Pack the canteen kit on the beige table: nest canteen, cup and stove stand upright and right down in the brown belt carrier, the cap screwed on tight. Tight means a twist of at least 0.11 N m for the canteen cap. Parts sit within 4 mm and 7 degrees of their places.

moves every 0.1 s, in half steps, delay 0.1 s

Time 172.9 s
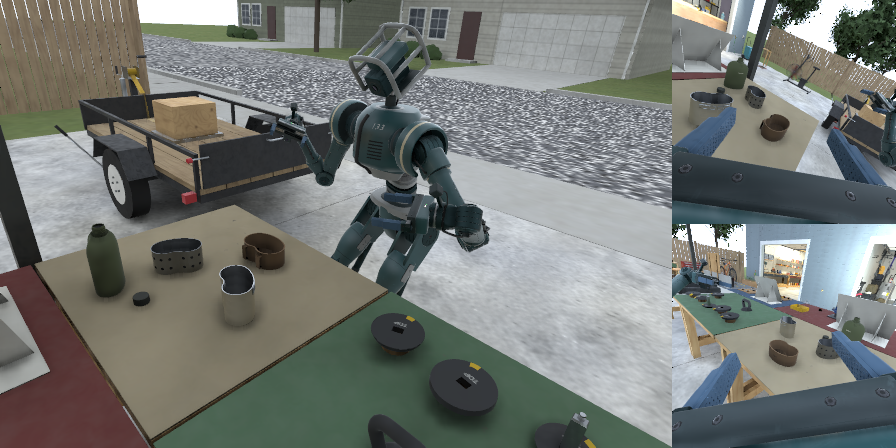C527 R459604632496507400406466502110e497664705 L531609491407507537535483592110e610645528

hold
B502501504
B508505515
B516511530
B523516545
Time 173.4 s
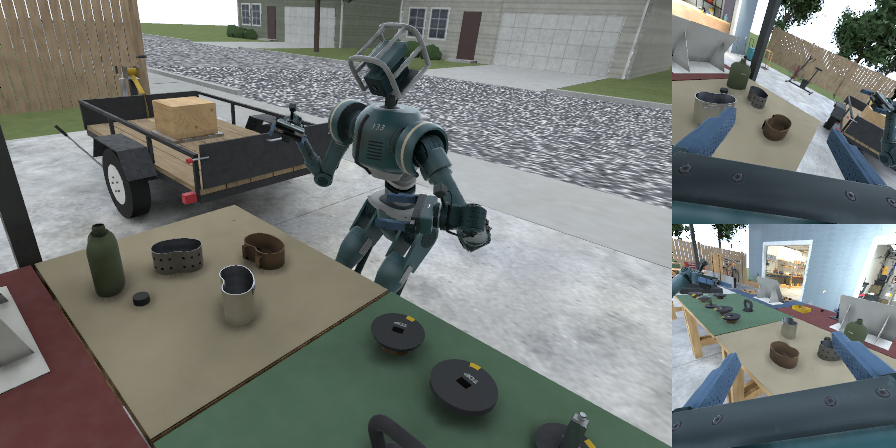C527 R458604627499507400406466499110e495664703 L534608489406507534533483593110e611645528

B529521557
B534524566
B537526571
B537527573
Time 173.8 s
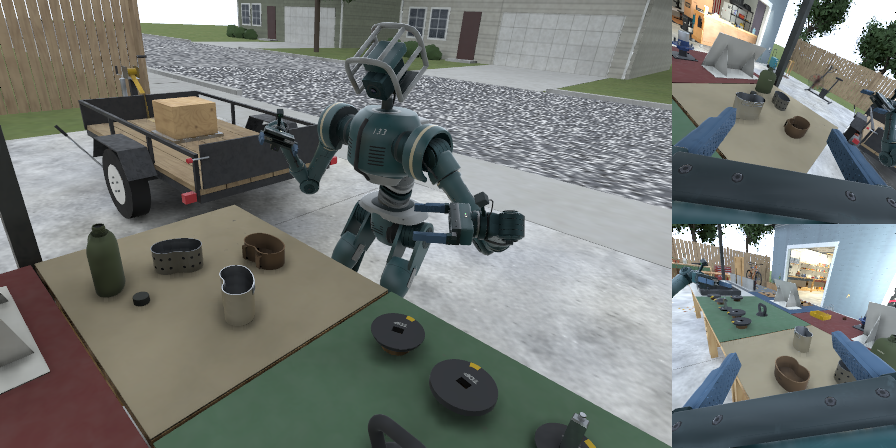C527 R455604595516507402408466483110e479664678 L553609472402507517516483597110e621645524

B536527572
B534525568
B531522560
B525517549
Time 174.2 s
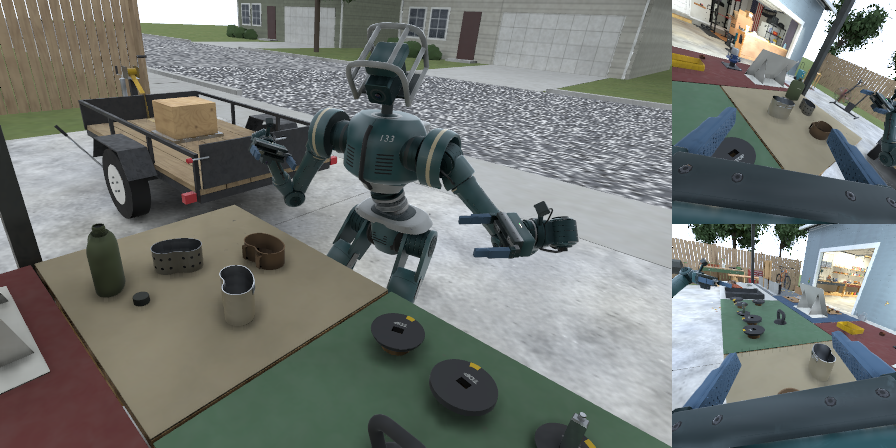C527 R458604557536507407413466464110e465664643 L580609457400507497496483598110e636645522

B518512536
B510507521
hold
hold
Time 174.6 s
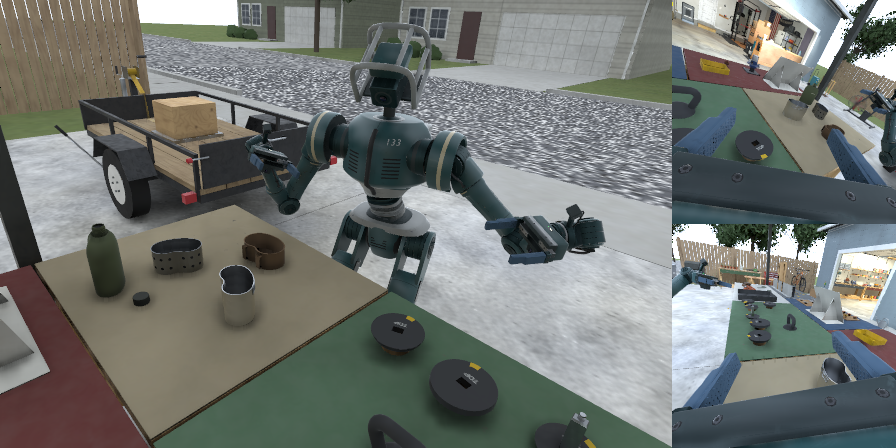C527 R463604540545507411417466456110e460664623 L593609452401507487486483598110e644645522

hold
hold
hold
hold
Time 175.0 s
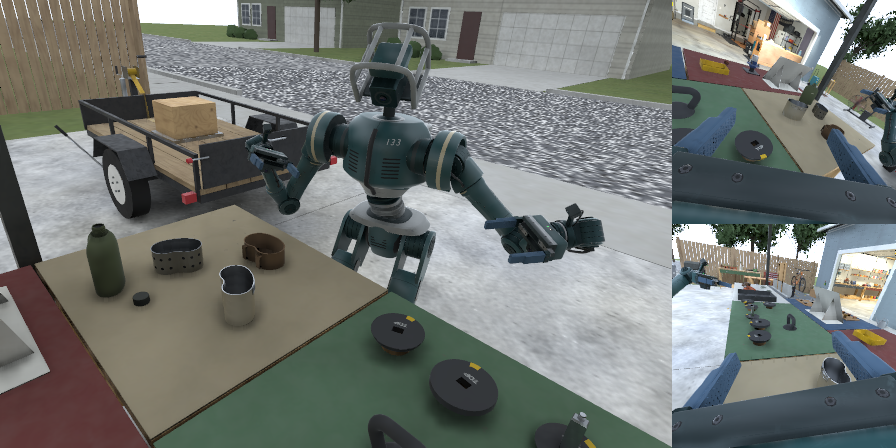C527 R462604541544507411417466456110e460664623 L593609452401507488487483598110e644645523

hold
R479512494511492505500
R460526489522482511500
R450532486528478513500
R450532486528480513500
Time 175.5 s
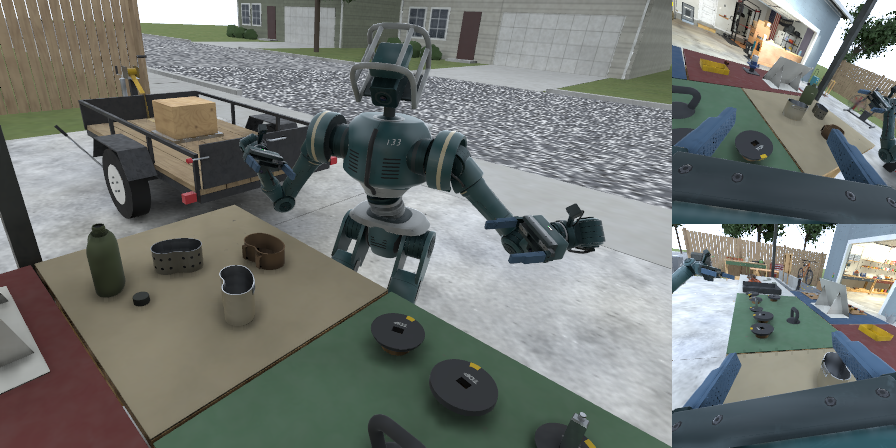C527 R458607540549515414421466448110e453660623 L593609452401507488487483598110e644645522

R448530486528480515500
R448530486528480515500
R448530486524480517500
R450530488521480522500
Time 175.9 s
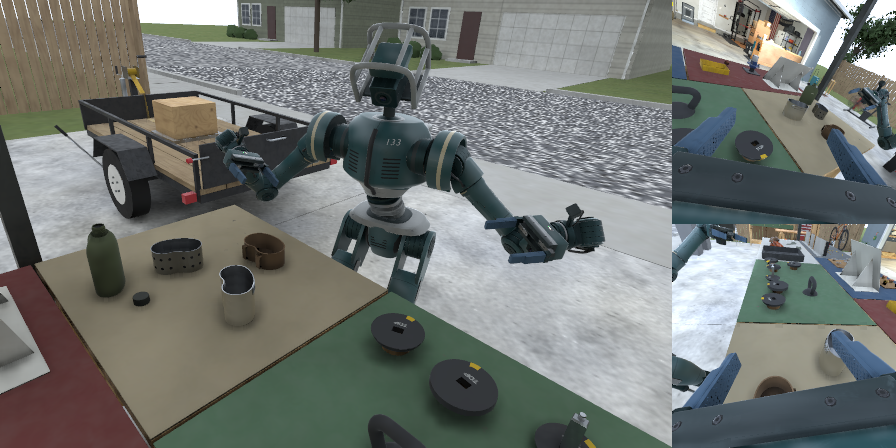C527 R448613536560537429434472430110e438648621 L593609452401507488487483598110e644645522

R450530488519482524500
R448528488519482524500e455440481
R448528488519480524500e458436485
R446528490519480526500e462434485
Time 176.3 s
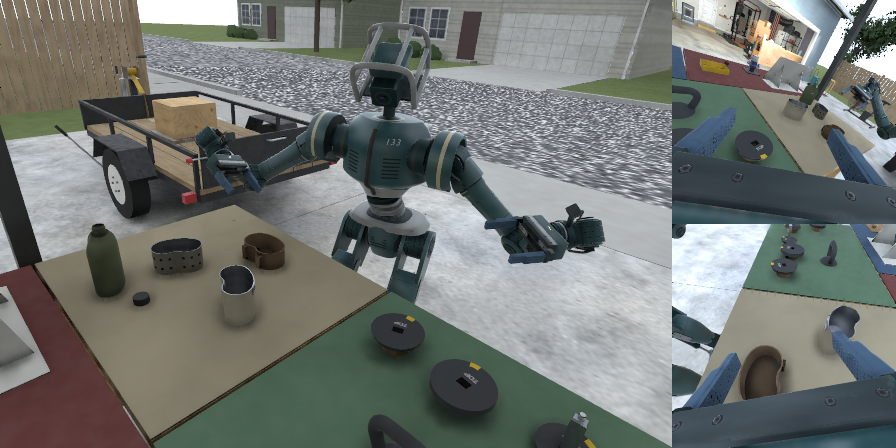C527 R437620534562556444450473418110e428637616 L593609452401507488487483598110e644645522

R446528490517482526500e467436480
R446528490517482526500e473442473
R446528490517480526500e479452464
R446526490517480526500e483454458
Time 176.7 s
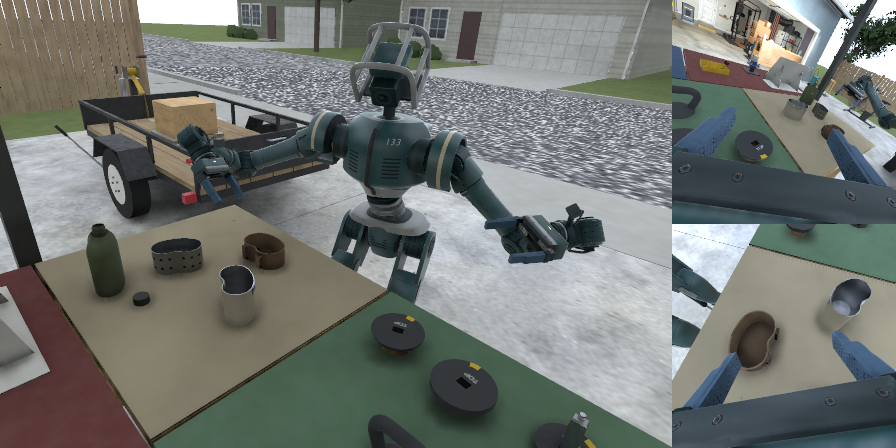C527 R426626531556573462468477408110e421623612 L593609452401507488487483598110e644645522

R448526490517480524500e489462457
R450524490517482524500e491462457
R450524490517482526500e495466456
R446524490516480528500e495462456
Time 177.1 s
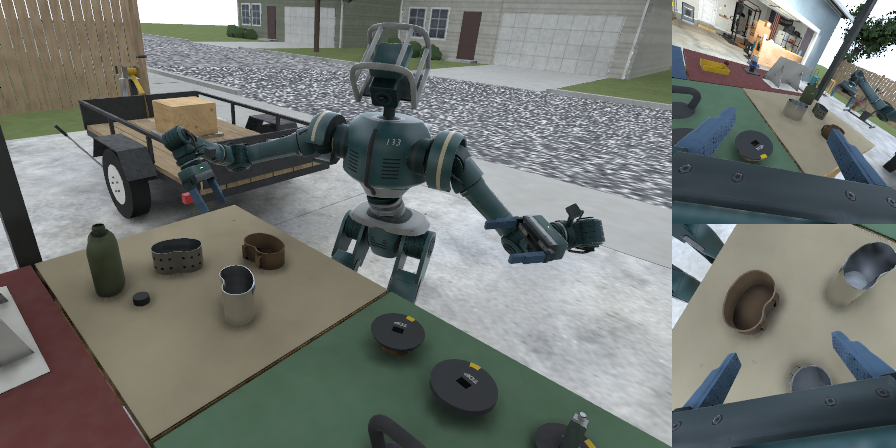C527 R415631529547586480486485402110e418615602 L593609452401507488487483598110e644645522

R440526485512480529500e498462464
R431528482506480530500e498462470
R431528482504480530500e501468474
R438528483504478532500e503480473
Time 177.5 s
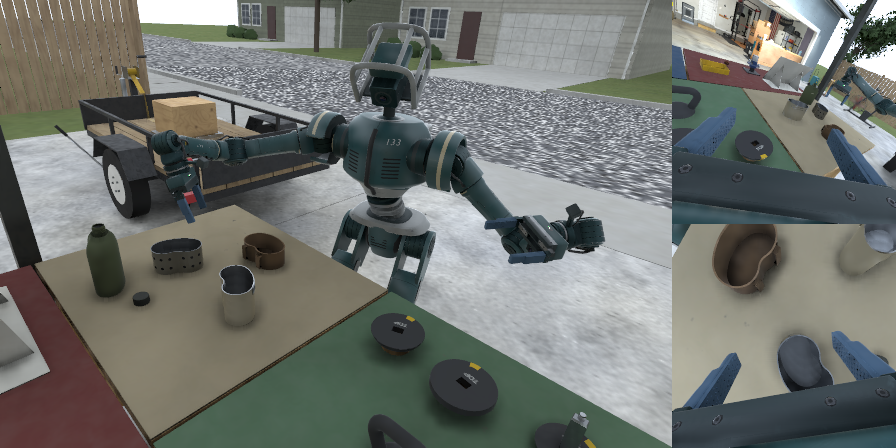C527 R402637526530595494503493400110e417607594 L593609452401507488487483598110e644645522

R448526484504478532500e503490477
R456526485504480530500
R463534490501484524500
R471540492500488518500
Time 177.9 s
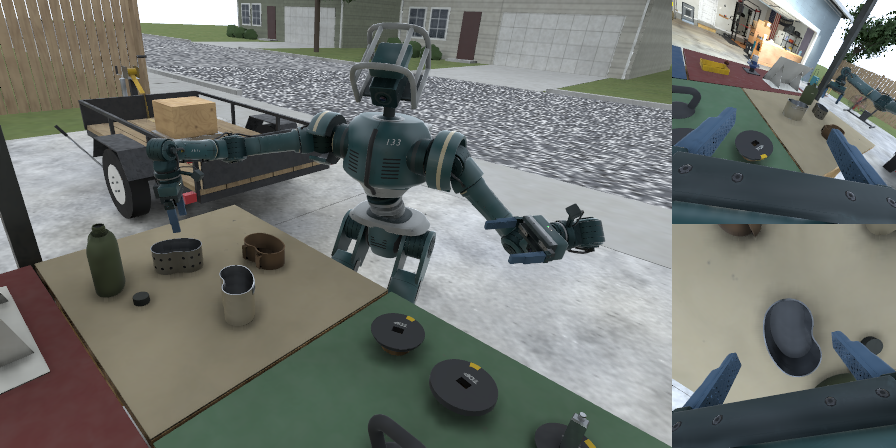C527 R390642523509600500519499402110e418604589 L593609452401507488487483598110e644645522

R483530496499494510500
hold
hold
R502498500500500500500
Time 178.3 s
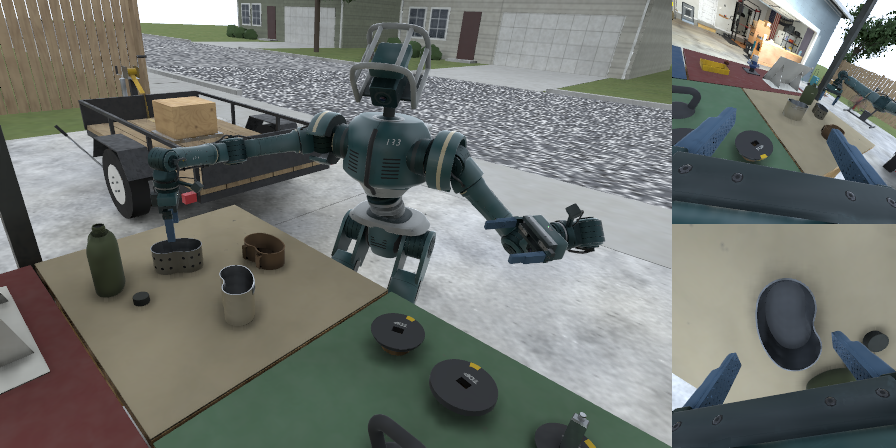C527 R386648522500600500525500403110e418605589 L593609452401507488487483598110e644645522

R502504498
R503528496
R507552495500500498500
R508558497
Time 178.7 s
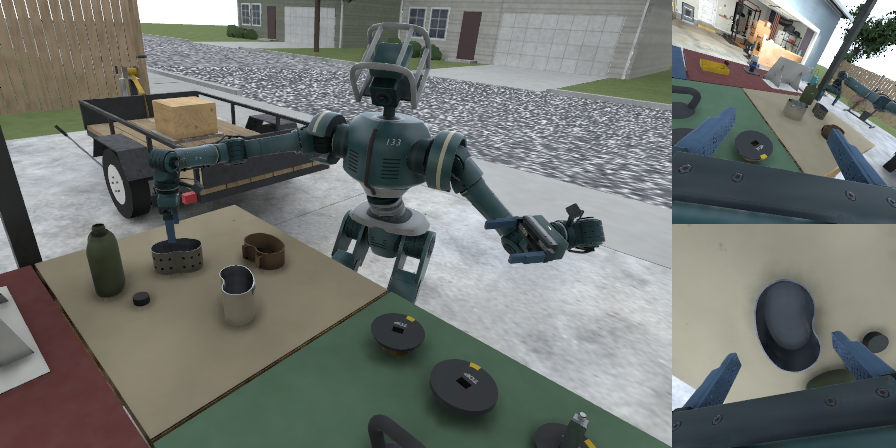C527 R387650522500600500525500403110e419606589 L593609452401507488487483598110e644645522

R506550499
R502538500
R500528500
R500516500
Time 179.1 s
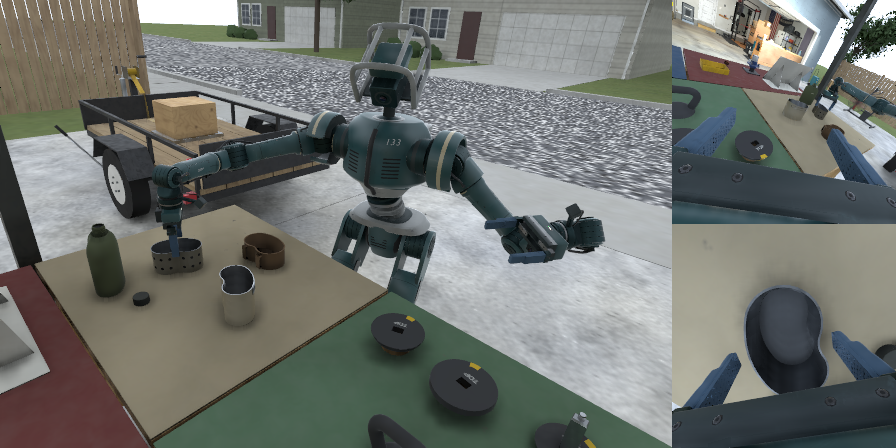C527 R388661521501600500525500403110e419610589 L593609452401507488487483598110e644645522

hold
hold
R500498500500498500460
R500498500500498500460
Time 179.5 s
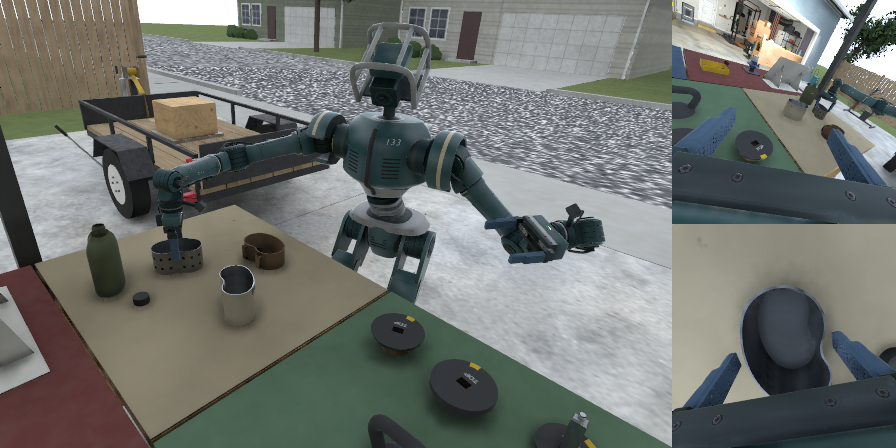C527 R388663521501600500525500403110e419611589 L593609452401507488487483598110e644645522

R500500500500500500460
R500500500500502500460
R500500500500500500460
R500500500500500500490
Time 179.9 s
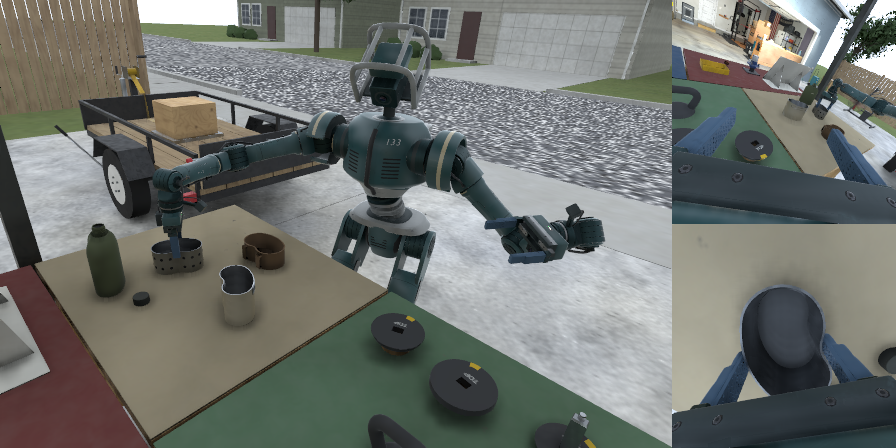C527 R388663521501600500525500403084e419611589 L593609452401507488487483598110e644645522

R500496500500500500490
R500478500500500500490
R500456500
R500446500
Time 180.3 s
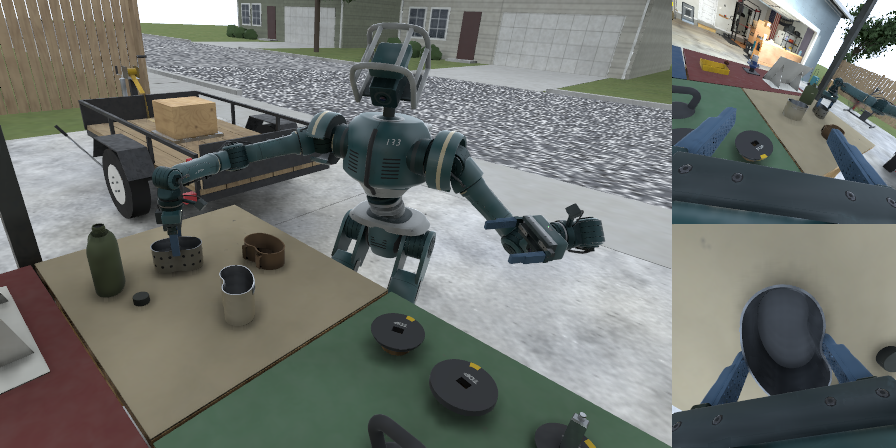C527 R388660521501600500525500403083e419610589 L593609452401507488487483598110e644645522

R500450500
R500468500
hold
hold
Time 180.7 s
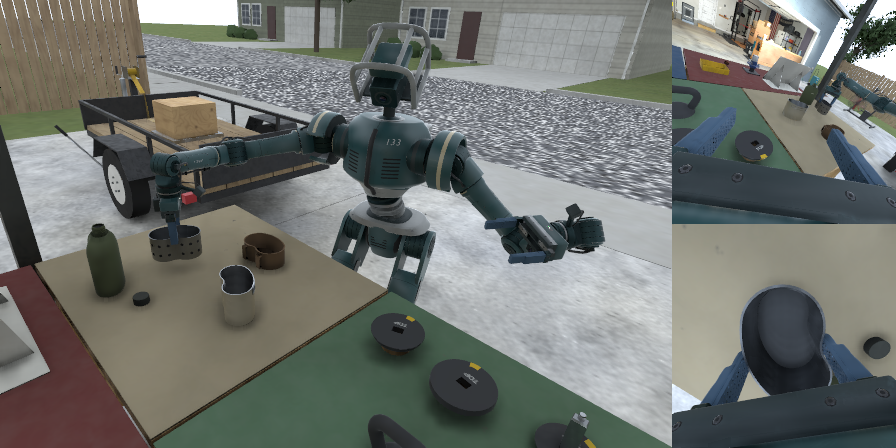C527 R388651521501600500525500403083e419607589 L593609452401507488487483598110e644645522

hold
hold
R531484508500516500500
R564466514500532500500
R581460520500538502500
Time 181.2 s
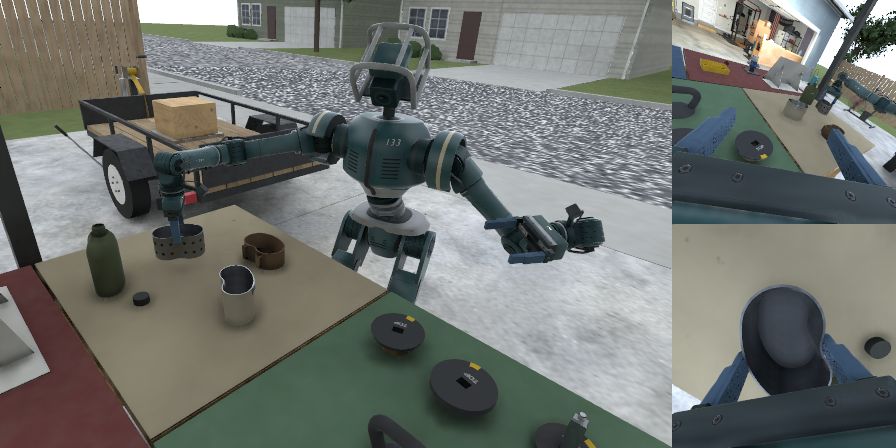C527 R392649522501600500518500402083e418607591 L593609452401507488487483598110e644645522

R583464520500538500500
R581472520500538498500
R581474522500540498500
R583478522502540500500e496488521
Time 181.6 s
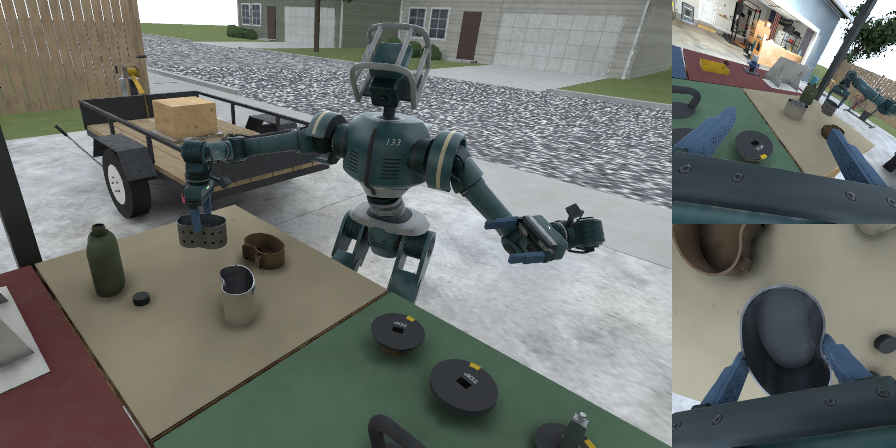C527 R409642526500600499490500401083e417607599 L593609452401507488487483598110e644645522

R585482522502538500500e496484519
R583486520500538498500e496482519
R581490520500540498500e497486512
R583492520500540500500e499490504
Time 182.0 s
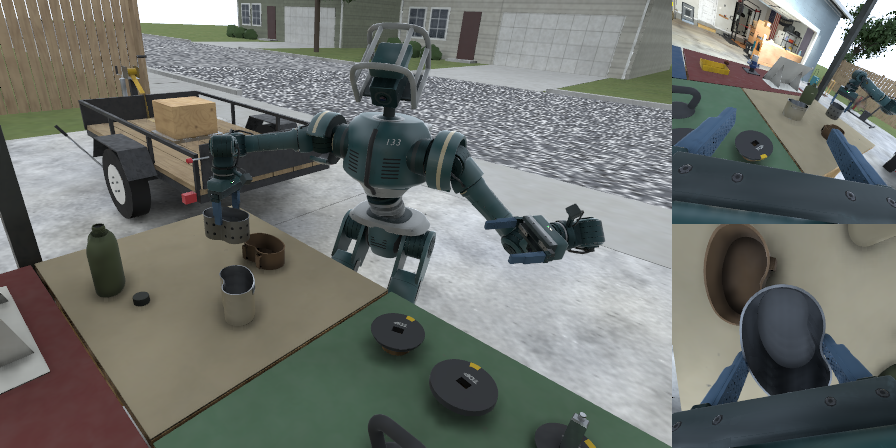C527 R427639531500600500462500407083e416604603 L593609452401507488487483598110e644645522

R587498522502538500500
R585506522500536498500
R579516521500536498500
R560528515500532500500
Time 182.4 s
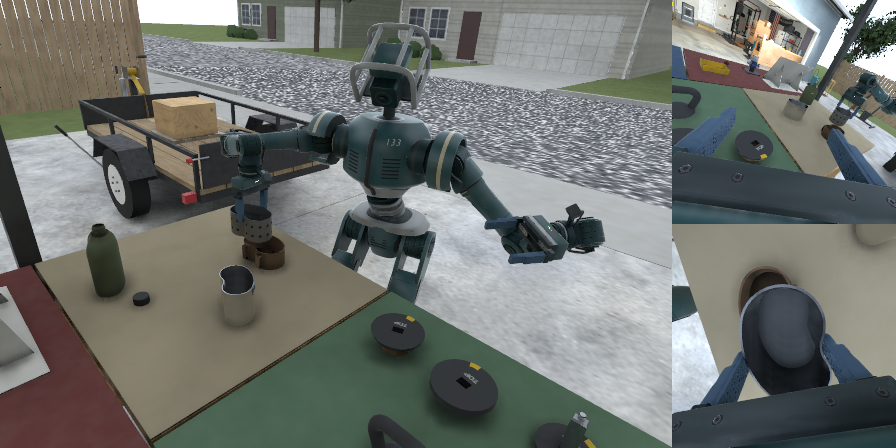C527 R444639536500600500438500421083e416604603 L593609452401507488487483598110e644645522

R541536509502522500500
R521526506502512498500
R506508501500504498500
R500500500
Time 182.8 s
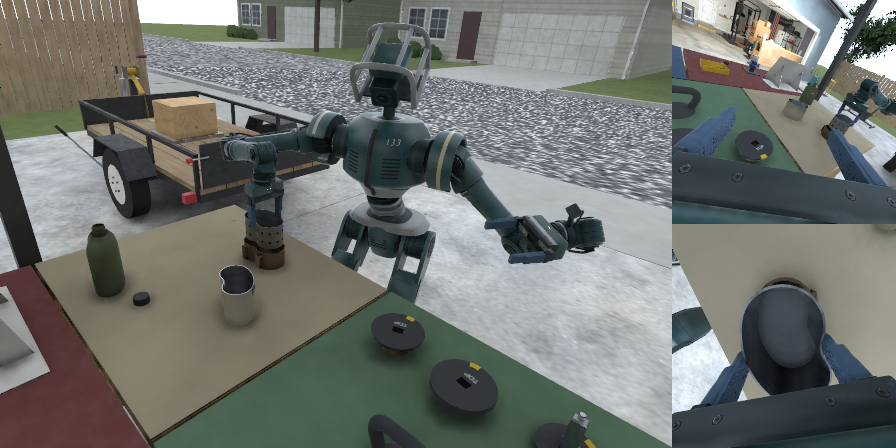C527 R452645538501600501428501431083e416606602 L593609452401507488487483598110e644645522

R500498500
R500500500
R500508498500500502500
R498518496
R498524498
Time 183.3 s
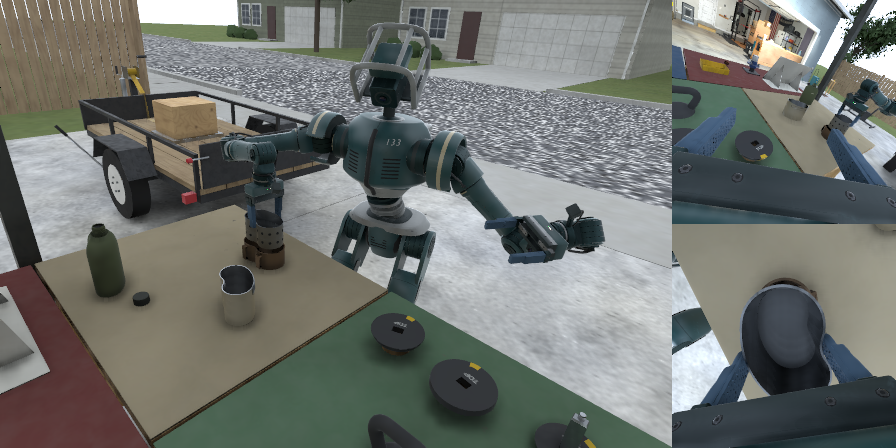C527 R452646537500600500428500431083e416607602 L593609452401507488487483598110e644645522

R500526500
R500534500
R500542500
R500544500
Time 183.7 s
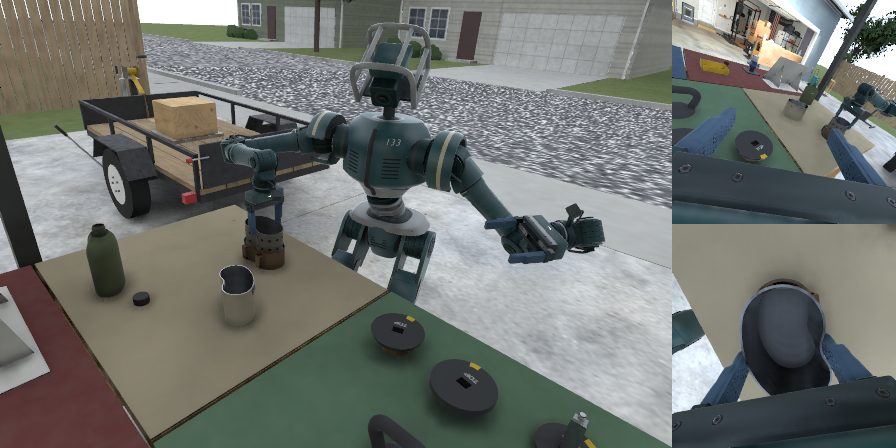C527 R452652537500600500428500431083e417609603 L593609452401507488487483598110e644645522

R500540500
R500532500
R500522502
R500510500
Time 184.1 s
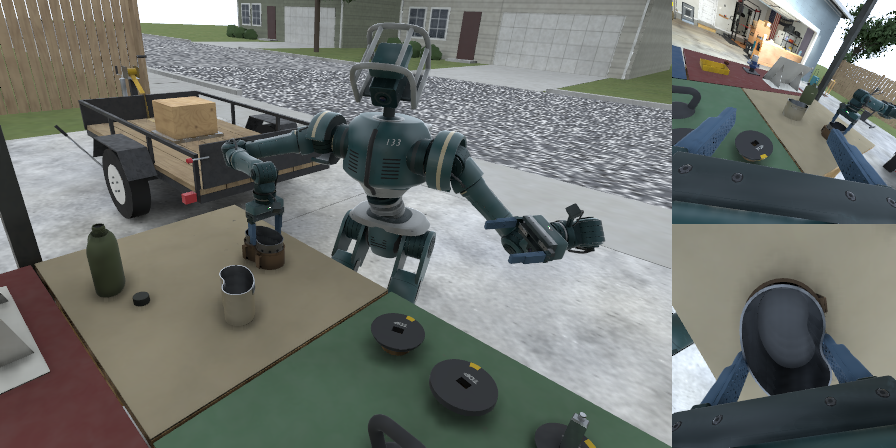C527 R452660537500600500428500431083e417612604 L593609452401507488487483598110e644645522

hold
hold
R500504500500500500522
hold
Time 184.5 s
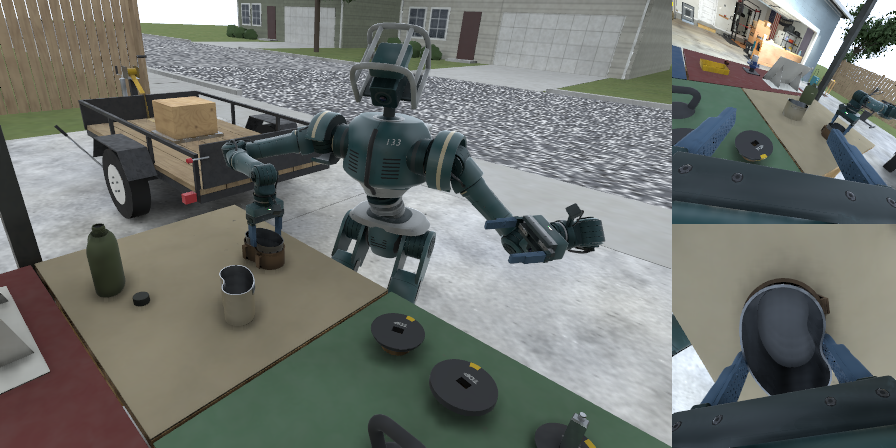C527 R452661537500600500428500431083e417612604 L593609452401507488487483598110e644645522

hold
hold
hold
hold
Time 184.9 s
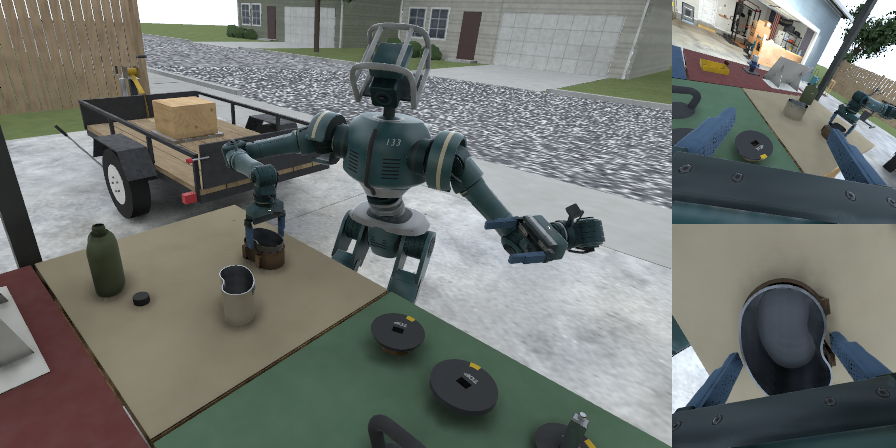C527 R452662537500600500428500431105e417612604 L593609452401507488487483598110e644645522

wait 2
R500494500
R499464492
R496434480498502500500
R494434448491508493500
R490452419484516486500
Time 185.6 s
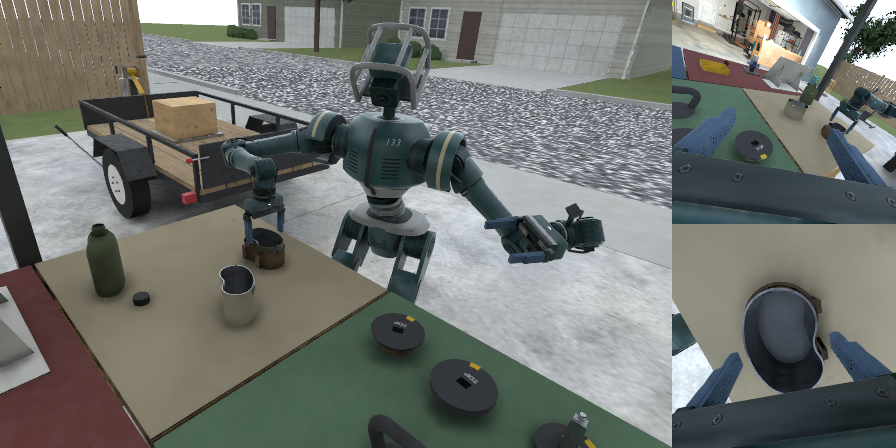C527 R451655535500600499427499431105e417610602 L593609452401507488487483598110e644645522

R486468401482520484500
R485476395480522486500
R485480391476522487500
R484480389474522487500
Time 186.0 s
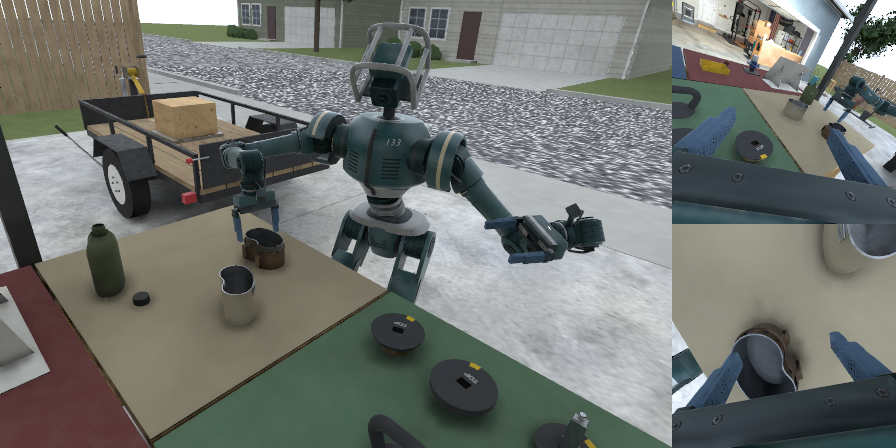C527 R449647516509599487419500442105e418610592 L593609452401507488487483598110e644645522

R484480389474522485500
R485480391476522487503
R483480391476522489500
R481484396477520491500
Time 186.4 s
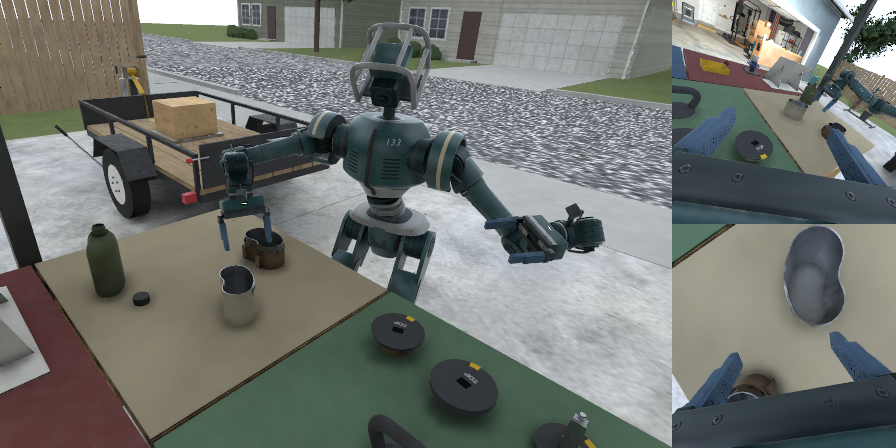C527 R446642493516594469411501455108e422611581 L593609452401507488487483598110e644645522

R484504417479518493500
R489522445483514496500
R495520472490508499500
hold
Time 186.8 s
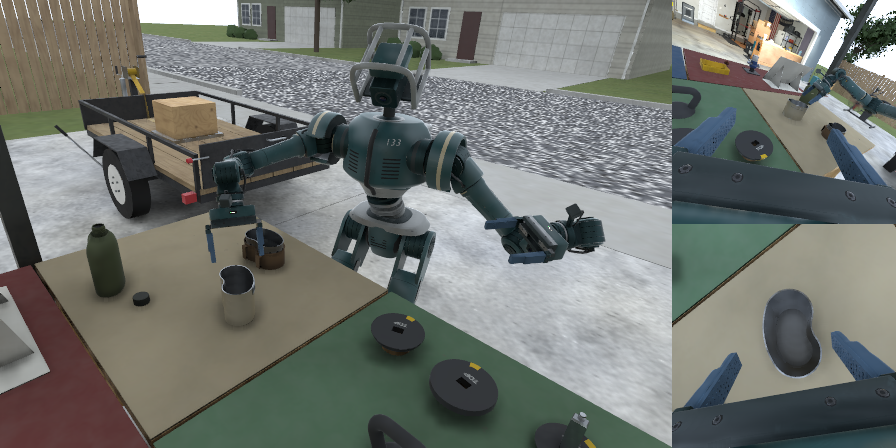C527 R443642475517587454406501467108e426613573 L593609452401507488487483598110e644645522

hold
hold
R500502500
hold
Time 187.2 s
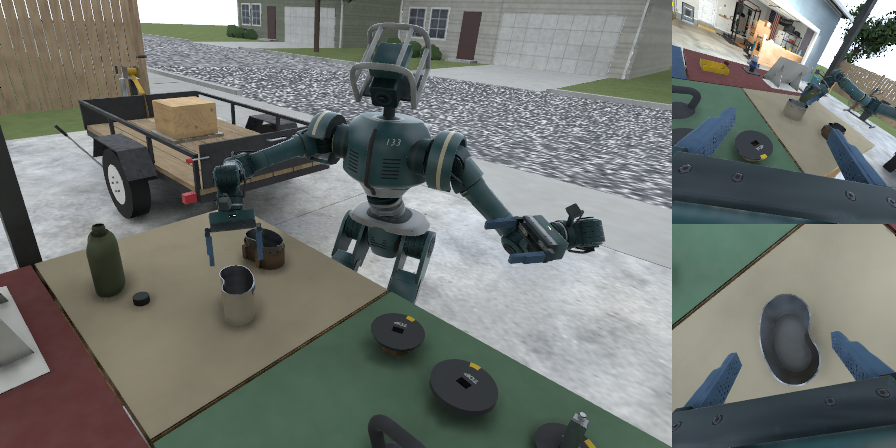C527 R443643474516586452405500468108e426614573 L593609452401507488487483598110e644645522

hold
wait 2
R503526492500500498495
R506550483
R507556479
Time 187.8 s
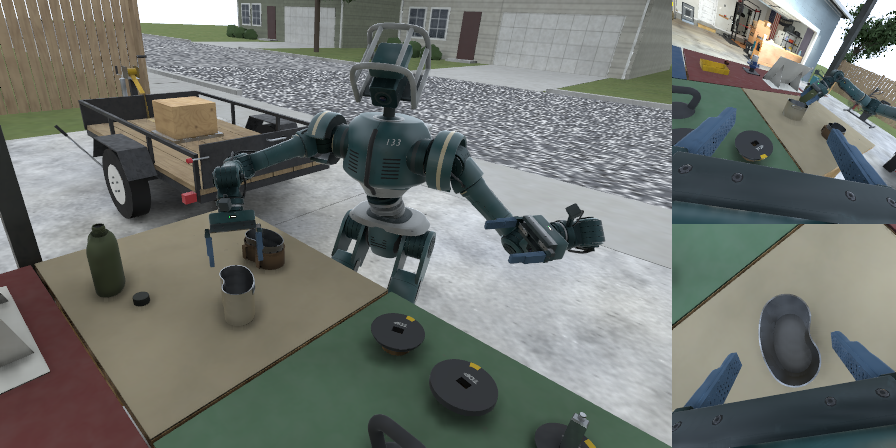C527 R443645474517586452405500468106e426615573 L593609452401507488487483598110e644645522

R506544481498500500500
R504532485
R504524487
R503512492
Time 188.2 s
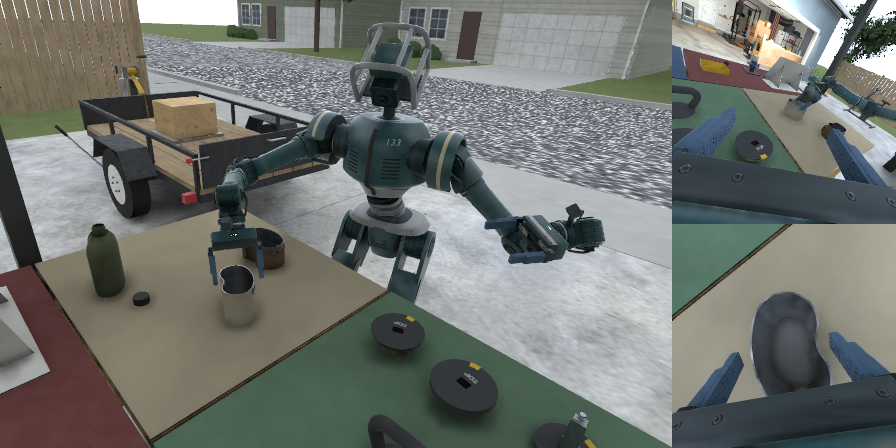C527 R444655470517586452405501468103e429619571 L593609452401507488487483598110e644645522

hold
hold
R500500500500500500460
R500500500500500500460
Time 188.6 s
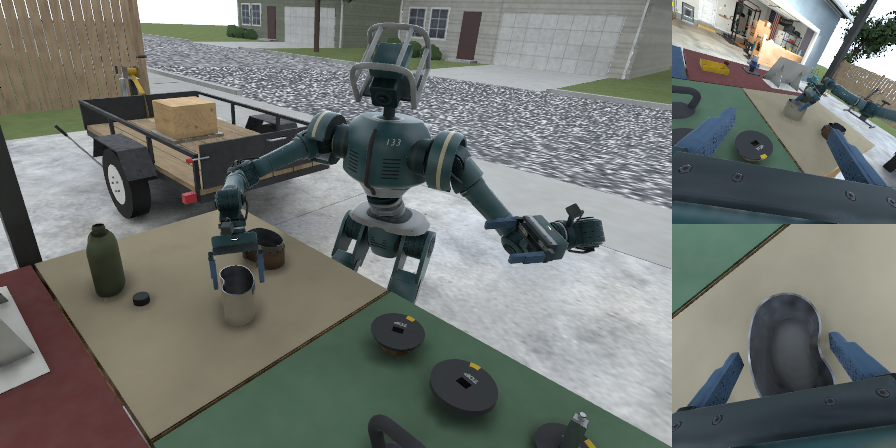C527 R445657469517586452405501468103e430620570 L593609452401507488487483598110e644645522

R500500500500500500460
R500500500500500500460
R500500500500500500460
R500500500500500500490
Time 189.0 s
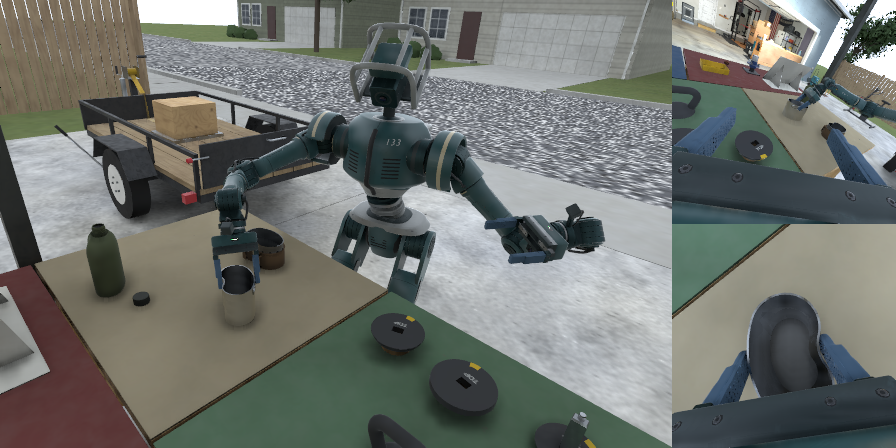C527 R445657469517586452405501468080e430620570 L593609452401507488487483598110e644645522

R498496500500500500490
R498476500500500500490
R500454500
R502444500
R500448500
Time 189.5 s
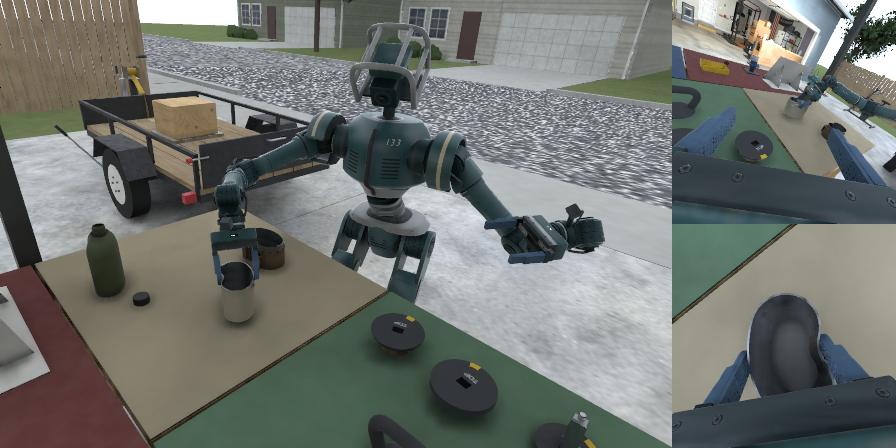C527 R445652469517586452405501468080e429618569 L593609452401507488487483598110e644645522

R500466500
hold
hold
hold
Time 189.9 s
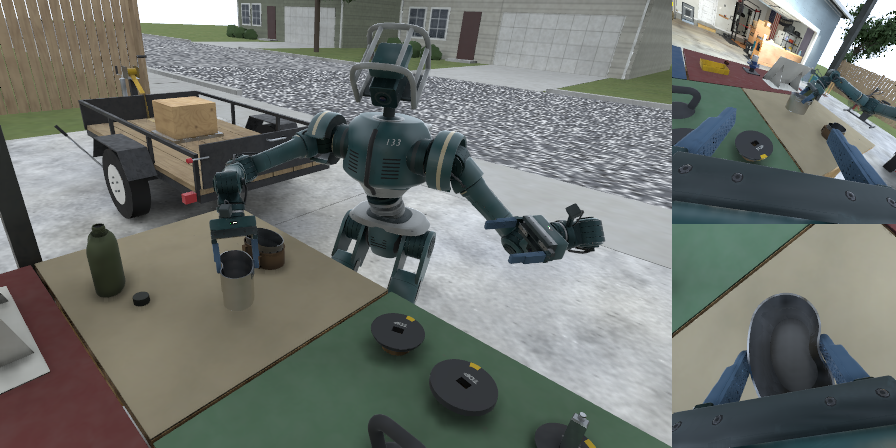C527 R445645469517586452405501468080e429615569 L593609452401507488487483598110e644645522

R505478538500492500500
R510458577500484500500
R510450598500482500500
R514456597500480500500
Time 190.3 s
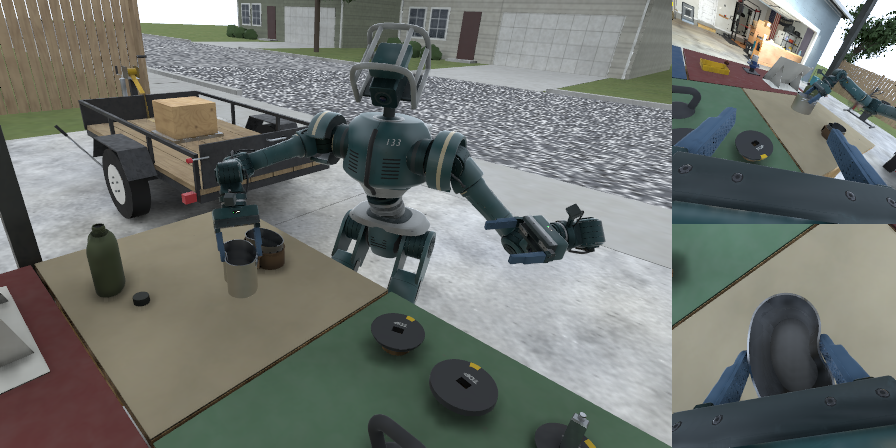C527 R446640479520586453408500461080e425614575 L593609452401507488487483598110e644645522

R514462599502480500500
R513466603502480500500
R513470603500480498500
R513476605500478498500
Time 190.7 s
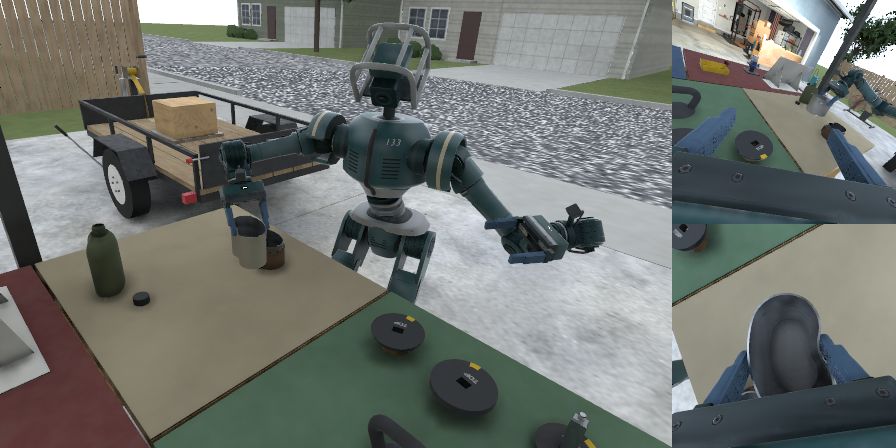C527 R448632500526586456414500449080e419612591 L593609452401507488487483598110e644645522

R513482605500478500500e489478590
R513486605500480500500
R513496605500480500500
R512510599502480500500
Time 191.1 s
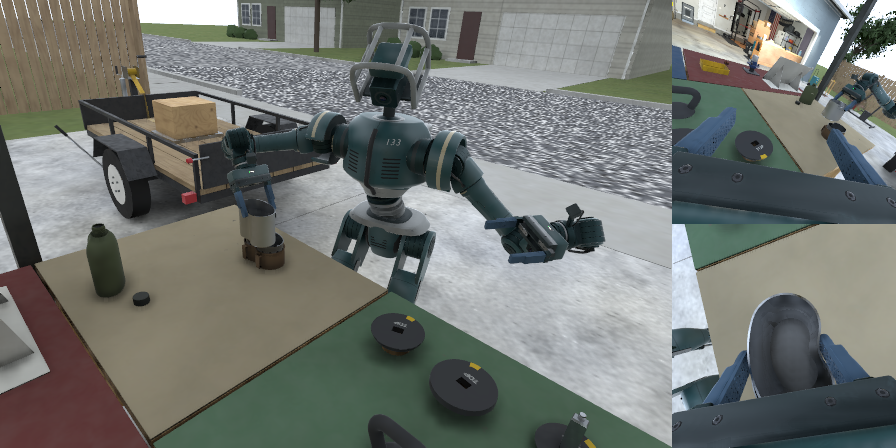C527 R451629522533586460423500437080e416608610 L593609452401507488487483598110e644645522

R509524575502484500500
R506532548500490500500
R503524524
R501510508
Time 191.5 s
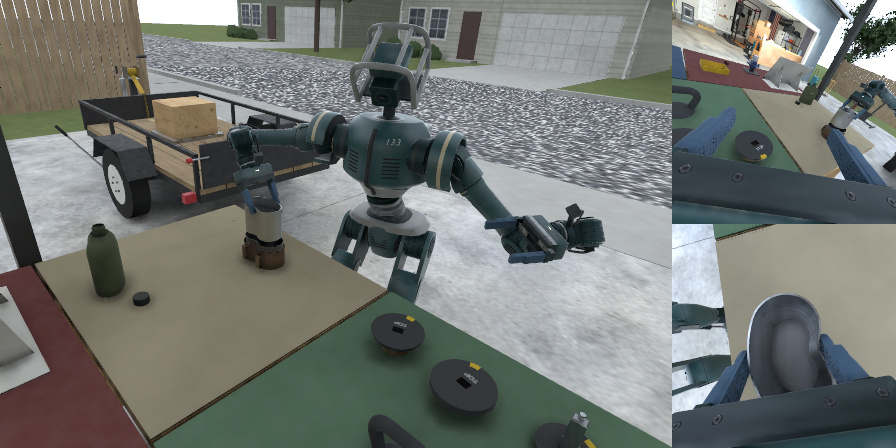C527 R453634536536586463429500429080e418604627 L593609452401507488487483598110e644645522

hold
hold
R500510500502500498500
R500520500
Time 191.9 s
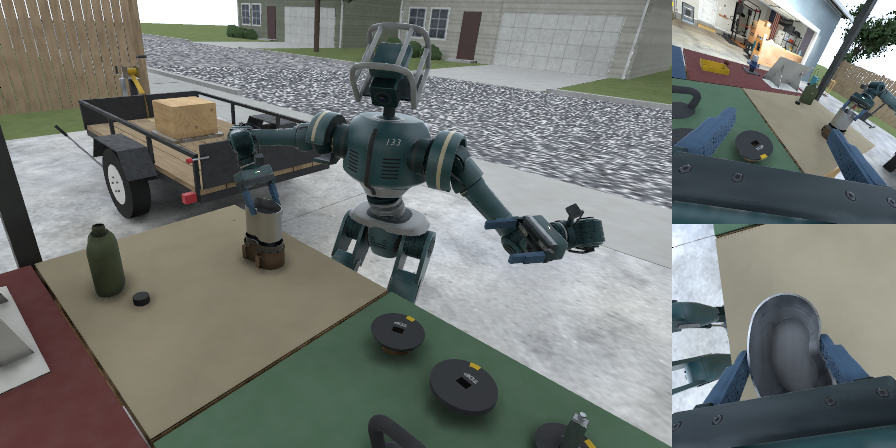C527 R453635536536586464429500429080e419604628 L593609452401507488487483598110e644645522

R500528500
R500530500
R500542500
R500554500
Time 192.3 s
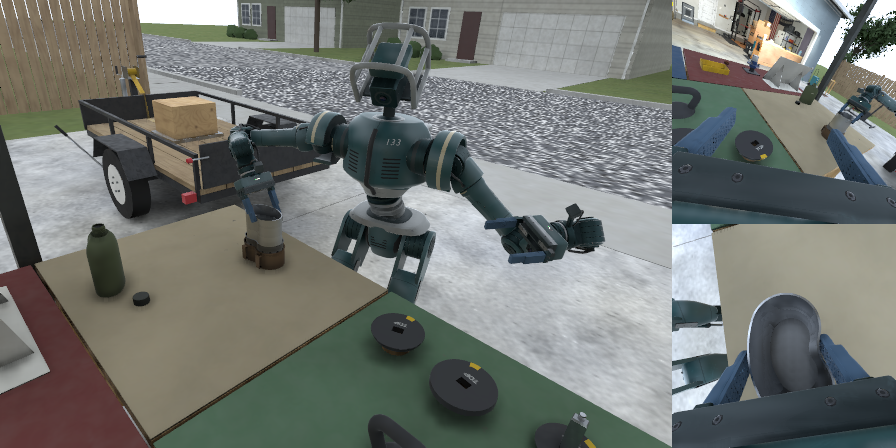C527 R453641536537586464429501429080e419605629 L593609452401507488487483598110e644645522

R500558500
R500550500
R500538502
R500524502
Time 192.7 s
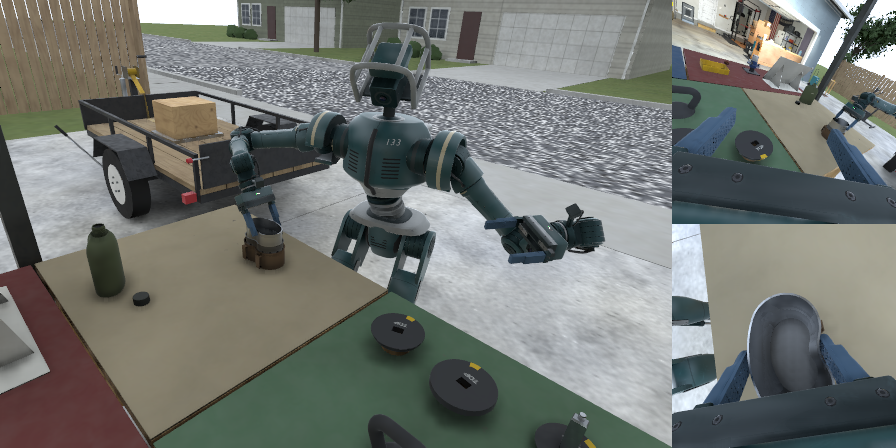C527 R453653536537586464429501429080e419607630 L593609452401507488487483598110e644645522

R500512500
hold
R500502500500500500500
hold
R500504500500500500520
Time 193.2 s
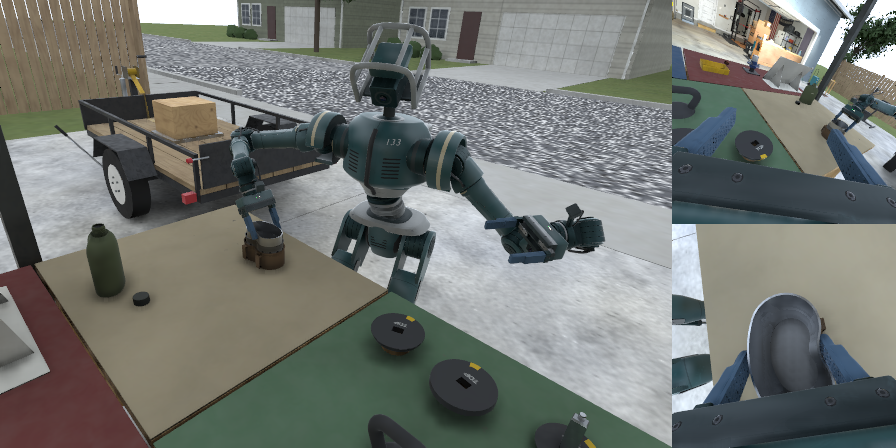C527 R453655536536586464429500429080e420607630 L593609452401507488487483598110e644645522

hold
hold
R500498500
hold
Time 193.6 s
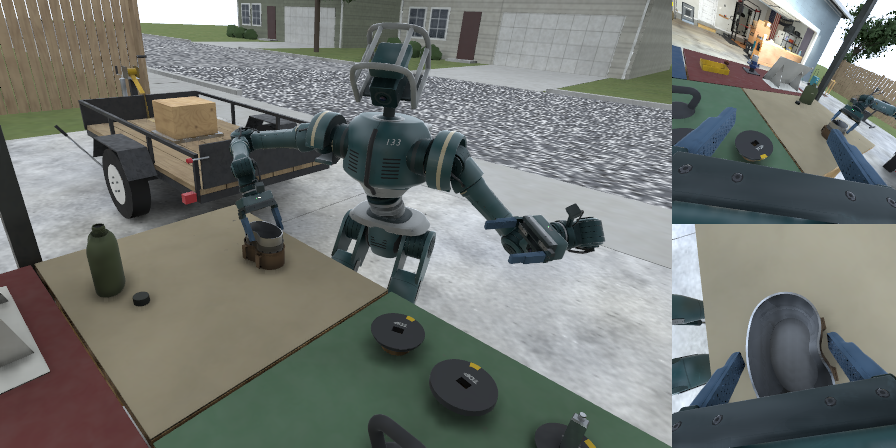C527 R453656536536586464429500429100e420608630 L593609452401507488487483598110e644645522

hold
R498494500
R491464507
R484430516500500500503
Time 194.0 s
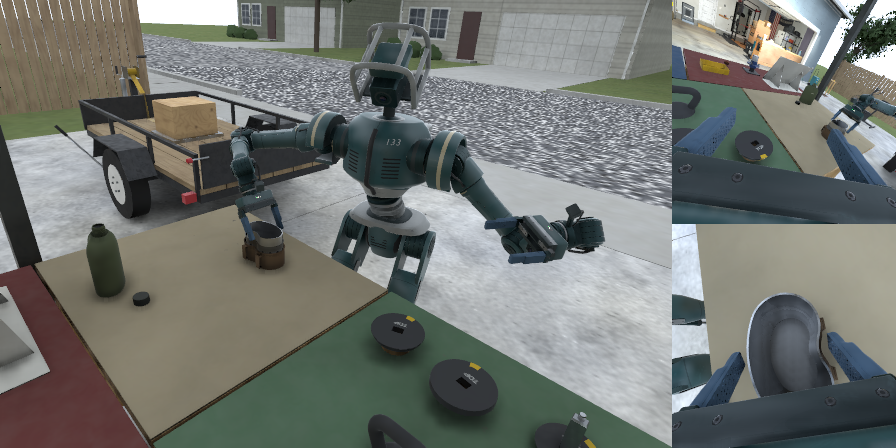C527 R453654536537586464429500429100e420607630 L593609452401507488487483598110e644645522

R486408516
R491400509500500500507
R494396503
R498396500500500500510
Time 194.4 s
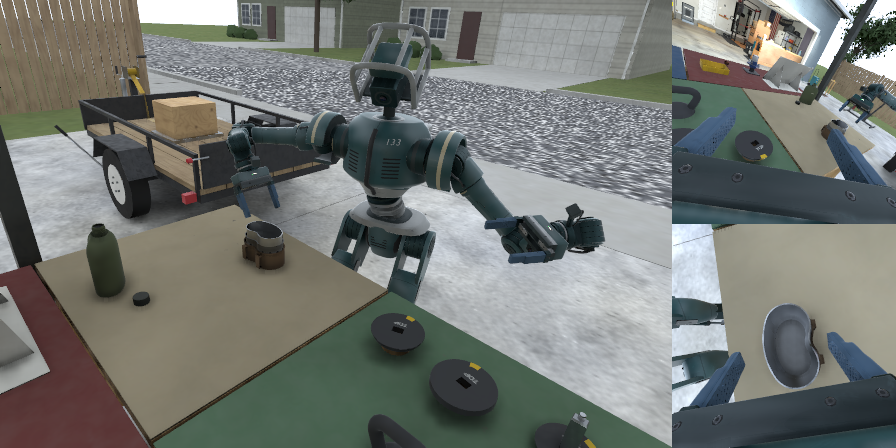C527 R450634539536586464429500429100e420602632 L593609452401507488487483598110e644645522

R500404500
R502420500e490492471
R502452500e494494483
Re499496490
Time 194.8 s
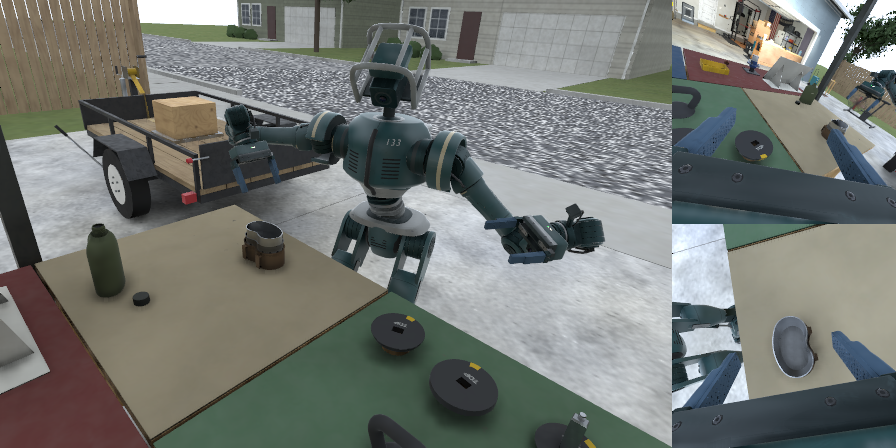C527 R450616539536586463429500429110e418601627 L593609452401507488487483598110e644645522

hold
hold
R500502500
B498497504
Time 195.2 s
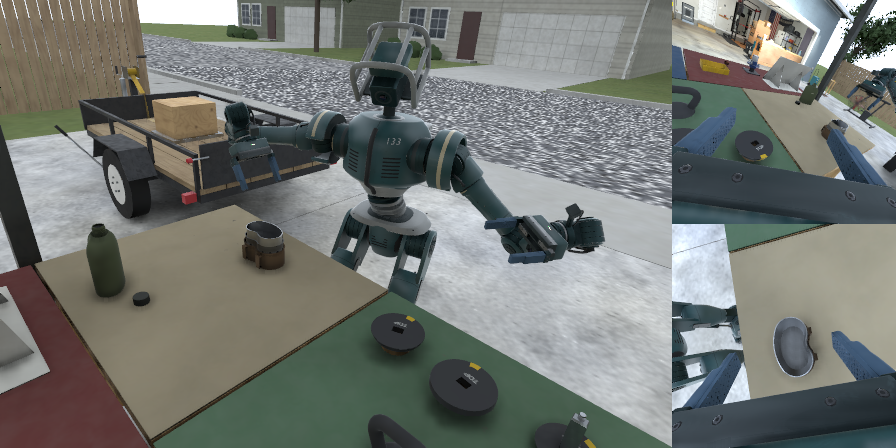C527 R450615539536586464429500429110e418600626 L593609452401507488487483598110e644645523

B495492511
B492486519
B490481526
B487476533
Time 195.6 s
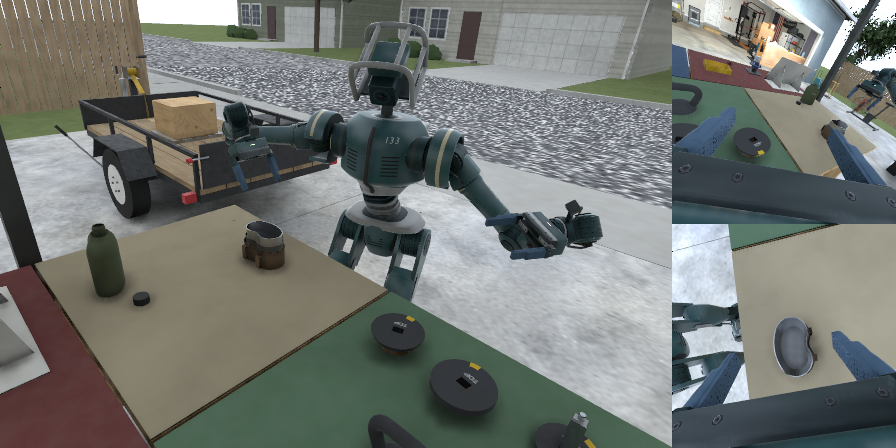C527 R450615539538586465432500427110e415600625 L596609458402507484483483597110e644645528

B485471540
B483468545
B482465548
B481463550
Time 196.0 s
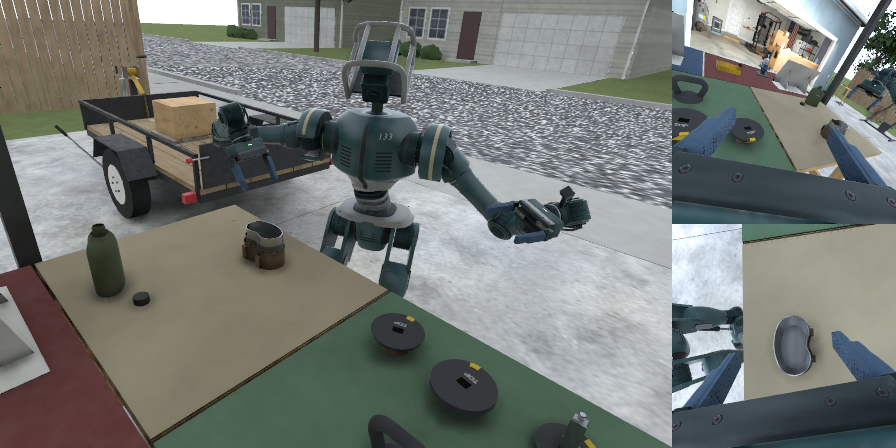C527 R449615539542586470441500419110e405600621 L604609477404507472471483594110e644645551

B480462552
B480462553
B481463551
B482465549
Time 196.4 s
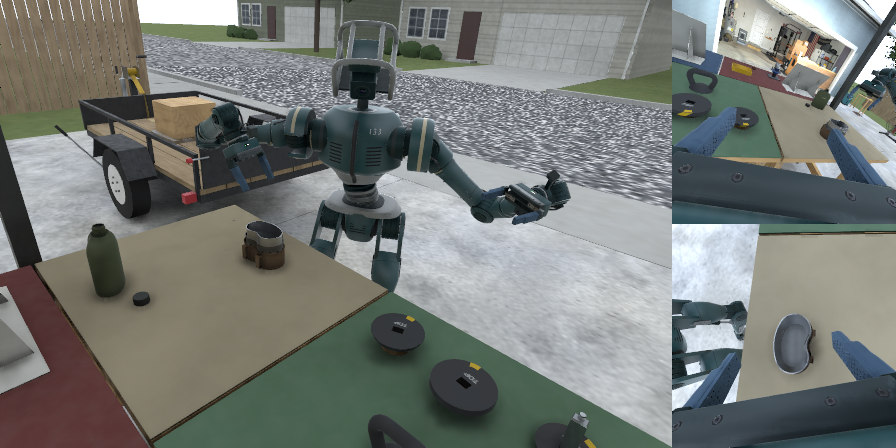C527 R448615540546586477455500411110e392600613 L611609502410507458457483589110e638645581

B483468545
B485471540
B487475534
B490480528
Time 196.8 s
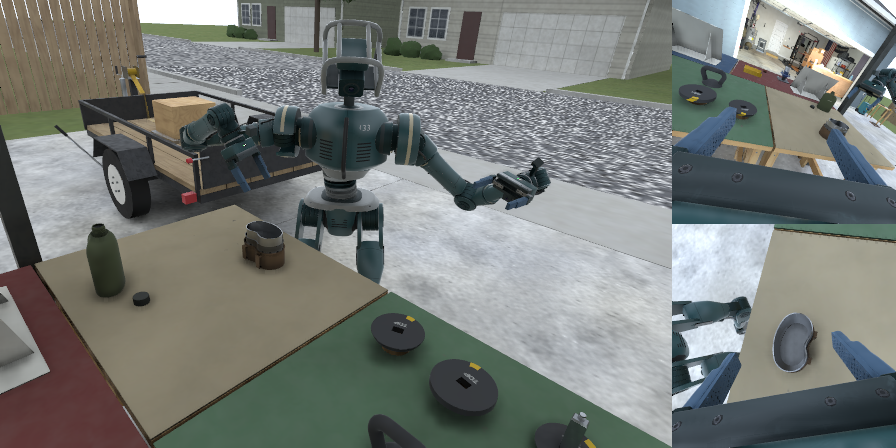C527 R446615540548586483466500406110e381600605 L613609523416507446446483582110e630645606

B492486520
B495492512
hold
hold
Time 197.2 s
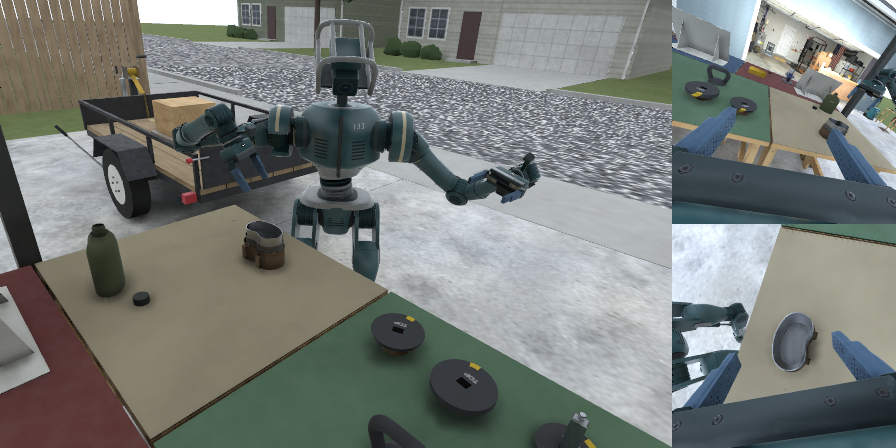C527 R446615540549586485471500404110e377600601 L613609532419507442442483579110e625645617

R494500497500502500500
R460504485500510498500
R422508469497518494500
R401510462497522492500
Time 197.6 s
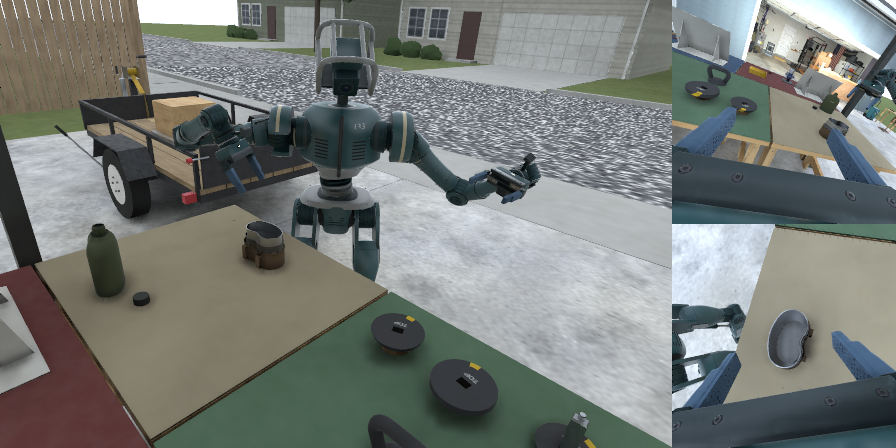C527 R441616537549585483467500406110e376600603 L614609531419507442442483580110e625645617

R396510460497524494500
R398510460497524494500
R400510460495524495500
R398510460495526495500
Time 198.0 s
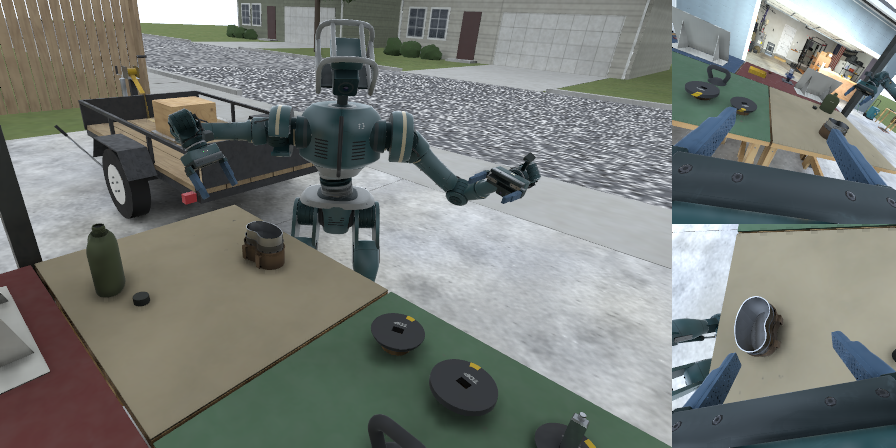C527 R419618529550582473451501413110e374597613 L613609531419507442442483580110e625645618

R398510460496526497500
R399510462496524497500
R400510460495524495500
R398510460493526495500
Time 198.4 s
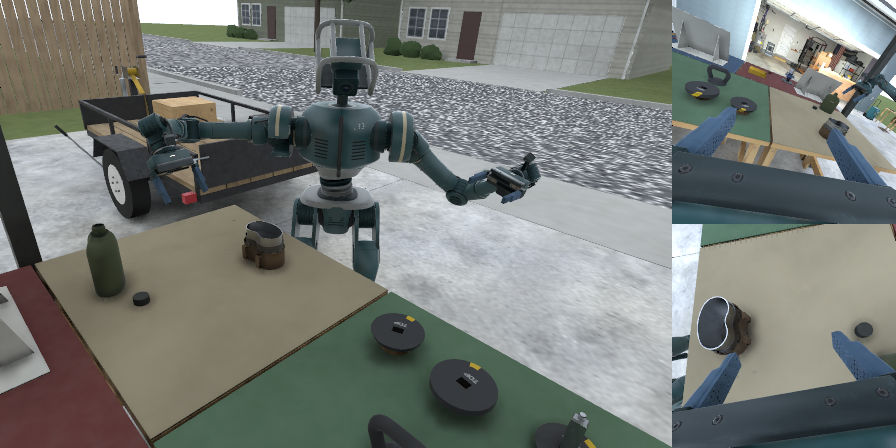C527 R397620520547579461436500423110e374596615 L613609531419507442442483580110e625645618

R398510460493528495500
R398510460495528495500
R398510460496526497500
R398508458494524497500
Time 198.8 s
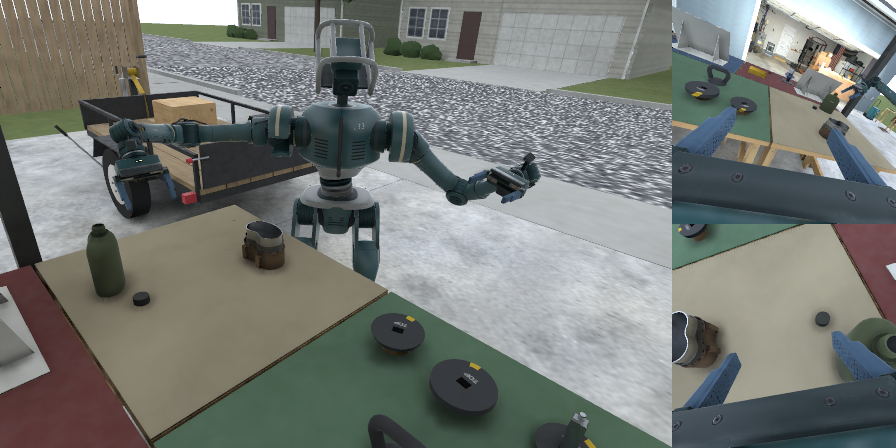C527 R376622512542575450423501437110e375599610 L613609531419507442442483580110e625645618

R398508460494522499500
R400510460494522499500
R409514463494524497500
R432526472496520499500
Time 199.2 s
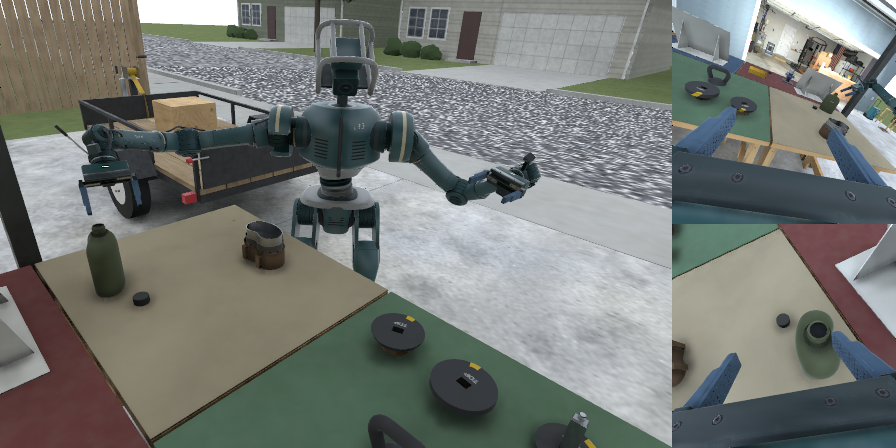C527 R354624504535572440413501450110e378602598 L613609531419507442442483580110e625645618

R457534481498514500500
R481524490498506500500
hold
R500500498
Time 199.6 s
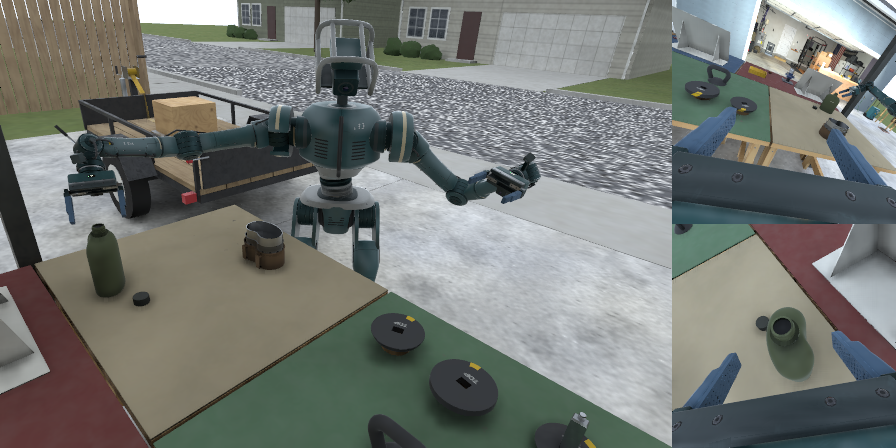C527 R347630501531570436410501457110e381602590 L613609531419507442442483580110e625645618

hold
hold
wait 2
R500498500
R500496498
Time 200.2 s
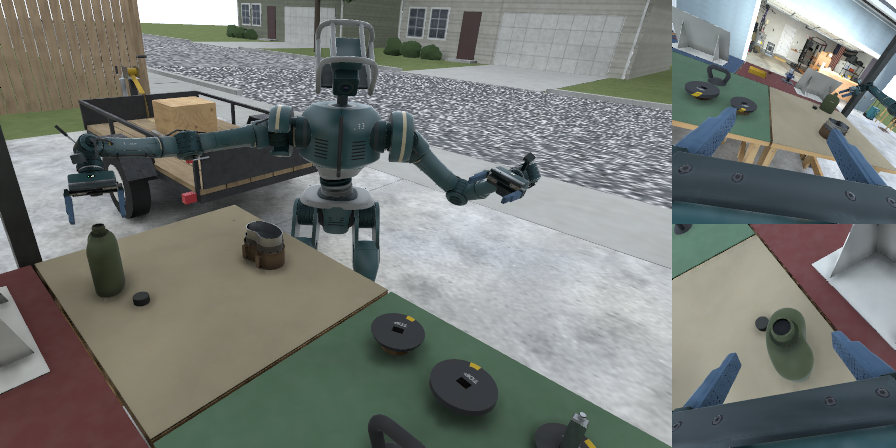C527 R347630500531570436410501457110e381602589 L613609531419507442442483580110e625645618

hold
hold
hold
R503528492500502500494
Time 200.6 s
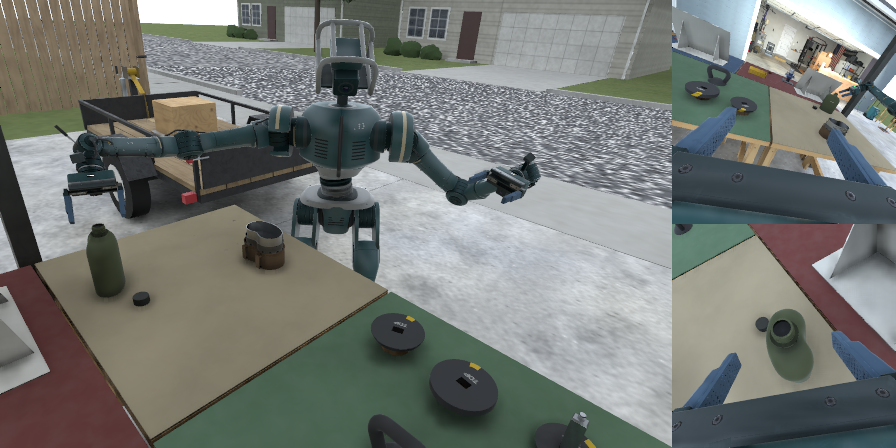C527 R347629500531570436410501457110e381602589 L613609531419507442442483580110e625645618

R506556483500502500488
R507568479
R507562479498502500500
R511550476
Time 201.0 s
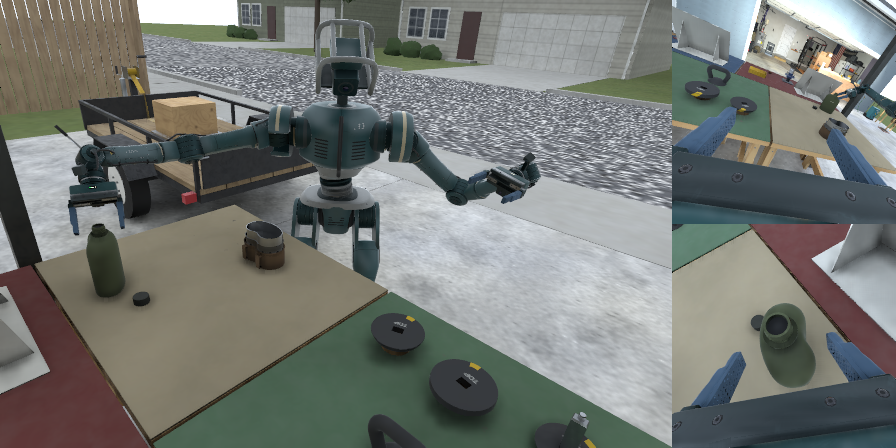C527 R348639497531570436409501458098e382605587 L613609531419507442442483580110e625645618

R511540474
R509530477
R508520483
R505510491
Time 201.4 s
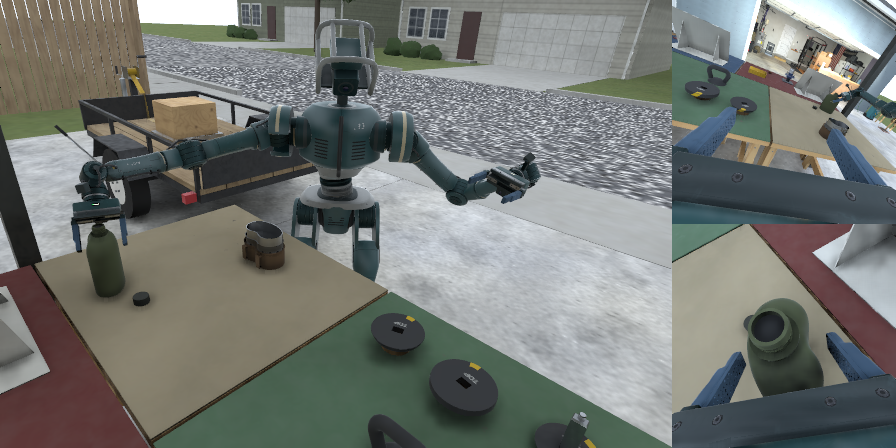C527 R350648492530570435409501459098e385608583 L613609531419507442442483580110e625645618

hold
hold
R500500500502500502460
R500500500500500502460
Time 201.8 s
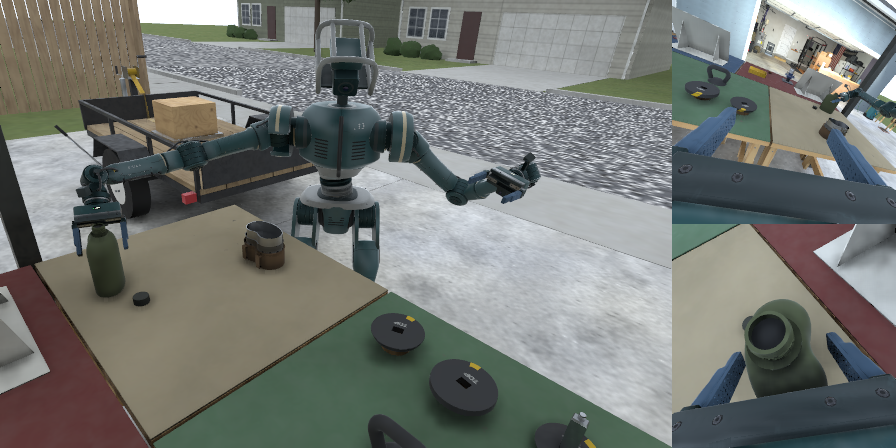C527 R350649491530570435409501459098e386609581 L613609531419507442442483580110e625645618

R500498500500500500460
R498500500500500498460
R500500500500500500460
R502502500500500500490
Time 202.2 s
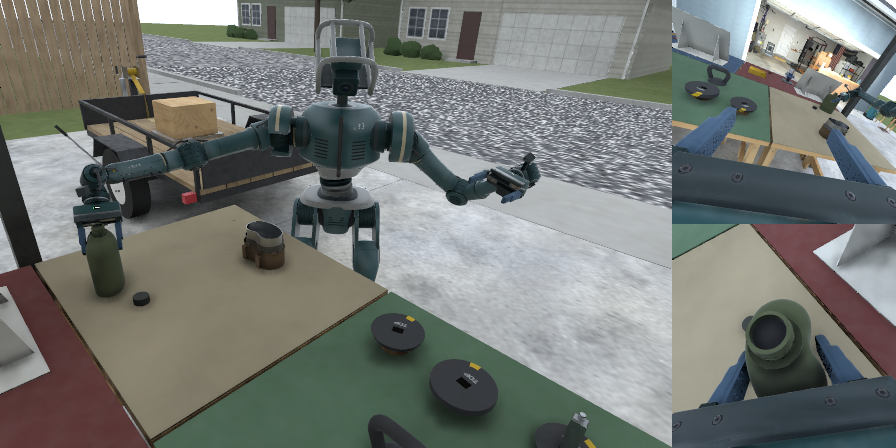C527 R350649491530570435409501459073e386608581 L613609531419507442442483580110e625645618

R500498500500500500490
R500478500500500500490
R500456500
R500444500500500500500
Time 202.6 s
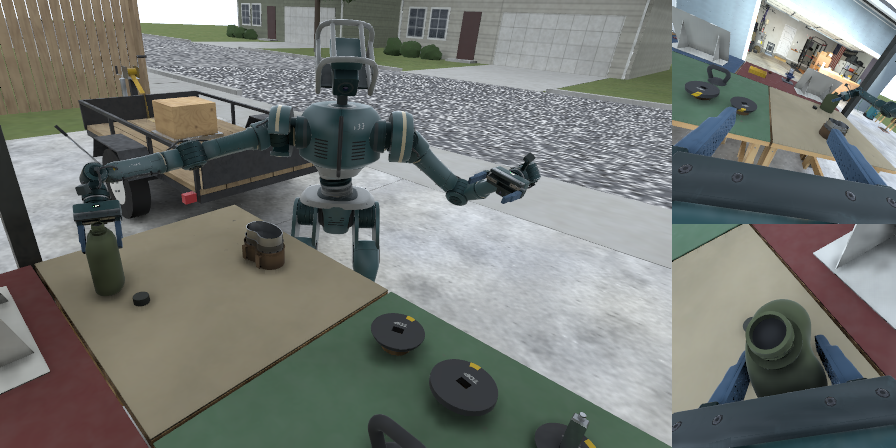C527 R350646491529570435409500459072e386608582 L613609531419507442442483580110e625645618

R500448500
R500468500
hold
hold
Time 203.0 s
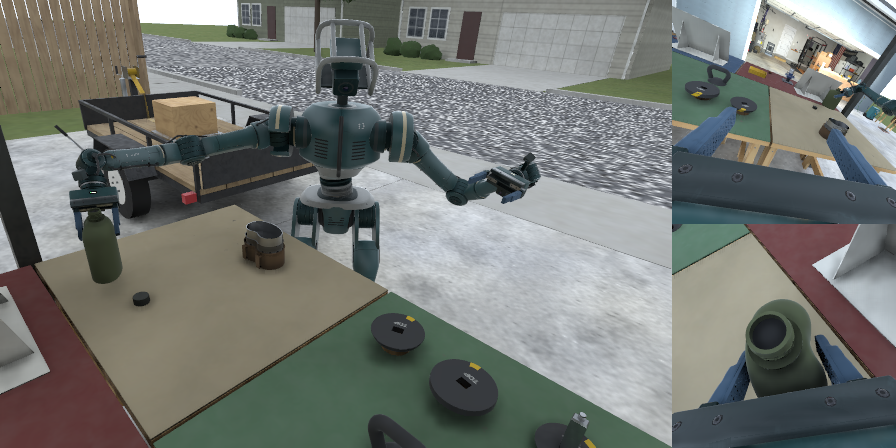C527 R350638491530570435409500459072e385604582 L613609531419507442442483580110e625645618

hold
R523488509500498500500
R547478518500496500500
R560472527500494500500
R572468529498492498500
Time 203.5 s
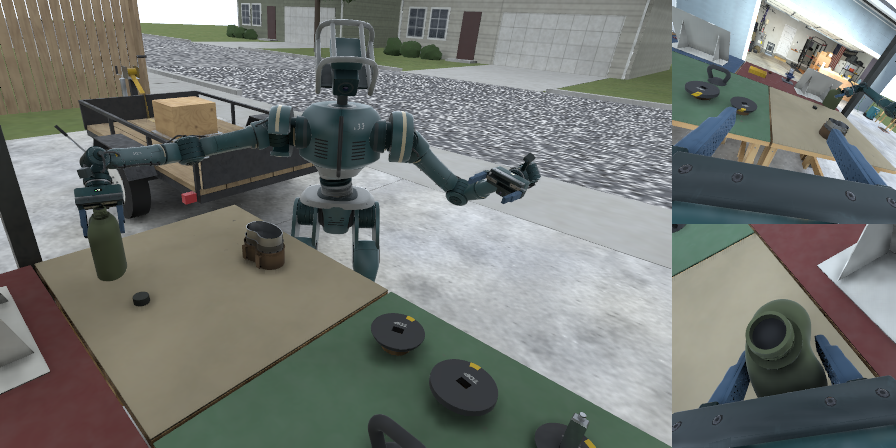C527 R355636493530571436409500458072e381606589 L613609531419507442442483580110e625645618

R589464535500490498500e474478580
R600462542500490498500
R604464544500490498500
R606466543500488498500
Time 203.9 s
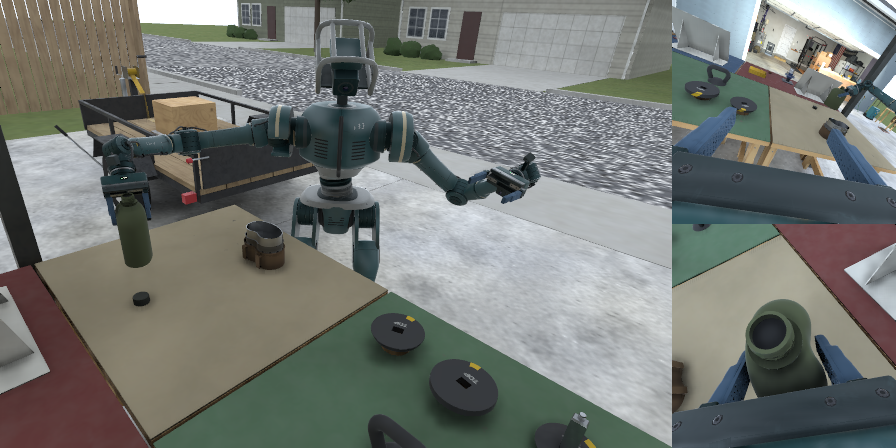C527 R372628500533570437412500453072e376603606 L613609531419507442442483580110e625645618

R604468544500488500500
R604470546500490500500
R606472545500490498500
R606474543500490498500
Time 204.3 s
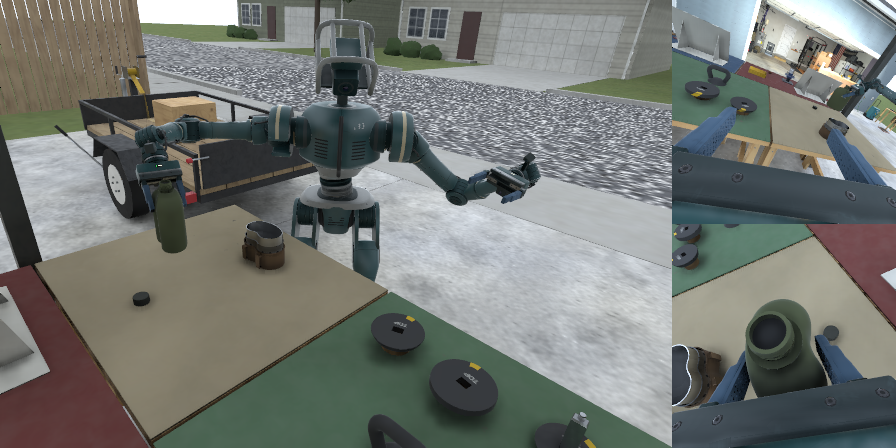C527 R394622510538570440416499446072e374595617 L613609531419507442442483580110e625645618

R606476543500488500500
R606478543500488500500
R604478544500488498500
R606482545500490498500
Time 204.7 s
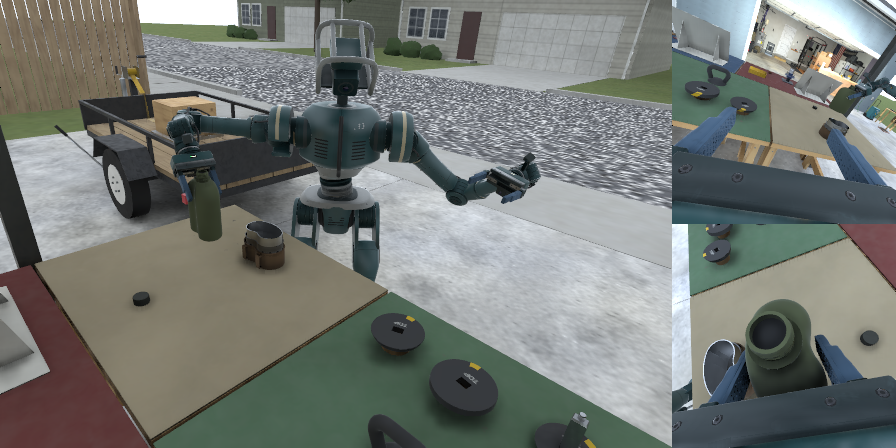C527 R416617519542570443420499440072e374590622 L613609531419507442442483580110e625645618

R606486545500490500500
R606494543500490500500
R604500542500490500500
R587512536500492498500
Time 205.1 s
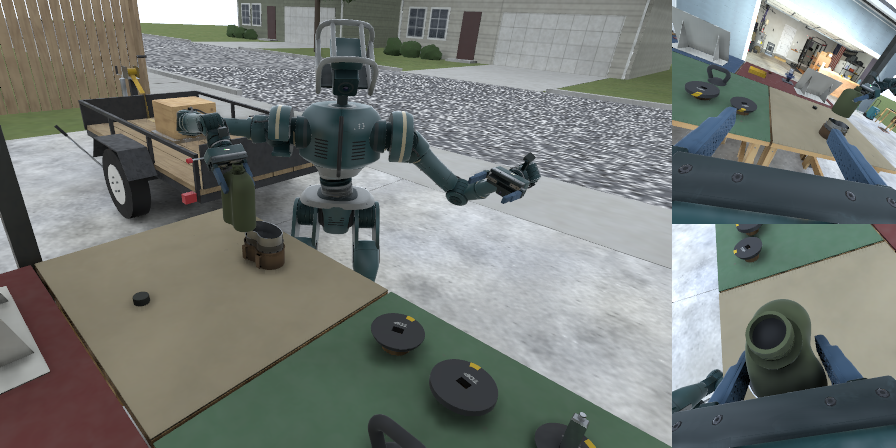C527 R439615529546570446424499435072e374592621 L613609531419507442442483580110e625645618

R562526527500492498500
R534526516
R515514506500498500500
hold
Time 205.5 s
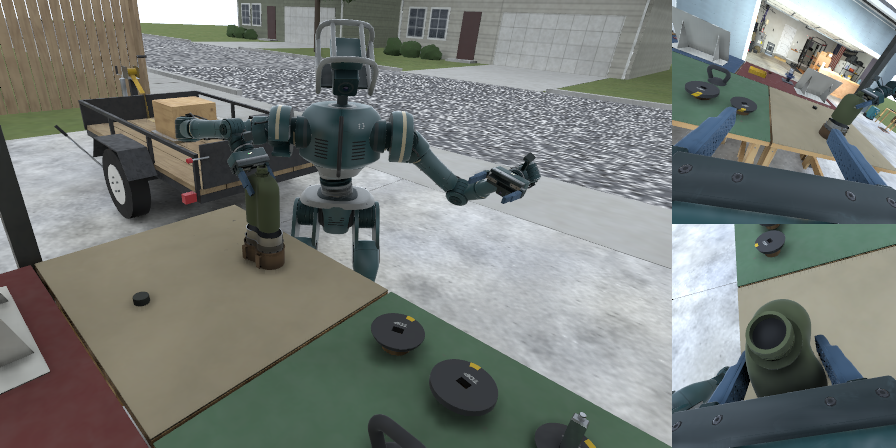C527 R453619535549570448428500431072e374596616 L613609531419507442442483580110e625645618

hold
hold
hold
R496508502
R497520504
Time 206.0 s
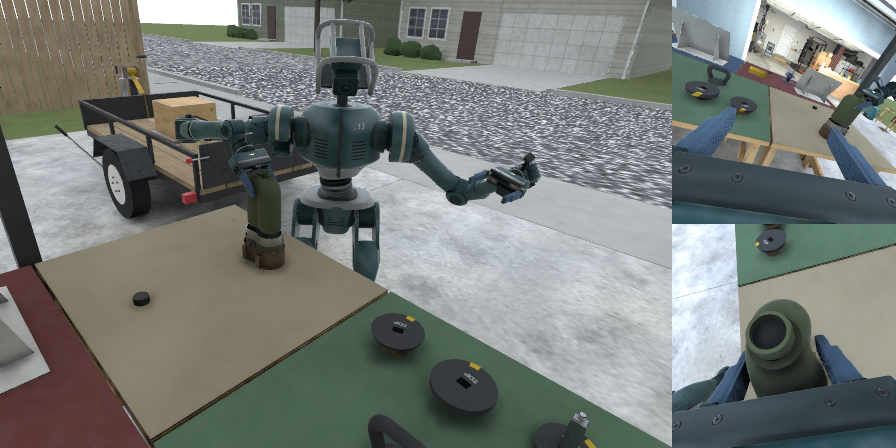C527 R453619535549570448428499431072e374596616 L613609531419507442442483580110e625645618

R499526504
R498530502
R500540500
R500554500
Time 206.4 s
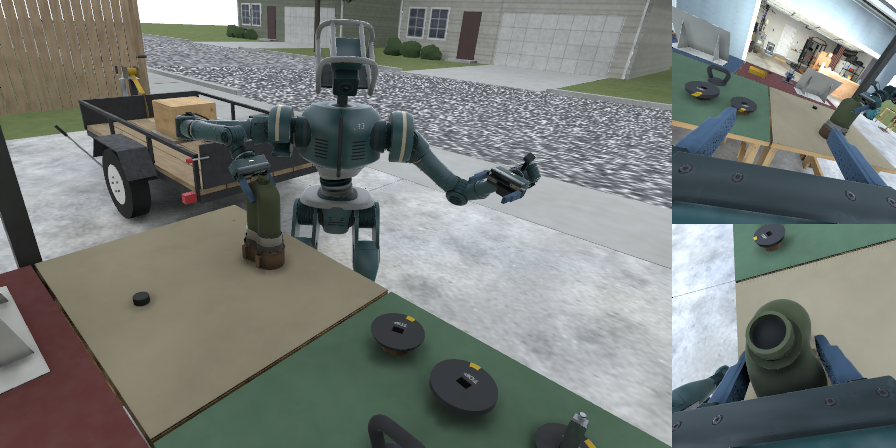C527 R452625535549570448428499431072e374594618 L613609531419507442442483580110e625645618

R500562500
R500562502
R500558502
R500552500
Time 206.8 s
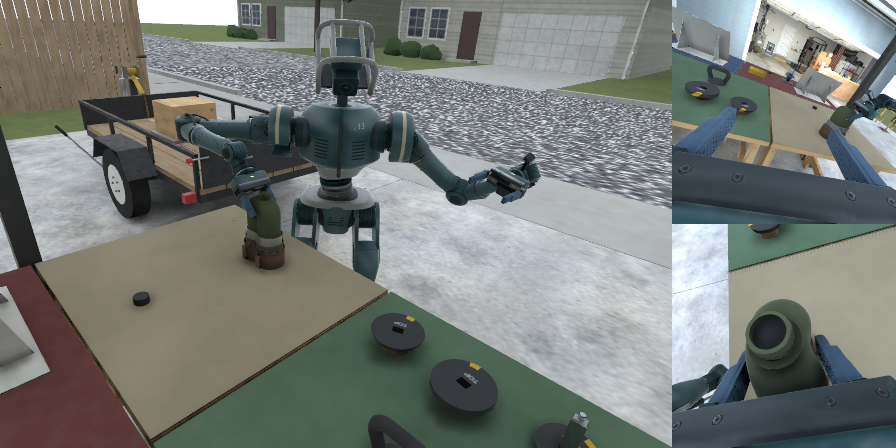C527 R453638535549570448428499431072e374595619 L613609531419507442442483580110e625645618

R498540500
R498526500
R498512502
hold
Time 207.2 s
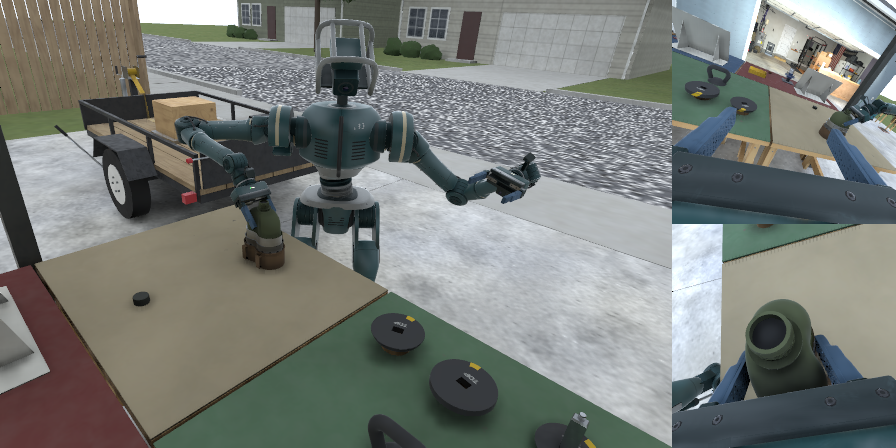C527 R452646535549570448428499431072e374597618 L613609531419507442442483580110e625645618

R500502500
hold
R500502500500500500522 L492502499500502500500
L451508498500512498500
L409516495499524494500
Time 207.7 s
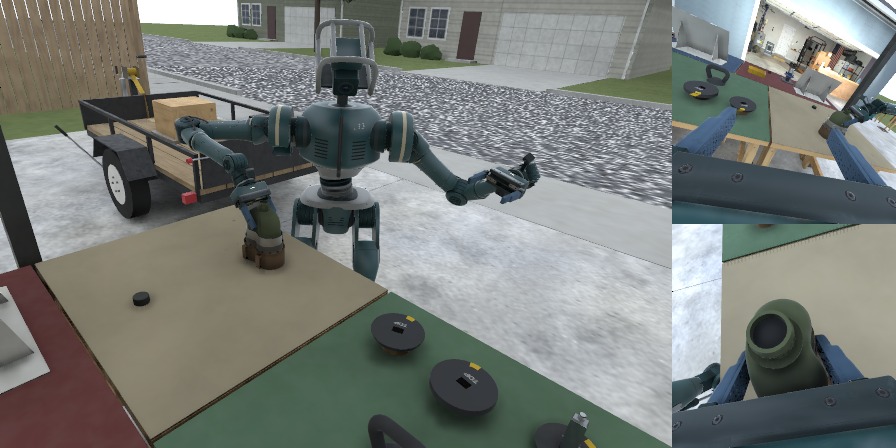C527 R452646535549570448428499431078e374597618 L612609531418507443443483580110e625645617

L386520494499530492500
R498494502 L385522496499530492500
R487466512 L387522496499530494500
R475436523 L387522496499530494500
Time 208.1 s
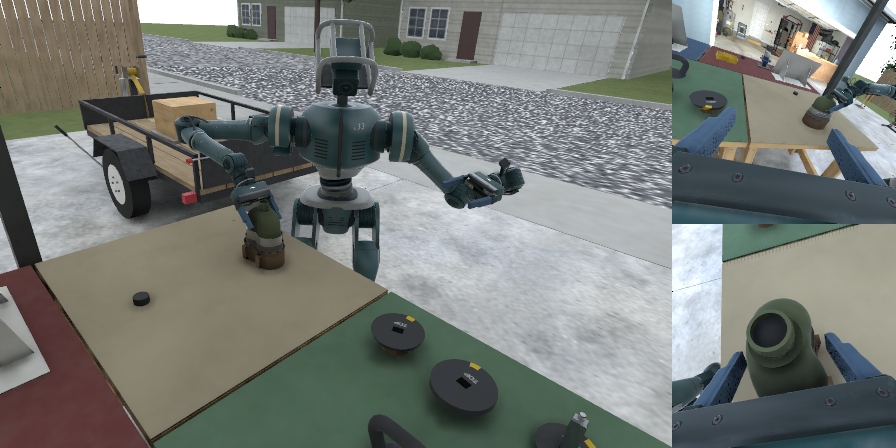C527 R452645536549570448428500431094e374596618 L588613530408511462460486591110e623647614

R461422531e510424567 L387522496497530494500
R451426528500502500500e517432574 L387522496497530492500
R432438518502514502500 L387520496495532493500
R410454509506526503500 L387520496495532495500e469510431
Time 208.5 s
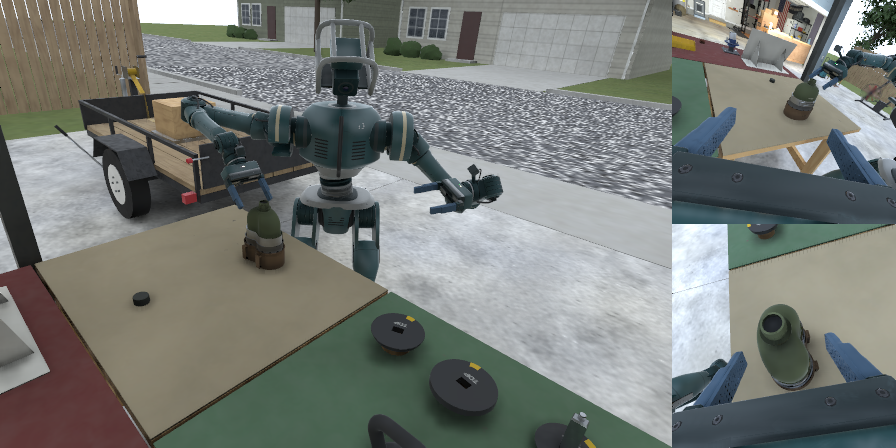C527 R443630542548570447427499432094e375582631 L564618529403516483481489598110e622647605

R395470497506532503500 L387522496495532495500e459512426
R387486486506534503500 L389522496495532495500e452510423
R391502469506536503500 L389522496495532493500e446508422
R402512456508536503500 L389524496495530493500
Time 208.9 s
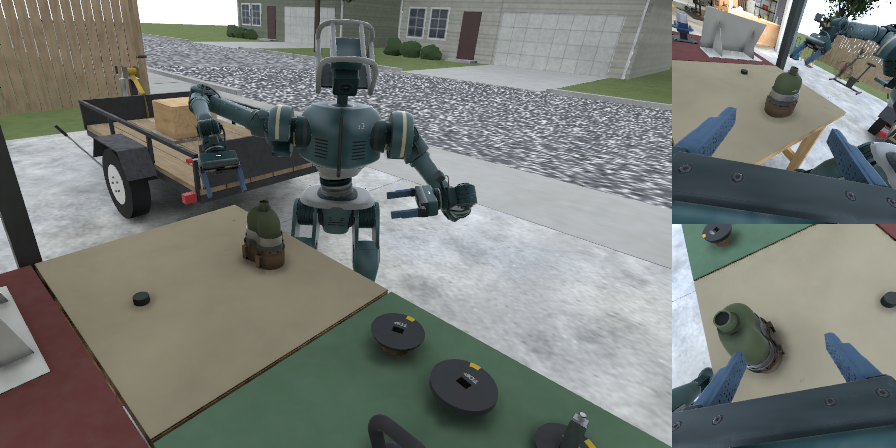C527 R420624540533574441413500451094e380573643 L541623528402519506505493600110e614649590

R411522444508536503500 L388522494495530495500
R416528436508538501500 L390522493495532495500
R419534427508538501500 L391522495495532493500
R422538423508538503500 L391524495495532493500
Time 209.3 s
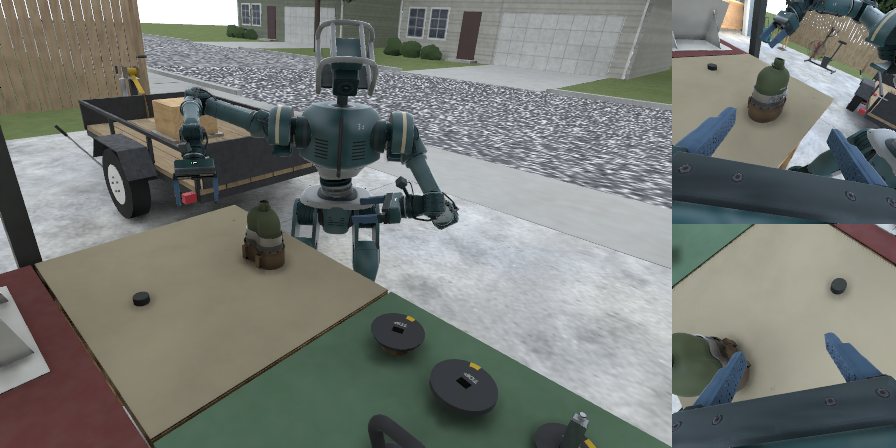C527 R402629528516578439403501476094e378575636 L517627527407524528528495596110e600649573

R430542420506538503500 L393524495495530495500
R437544417506538503494 L393522495495530495500
R447548414506538501500e504630403 L393522495493528495500
R457552409506536499493e523620392 L392522493494528497500
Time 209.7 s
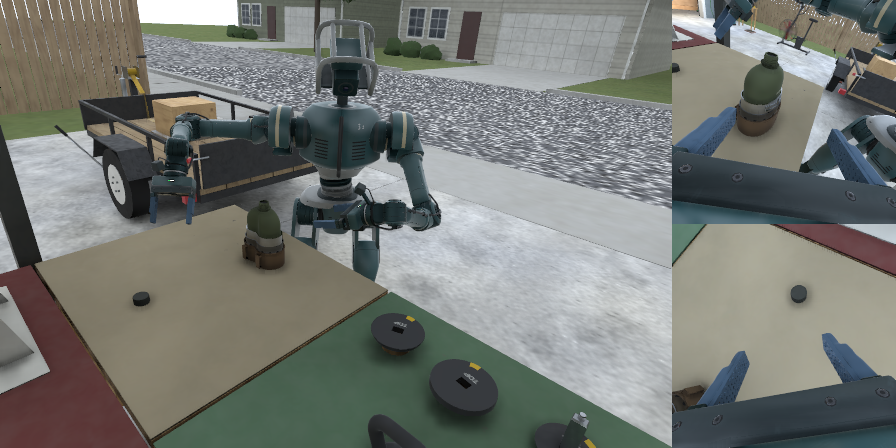C527 R387638511499582442400501504088e374594619 L494632526417529548549497587110e581645560

R470556405506536499500e538598384 L394522493494528497500
R480560406508536499494 L398520492494528497500
R489558411506536501500 L411518495494524499500
R492554420506534501500 L425516495494520499500
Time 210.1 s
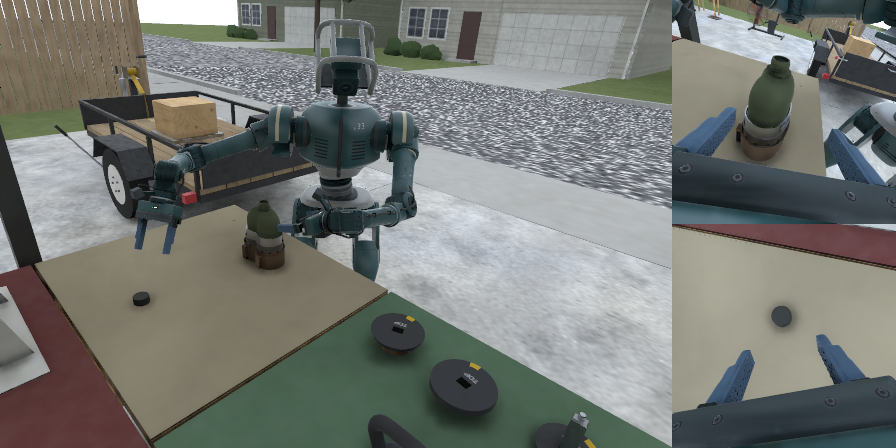C527 R381650491486585450405502530075e381616596 L472637524429532563566499575110e557633550

R497554440504526500500 L453512498496512499500
R497552460502518500500 L482504498498504498500
R500534480
R503512492
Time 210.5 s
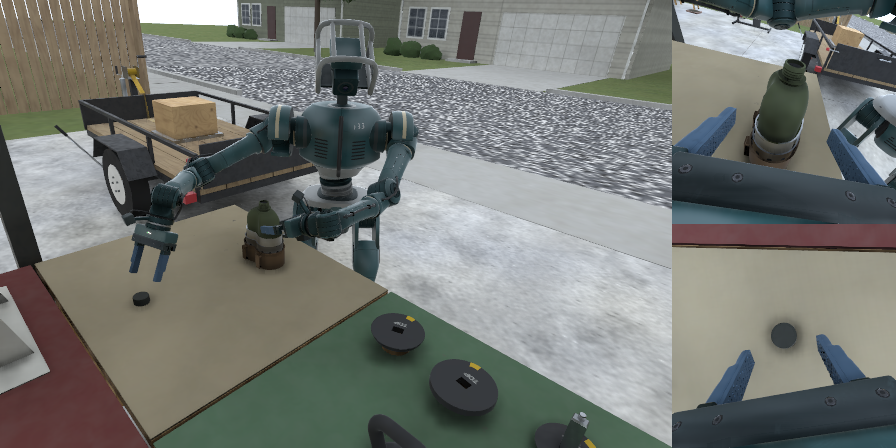C527 R380662480478587456411501546075e391622580 L464638524435534568572501569110e542622548

hold
hold
R495524495500498502484 L479512523500500500490
R493546489500494502500 L457524546500500500488
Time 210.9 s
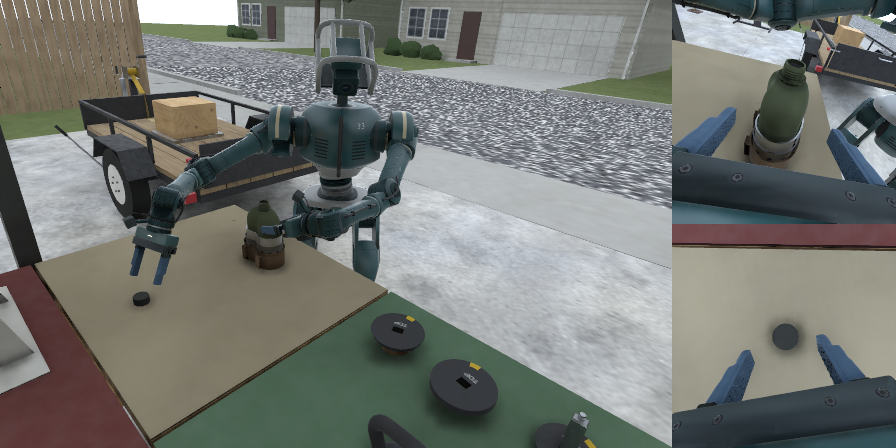C527 R380663480478587455411501546074e392623579 L464638524434535567572501570110e543622548

R492552485 L450526551
R490542485 L459520541
R492530487 L470516532
R495522489 L479514525
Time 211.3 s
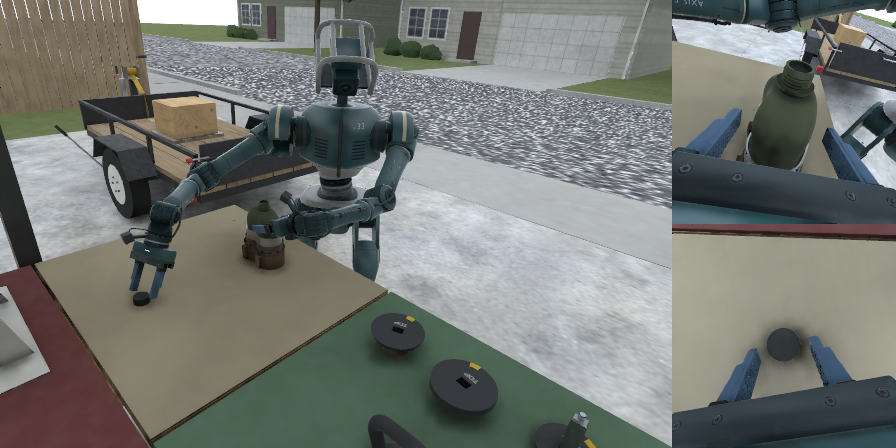C527 R378673477479587455410500544059e395625577 L454643534435534567572500570098e540629552

R497512492 L488506514
hold
L500500500
R500498500500500500460 L502500500500500500460
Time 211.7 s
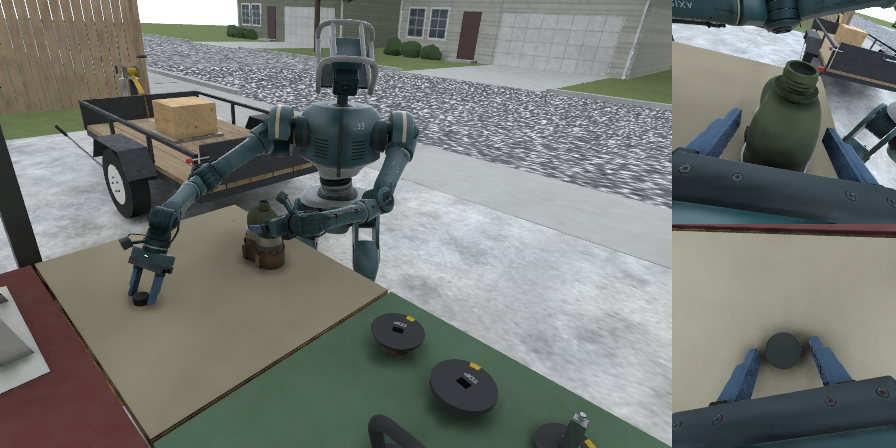C527 R378675476479587455410500543059e397626575 L452645536434534567572500570098e539631554

R500500502500500500460 L500500500500500500460
R500500500500500500460 L500500500500500500460
R500500500500500500460 L500500500500500500460
R500500500500500500490 L500500500500500500460
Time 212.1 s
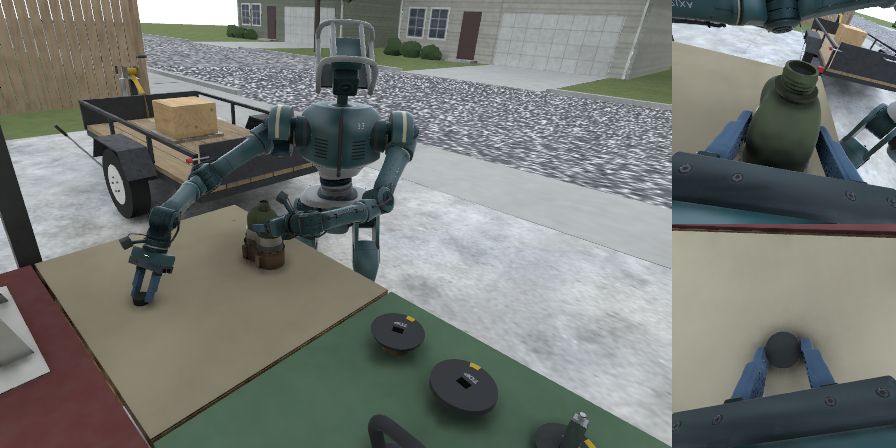C527 R377675476478587455410500544039e397626575 L452645536435535567572500570072e539631554

R500500500500500500490 L500500500500500500490
R500500500500500500490 L500500500500500500490
L500500500500500500490
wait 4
R500496500
R500478500
R500456500
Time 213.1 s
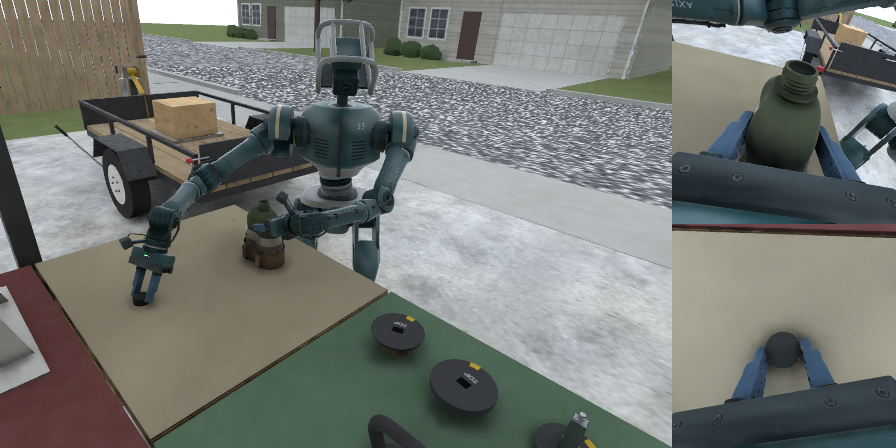C527 R378675476479587455410500543039e397626575 L452645536434535567572501570072e539631554

R500446500
R500450500
R500472500
R500490500
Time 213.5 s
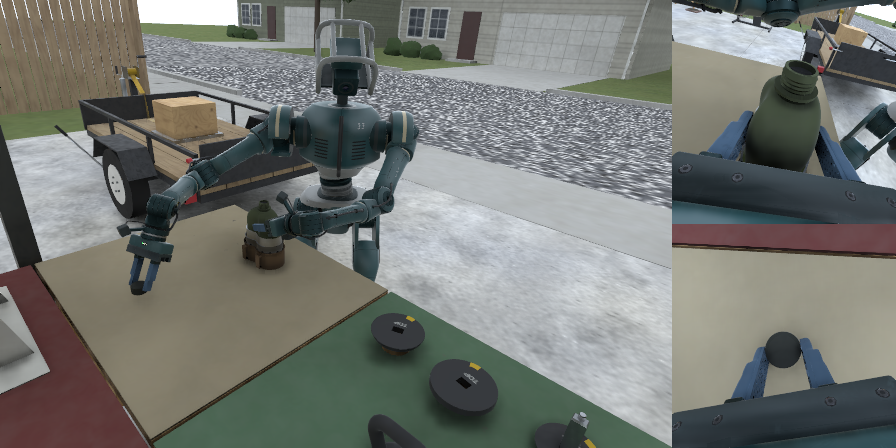C527 R378665476478587455410500543039e395622575 L452645536434534567572501570072e539631554

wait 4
R500502500
hold
hold
hold
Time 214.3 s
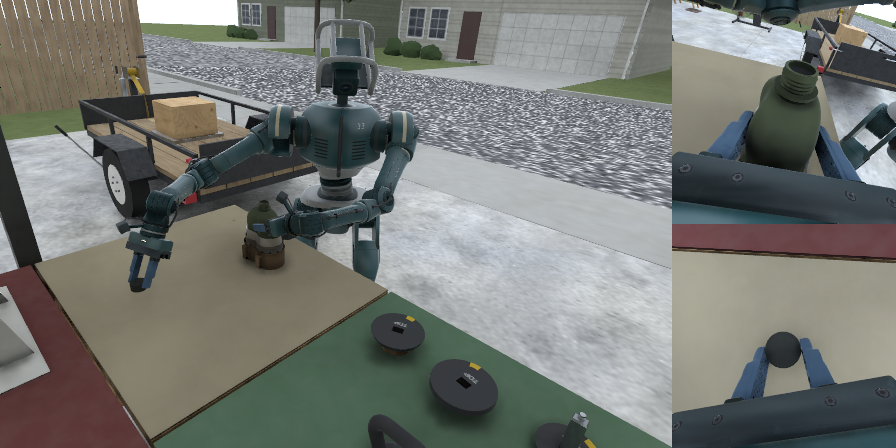C527 R378664476479587455410500543039e395622575 L452645536434535567572501570072e539631554

R527476519500484500500
R551454540500468500500
R563442551500462500500
R565444550500462498500
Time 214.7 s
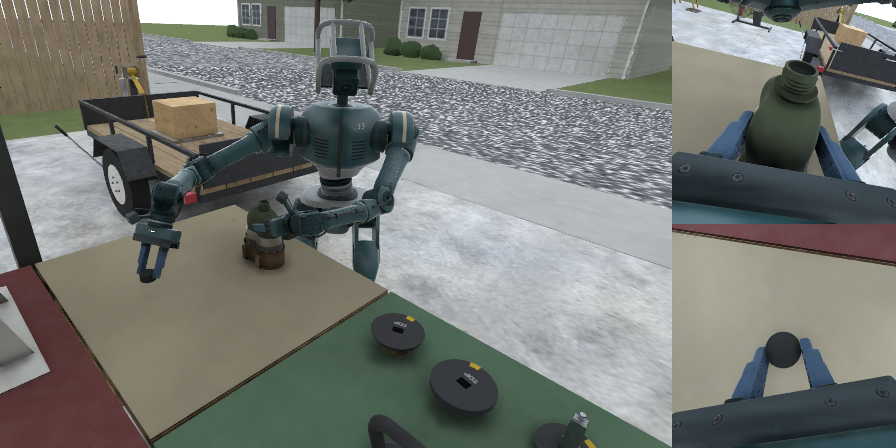C527 R384658481485586452405500530039e391621581 L452645536434535567572501570072e539631554

R567446550502462498500
R567448552502462500500
R567450552502462500500
R567452554500460500500
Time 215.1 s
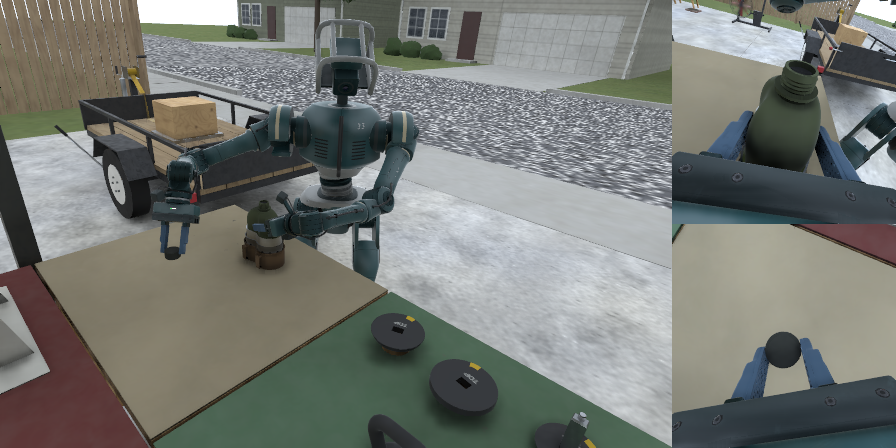C527 R398646492498586450400500503039e384617590 L452645536434535567572501570072e539631554

R569452554500460498500
R569454556502462498500
R569454556502462500500
R567456556500460500500
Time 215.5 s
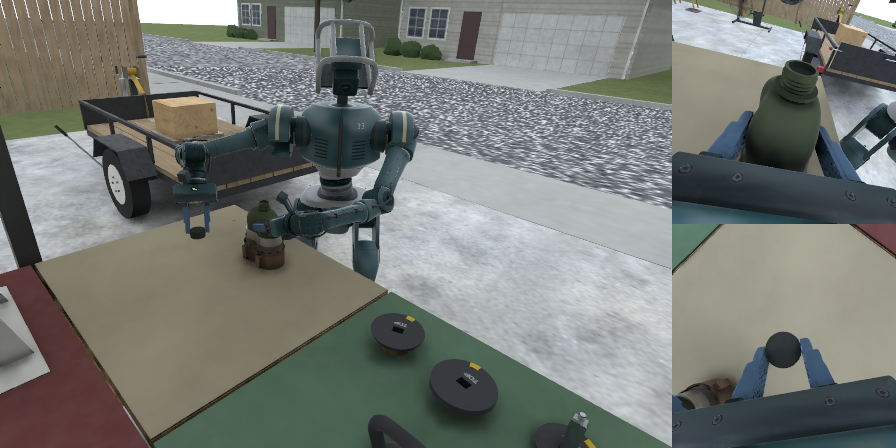C527 R412636503512586451403500476039e380613597 L452645536434535567572501570072e539631554

R567460554500460500500
R565464552502462498500
R563466551502462498500
R561466551500462500500
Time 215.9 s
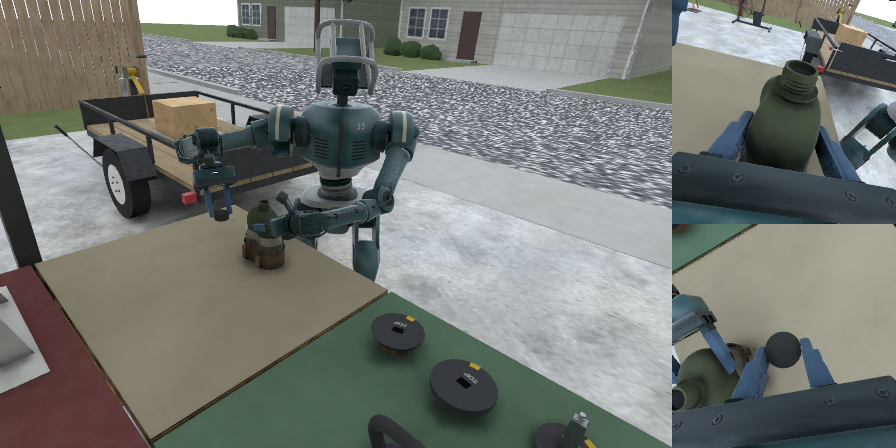C527 R426628515526586457414500450039e378609600 L452645536434534567572501570072e539631554

R570466558500464500500
R577466565500466500500
R575474565502464500500
R568484558502464498500
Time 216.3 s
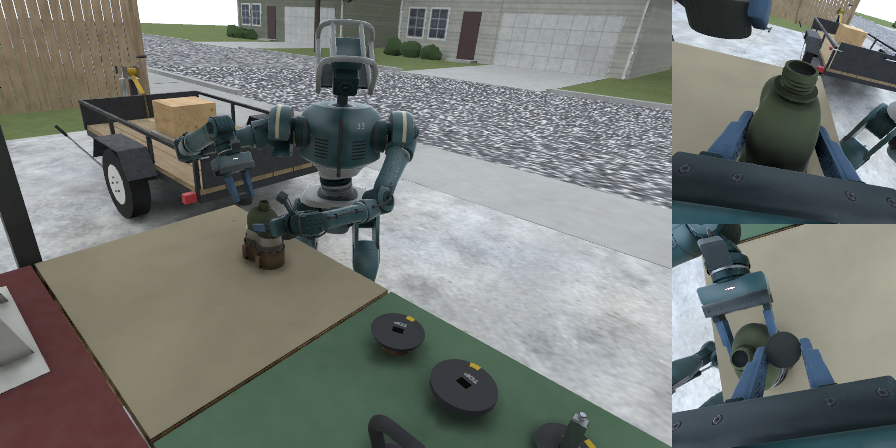C527 R441621528535586464430499429039e378608599 L452645536434535567572501570072e539631554

R554504544502468498500
R536522532500476500500
R518520518
hold
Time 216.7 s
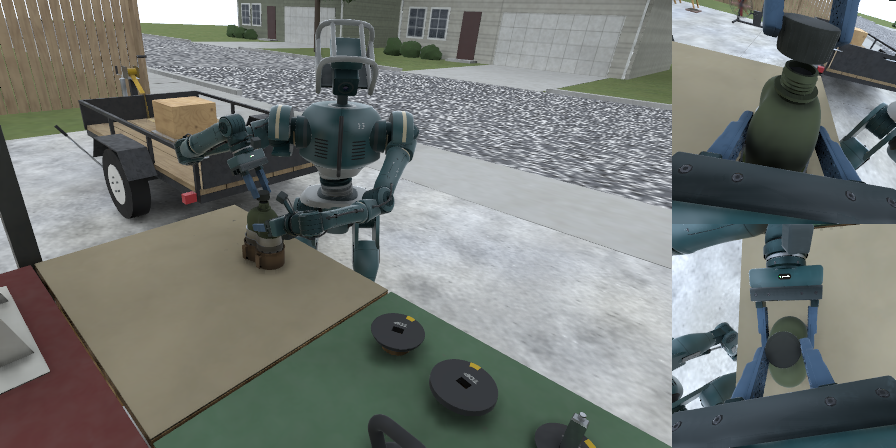C527 R451623537542586473446500416039e379609597 L452645536434535567572501570072e539631554

hold
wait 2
R498504500500496498500
R498510500500492498500
R498514500
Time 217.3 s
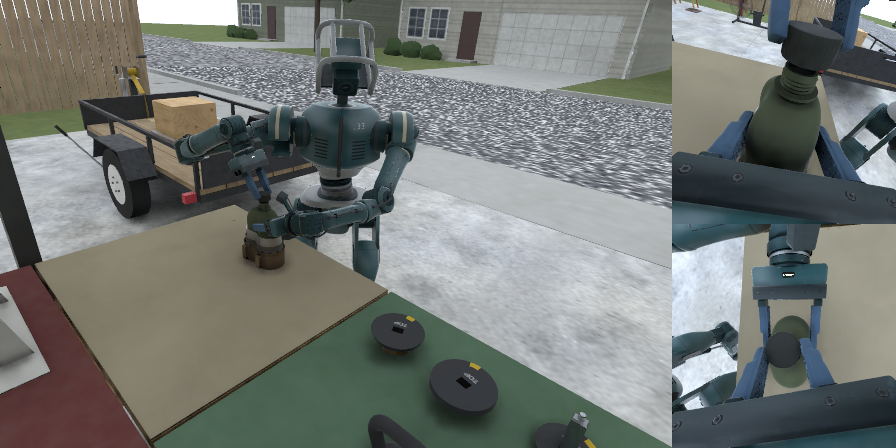C527 R451623537543586473447500415039e379610598 L452645536434535567572501570072e539631554

R500514500
R500514500
R500512500500498500514
hold
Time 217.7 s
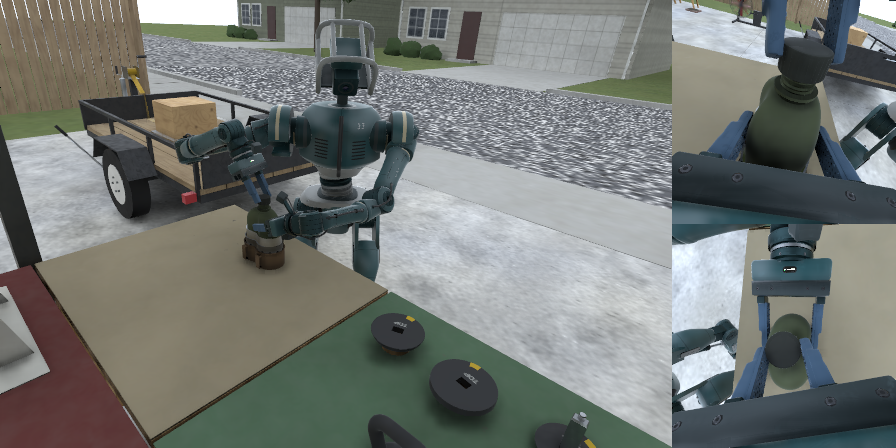C527 R451626537544586474449500414039e378610600 L452645536434535567572501570072e539631554

hold
hold
R500500500500500502500
R500502500508500513500
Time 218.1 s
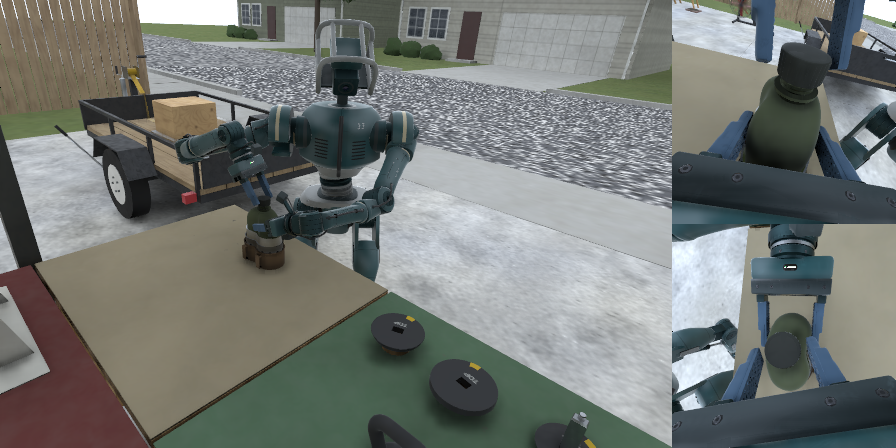C527 R451627537544586474449500414053e378610600 L452645536434535567572501570072e539631554

R502504500515498524500
R504504498518498530500
R502502498518498532500e531494426
R500502500518498532500e532480432
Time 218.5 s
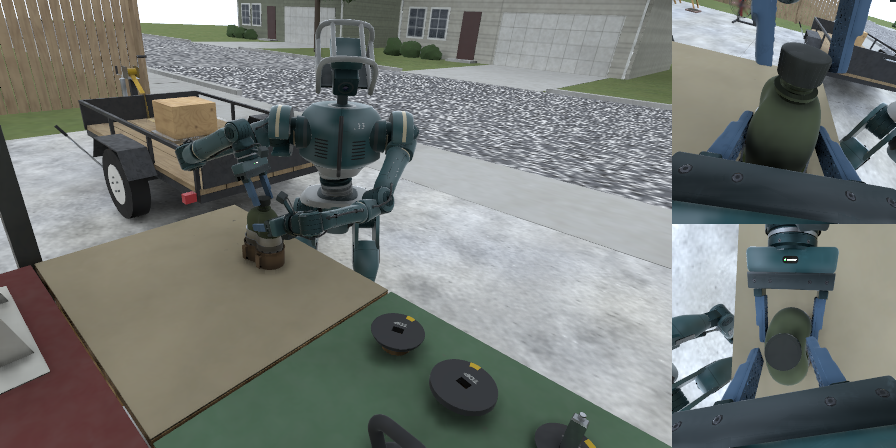C527 R451628537532593483450501413053e383612589 L452645536434534567572501570072e539631554

R500500500518498532500e531472438
R500500498518498532500e529468444
R500500498516490530500e526462452
R500500500508452519500e511450476
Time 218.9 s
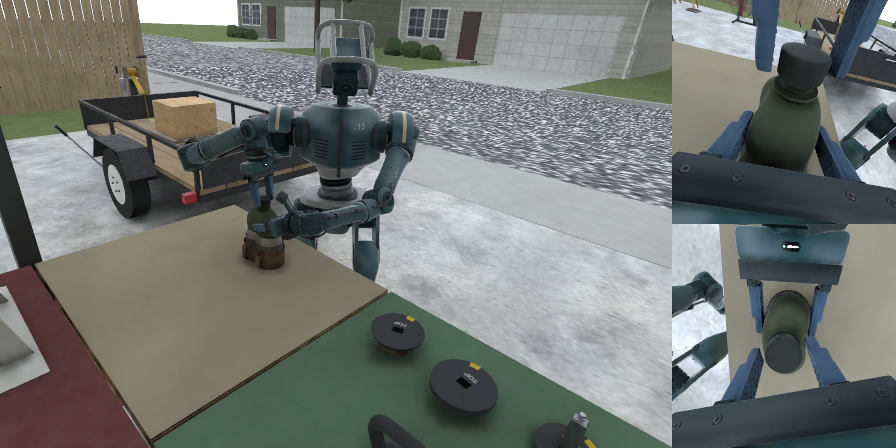C527 R451628536509600496451500413053e390607575 L452645536434535567572501570072e539631554

R500500502501412506500e491436505
R498498500500394500500e484438518 Le500498498
R498500500500390498500
R500500500500388498500e496492502
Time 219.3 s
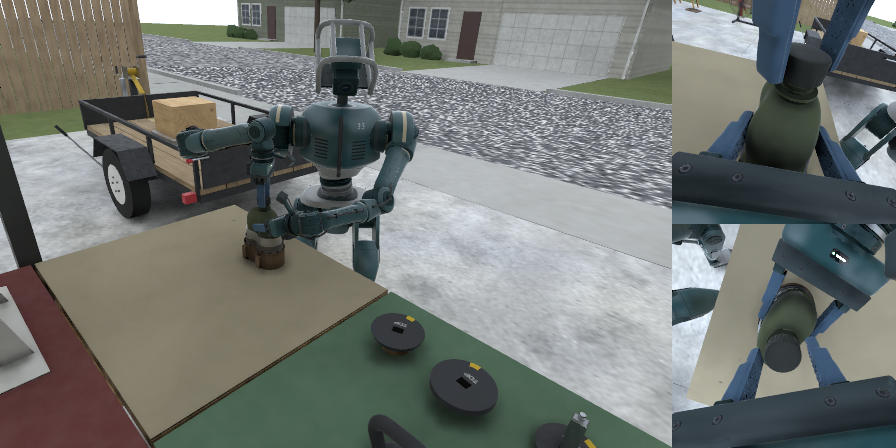C527 R451628537500600500502500400053e390595574 L452645536434535567572501570072e539631554

R500500500500388500500e499490504
R500500500500388500500e497484504
R500500500500388500500
R500500500500388500500
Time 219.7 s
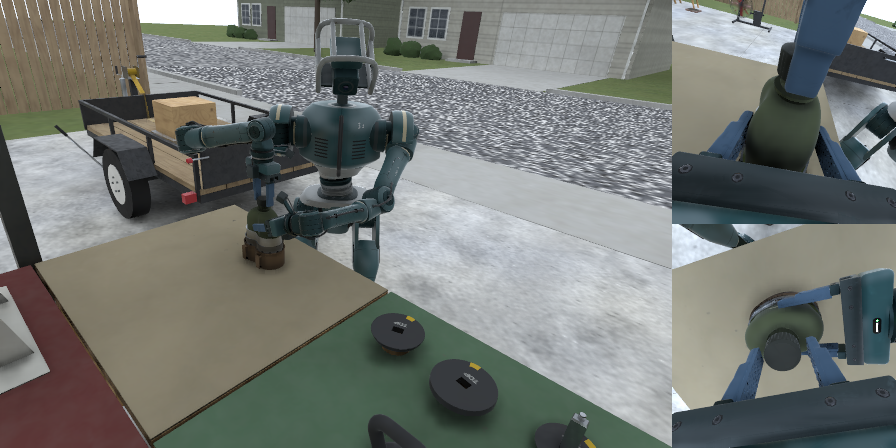C527 R451628537500600500575500434053e389592575 L452645536434535567572501570072e539631554

R500500500500388500500
R500500500500388500500e498502502
R500500500500388500500
R500500500500388500500
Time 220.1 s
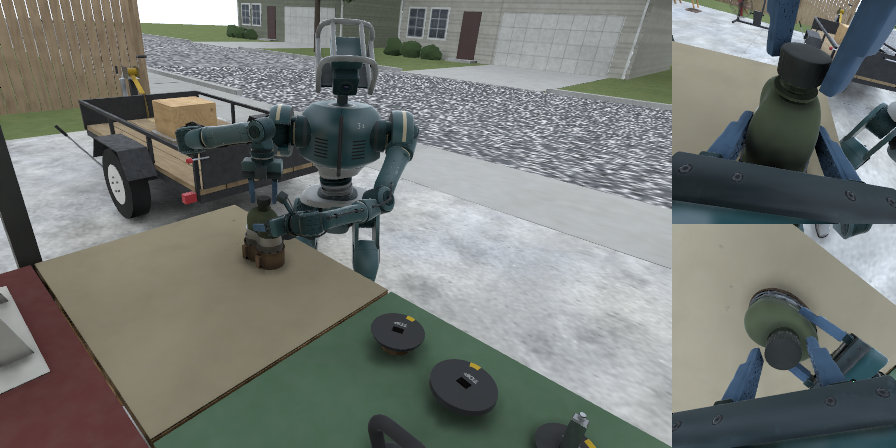C527 R451628537500600500600500510053e389593574 L452645536434534567572501570072e539631554

R500500500500394500500
R500500500500434500500
R500500500500476500500
R500500500500496500500
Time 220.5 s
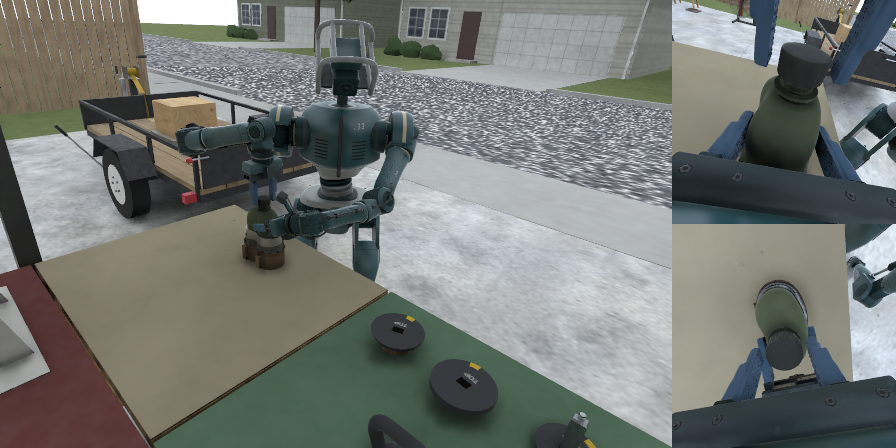C527 R451628537500600500571500571053e389594574 L452645536434535567572501570072e539631554

hold
R500500500500500500493
R500500502500496500500
R498500502500494500460
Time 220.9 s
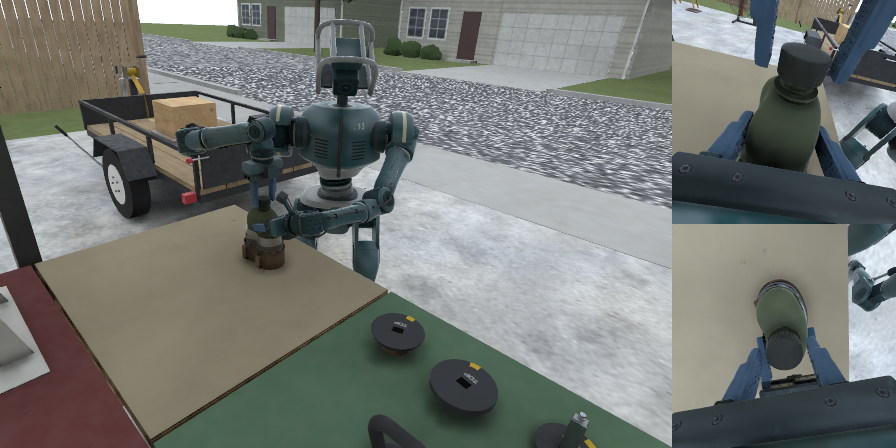C527 R451628537500600500569500572047e389594574 L452645536434535567572501570072e539631554

R498500502500496500460
R500500502500498500460
hold
R500500500500506500500
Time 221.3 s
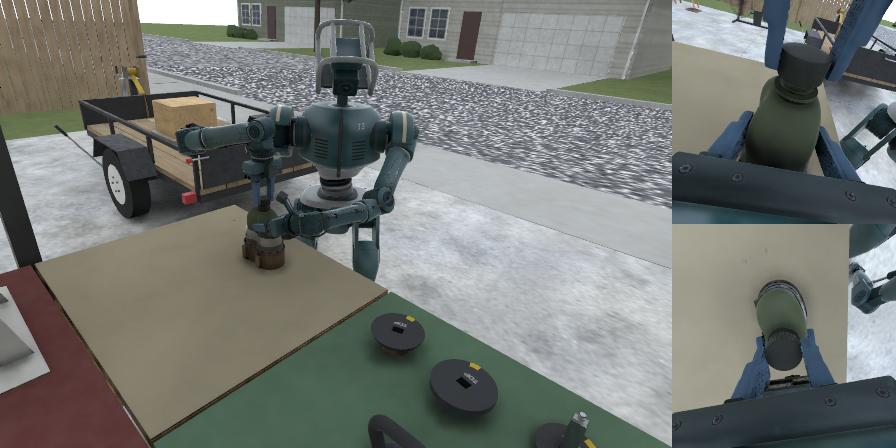C527 R451628537500600499567500574039e389595575 L452645536434535567572501570072e539631554

R500500500502544500500
R500502500502586500500e500490502
R500502502500608500500
R500504502500612500500
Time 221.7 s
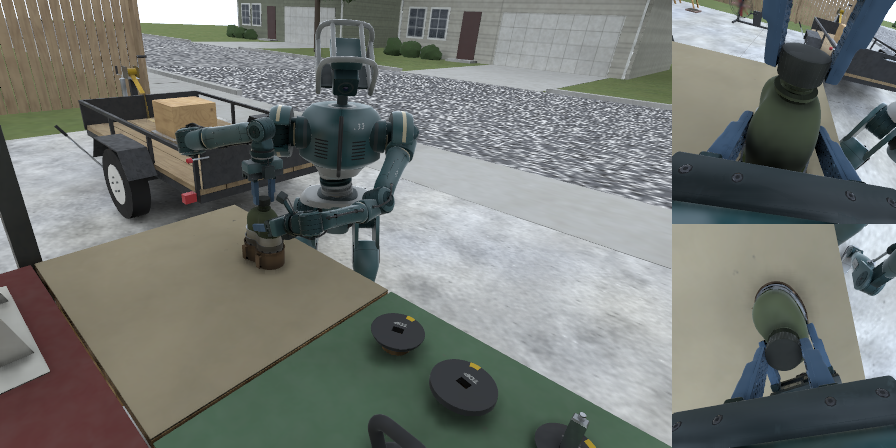C527 R451628537500600500587500550039e389594575 L452645536435534567572501570072e539631554

R500504500502612500500
R500504500502612500500
R500504502502612500500
R500504502500610500500e497494504
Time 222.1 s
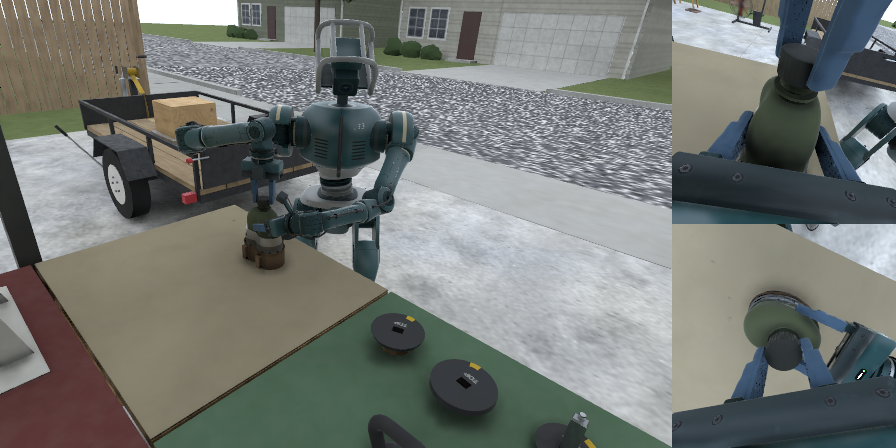C527 R451628537500600500596500471039e389593575 L452645536435534567572501570072e539631554

R500504502502610500500
R500504500502612500500
R500504500502612500500
R502504500500612500500e498494502
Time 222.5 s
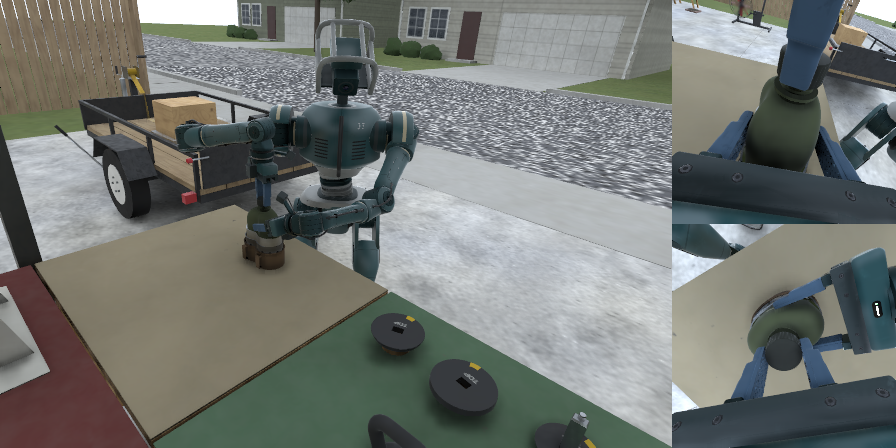C527 R451628537500600500544500410039e389592575 L452645536434534567572501570072e539631554

R502504500500612500500
R502504500502612500500
R500504500502610500500
R502504500500610500500e497490504
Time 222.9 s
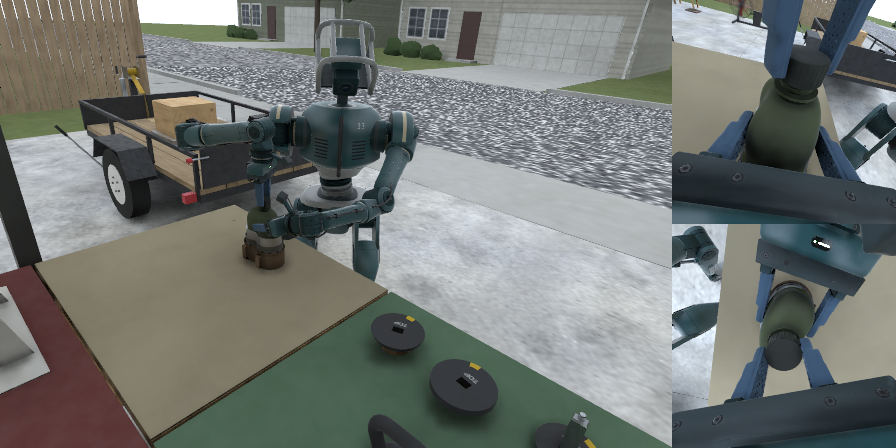C527 R451628537500600500465500406039e388591576 L452645536434534567572501570072e539631554

R502504500500612500500
R502504500500612500500
R500504498500612500500
R500504498500612498500
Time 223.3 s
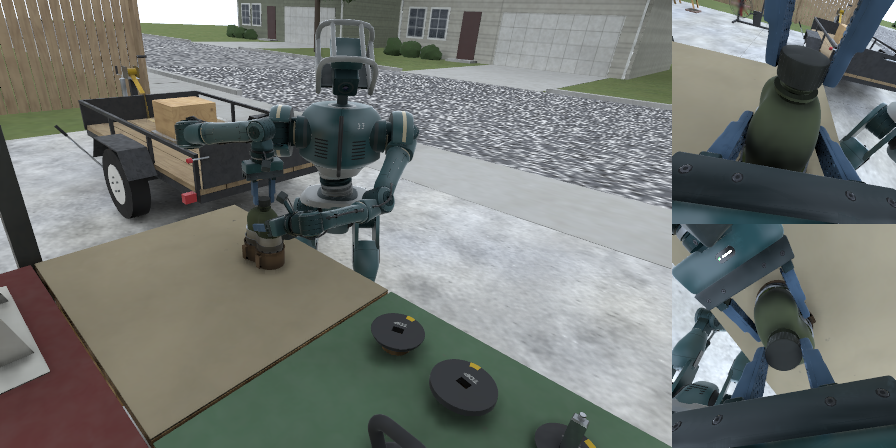C527 R451628537500600500408500461039e388589576 L452645536435534567572501570072e539631554

R500504498500612500500
R500504500500612500500e500492502
R500504498500612500500
R500504498500612500500
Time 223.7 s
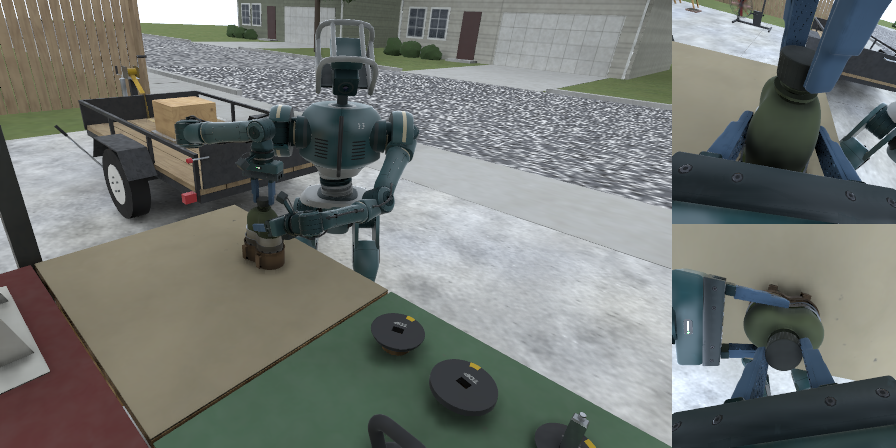C527 R451629537500600500409500541039e388588576 L452645536434534567572500570072e539631554

R500504498500612500500
R500504500500612500500
R500504500500612500500e497492504
R498504500500604500500
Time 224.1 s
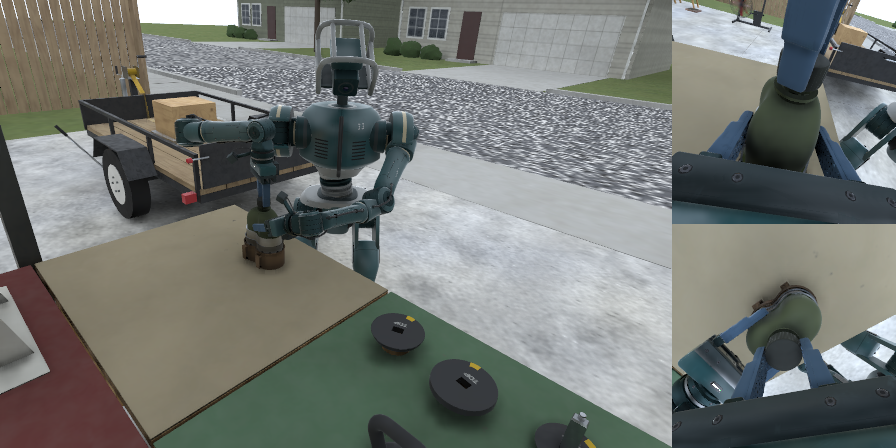C527 R451629537500600500468501595039e388588576 L452645536434535567572501570072e539631554

R498504500502566500500
hold
R498504500500504500500
hold
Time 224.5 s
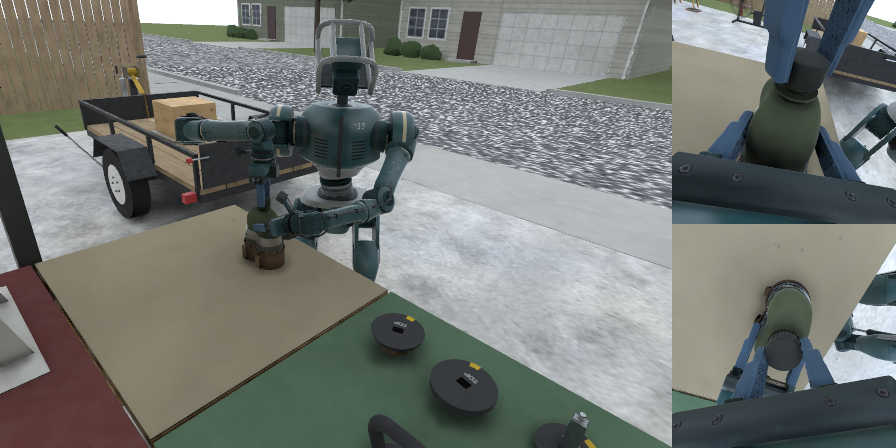C527 R451629537500600500517500599039e388586577 L452645536434535567572500570072e539631554

hold
R500504500500496500511
R500504500500486500500
R500502500500448500500
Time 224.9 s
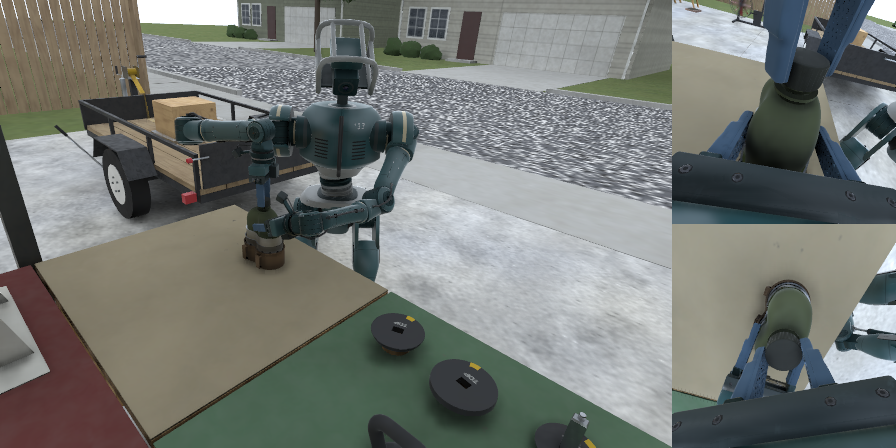C527 R451629537500600500517500599043e388587577 L452645536434535567572500570072e539631554

R500498500500408500500
R500498500500390500500
R500498500500386498500e502498500
R500498500500386498500
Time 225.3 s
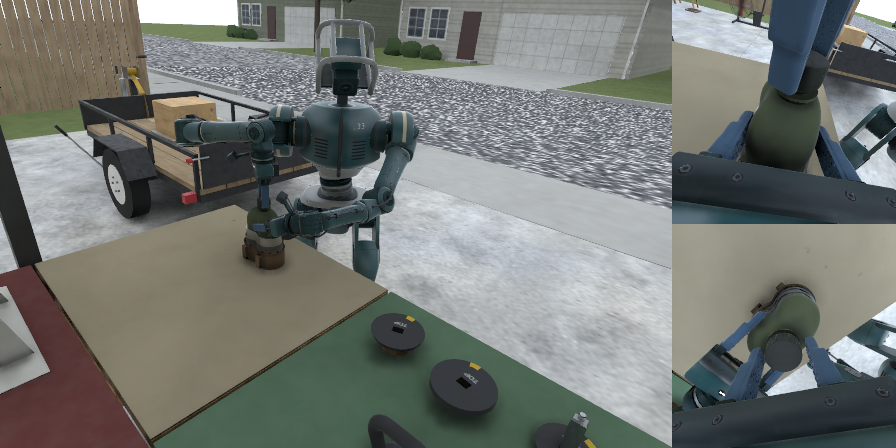C527 R451629537500600500462500592050e388588576 L452645536434534567572501570072e539631554

R500498500498386500500
R500500500498386500500
R500500500500386500500
R500500498500386500500
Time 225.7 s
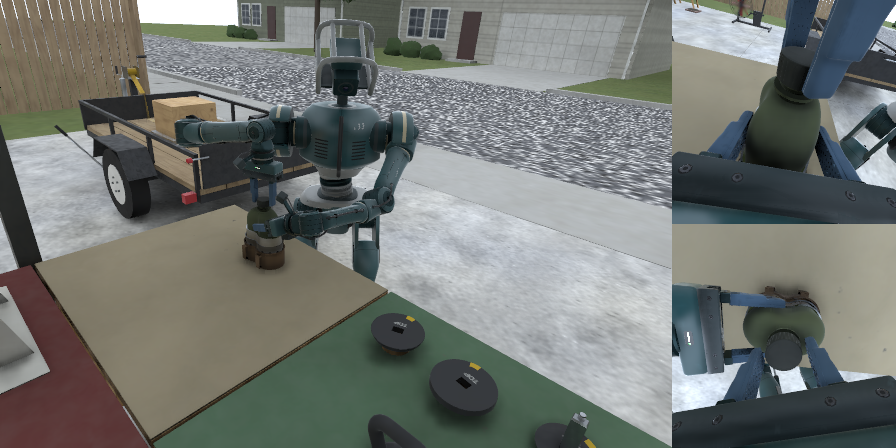C527 R451629537501600500406501533050e388589576 L452645536434534567572501570072e539631554

R500500500500386500500
R500500500500386500500e500498500
R500500500500386498500
R500500500500386498500
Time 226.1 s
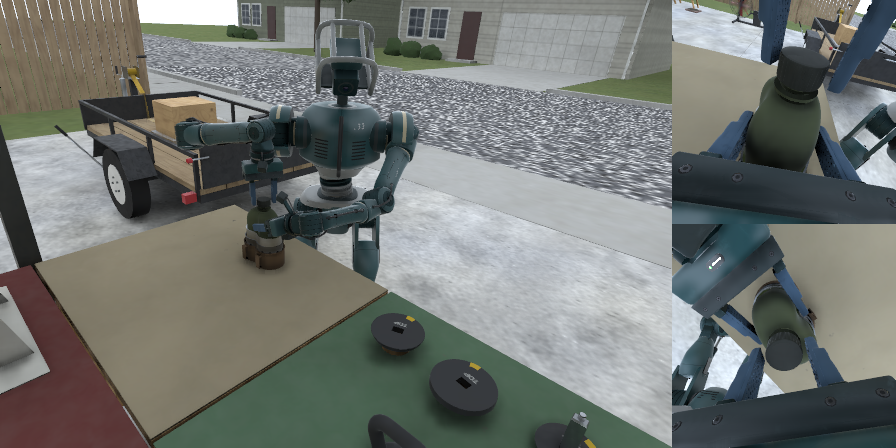C527 R451629537500600500412500452050e388590576 L452645536434534567572501570072e539631554

R500500500500386500500
R500500500498386500500
R500500500500386500500
R500500500500386500500e502502498
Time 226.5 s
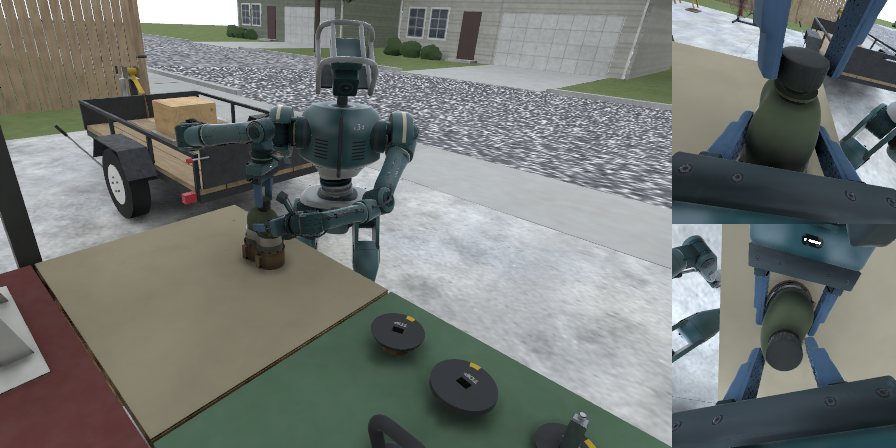C527 R451629537500600500476500403050e388591576 L452645536434534567572501570072e539631554

R500500500500386498500
R500500500500386498500
R500500500500386500500
R500500500500386500500
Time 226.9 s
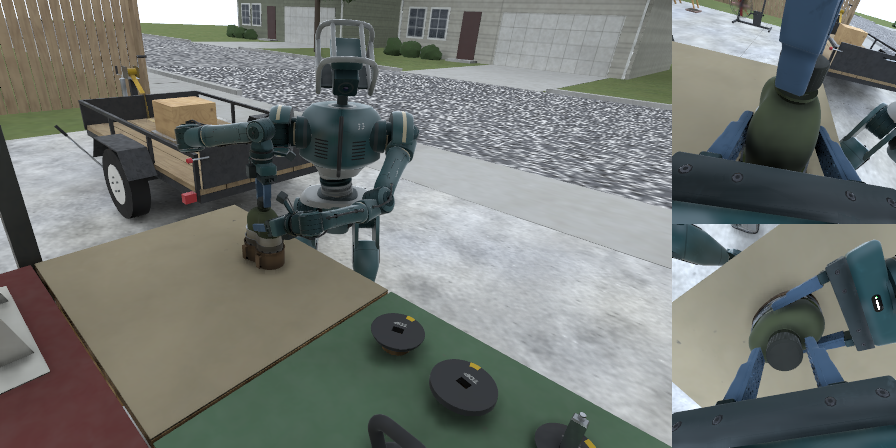C527 R451629537501600500556500417050e388592575 L452645536434535567572501570072e539631554

R500500500500394500460e500498500
R500502500500436500460
R500500500500488500460
R500502500500548500460
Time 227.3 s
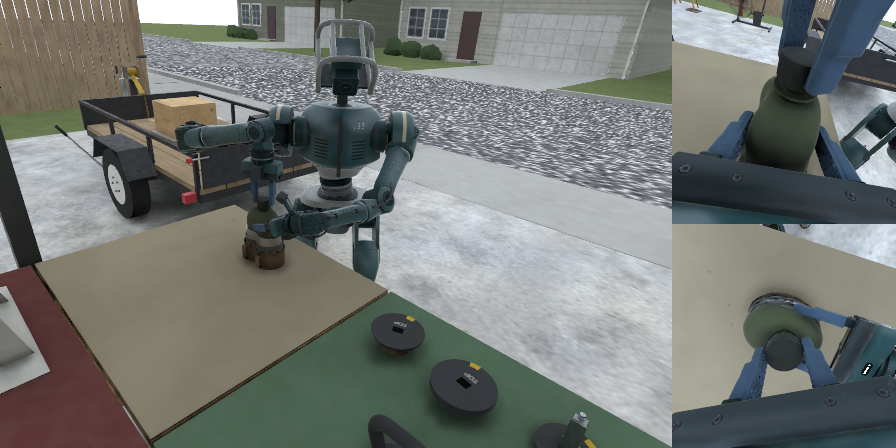C527 R451629537500600500596500472039e389593575 L452645536434535567572501570072e539631554

R500502500500592500500
R500502500500610500500
R500502500500614500500
R500502500500614500500
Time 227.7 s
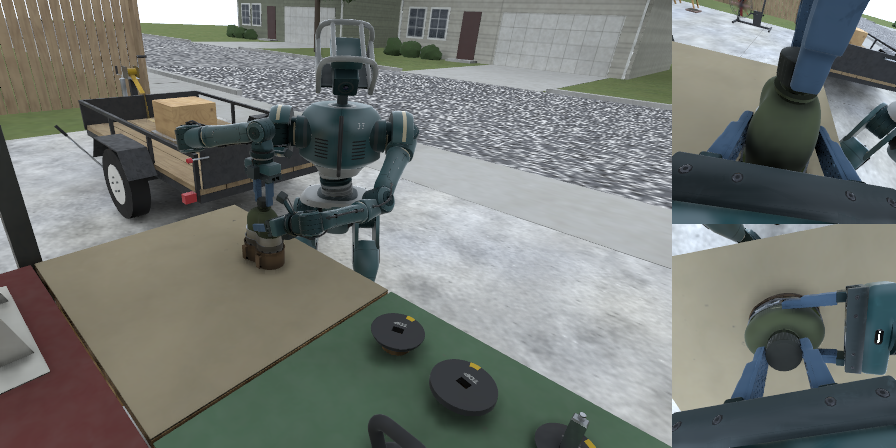C527 R451629537501600500568500427039e389592575 L452645536434535567572501570072e539631554

R500502500500614500500e500490502
R500502500502614500500
R500502500502614500500
R500502500502614500500
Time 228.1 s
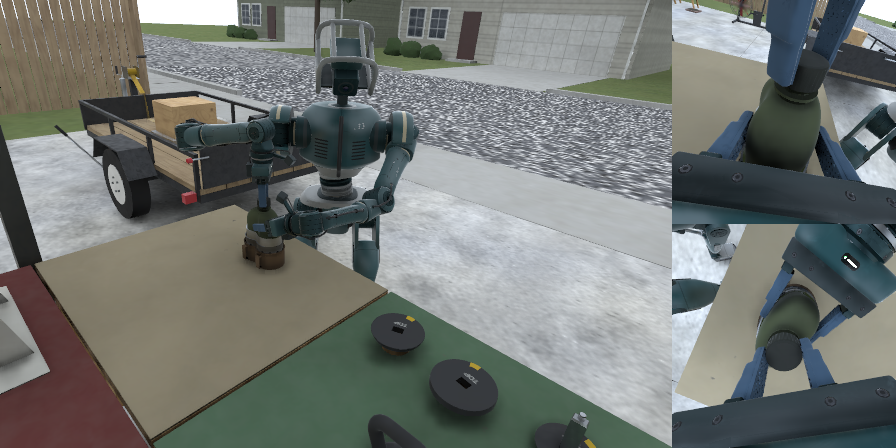C527 R451629537501600500491500400039e388591576 L452645536434534567572501570072e539631554

R500502500502614500500
R500502502502614500500e500490502
R500502502502614500500
R500502502502614500500
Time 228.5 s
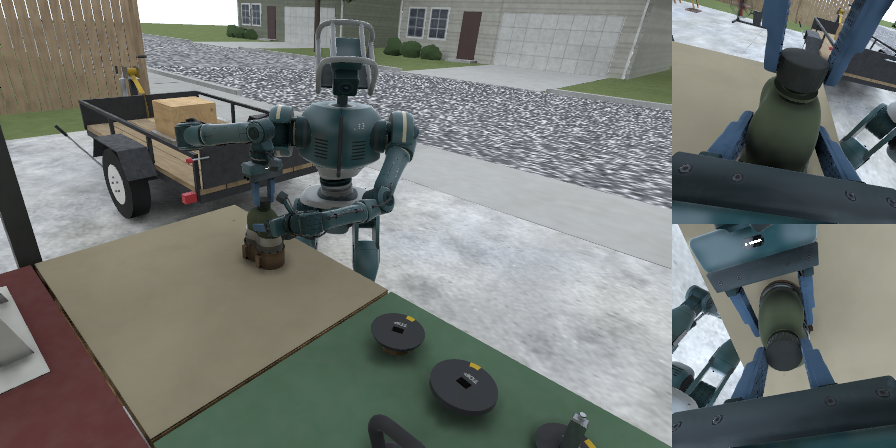C527 R451629537501600499420500439039e388590576 L452645536435535567572500570072e539631554

R500502500502614500500
R500502500502614500500
R500502500502614500500
R500502500502614500500e497488504
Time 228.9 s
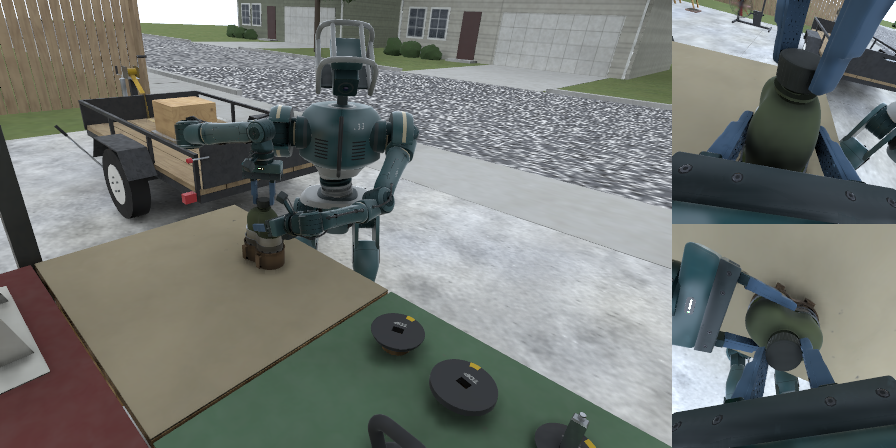C527 R451629537500600499402500518039e388589576 L452645536435535567572500570072e539631554

R500502500502614498500
R500502500502614498500
R500502500500614500500
R500502500500614500500
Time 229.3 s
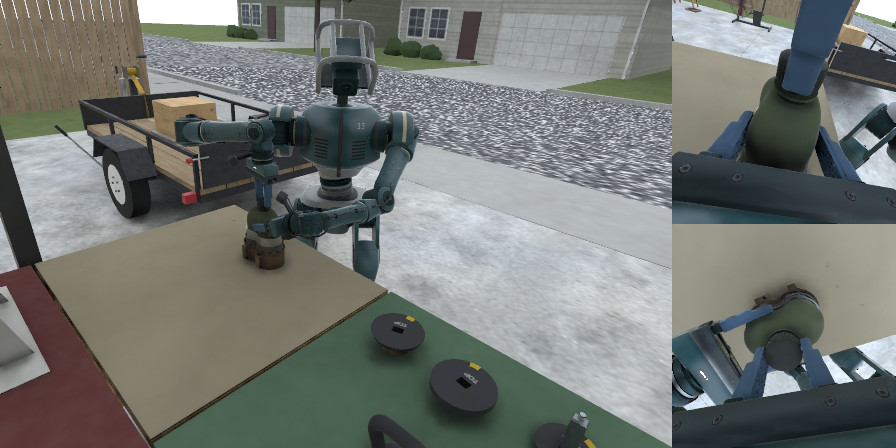C527 R451629537501600500447501585039e388587577 L452645536435535567572500570072e539631554

R500502500500606500500
R500502500500568500500
R500502500500526500500
hold
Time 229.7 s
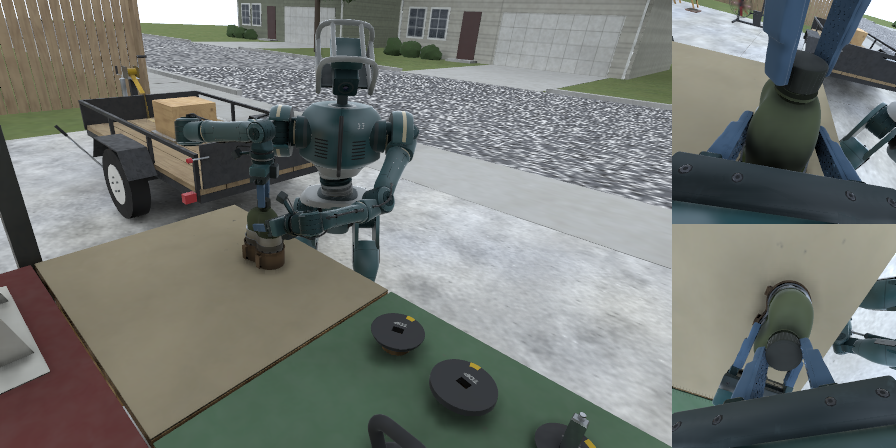C527 R451629537500600499515500599039e388587577 L452645536435535567572501570072e539631554

hold
R500502500500496500511
R500502500500486500500
R500500500500448500500
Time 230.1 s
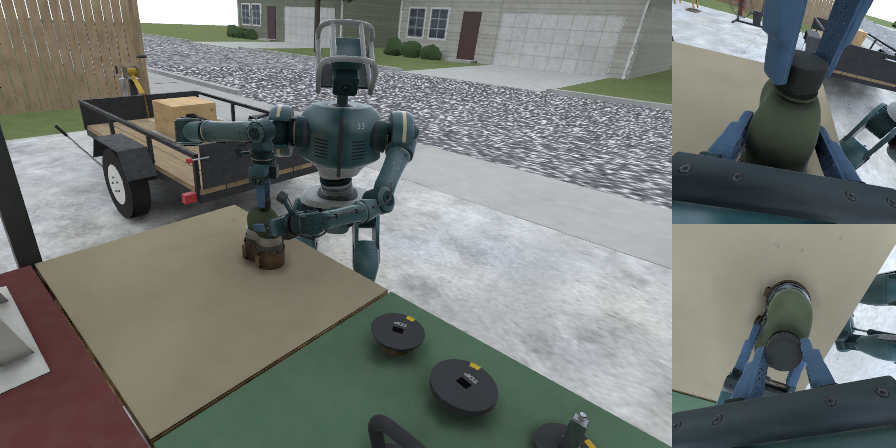C527 R451629537500600500516500599043e388587577 L452645536435535567572501570072e539631554

R500498500500408498500e502498500
R500500498500390498500
R500500498500386500500
R500500500498386500500
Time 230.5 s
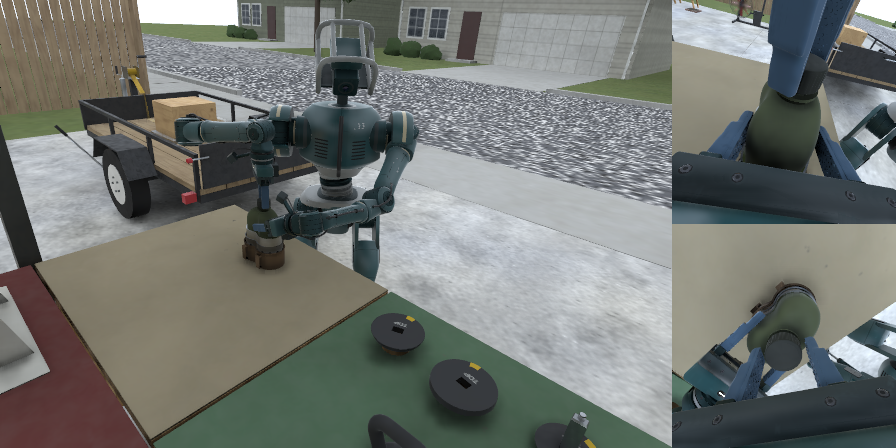C527 R451629537501600500462500592050e388587577 L452645536434535567572501570072e539631554

R500500500498386500500
R500500500500386500500
R500500500500386500500e500500500
R500500500500386500500
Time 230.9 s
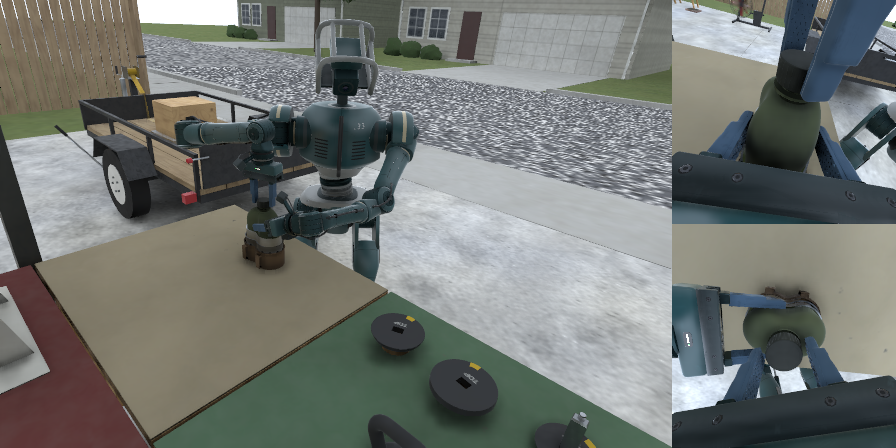C527 R451629537501600500406501533050e388589576 L452645536434535567572501570072e539631554

R500498500500386500500
R500500500500386498500
R500500500500386498500
R500500500498386500500
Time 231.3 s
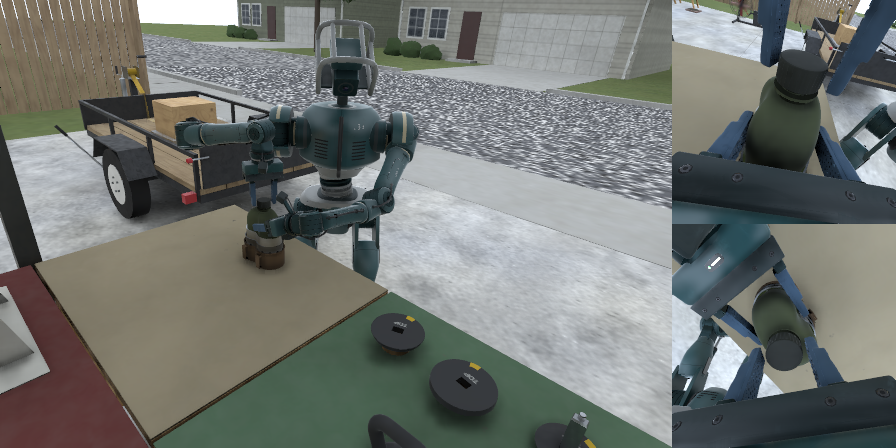C527 R451629537501600500412501452050e388590576 L452645536434534567572501570072e539631554

R500500500498386500500e500500500
R500502500500386500500
R500500500500386500500
R500500500500386500500
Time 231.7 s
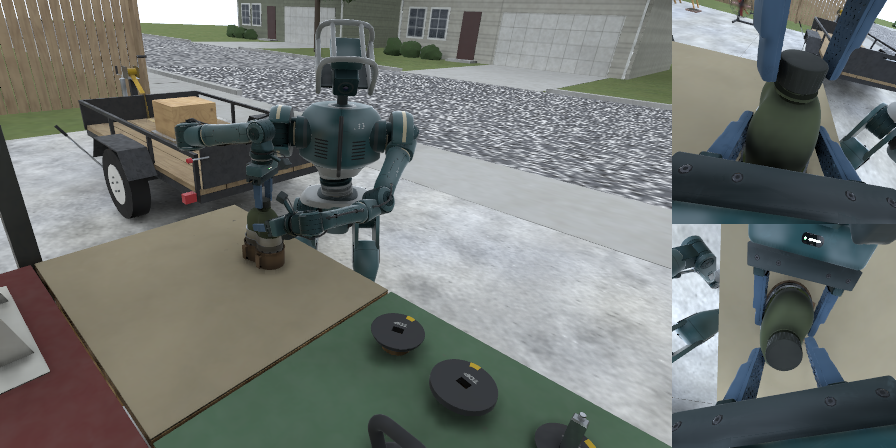C527 R451629537500600500476500403050e388591576 L452645536434535567572501570072e539631554

R500500500500386500500
R500500500500386500500e500500500
R500500500500386500500
R500500500500386500500
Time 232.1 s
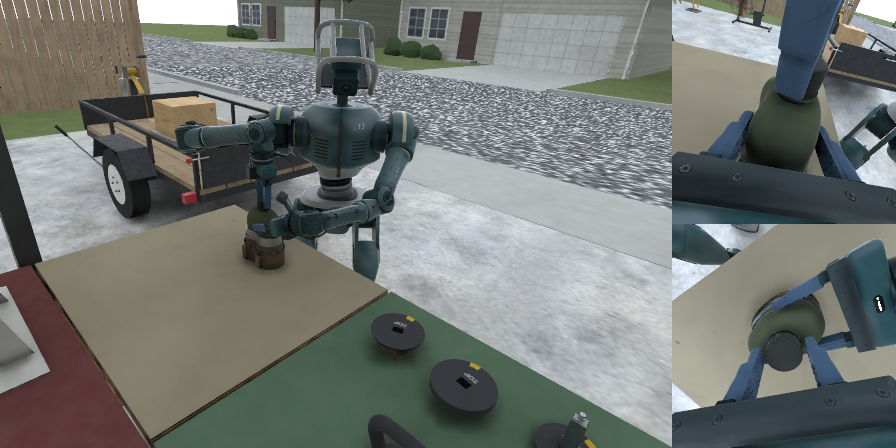C527 R451629537500600500556500417050e389592575 L452645536434535567572501570072e539631554

R500500500500394500460
R500500500500436500460
R500500500500488500460
R500500500500548500460
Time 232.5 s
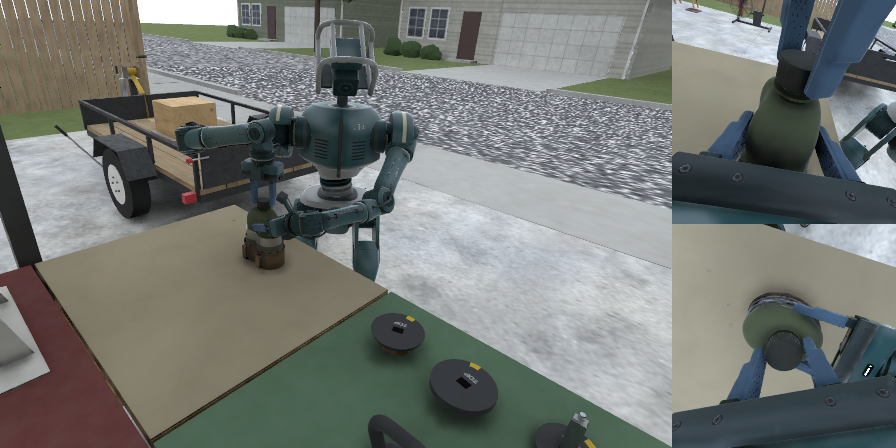C527 R451629537500600500596500472040e389593575 L452645536434535567572501570072e539631554

R500502500500592500500
R500502500500610500500e497490504
R500502500500614500500
R500502500500614500500
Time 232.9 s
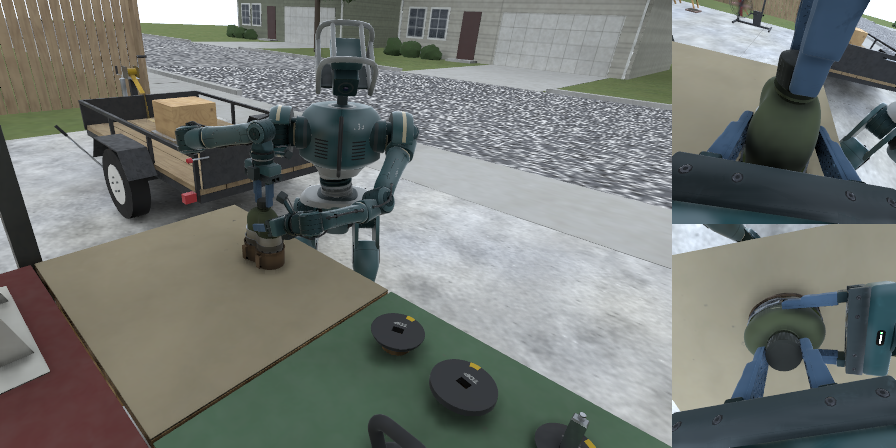C527 R451629537500600500568500427039e389593575 L452645536434535567572501570072e539631554

R500502500502614500500
R500502500502614500500
R500502500500614500500
R500502502500614500500e499488504
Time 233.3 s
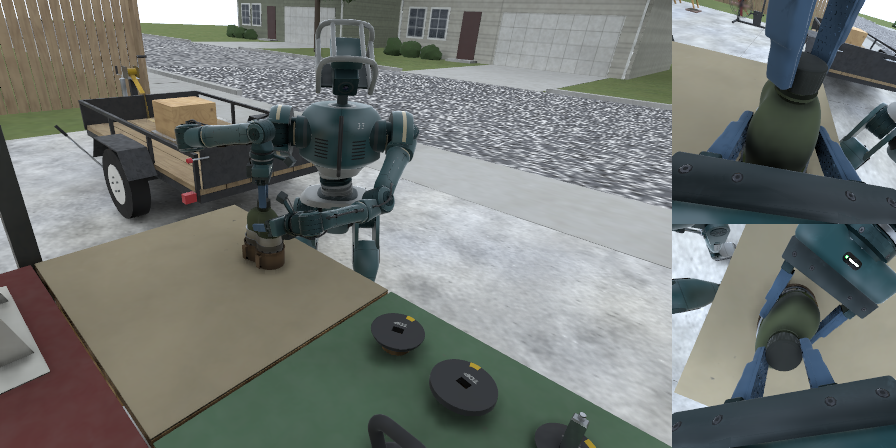C527 R451630537500600500492500400039e388592575 L452645536434534567572500570072e539631554

R500502500502614500500
R500502500502614500500
R500502500502614500500
R500502500500614500500
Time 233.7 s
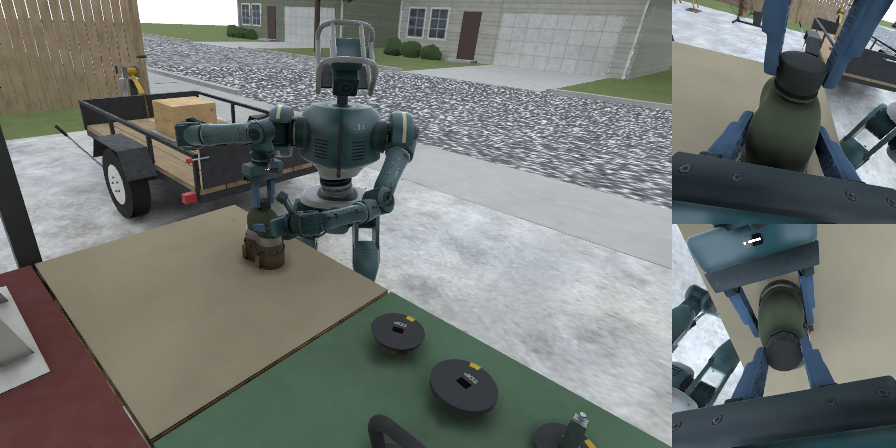C527 R451630537500600500420500439039e388590576 L452645536434534567572500570072e539631554

R500502500500614500500
R500502500502614500500
R500502500502614500500e498492502
R500502500500614500500
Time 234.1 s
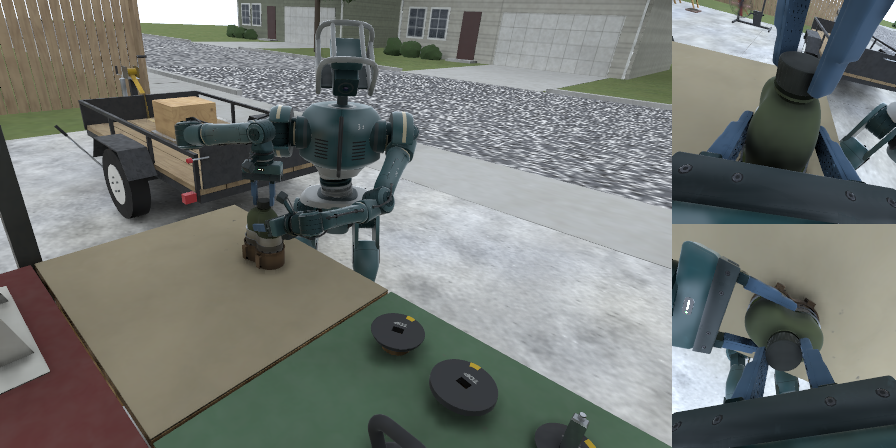C527 R451630537500600500402500518039e388590576 L452645536434535567572500570072e539631554

R500502500500614500500
R500502500502614500500
R500502500502614500500e500490502
R500502500500614500500
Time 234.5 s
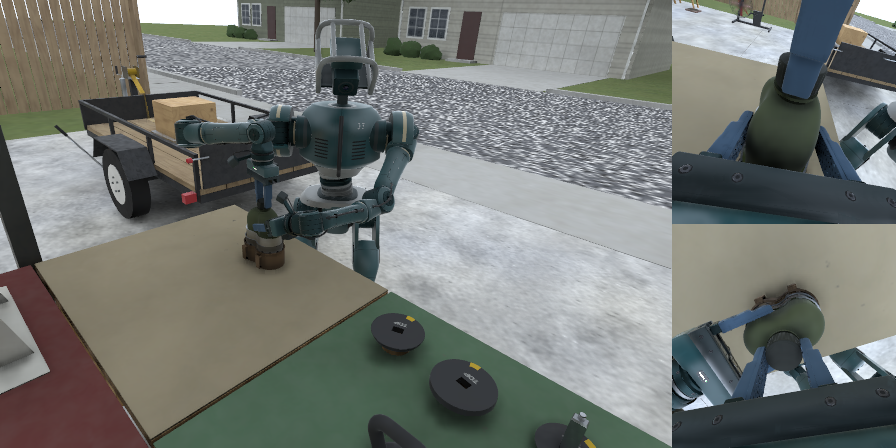C527 R451630537500600500448500585039e388589576 L452645536434535567572500570072e539631554

R500502500500606500500
R500502500500568500500
R500500500500526500500
hold
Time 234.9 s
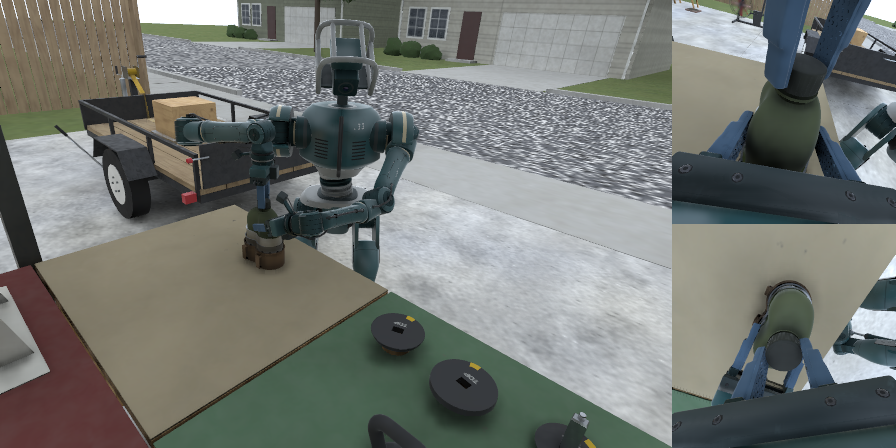C527 R451630537500600500515500599039e388587577 L452645536435535567572501570072e539631554

hold
R500500500500496500511
R500500500500486500500
R500500500500450500500
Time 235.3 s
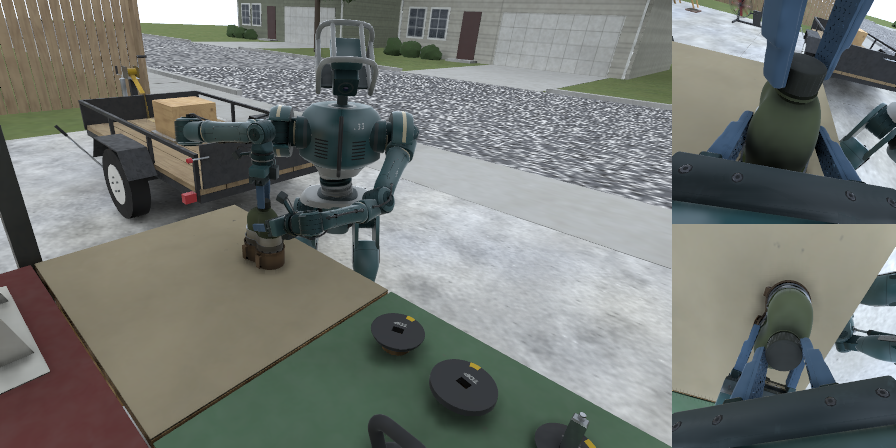C527 R451630537500600500516500599045e388587577 L452645536435535567572501570072e539631554

R500500500500414498500
R500500500500394498500
R500500500500390500500e502502498
R500502500500390500500
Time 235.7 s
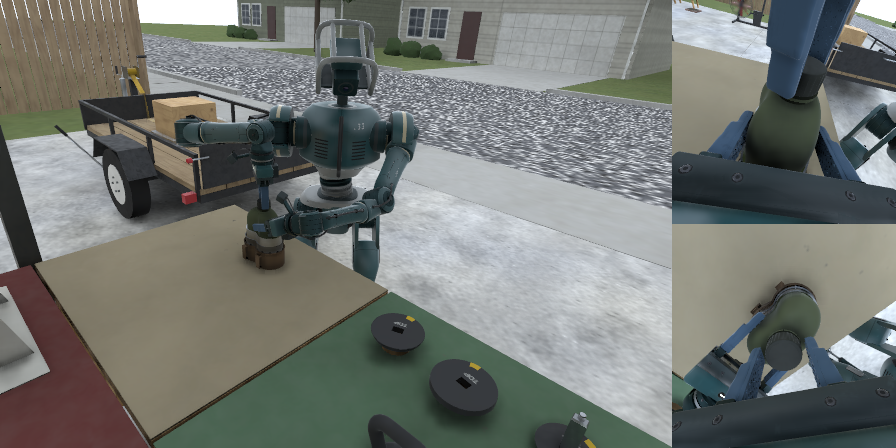C527 R451630537501600500463501593050e388588577 L452645536434535567572500570072e539631554

R500500500498390500500
R500500500498390500500
R500500500500390500500
R500500500500390500500e500500500
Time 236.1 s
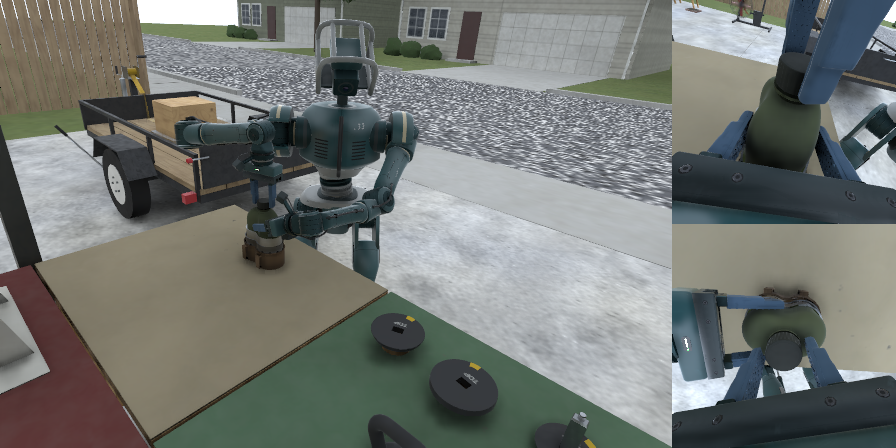C527 R451630537501600500407501538050e388590576 L452645536434535567572501570072e539631554

R500500500500390498500
R500500500500390498500
R500500500500390500500
R500500500498390500500
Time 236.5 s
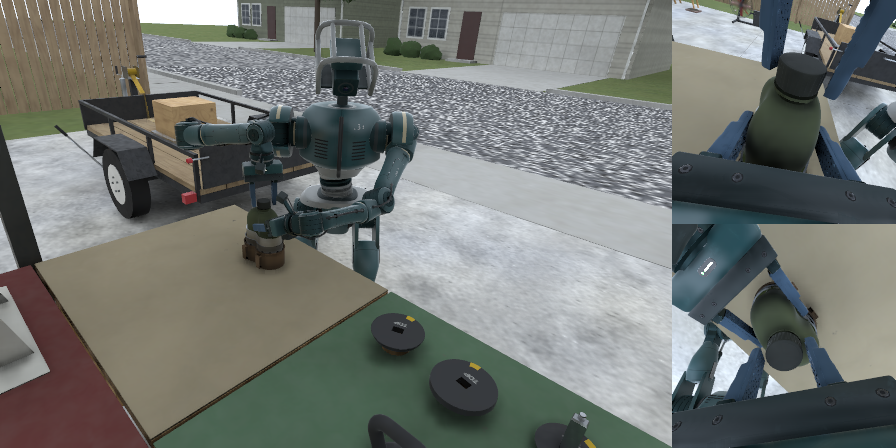C527 R451630537501600500409501459050e388590576 L452645536434535567572501570072e539631554

R500500500500390500500e502500498
R500500500500390500500
R500500500500390498500
R500500500500390498500
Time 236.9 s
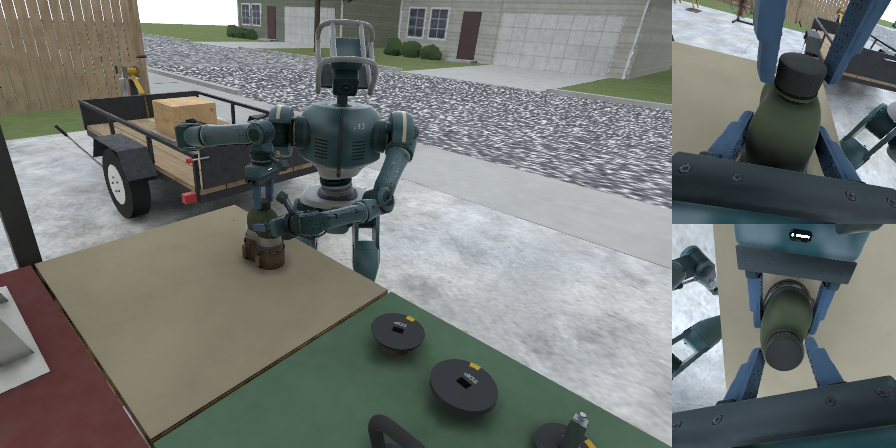C527 R451630537500600500466500406050e388591576 L452645536434535567572501570072e539631554

R500500500500390500500
R500500500498388500500
R500500500498390500500e500502500
R500500500500390500500
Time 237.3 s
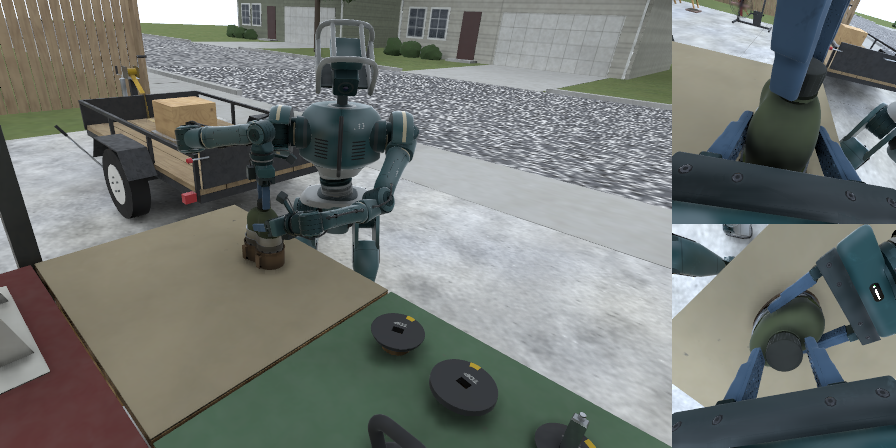C527 R451630537501600500545500411050e388593575 L452645536434534567572501570072e539631554

R500500500500396500500
R500500500500434500500
R500500500500476500500
hold
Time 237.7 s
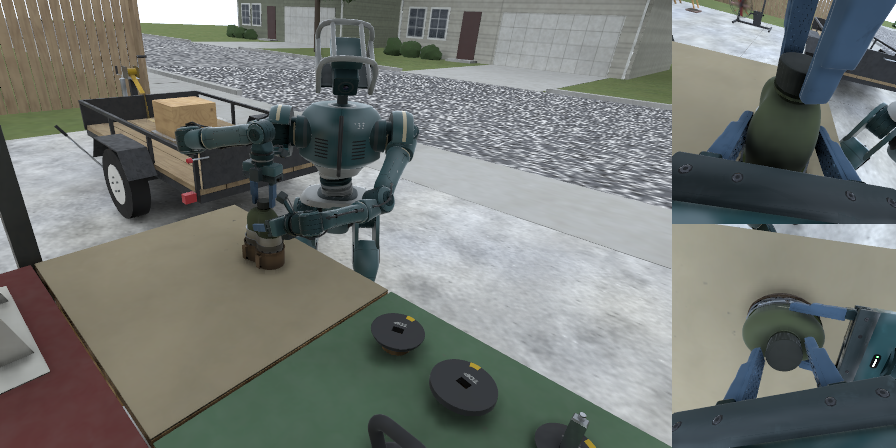C527 R451630537500600500591500459050e388594575 L452645536434535567572501570072e539631554

R500500500500500500494
hold
R500500500500500500494
hold
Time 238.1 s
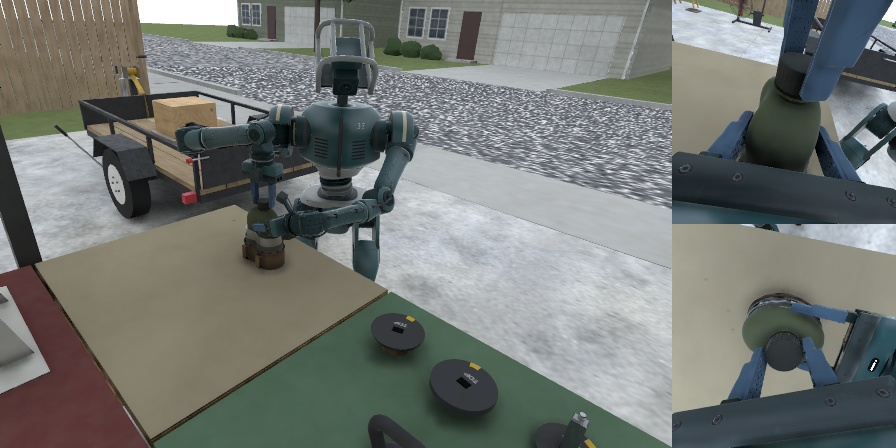C527 R451630537500600500592500461044e389594575 L452645536434535567572501570072e539631554

R500500500500502500494
hold
R500500500500508500494
R500500500500544500500
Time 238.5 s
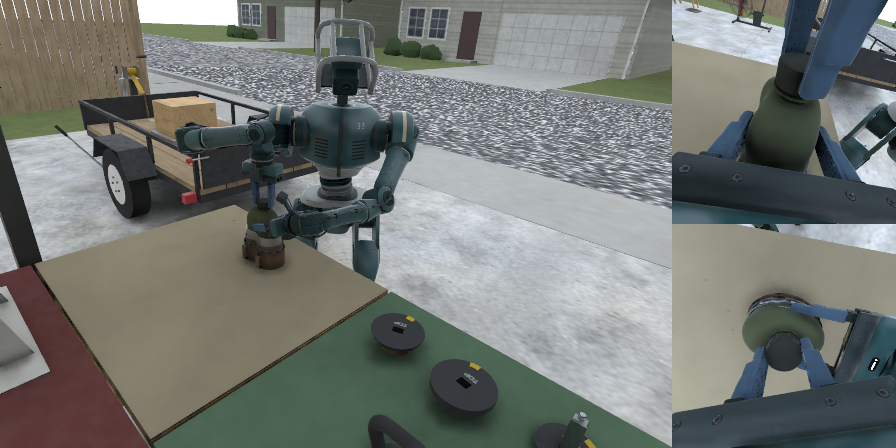C527 R451630537500600500592500460039e389594575 L452645536434535567572501570072e539631554

R500500500500586500500e500490502
R500502500500606500500
R500502500500610500500
R500502500502610500500
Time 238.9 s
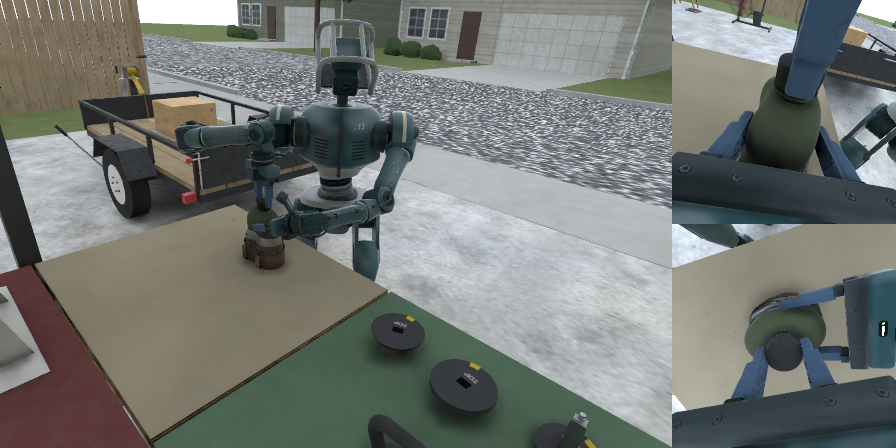C527 R451630537500600500560500420039e388592576 L452645536434535567572501570072e539631554

R500502500502612500500
R500502500502612500500e497492504
R500502500502612500500
R500502500502610500500
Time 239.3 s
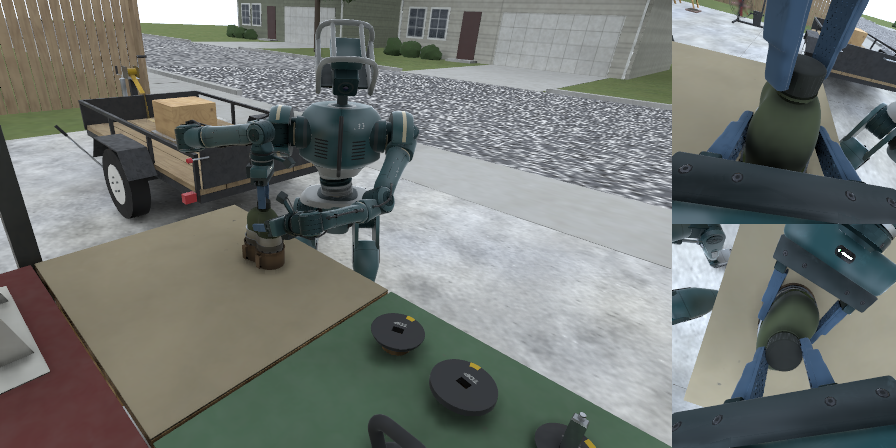C527 R451630537501600500483500401039e388592576 L452645536434534567572500570072e539631554

R500502500502610500500
R500502502502612500500
R500502502502612500500
R500502502502610500500e497490504
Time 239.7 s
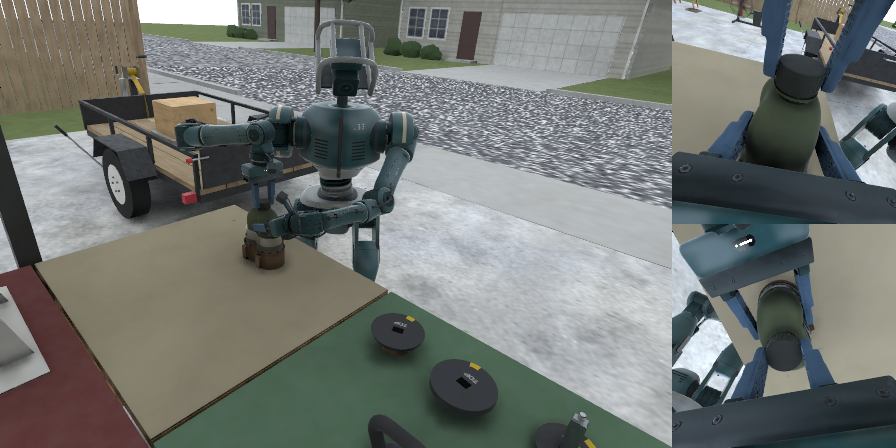C527 R451630537501600500417500445039e388591576 L452645536435535567572500570072e539631554

R500502500502610500500
R500502500502612500500
R500502500502612500500
R500502500500610500500
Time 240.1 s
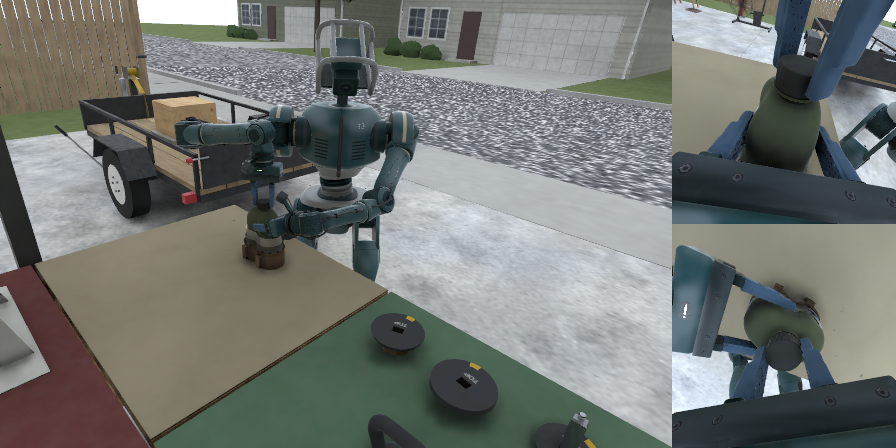C527 R451630537500600500403500522039e388589576 L452645536434535567572501570072e539631554

R500502500500612500500
R500502500500612500500e500490502
R500502500500610500500
R500502500500612500500
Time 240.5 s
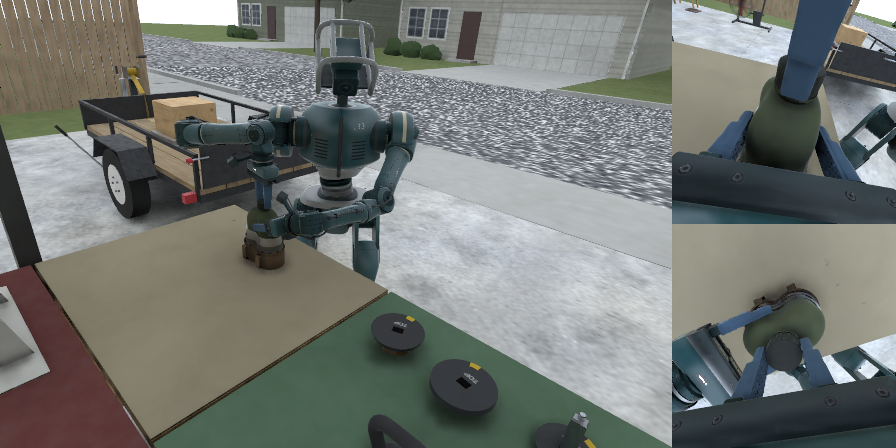C527 R451631537500600500449501586039e388588577 L452645536435535567572501570072e539631554

R500502500500606500500
R500500500500568500500
R500500498500528500500
hold
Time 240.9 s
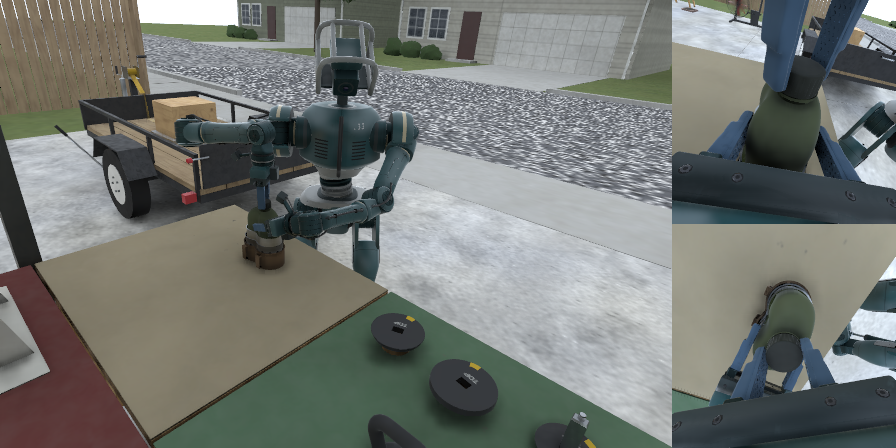C527 R451631537500600500513500599039e388588577 L452645536436534568573501569072e539631554

hold
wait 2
R500500500500504500519 L500500498500498500520
hold
hold
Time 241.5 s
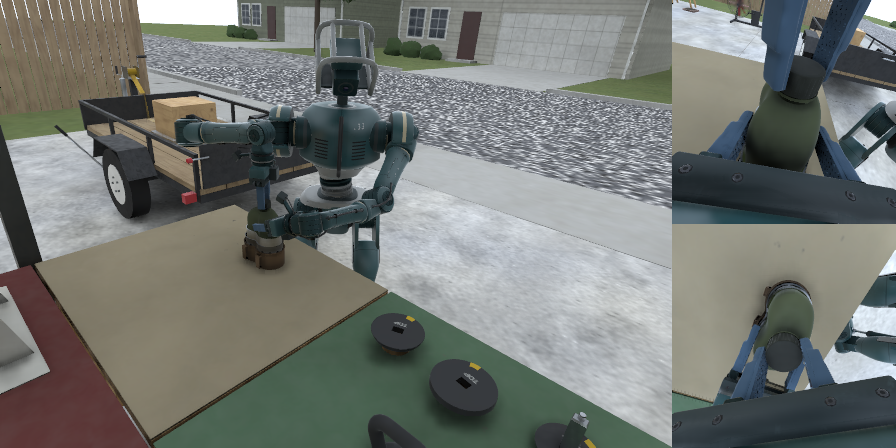C527 R451631537500600500516500599039e388588577 L452645536435534568573500569073e539631554

hold
hold
hold
R498488502 L514492486500500498513
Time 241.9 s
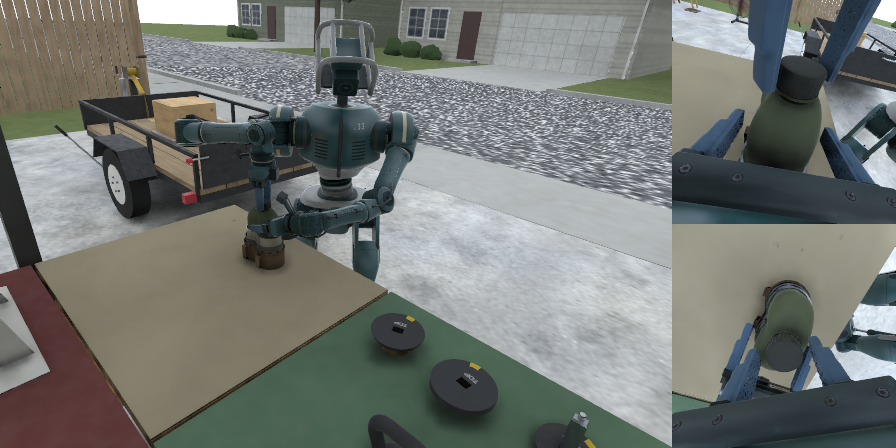C527 R451631537500600500517500599058e388588577 L452645536435534567572500569092e539631554

R497466504 L539478459
R492450513494500499509 L557464439500500500515
R481452525486500500500 L562456434
R469460540478500501520 L557454441
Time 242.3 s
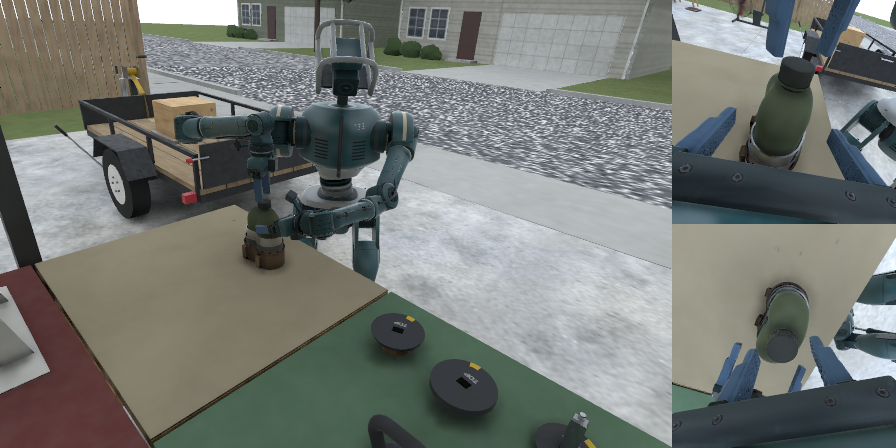C527 R450623539501600497517503598065e387586578 L461639527435535567572500569110e541626550

R460470551472500501500 L548456450
R460474553470500500514 L534468466
R462478551474500499500 L516484484
R472486536482500500500
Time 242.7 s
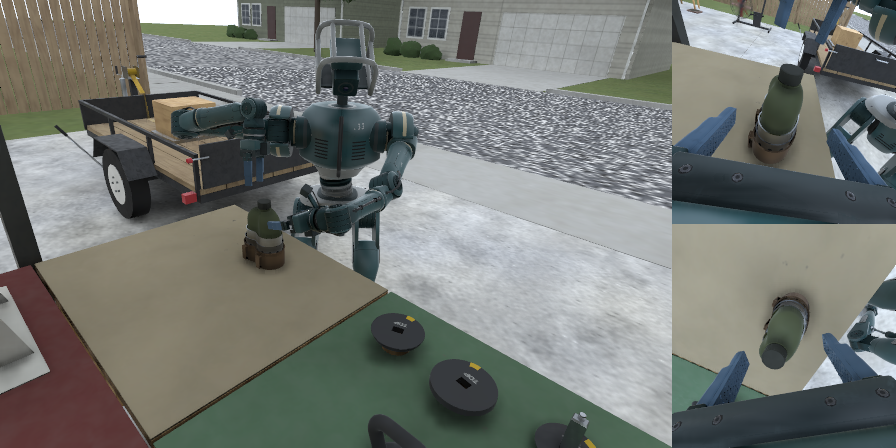C527 R441617549500597476517524596090e379586594 L470631518435535567572500569110e543616546

R486494516492500501500
hold
hold
hold
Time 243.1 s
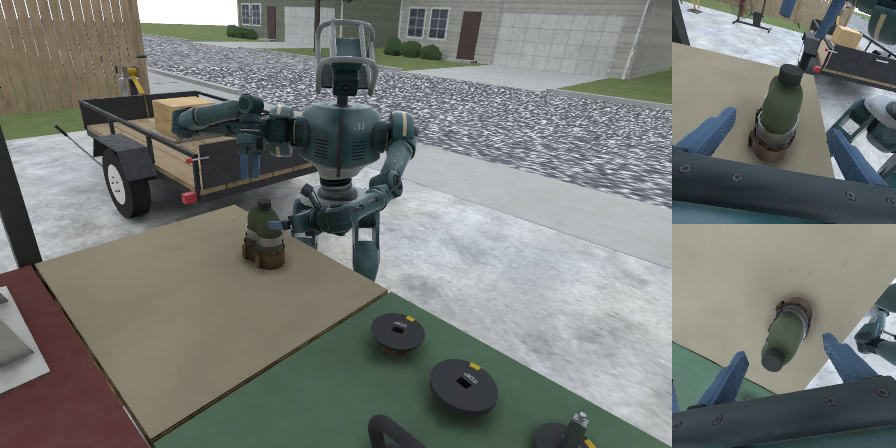C527 R439615553500595470517529594090e376588603 L470631517435535568572500569110e543615546

hold
hold
hold
hold
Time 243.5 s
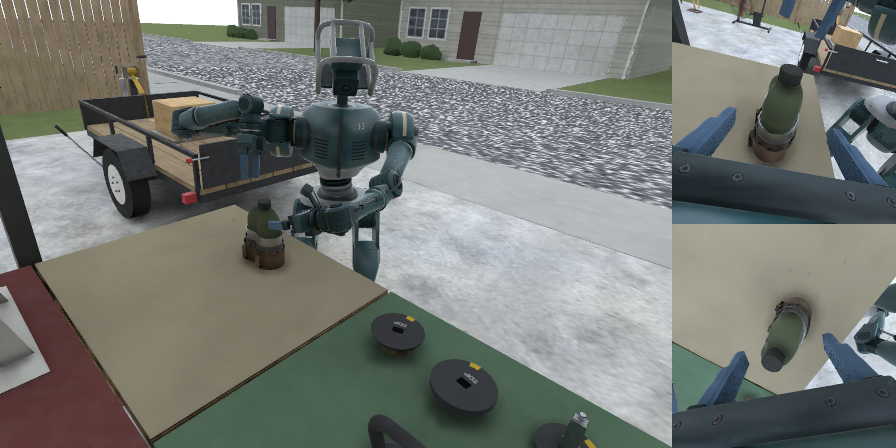C527 R439615553500596471517529594090e376587603 L470631517435535568572500569110e543615546

hold
hold
hold
hold
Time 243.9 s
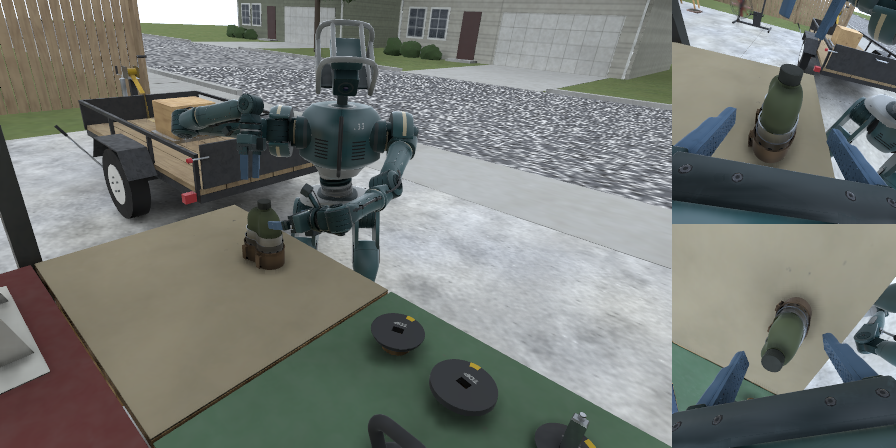C527 R439615553500596471517529594090e376587603 L470631518435535568572500569110e543615546

done
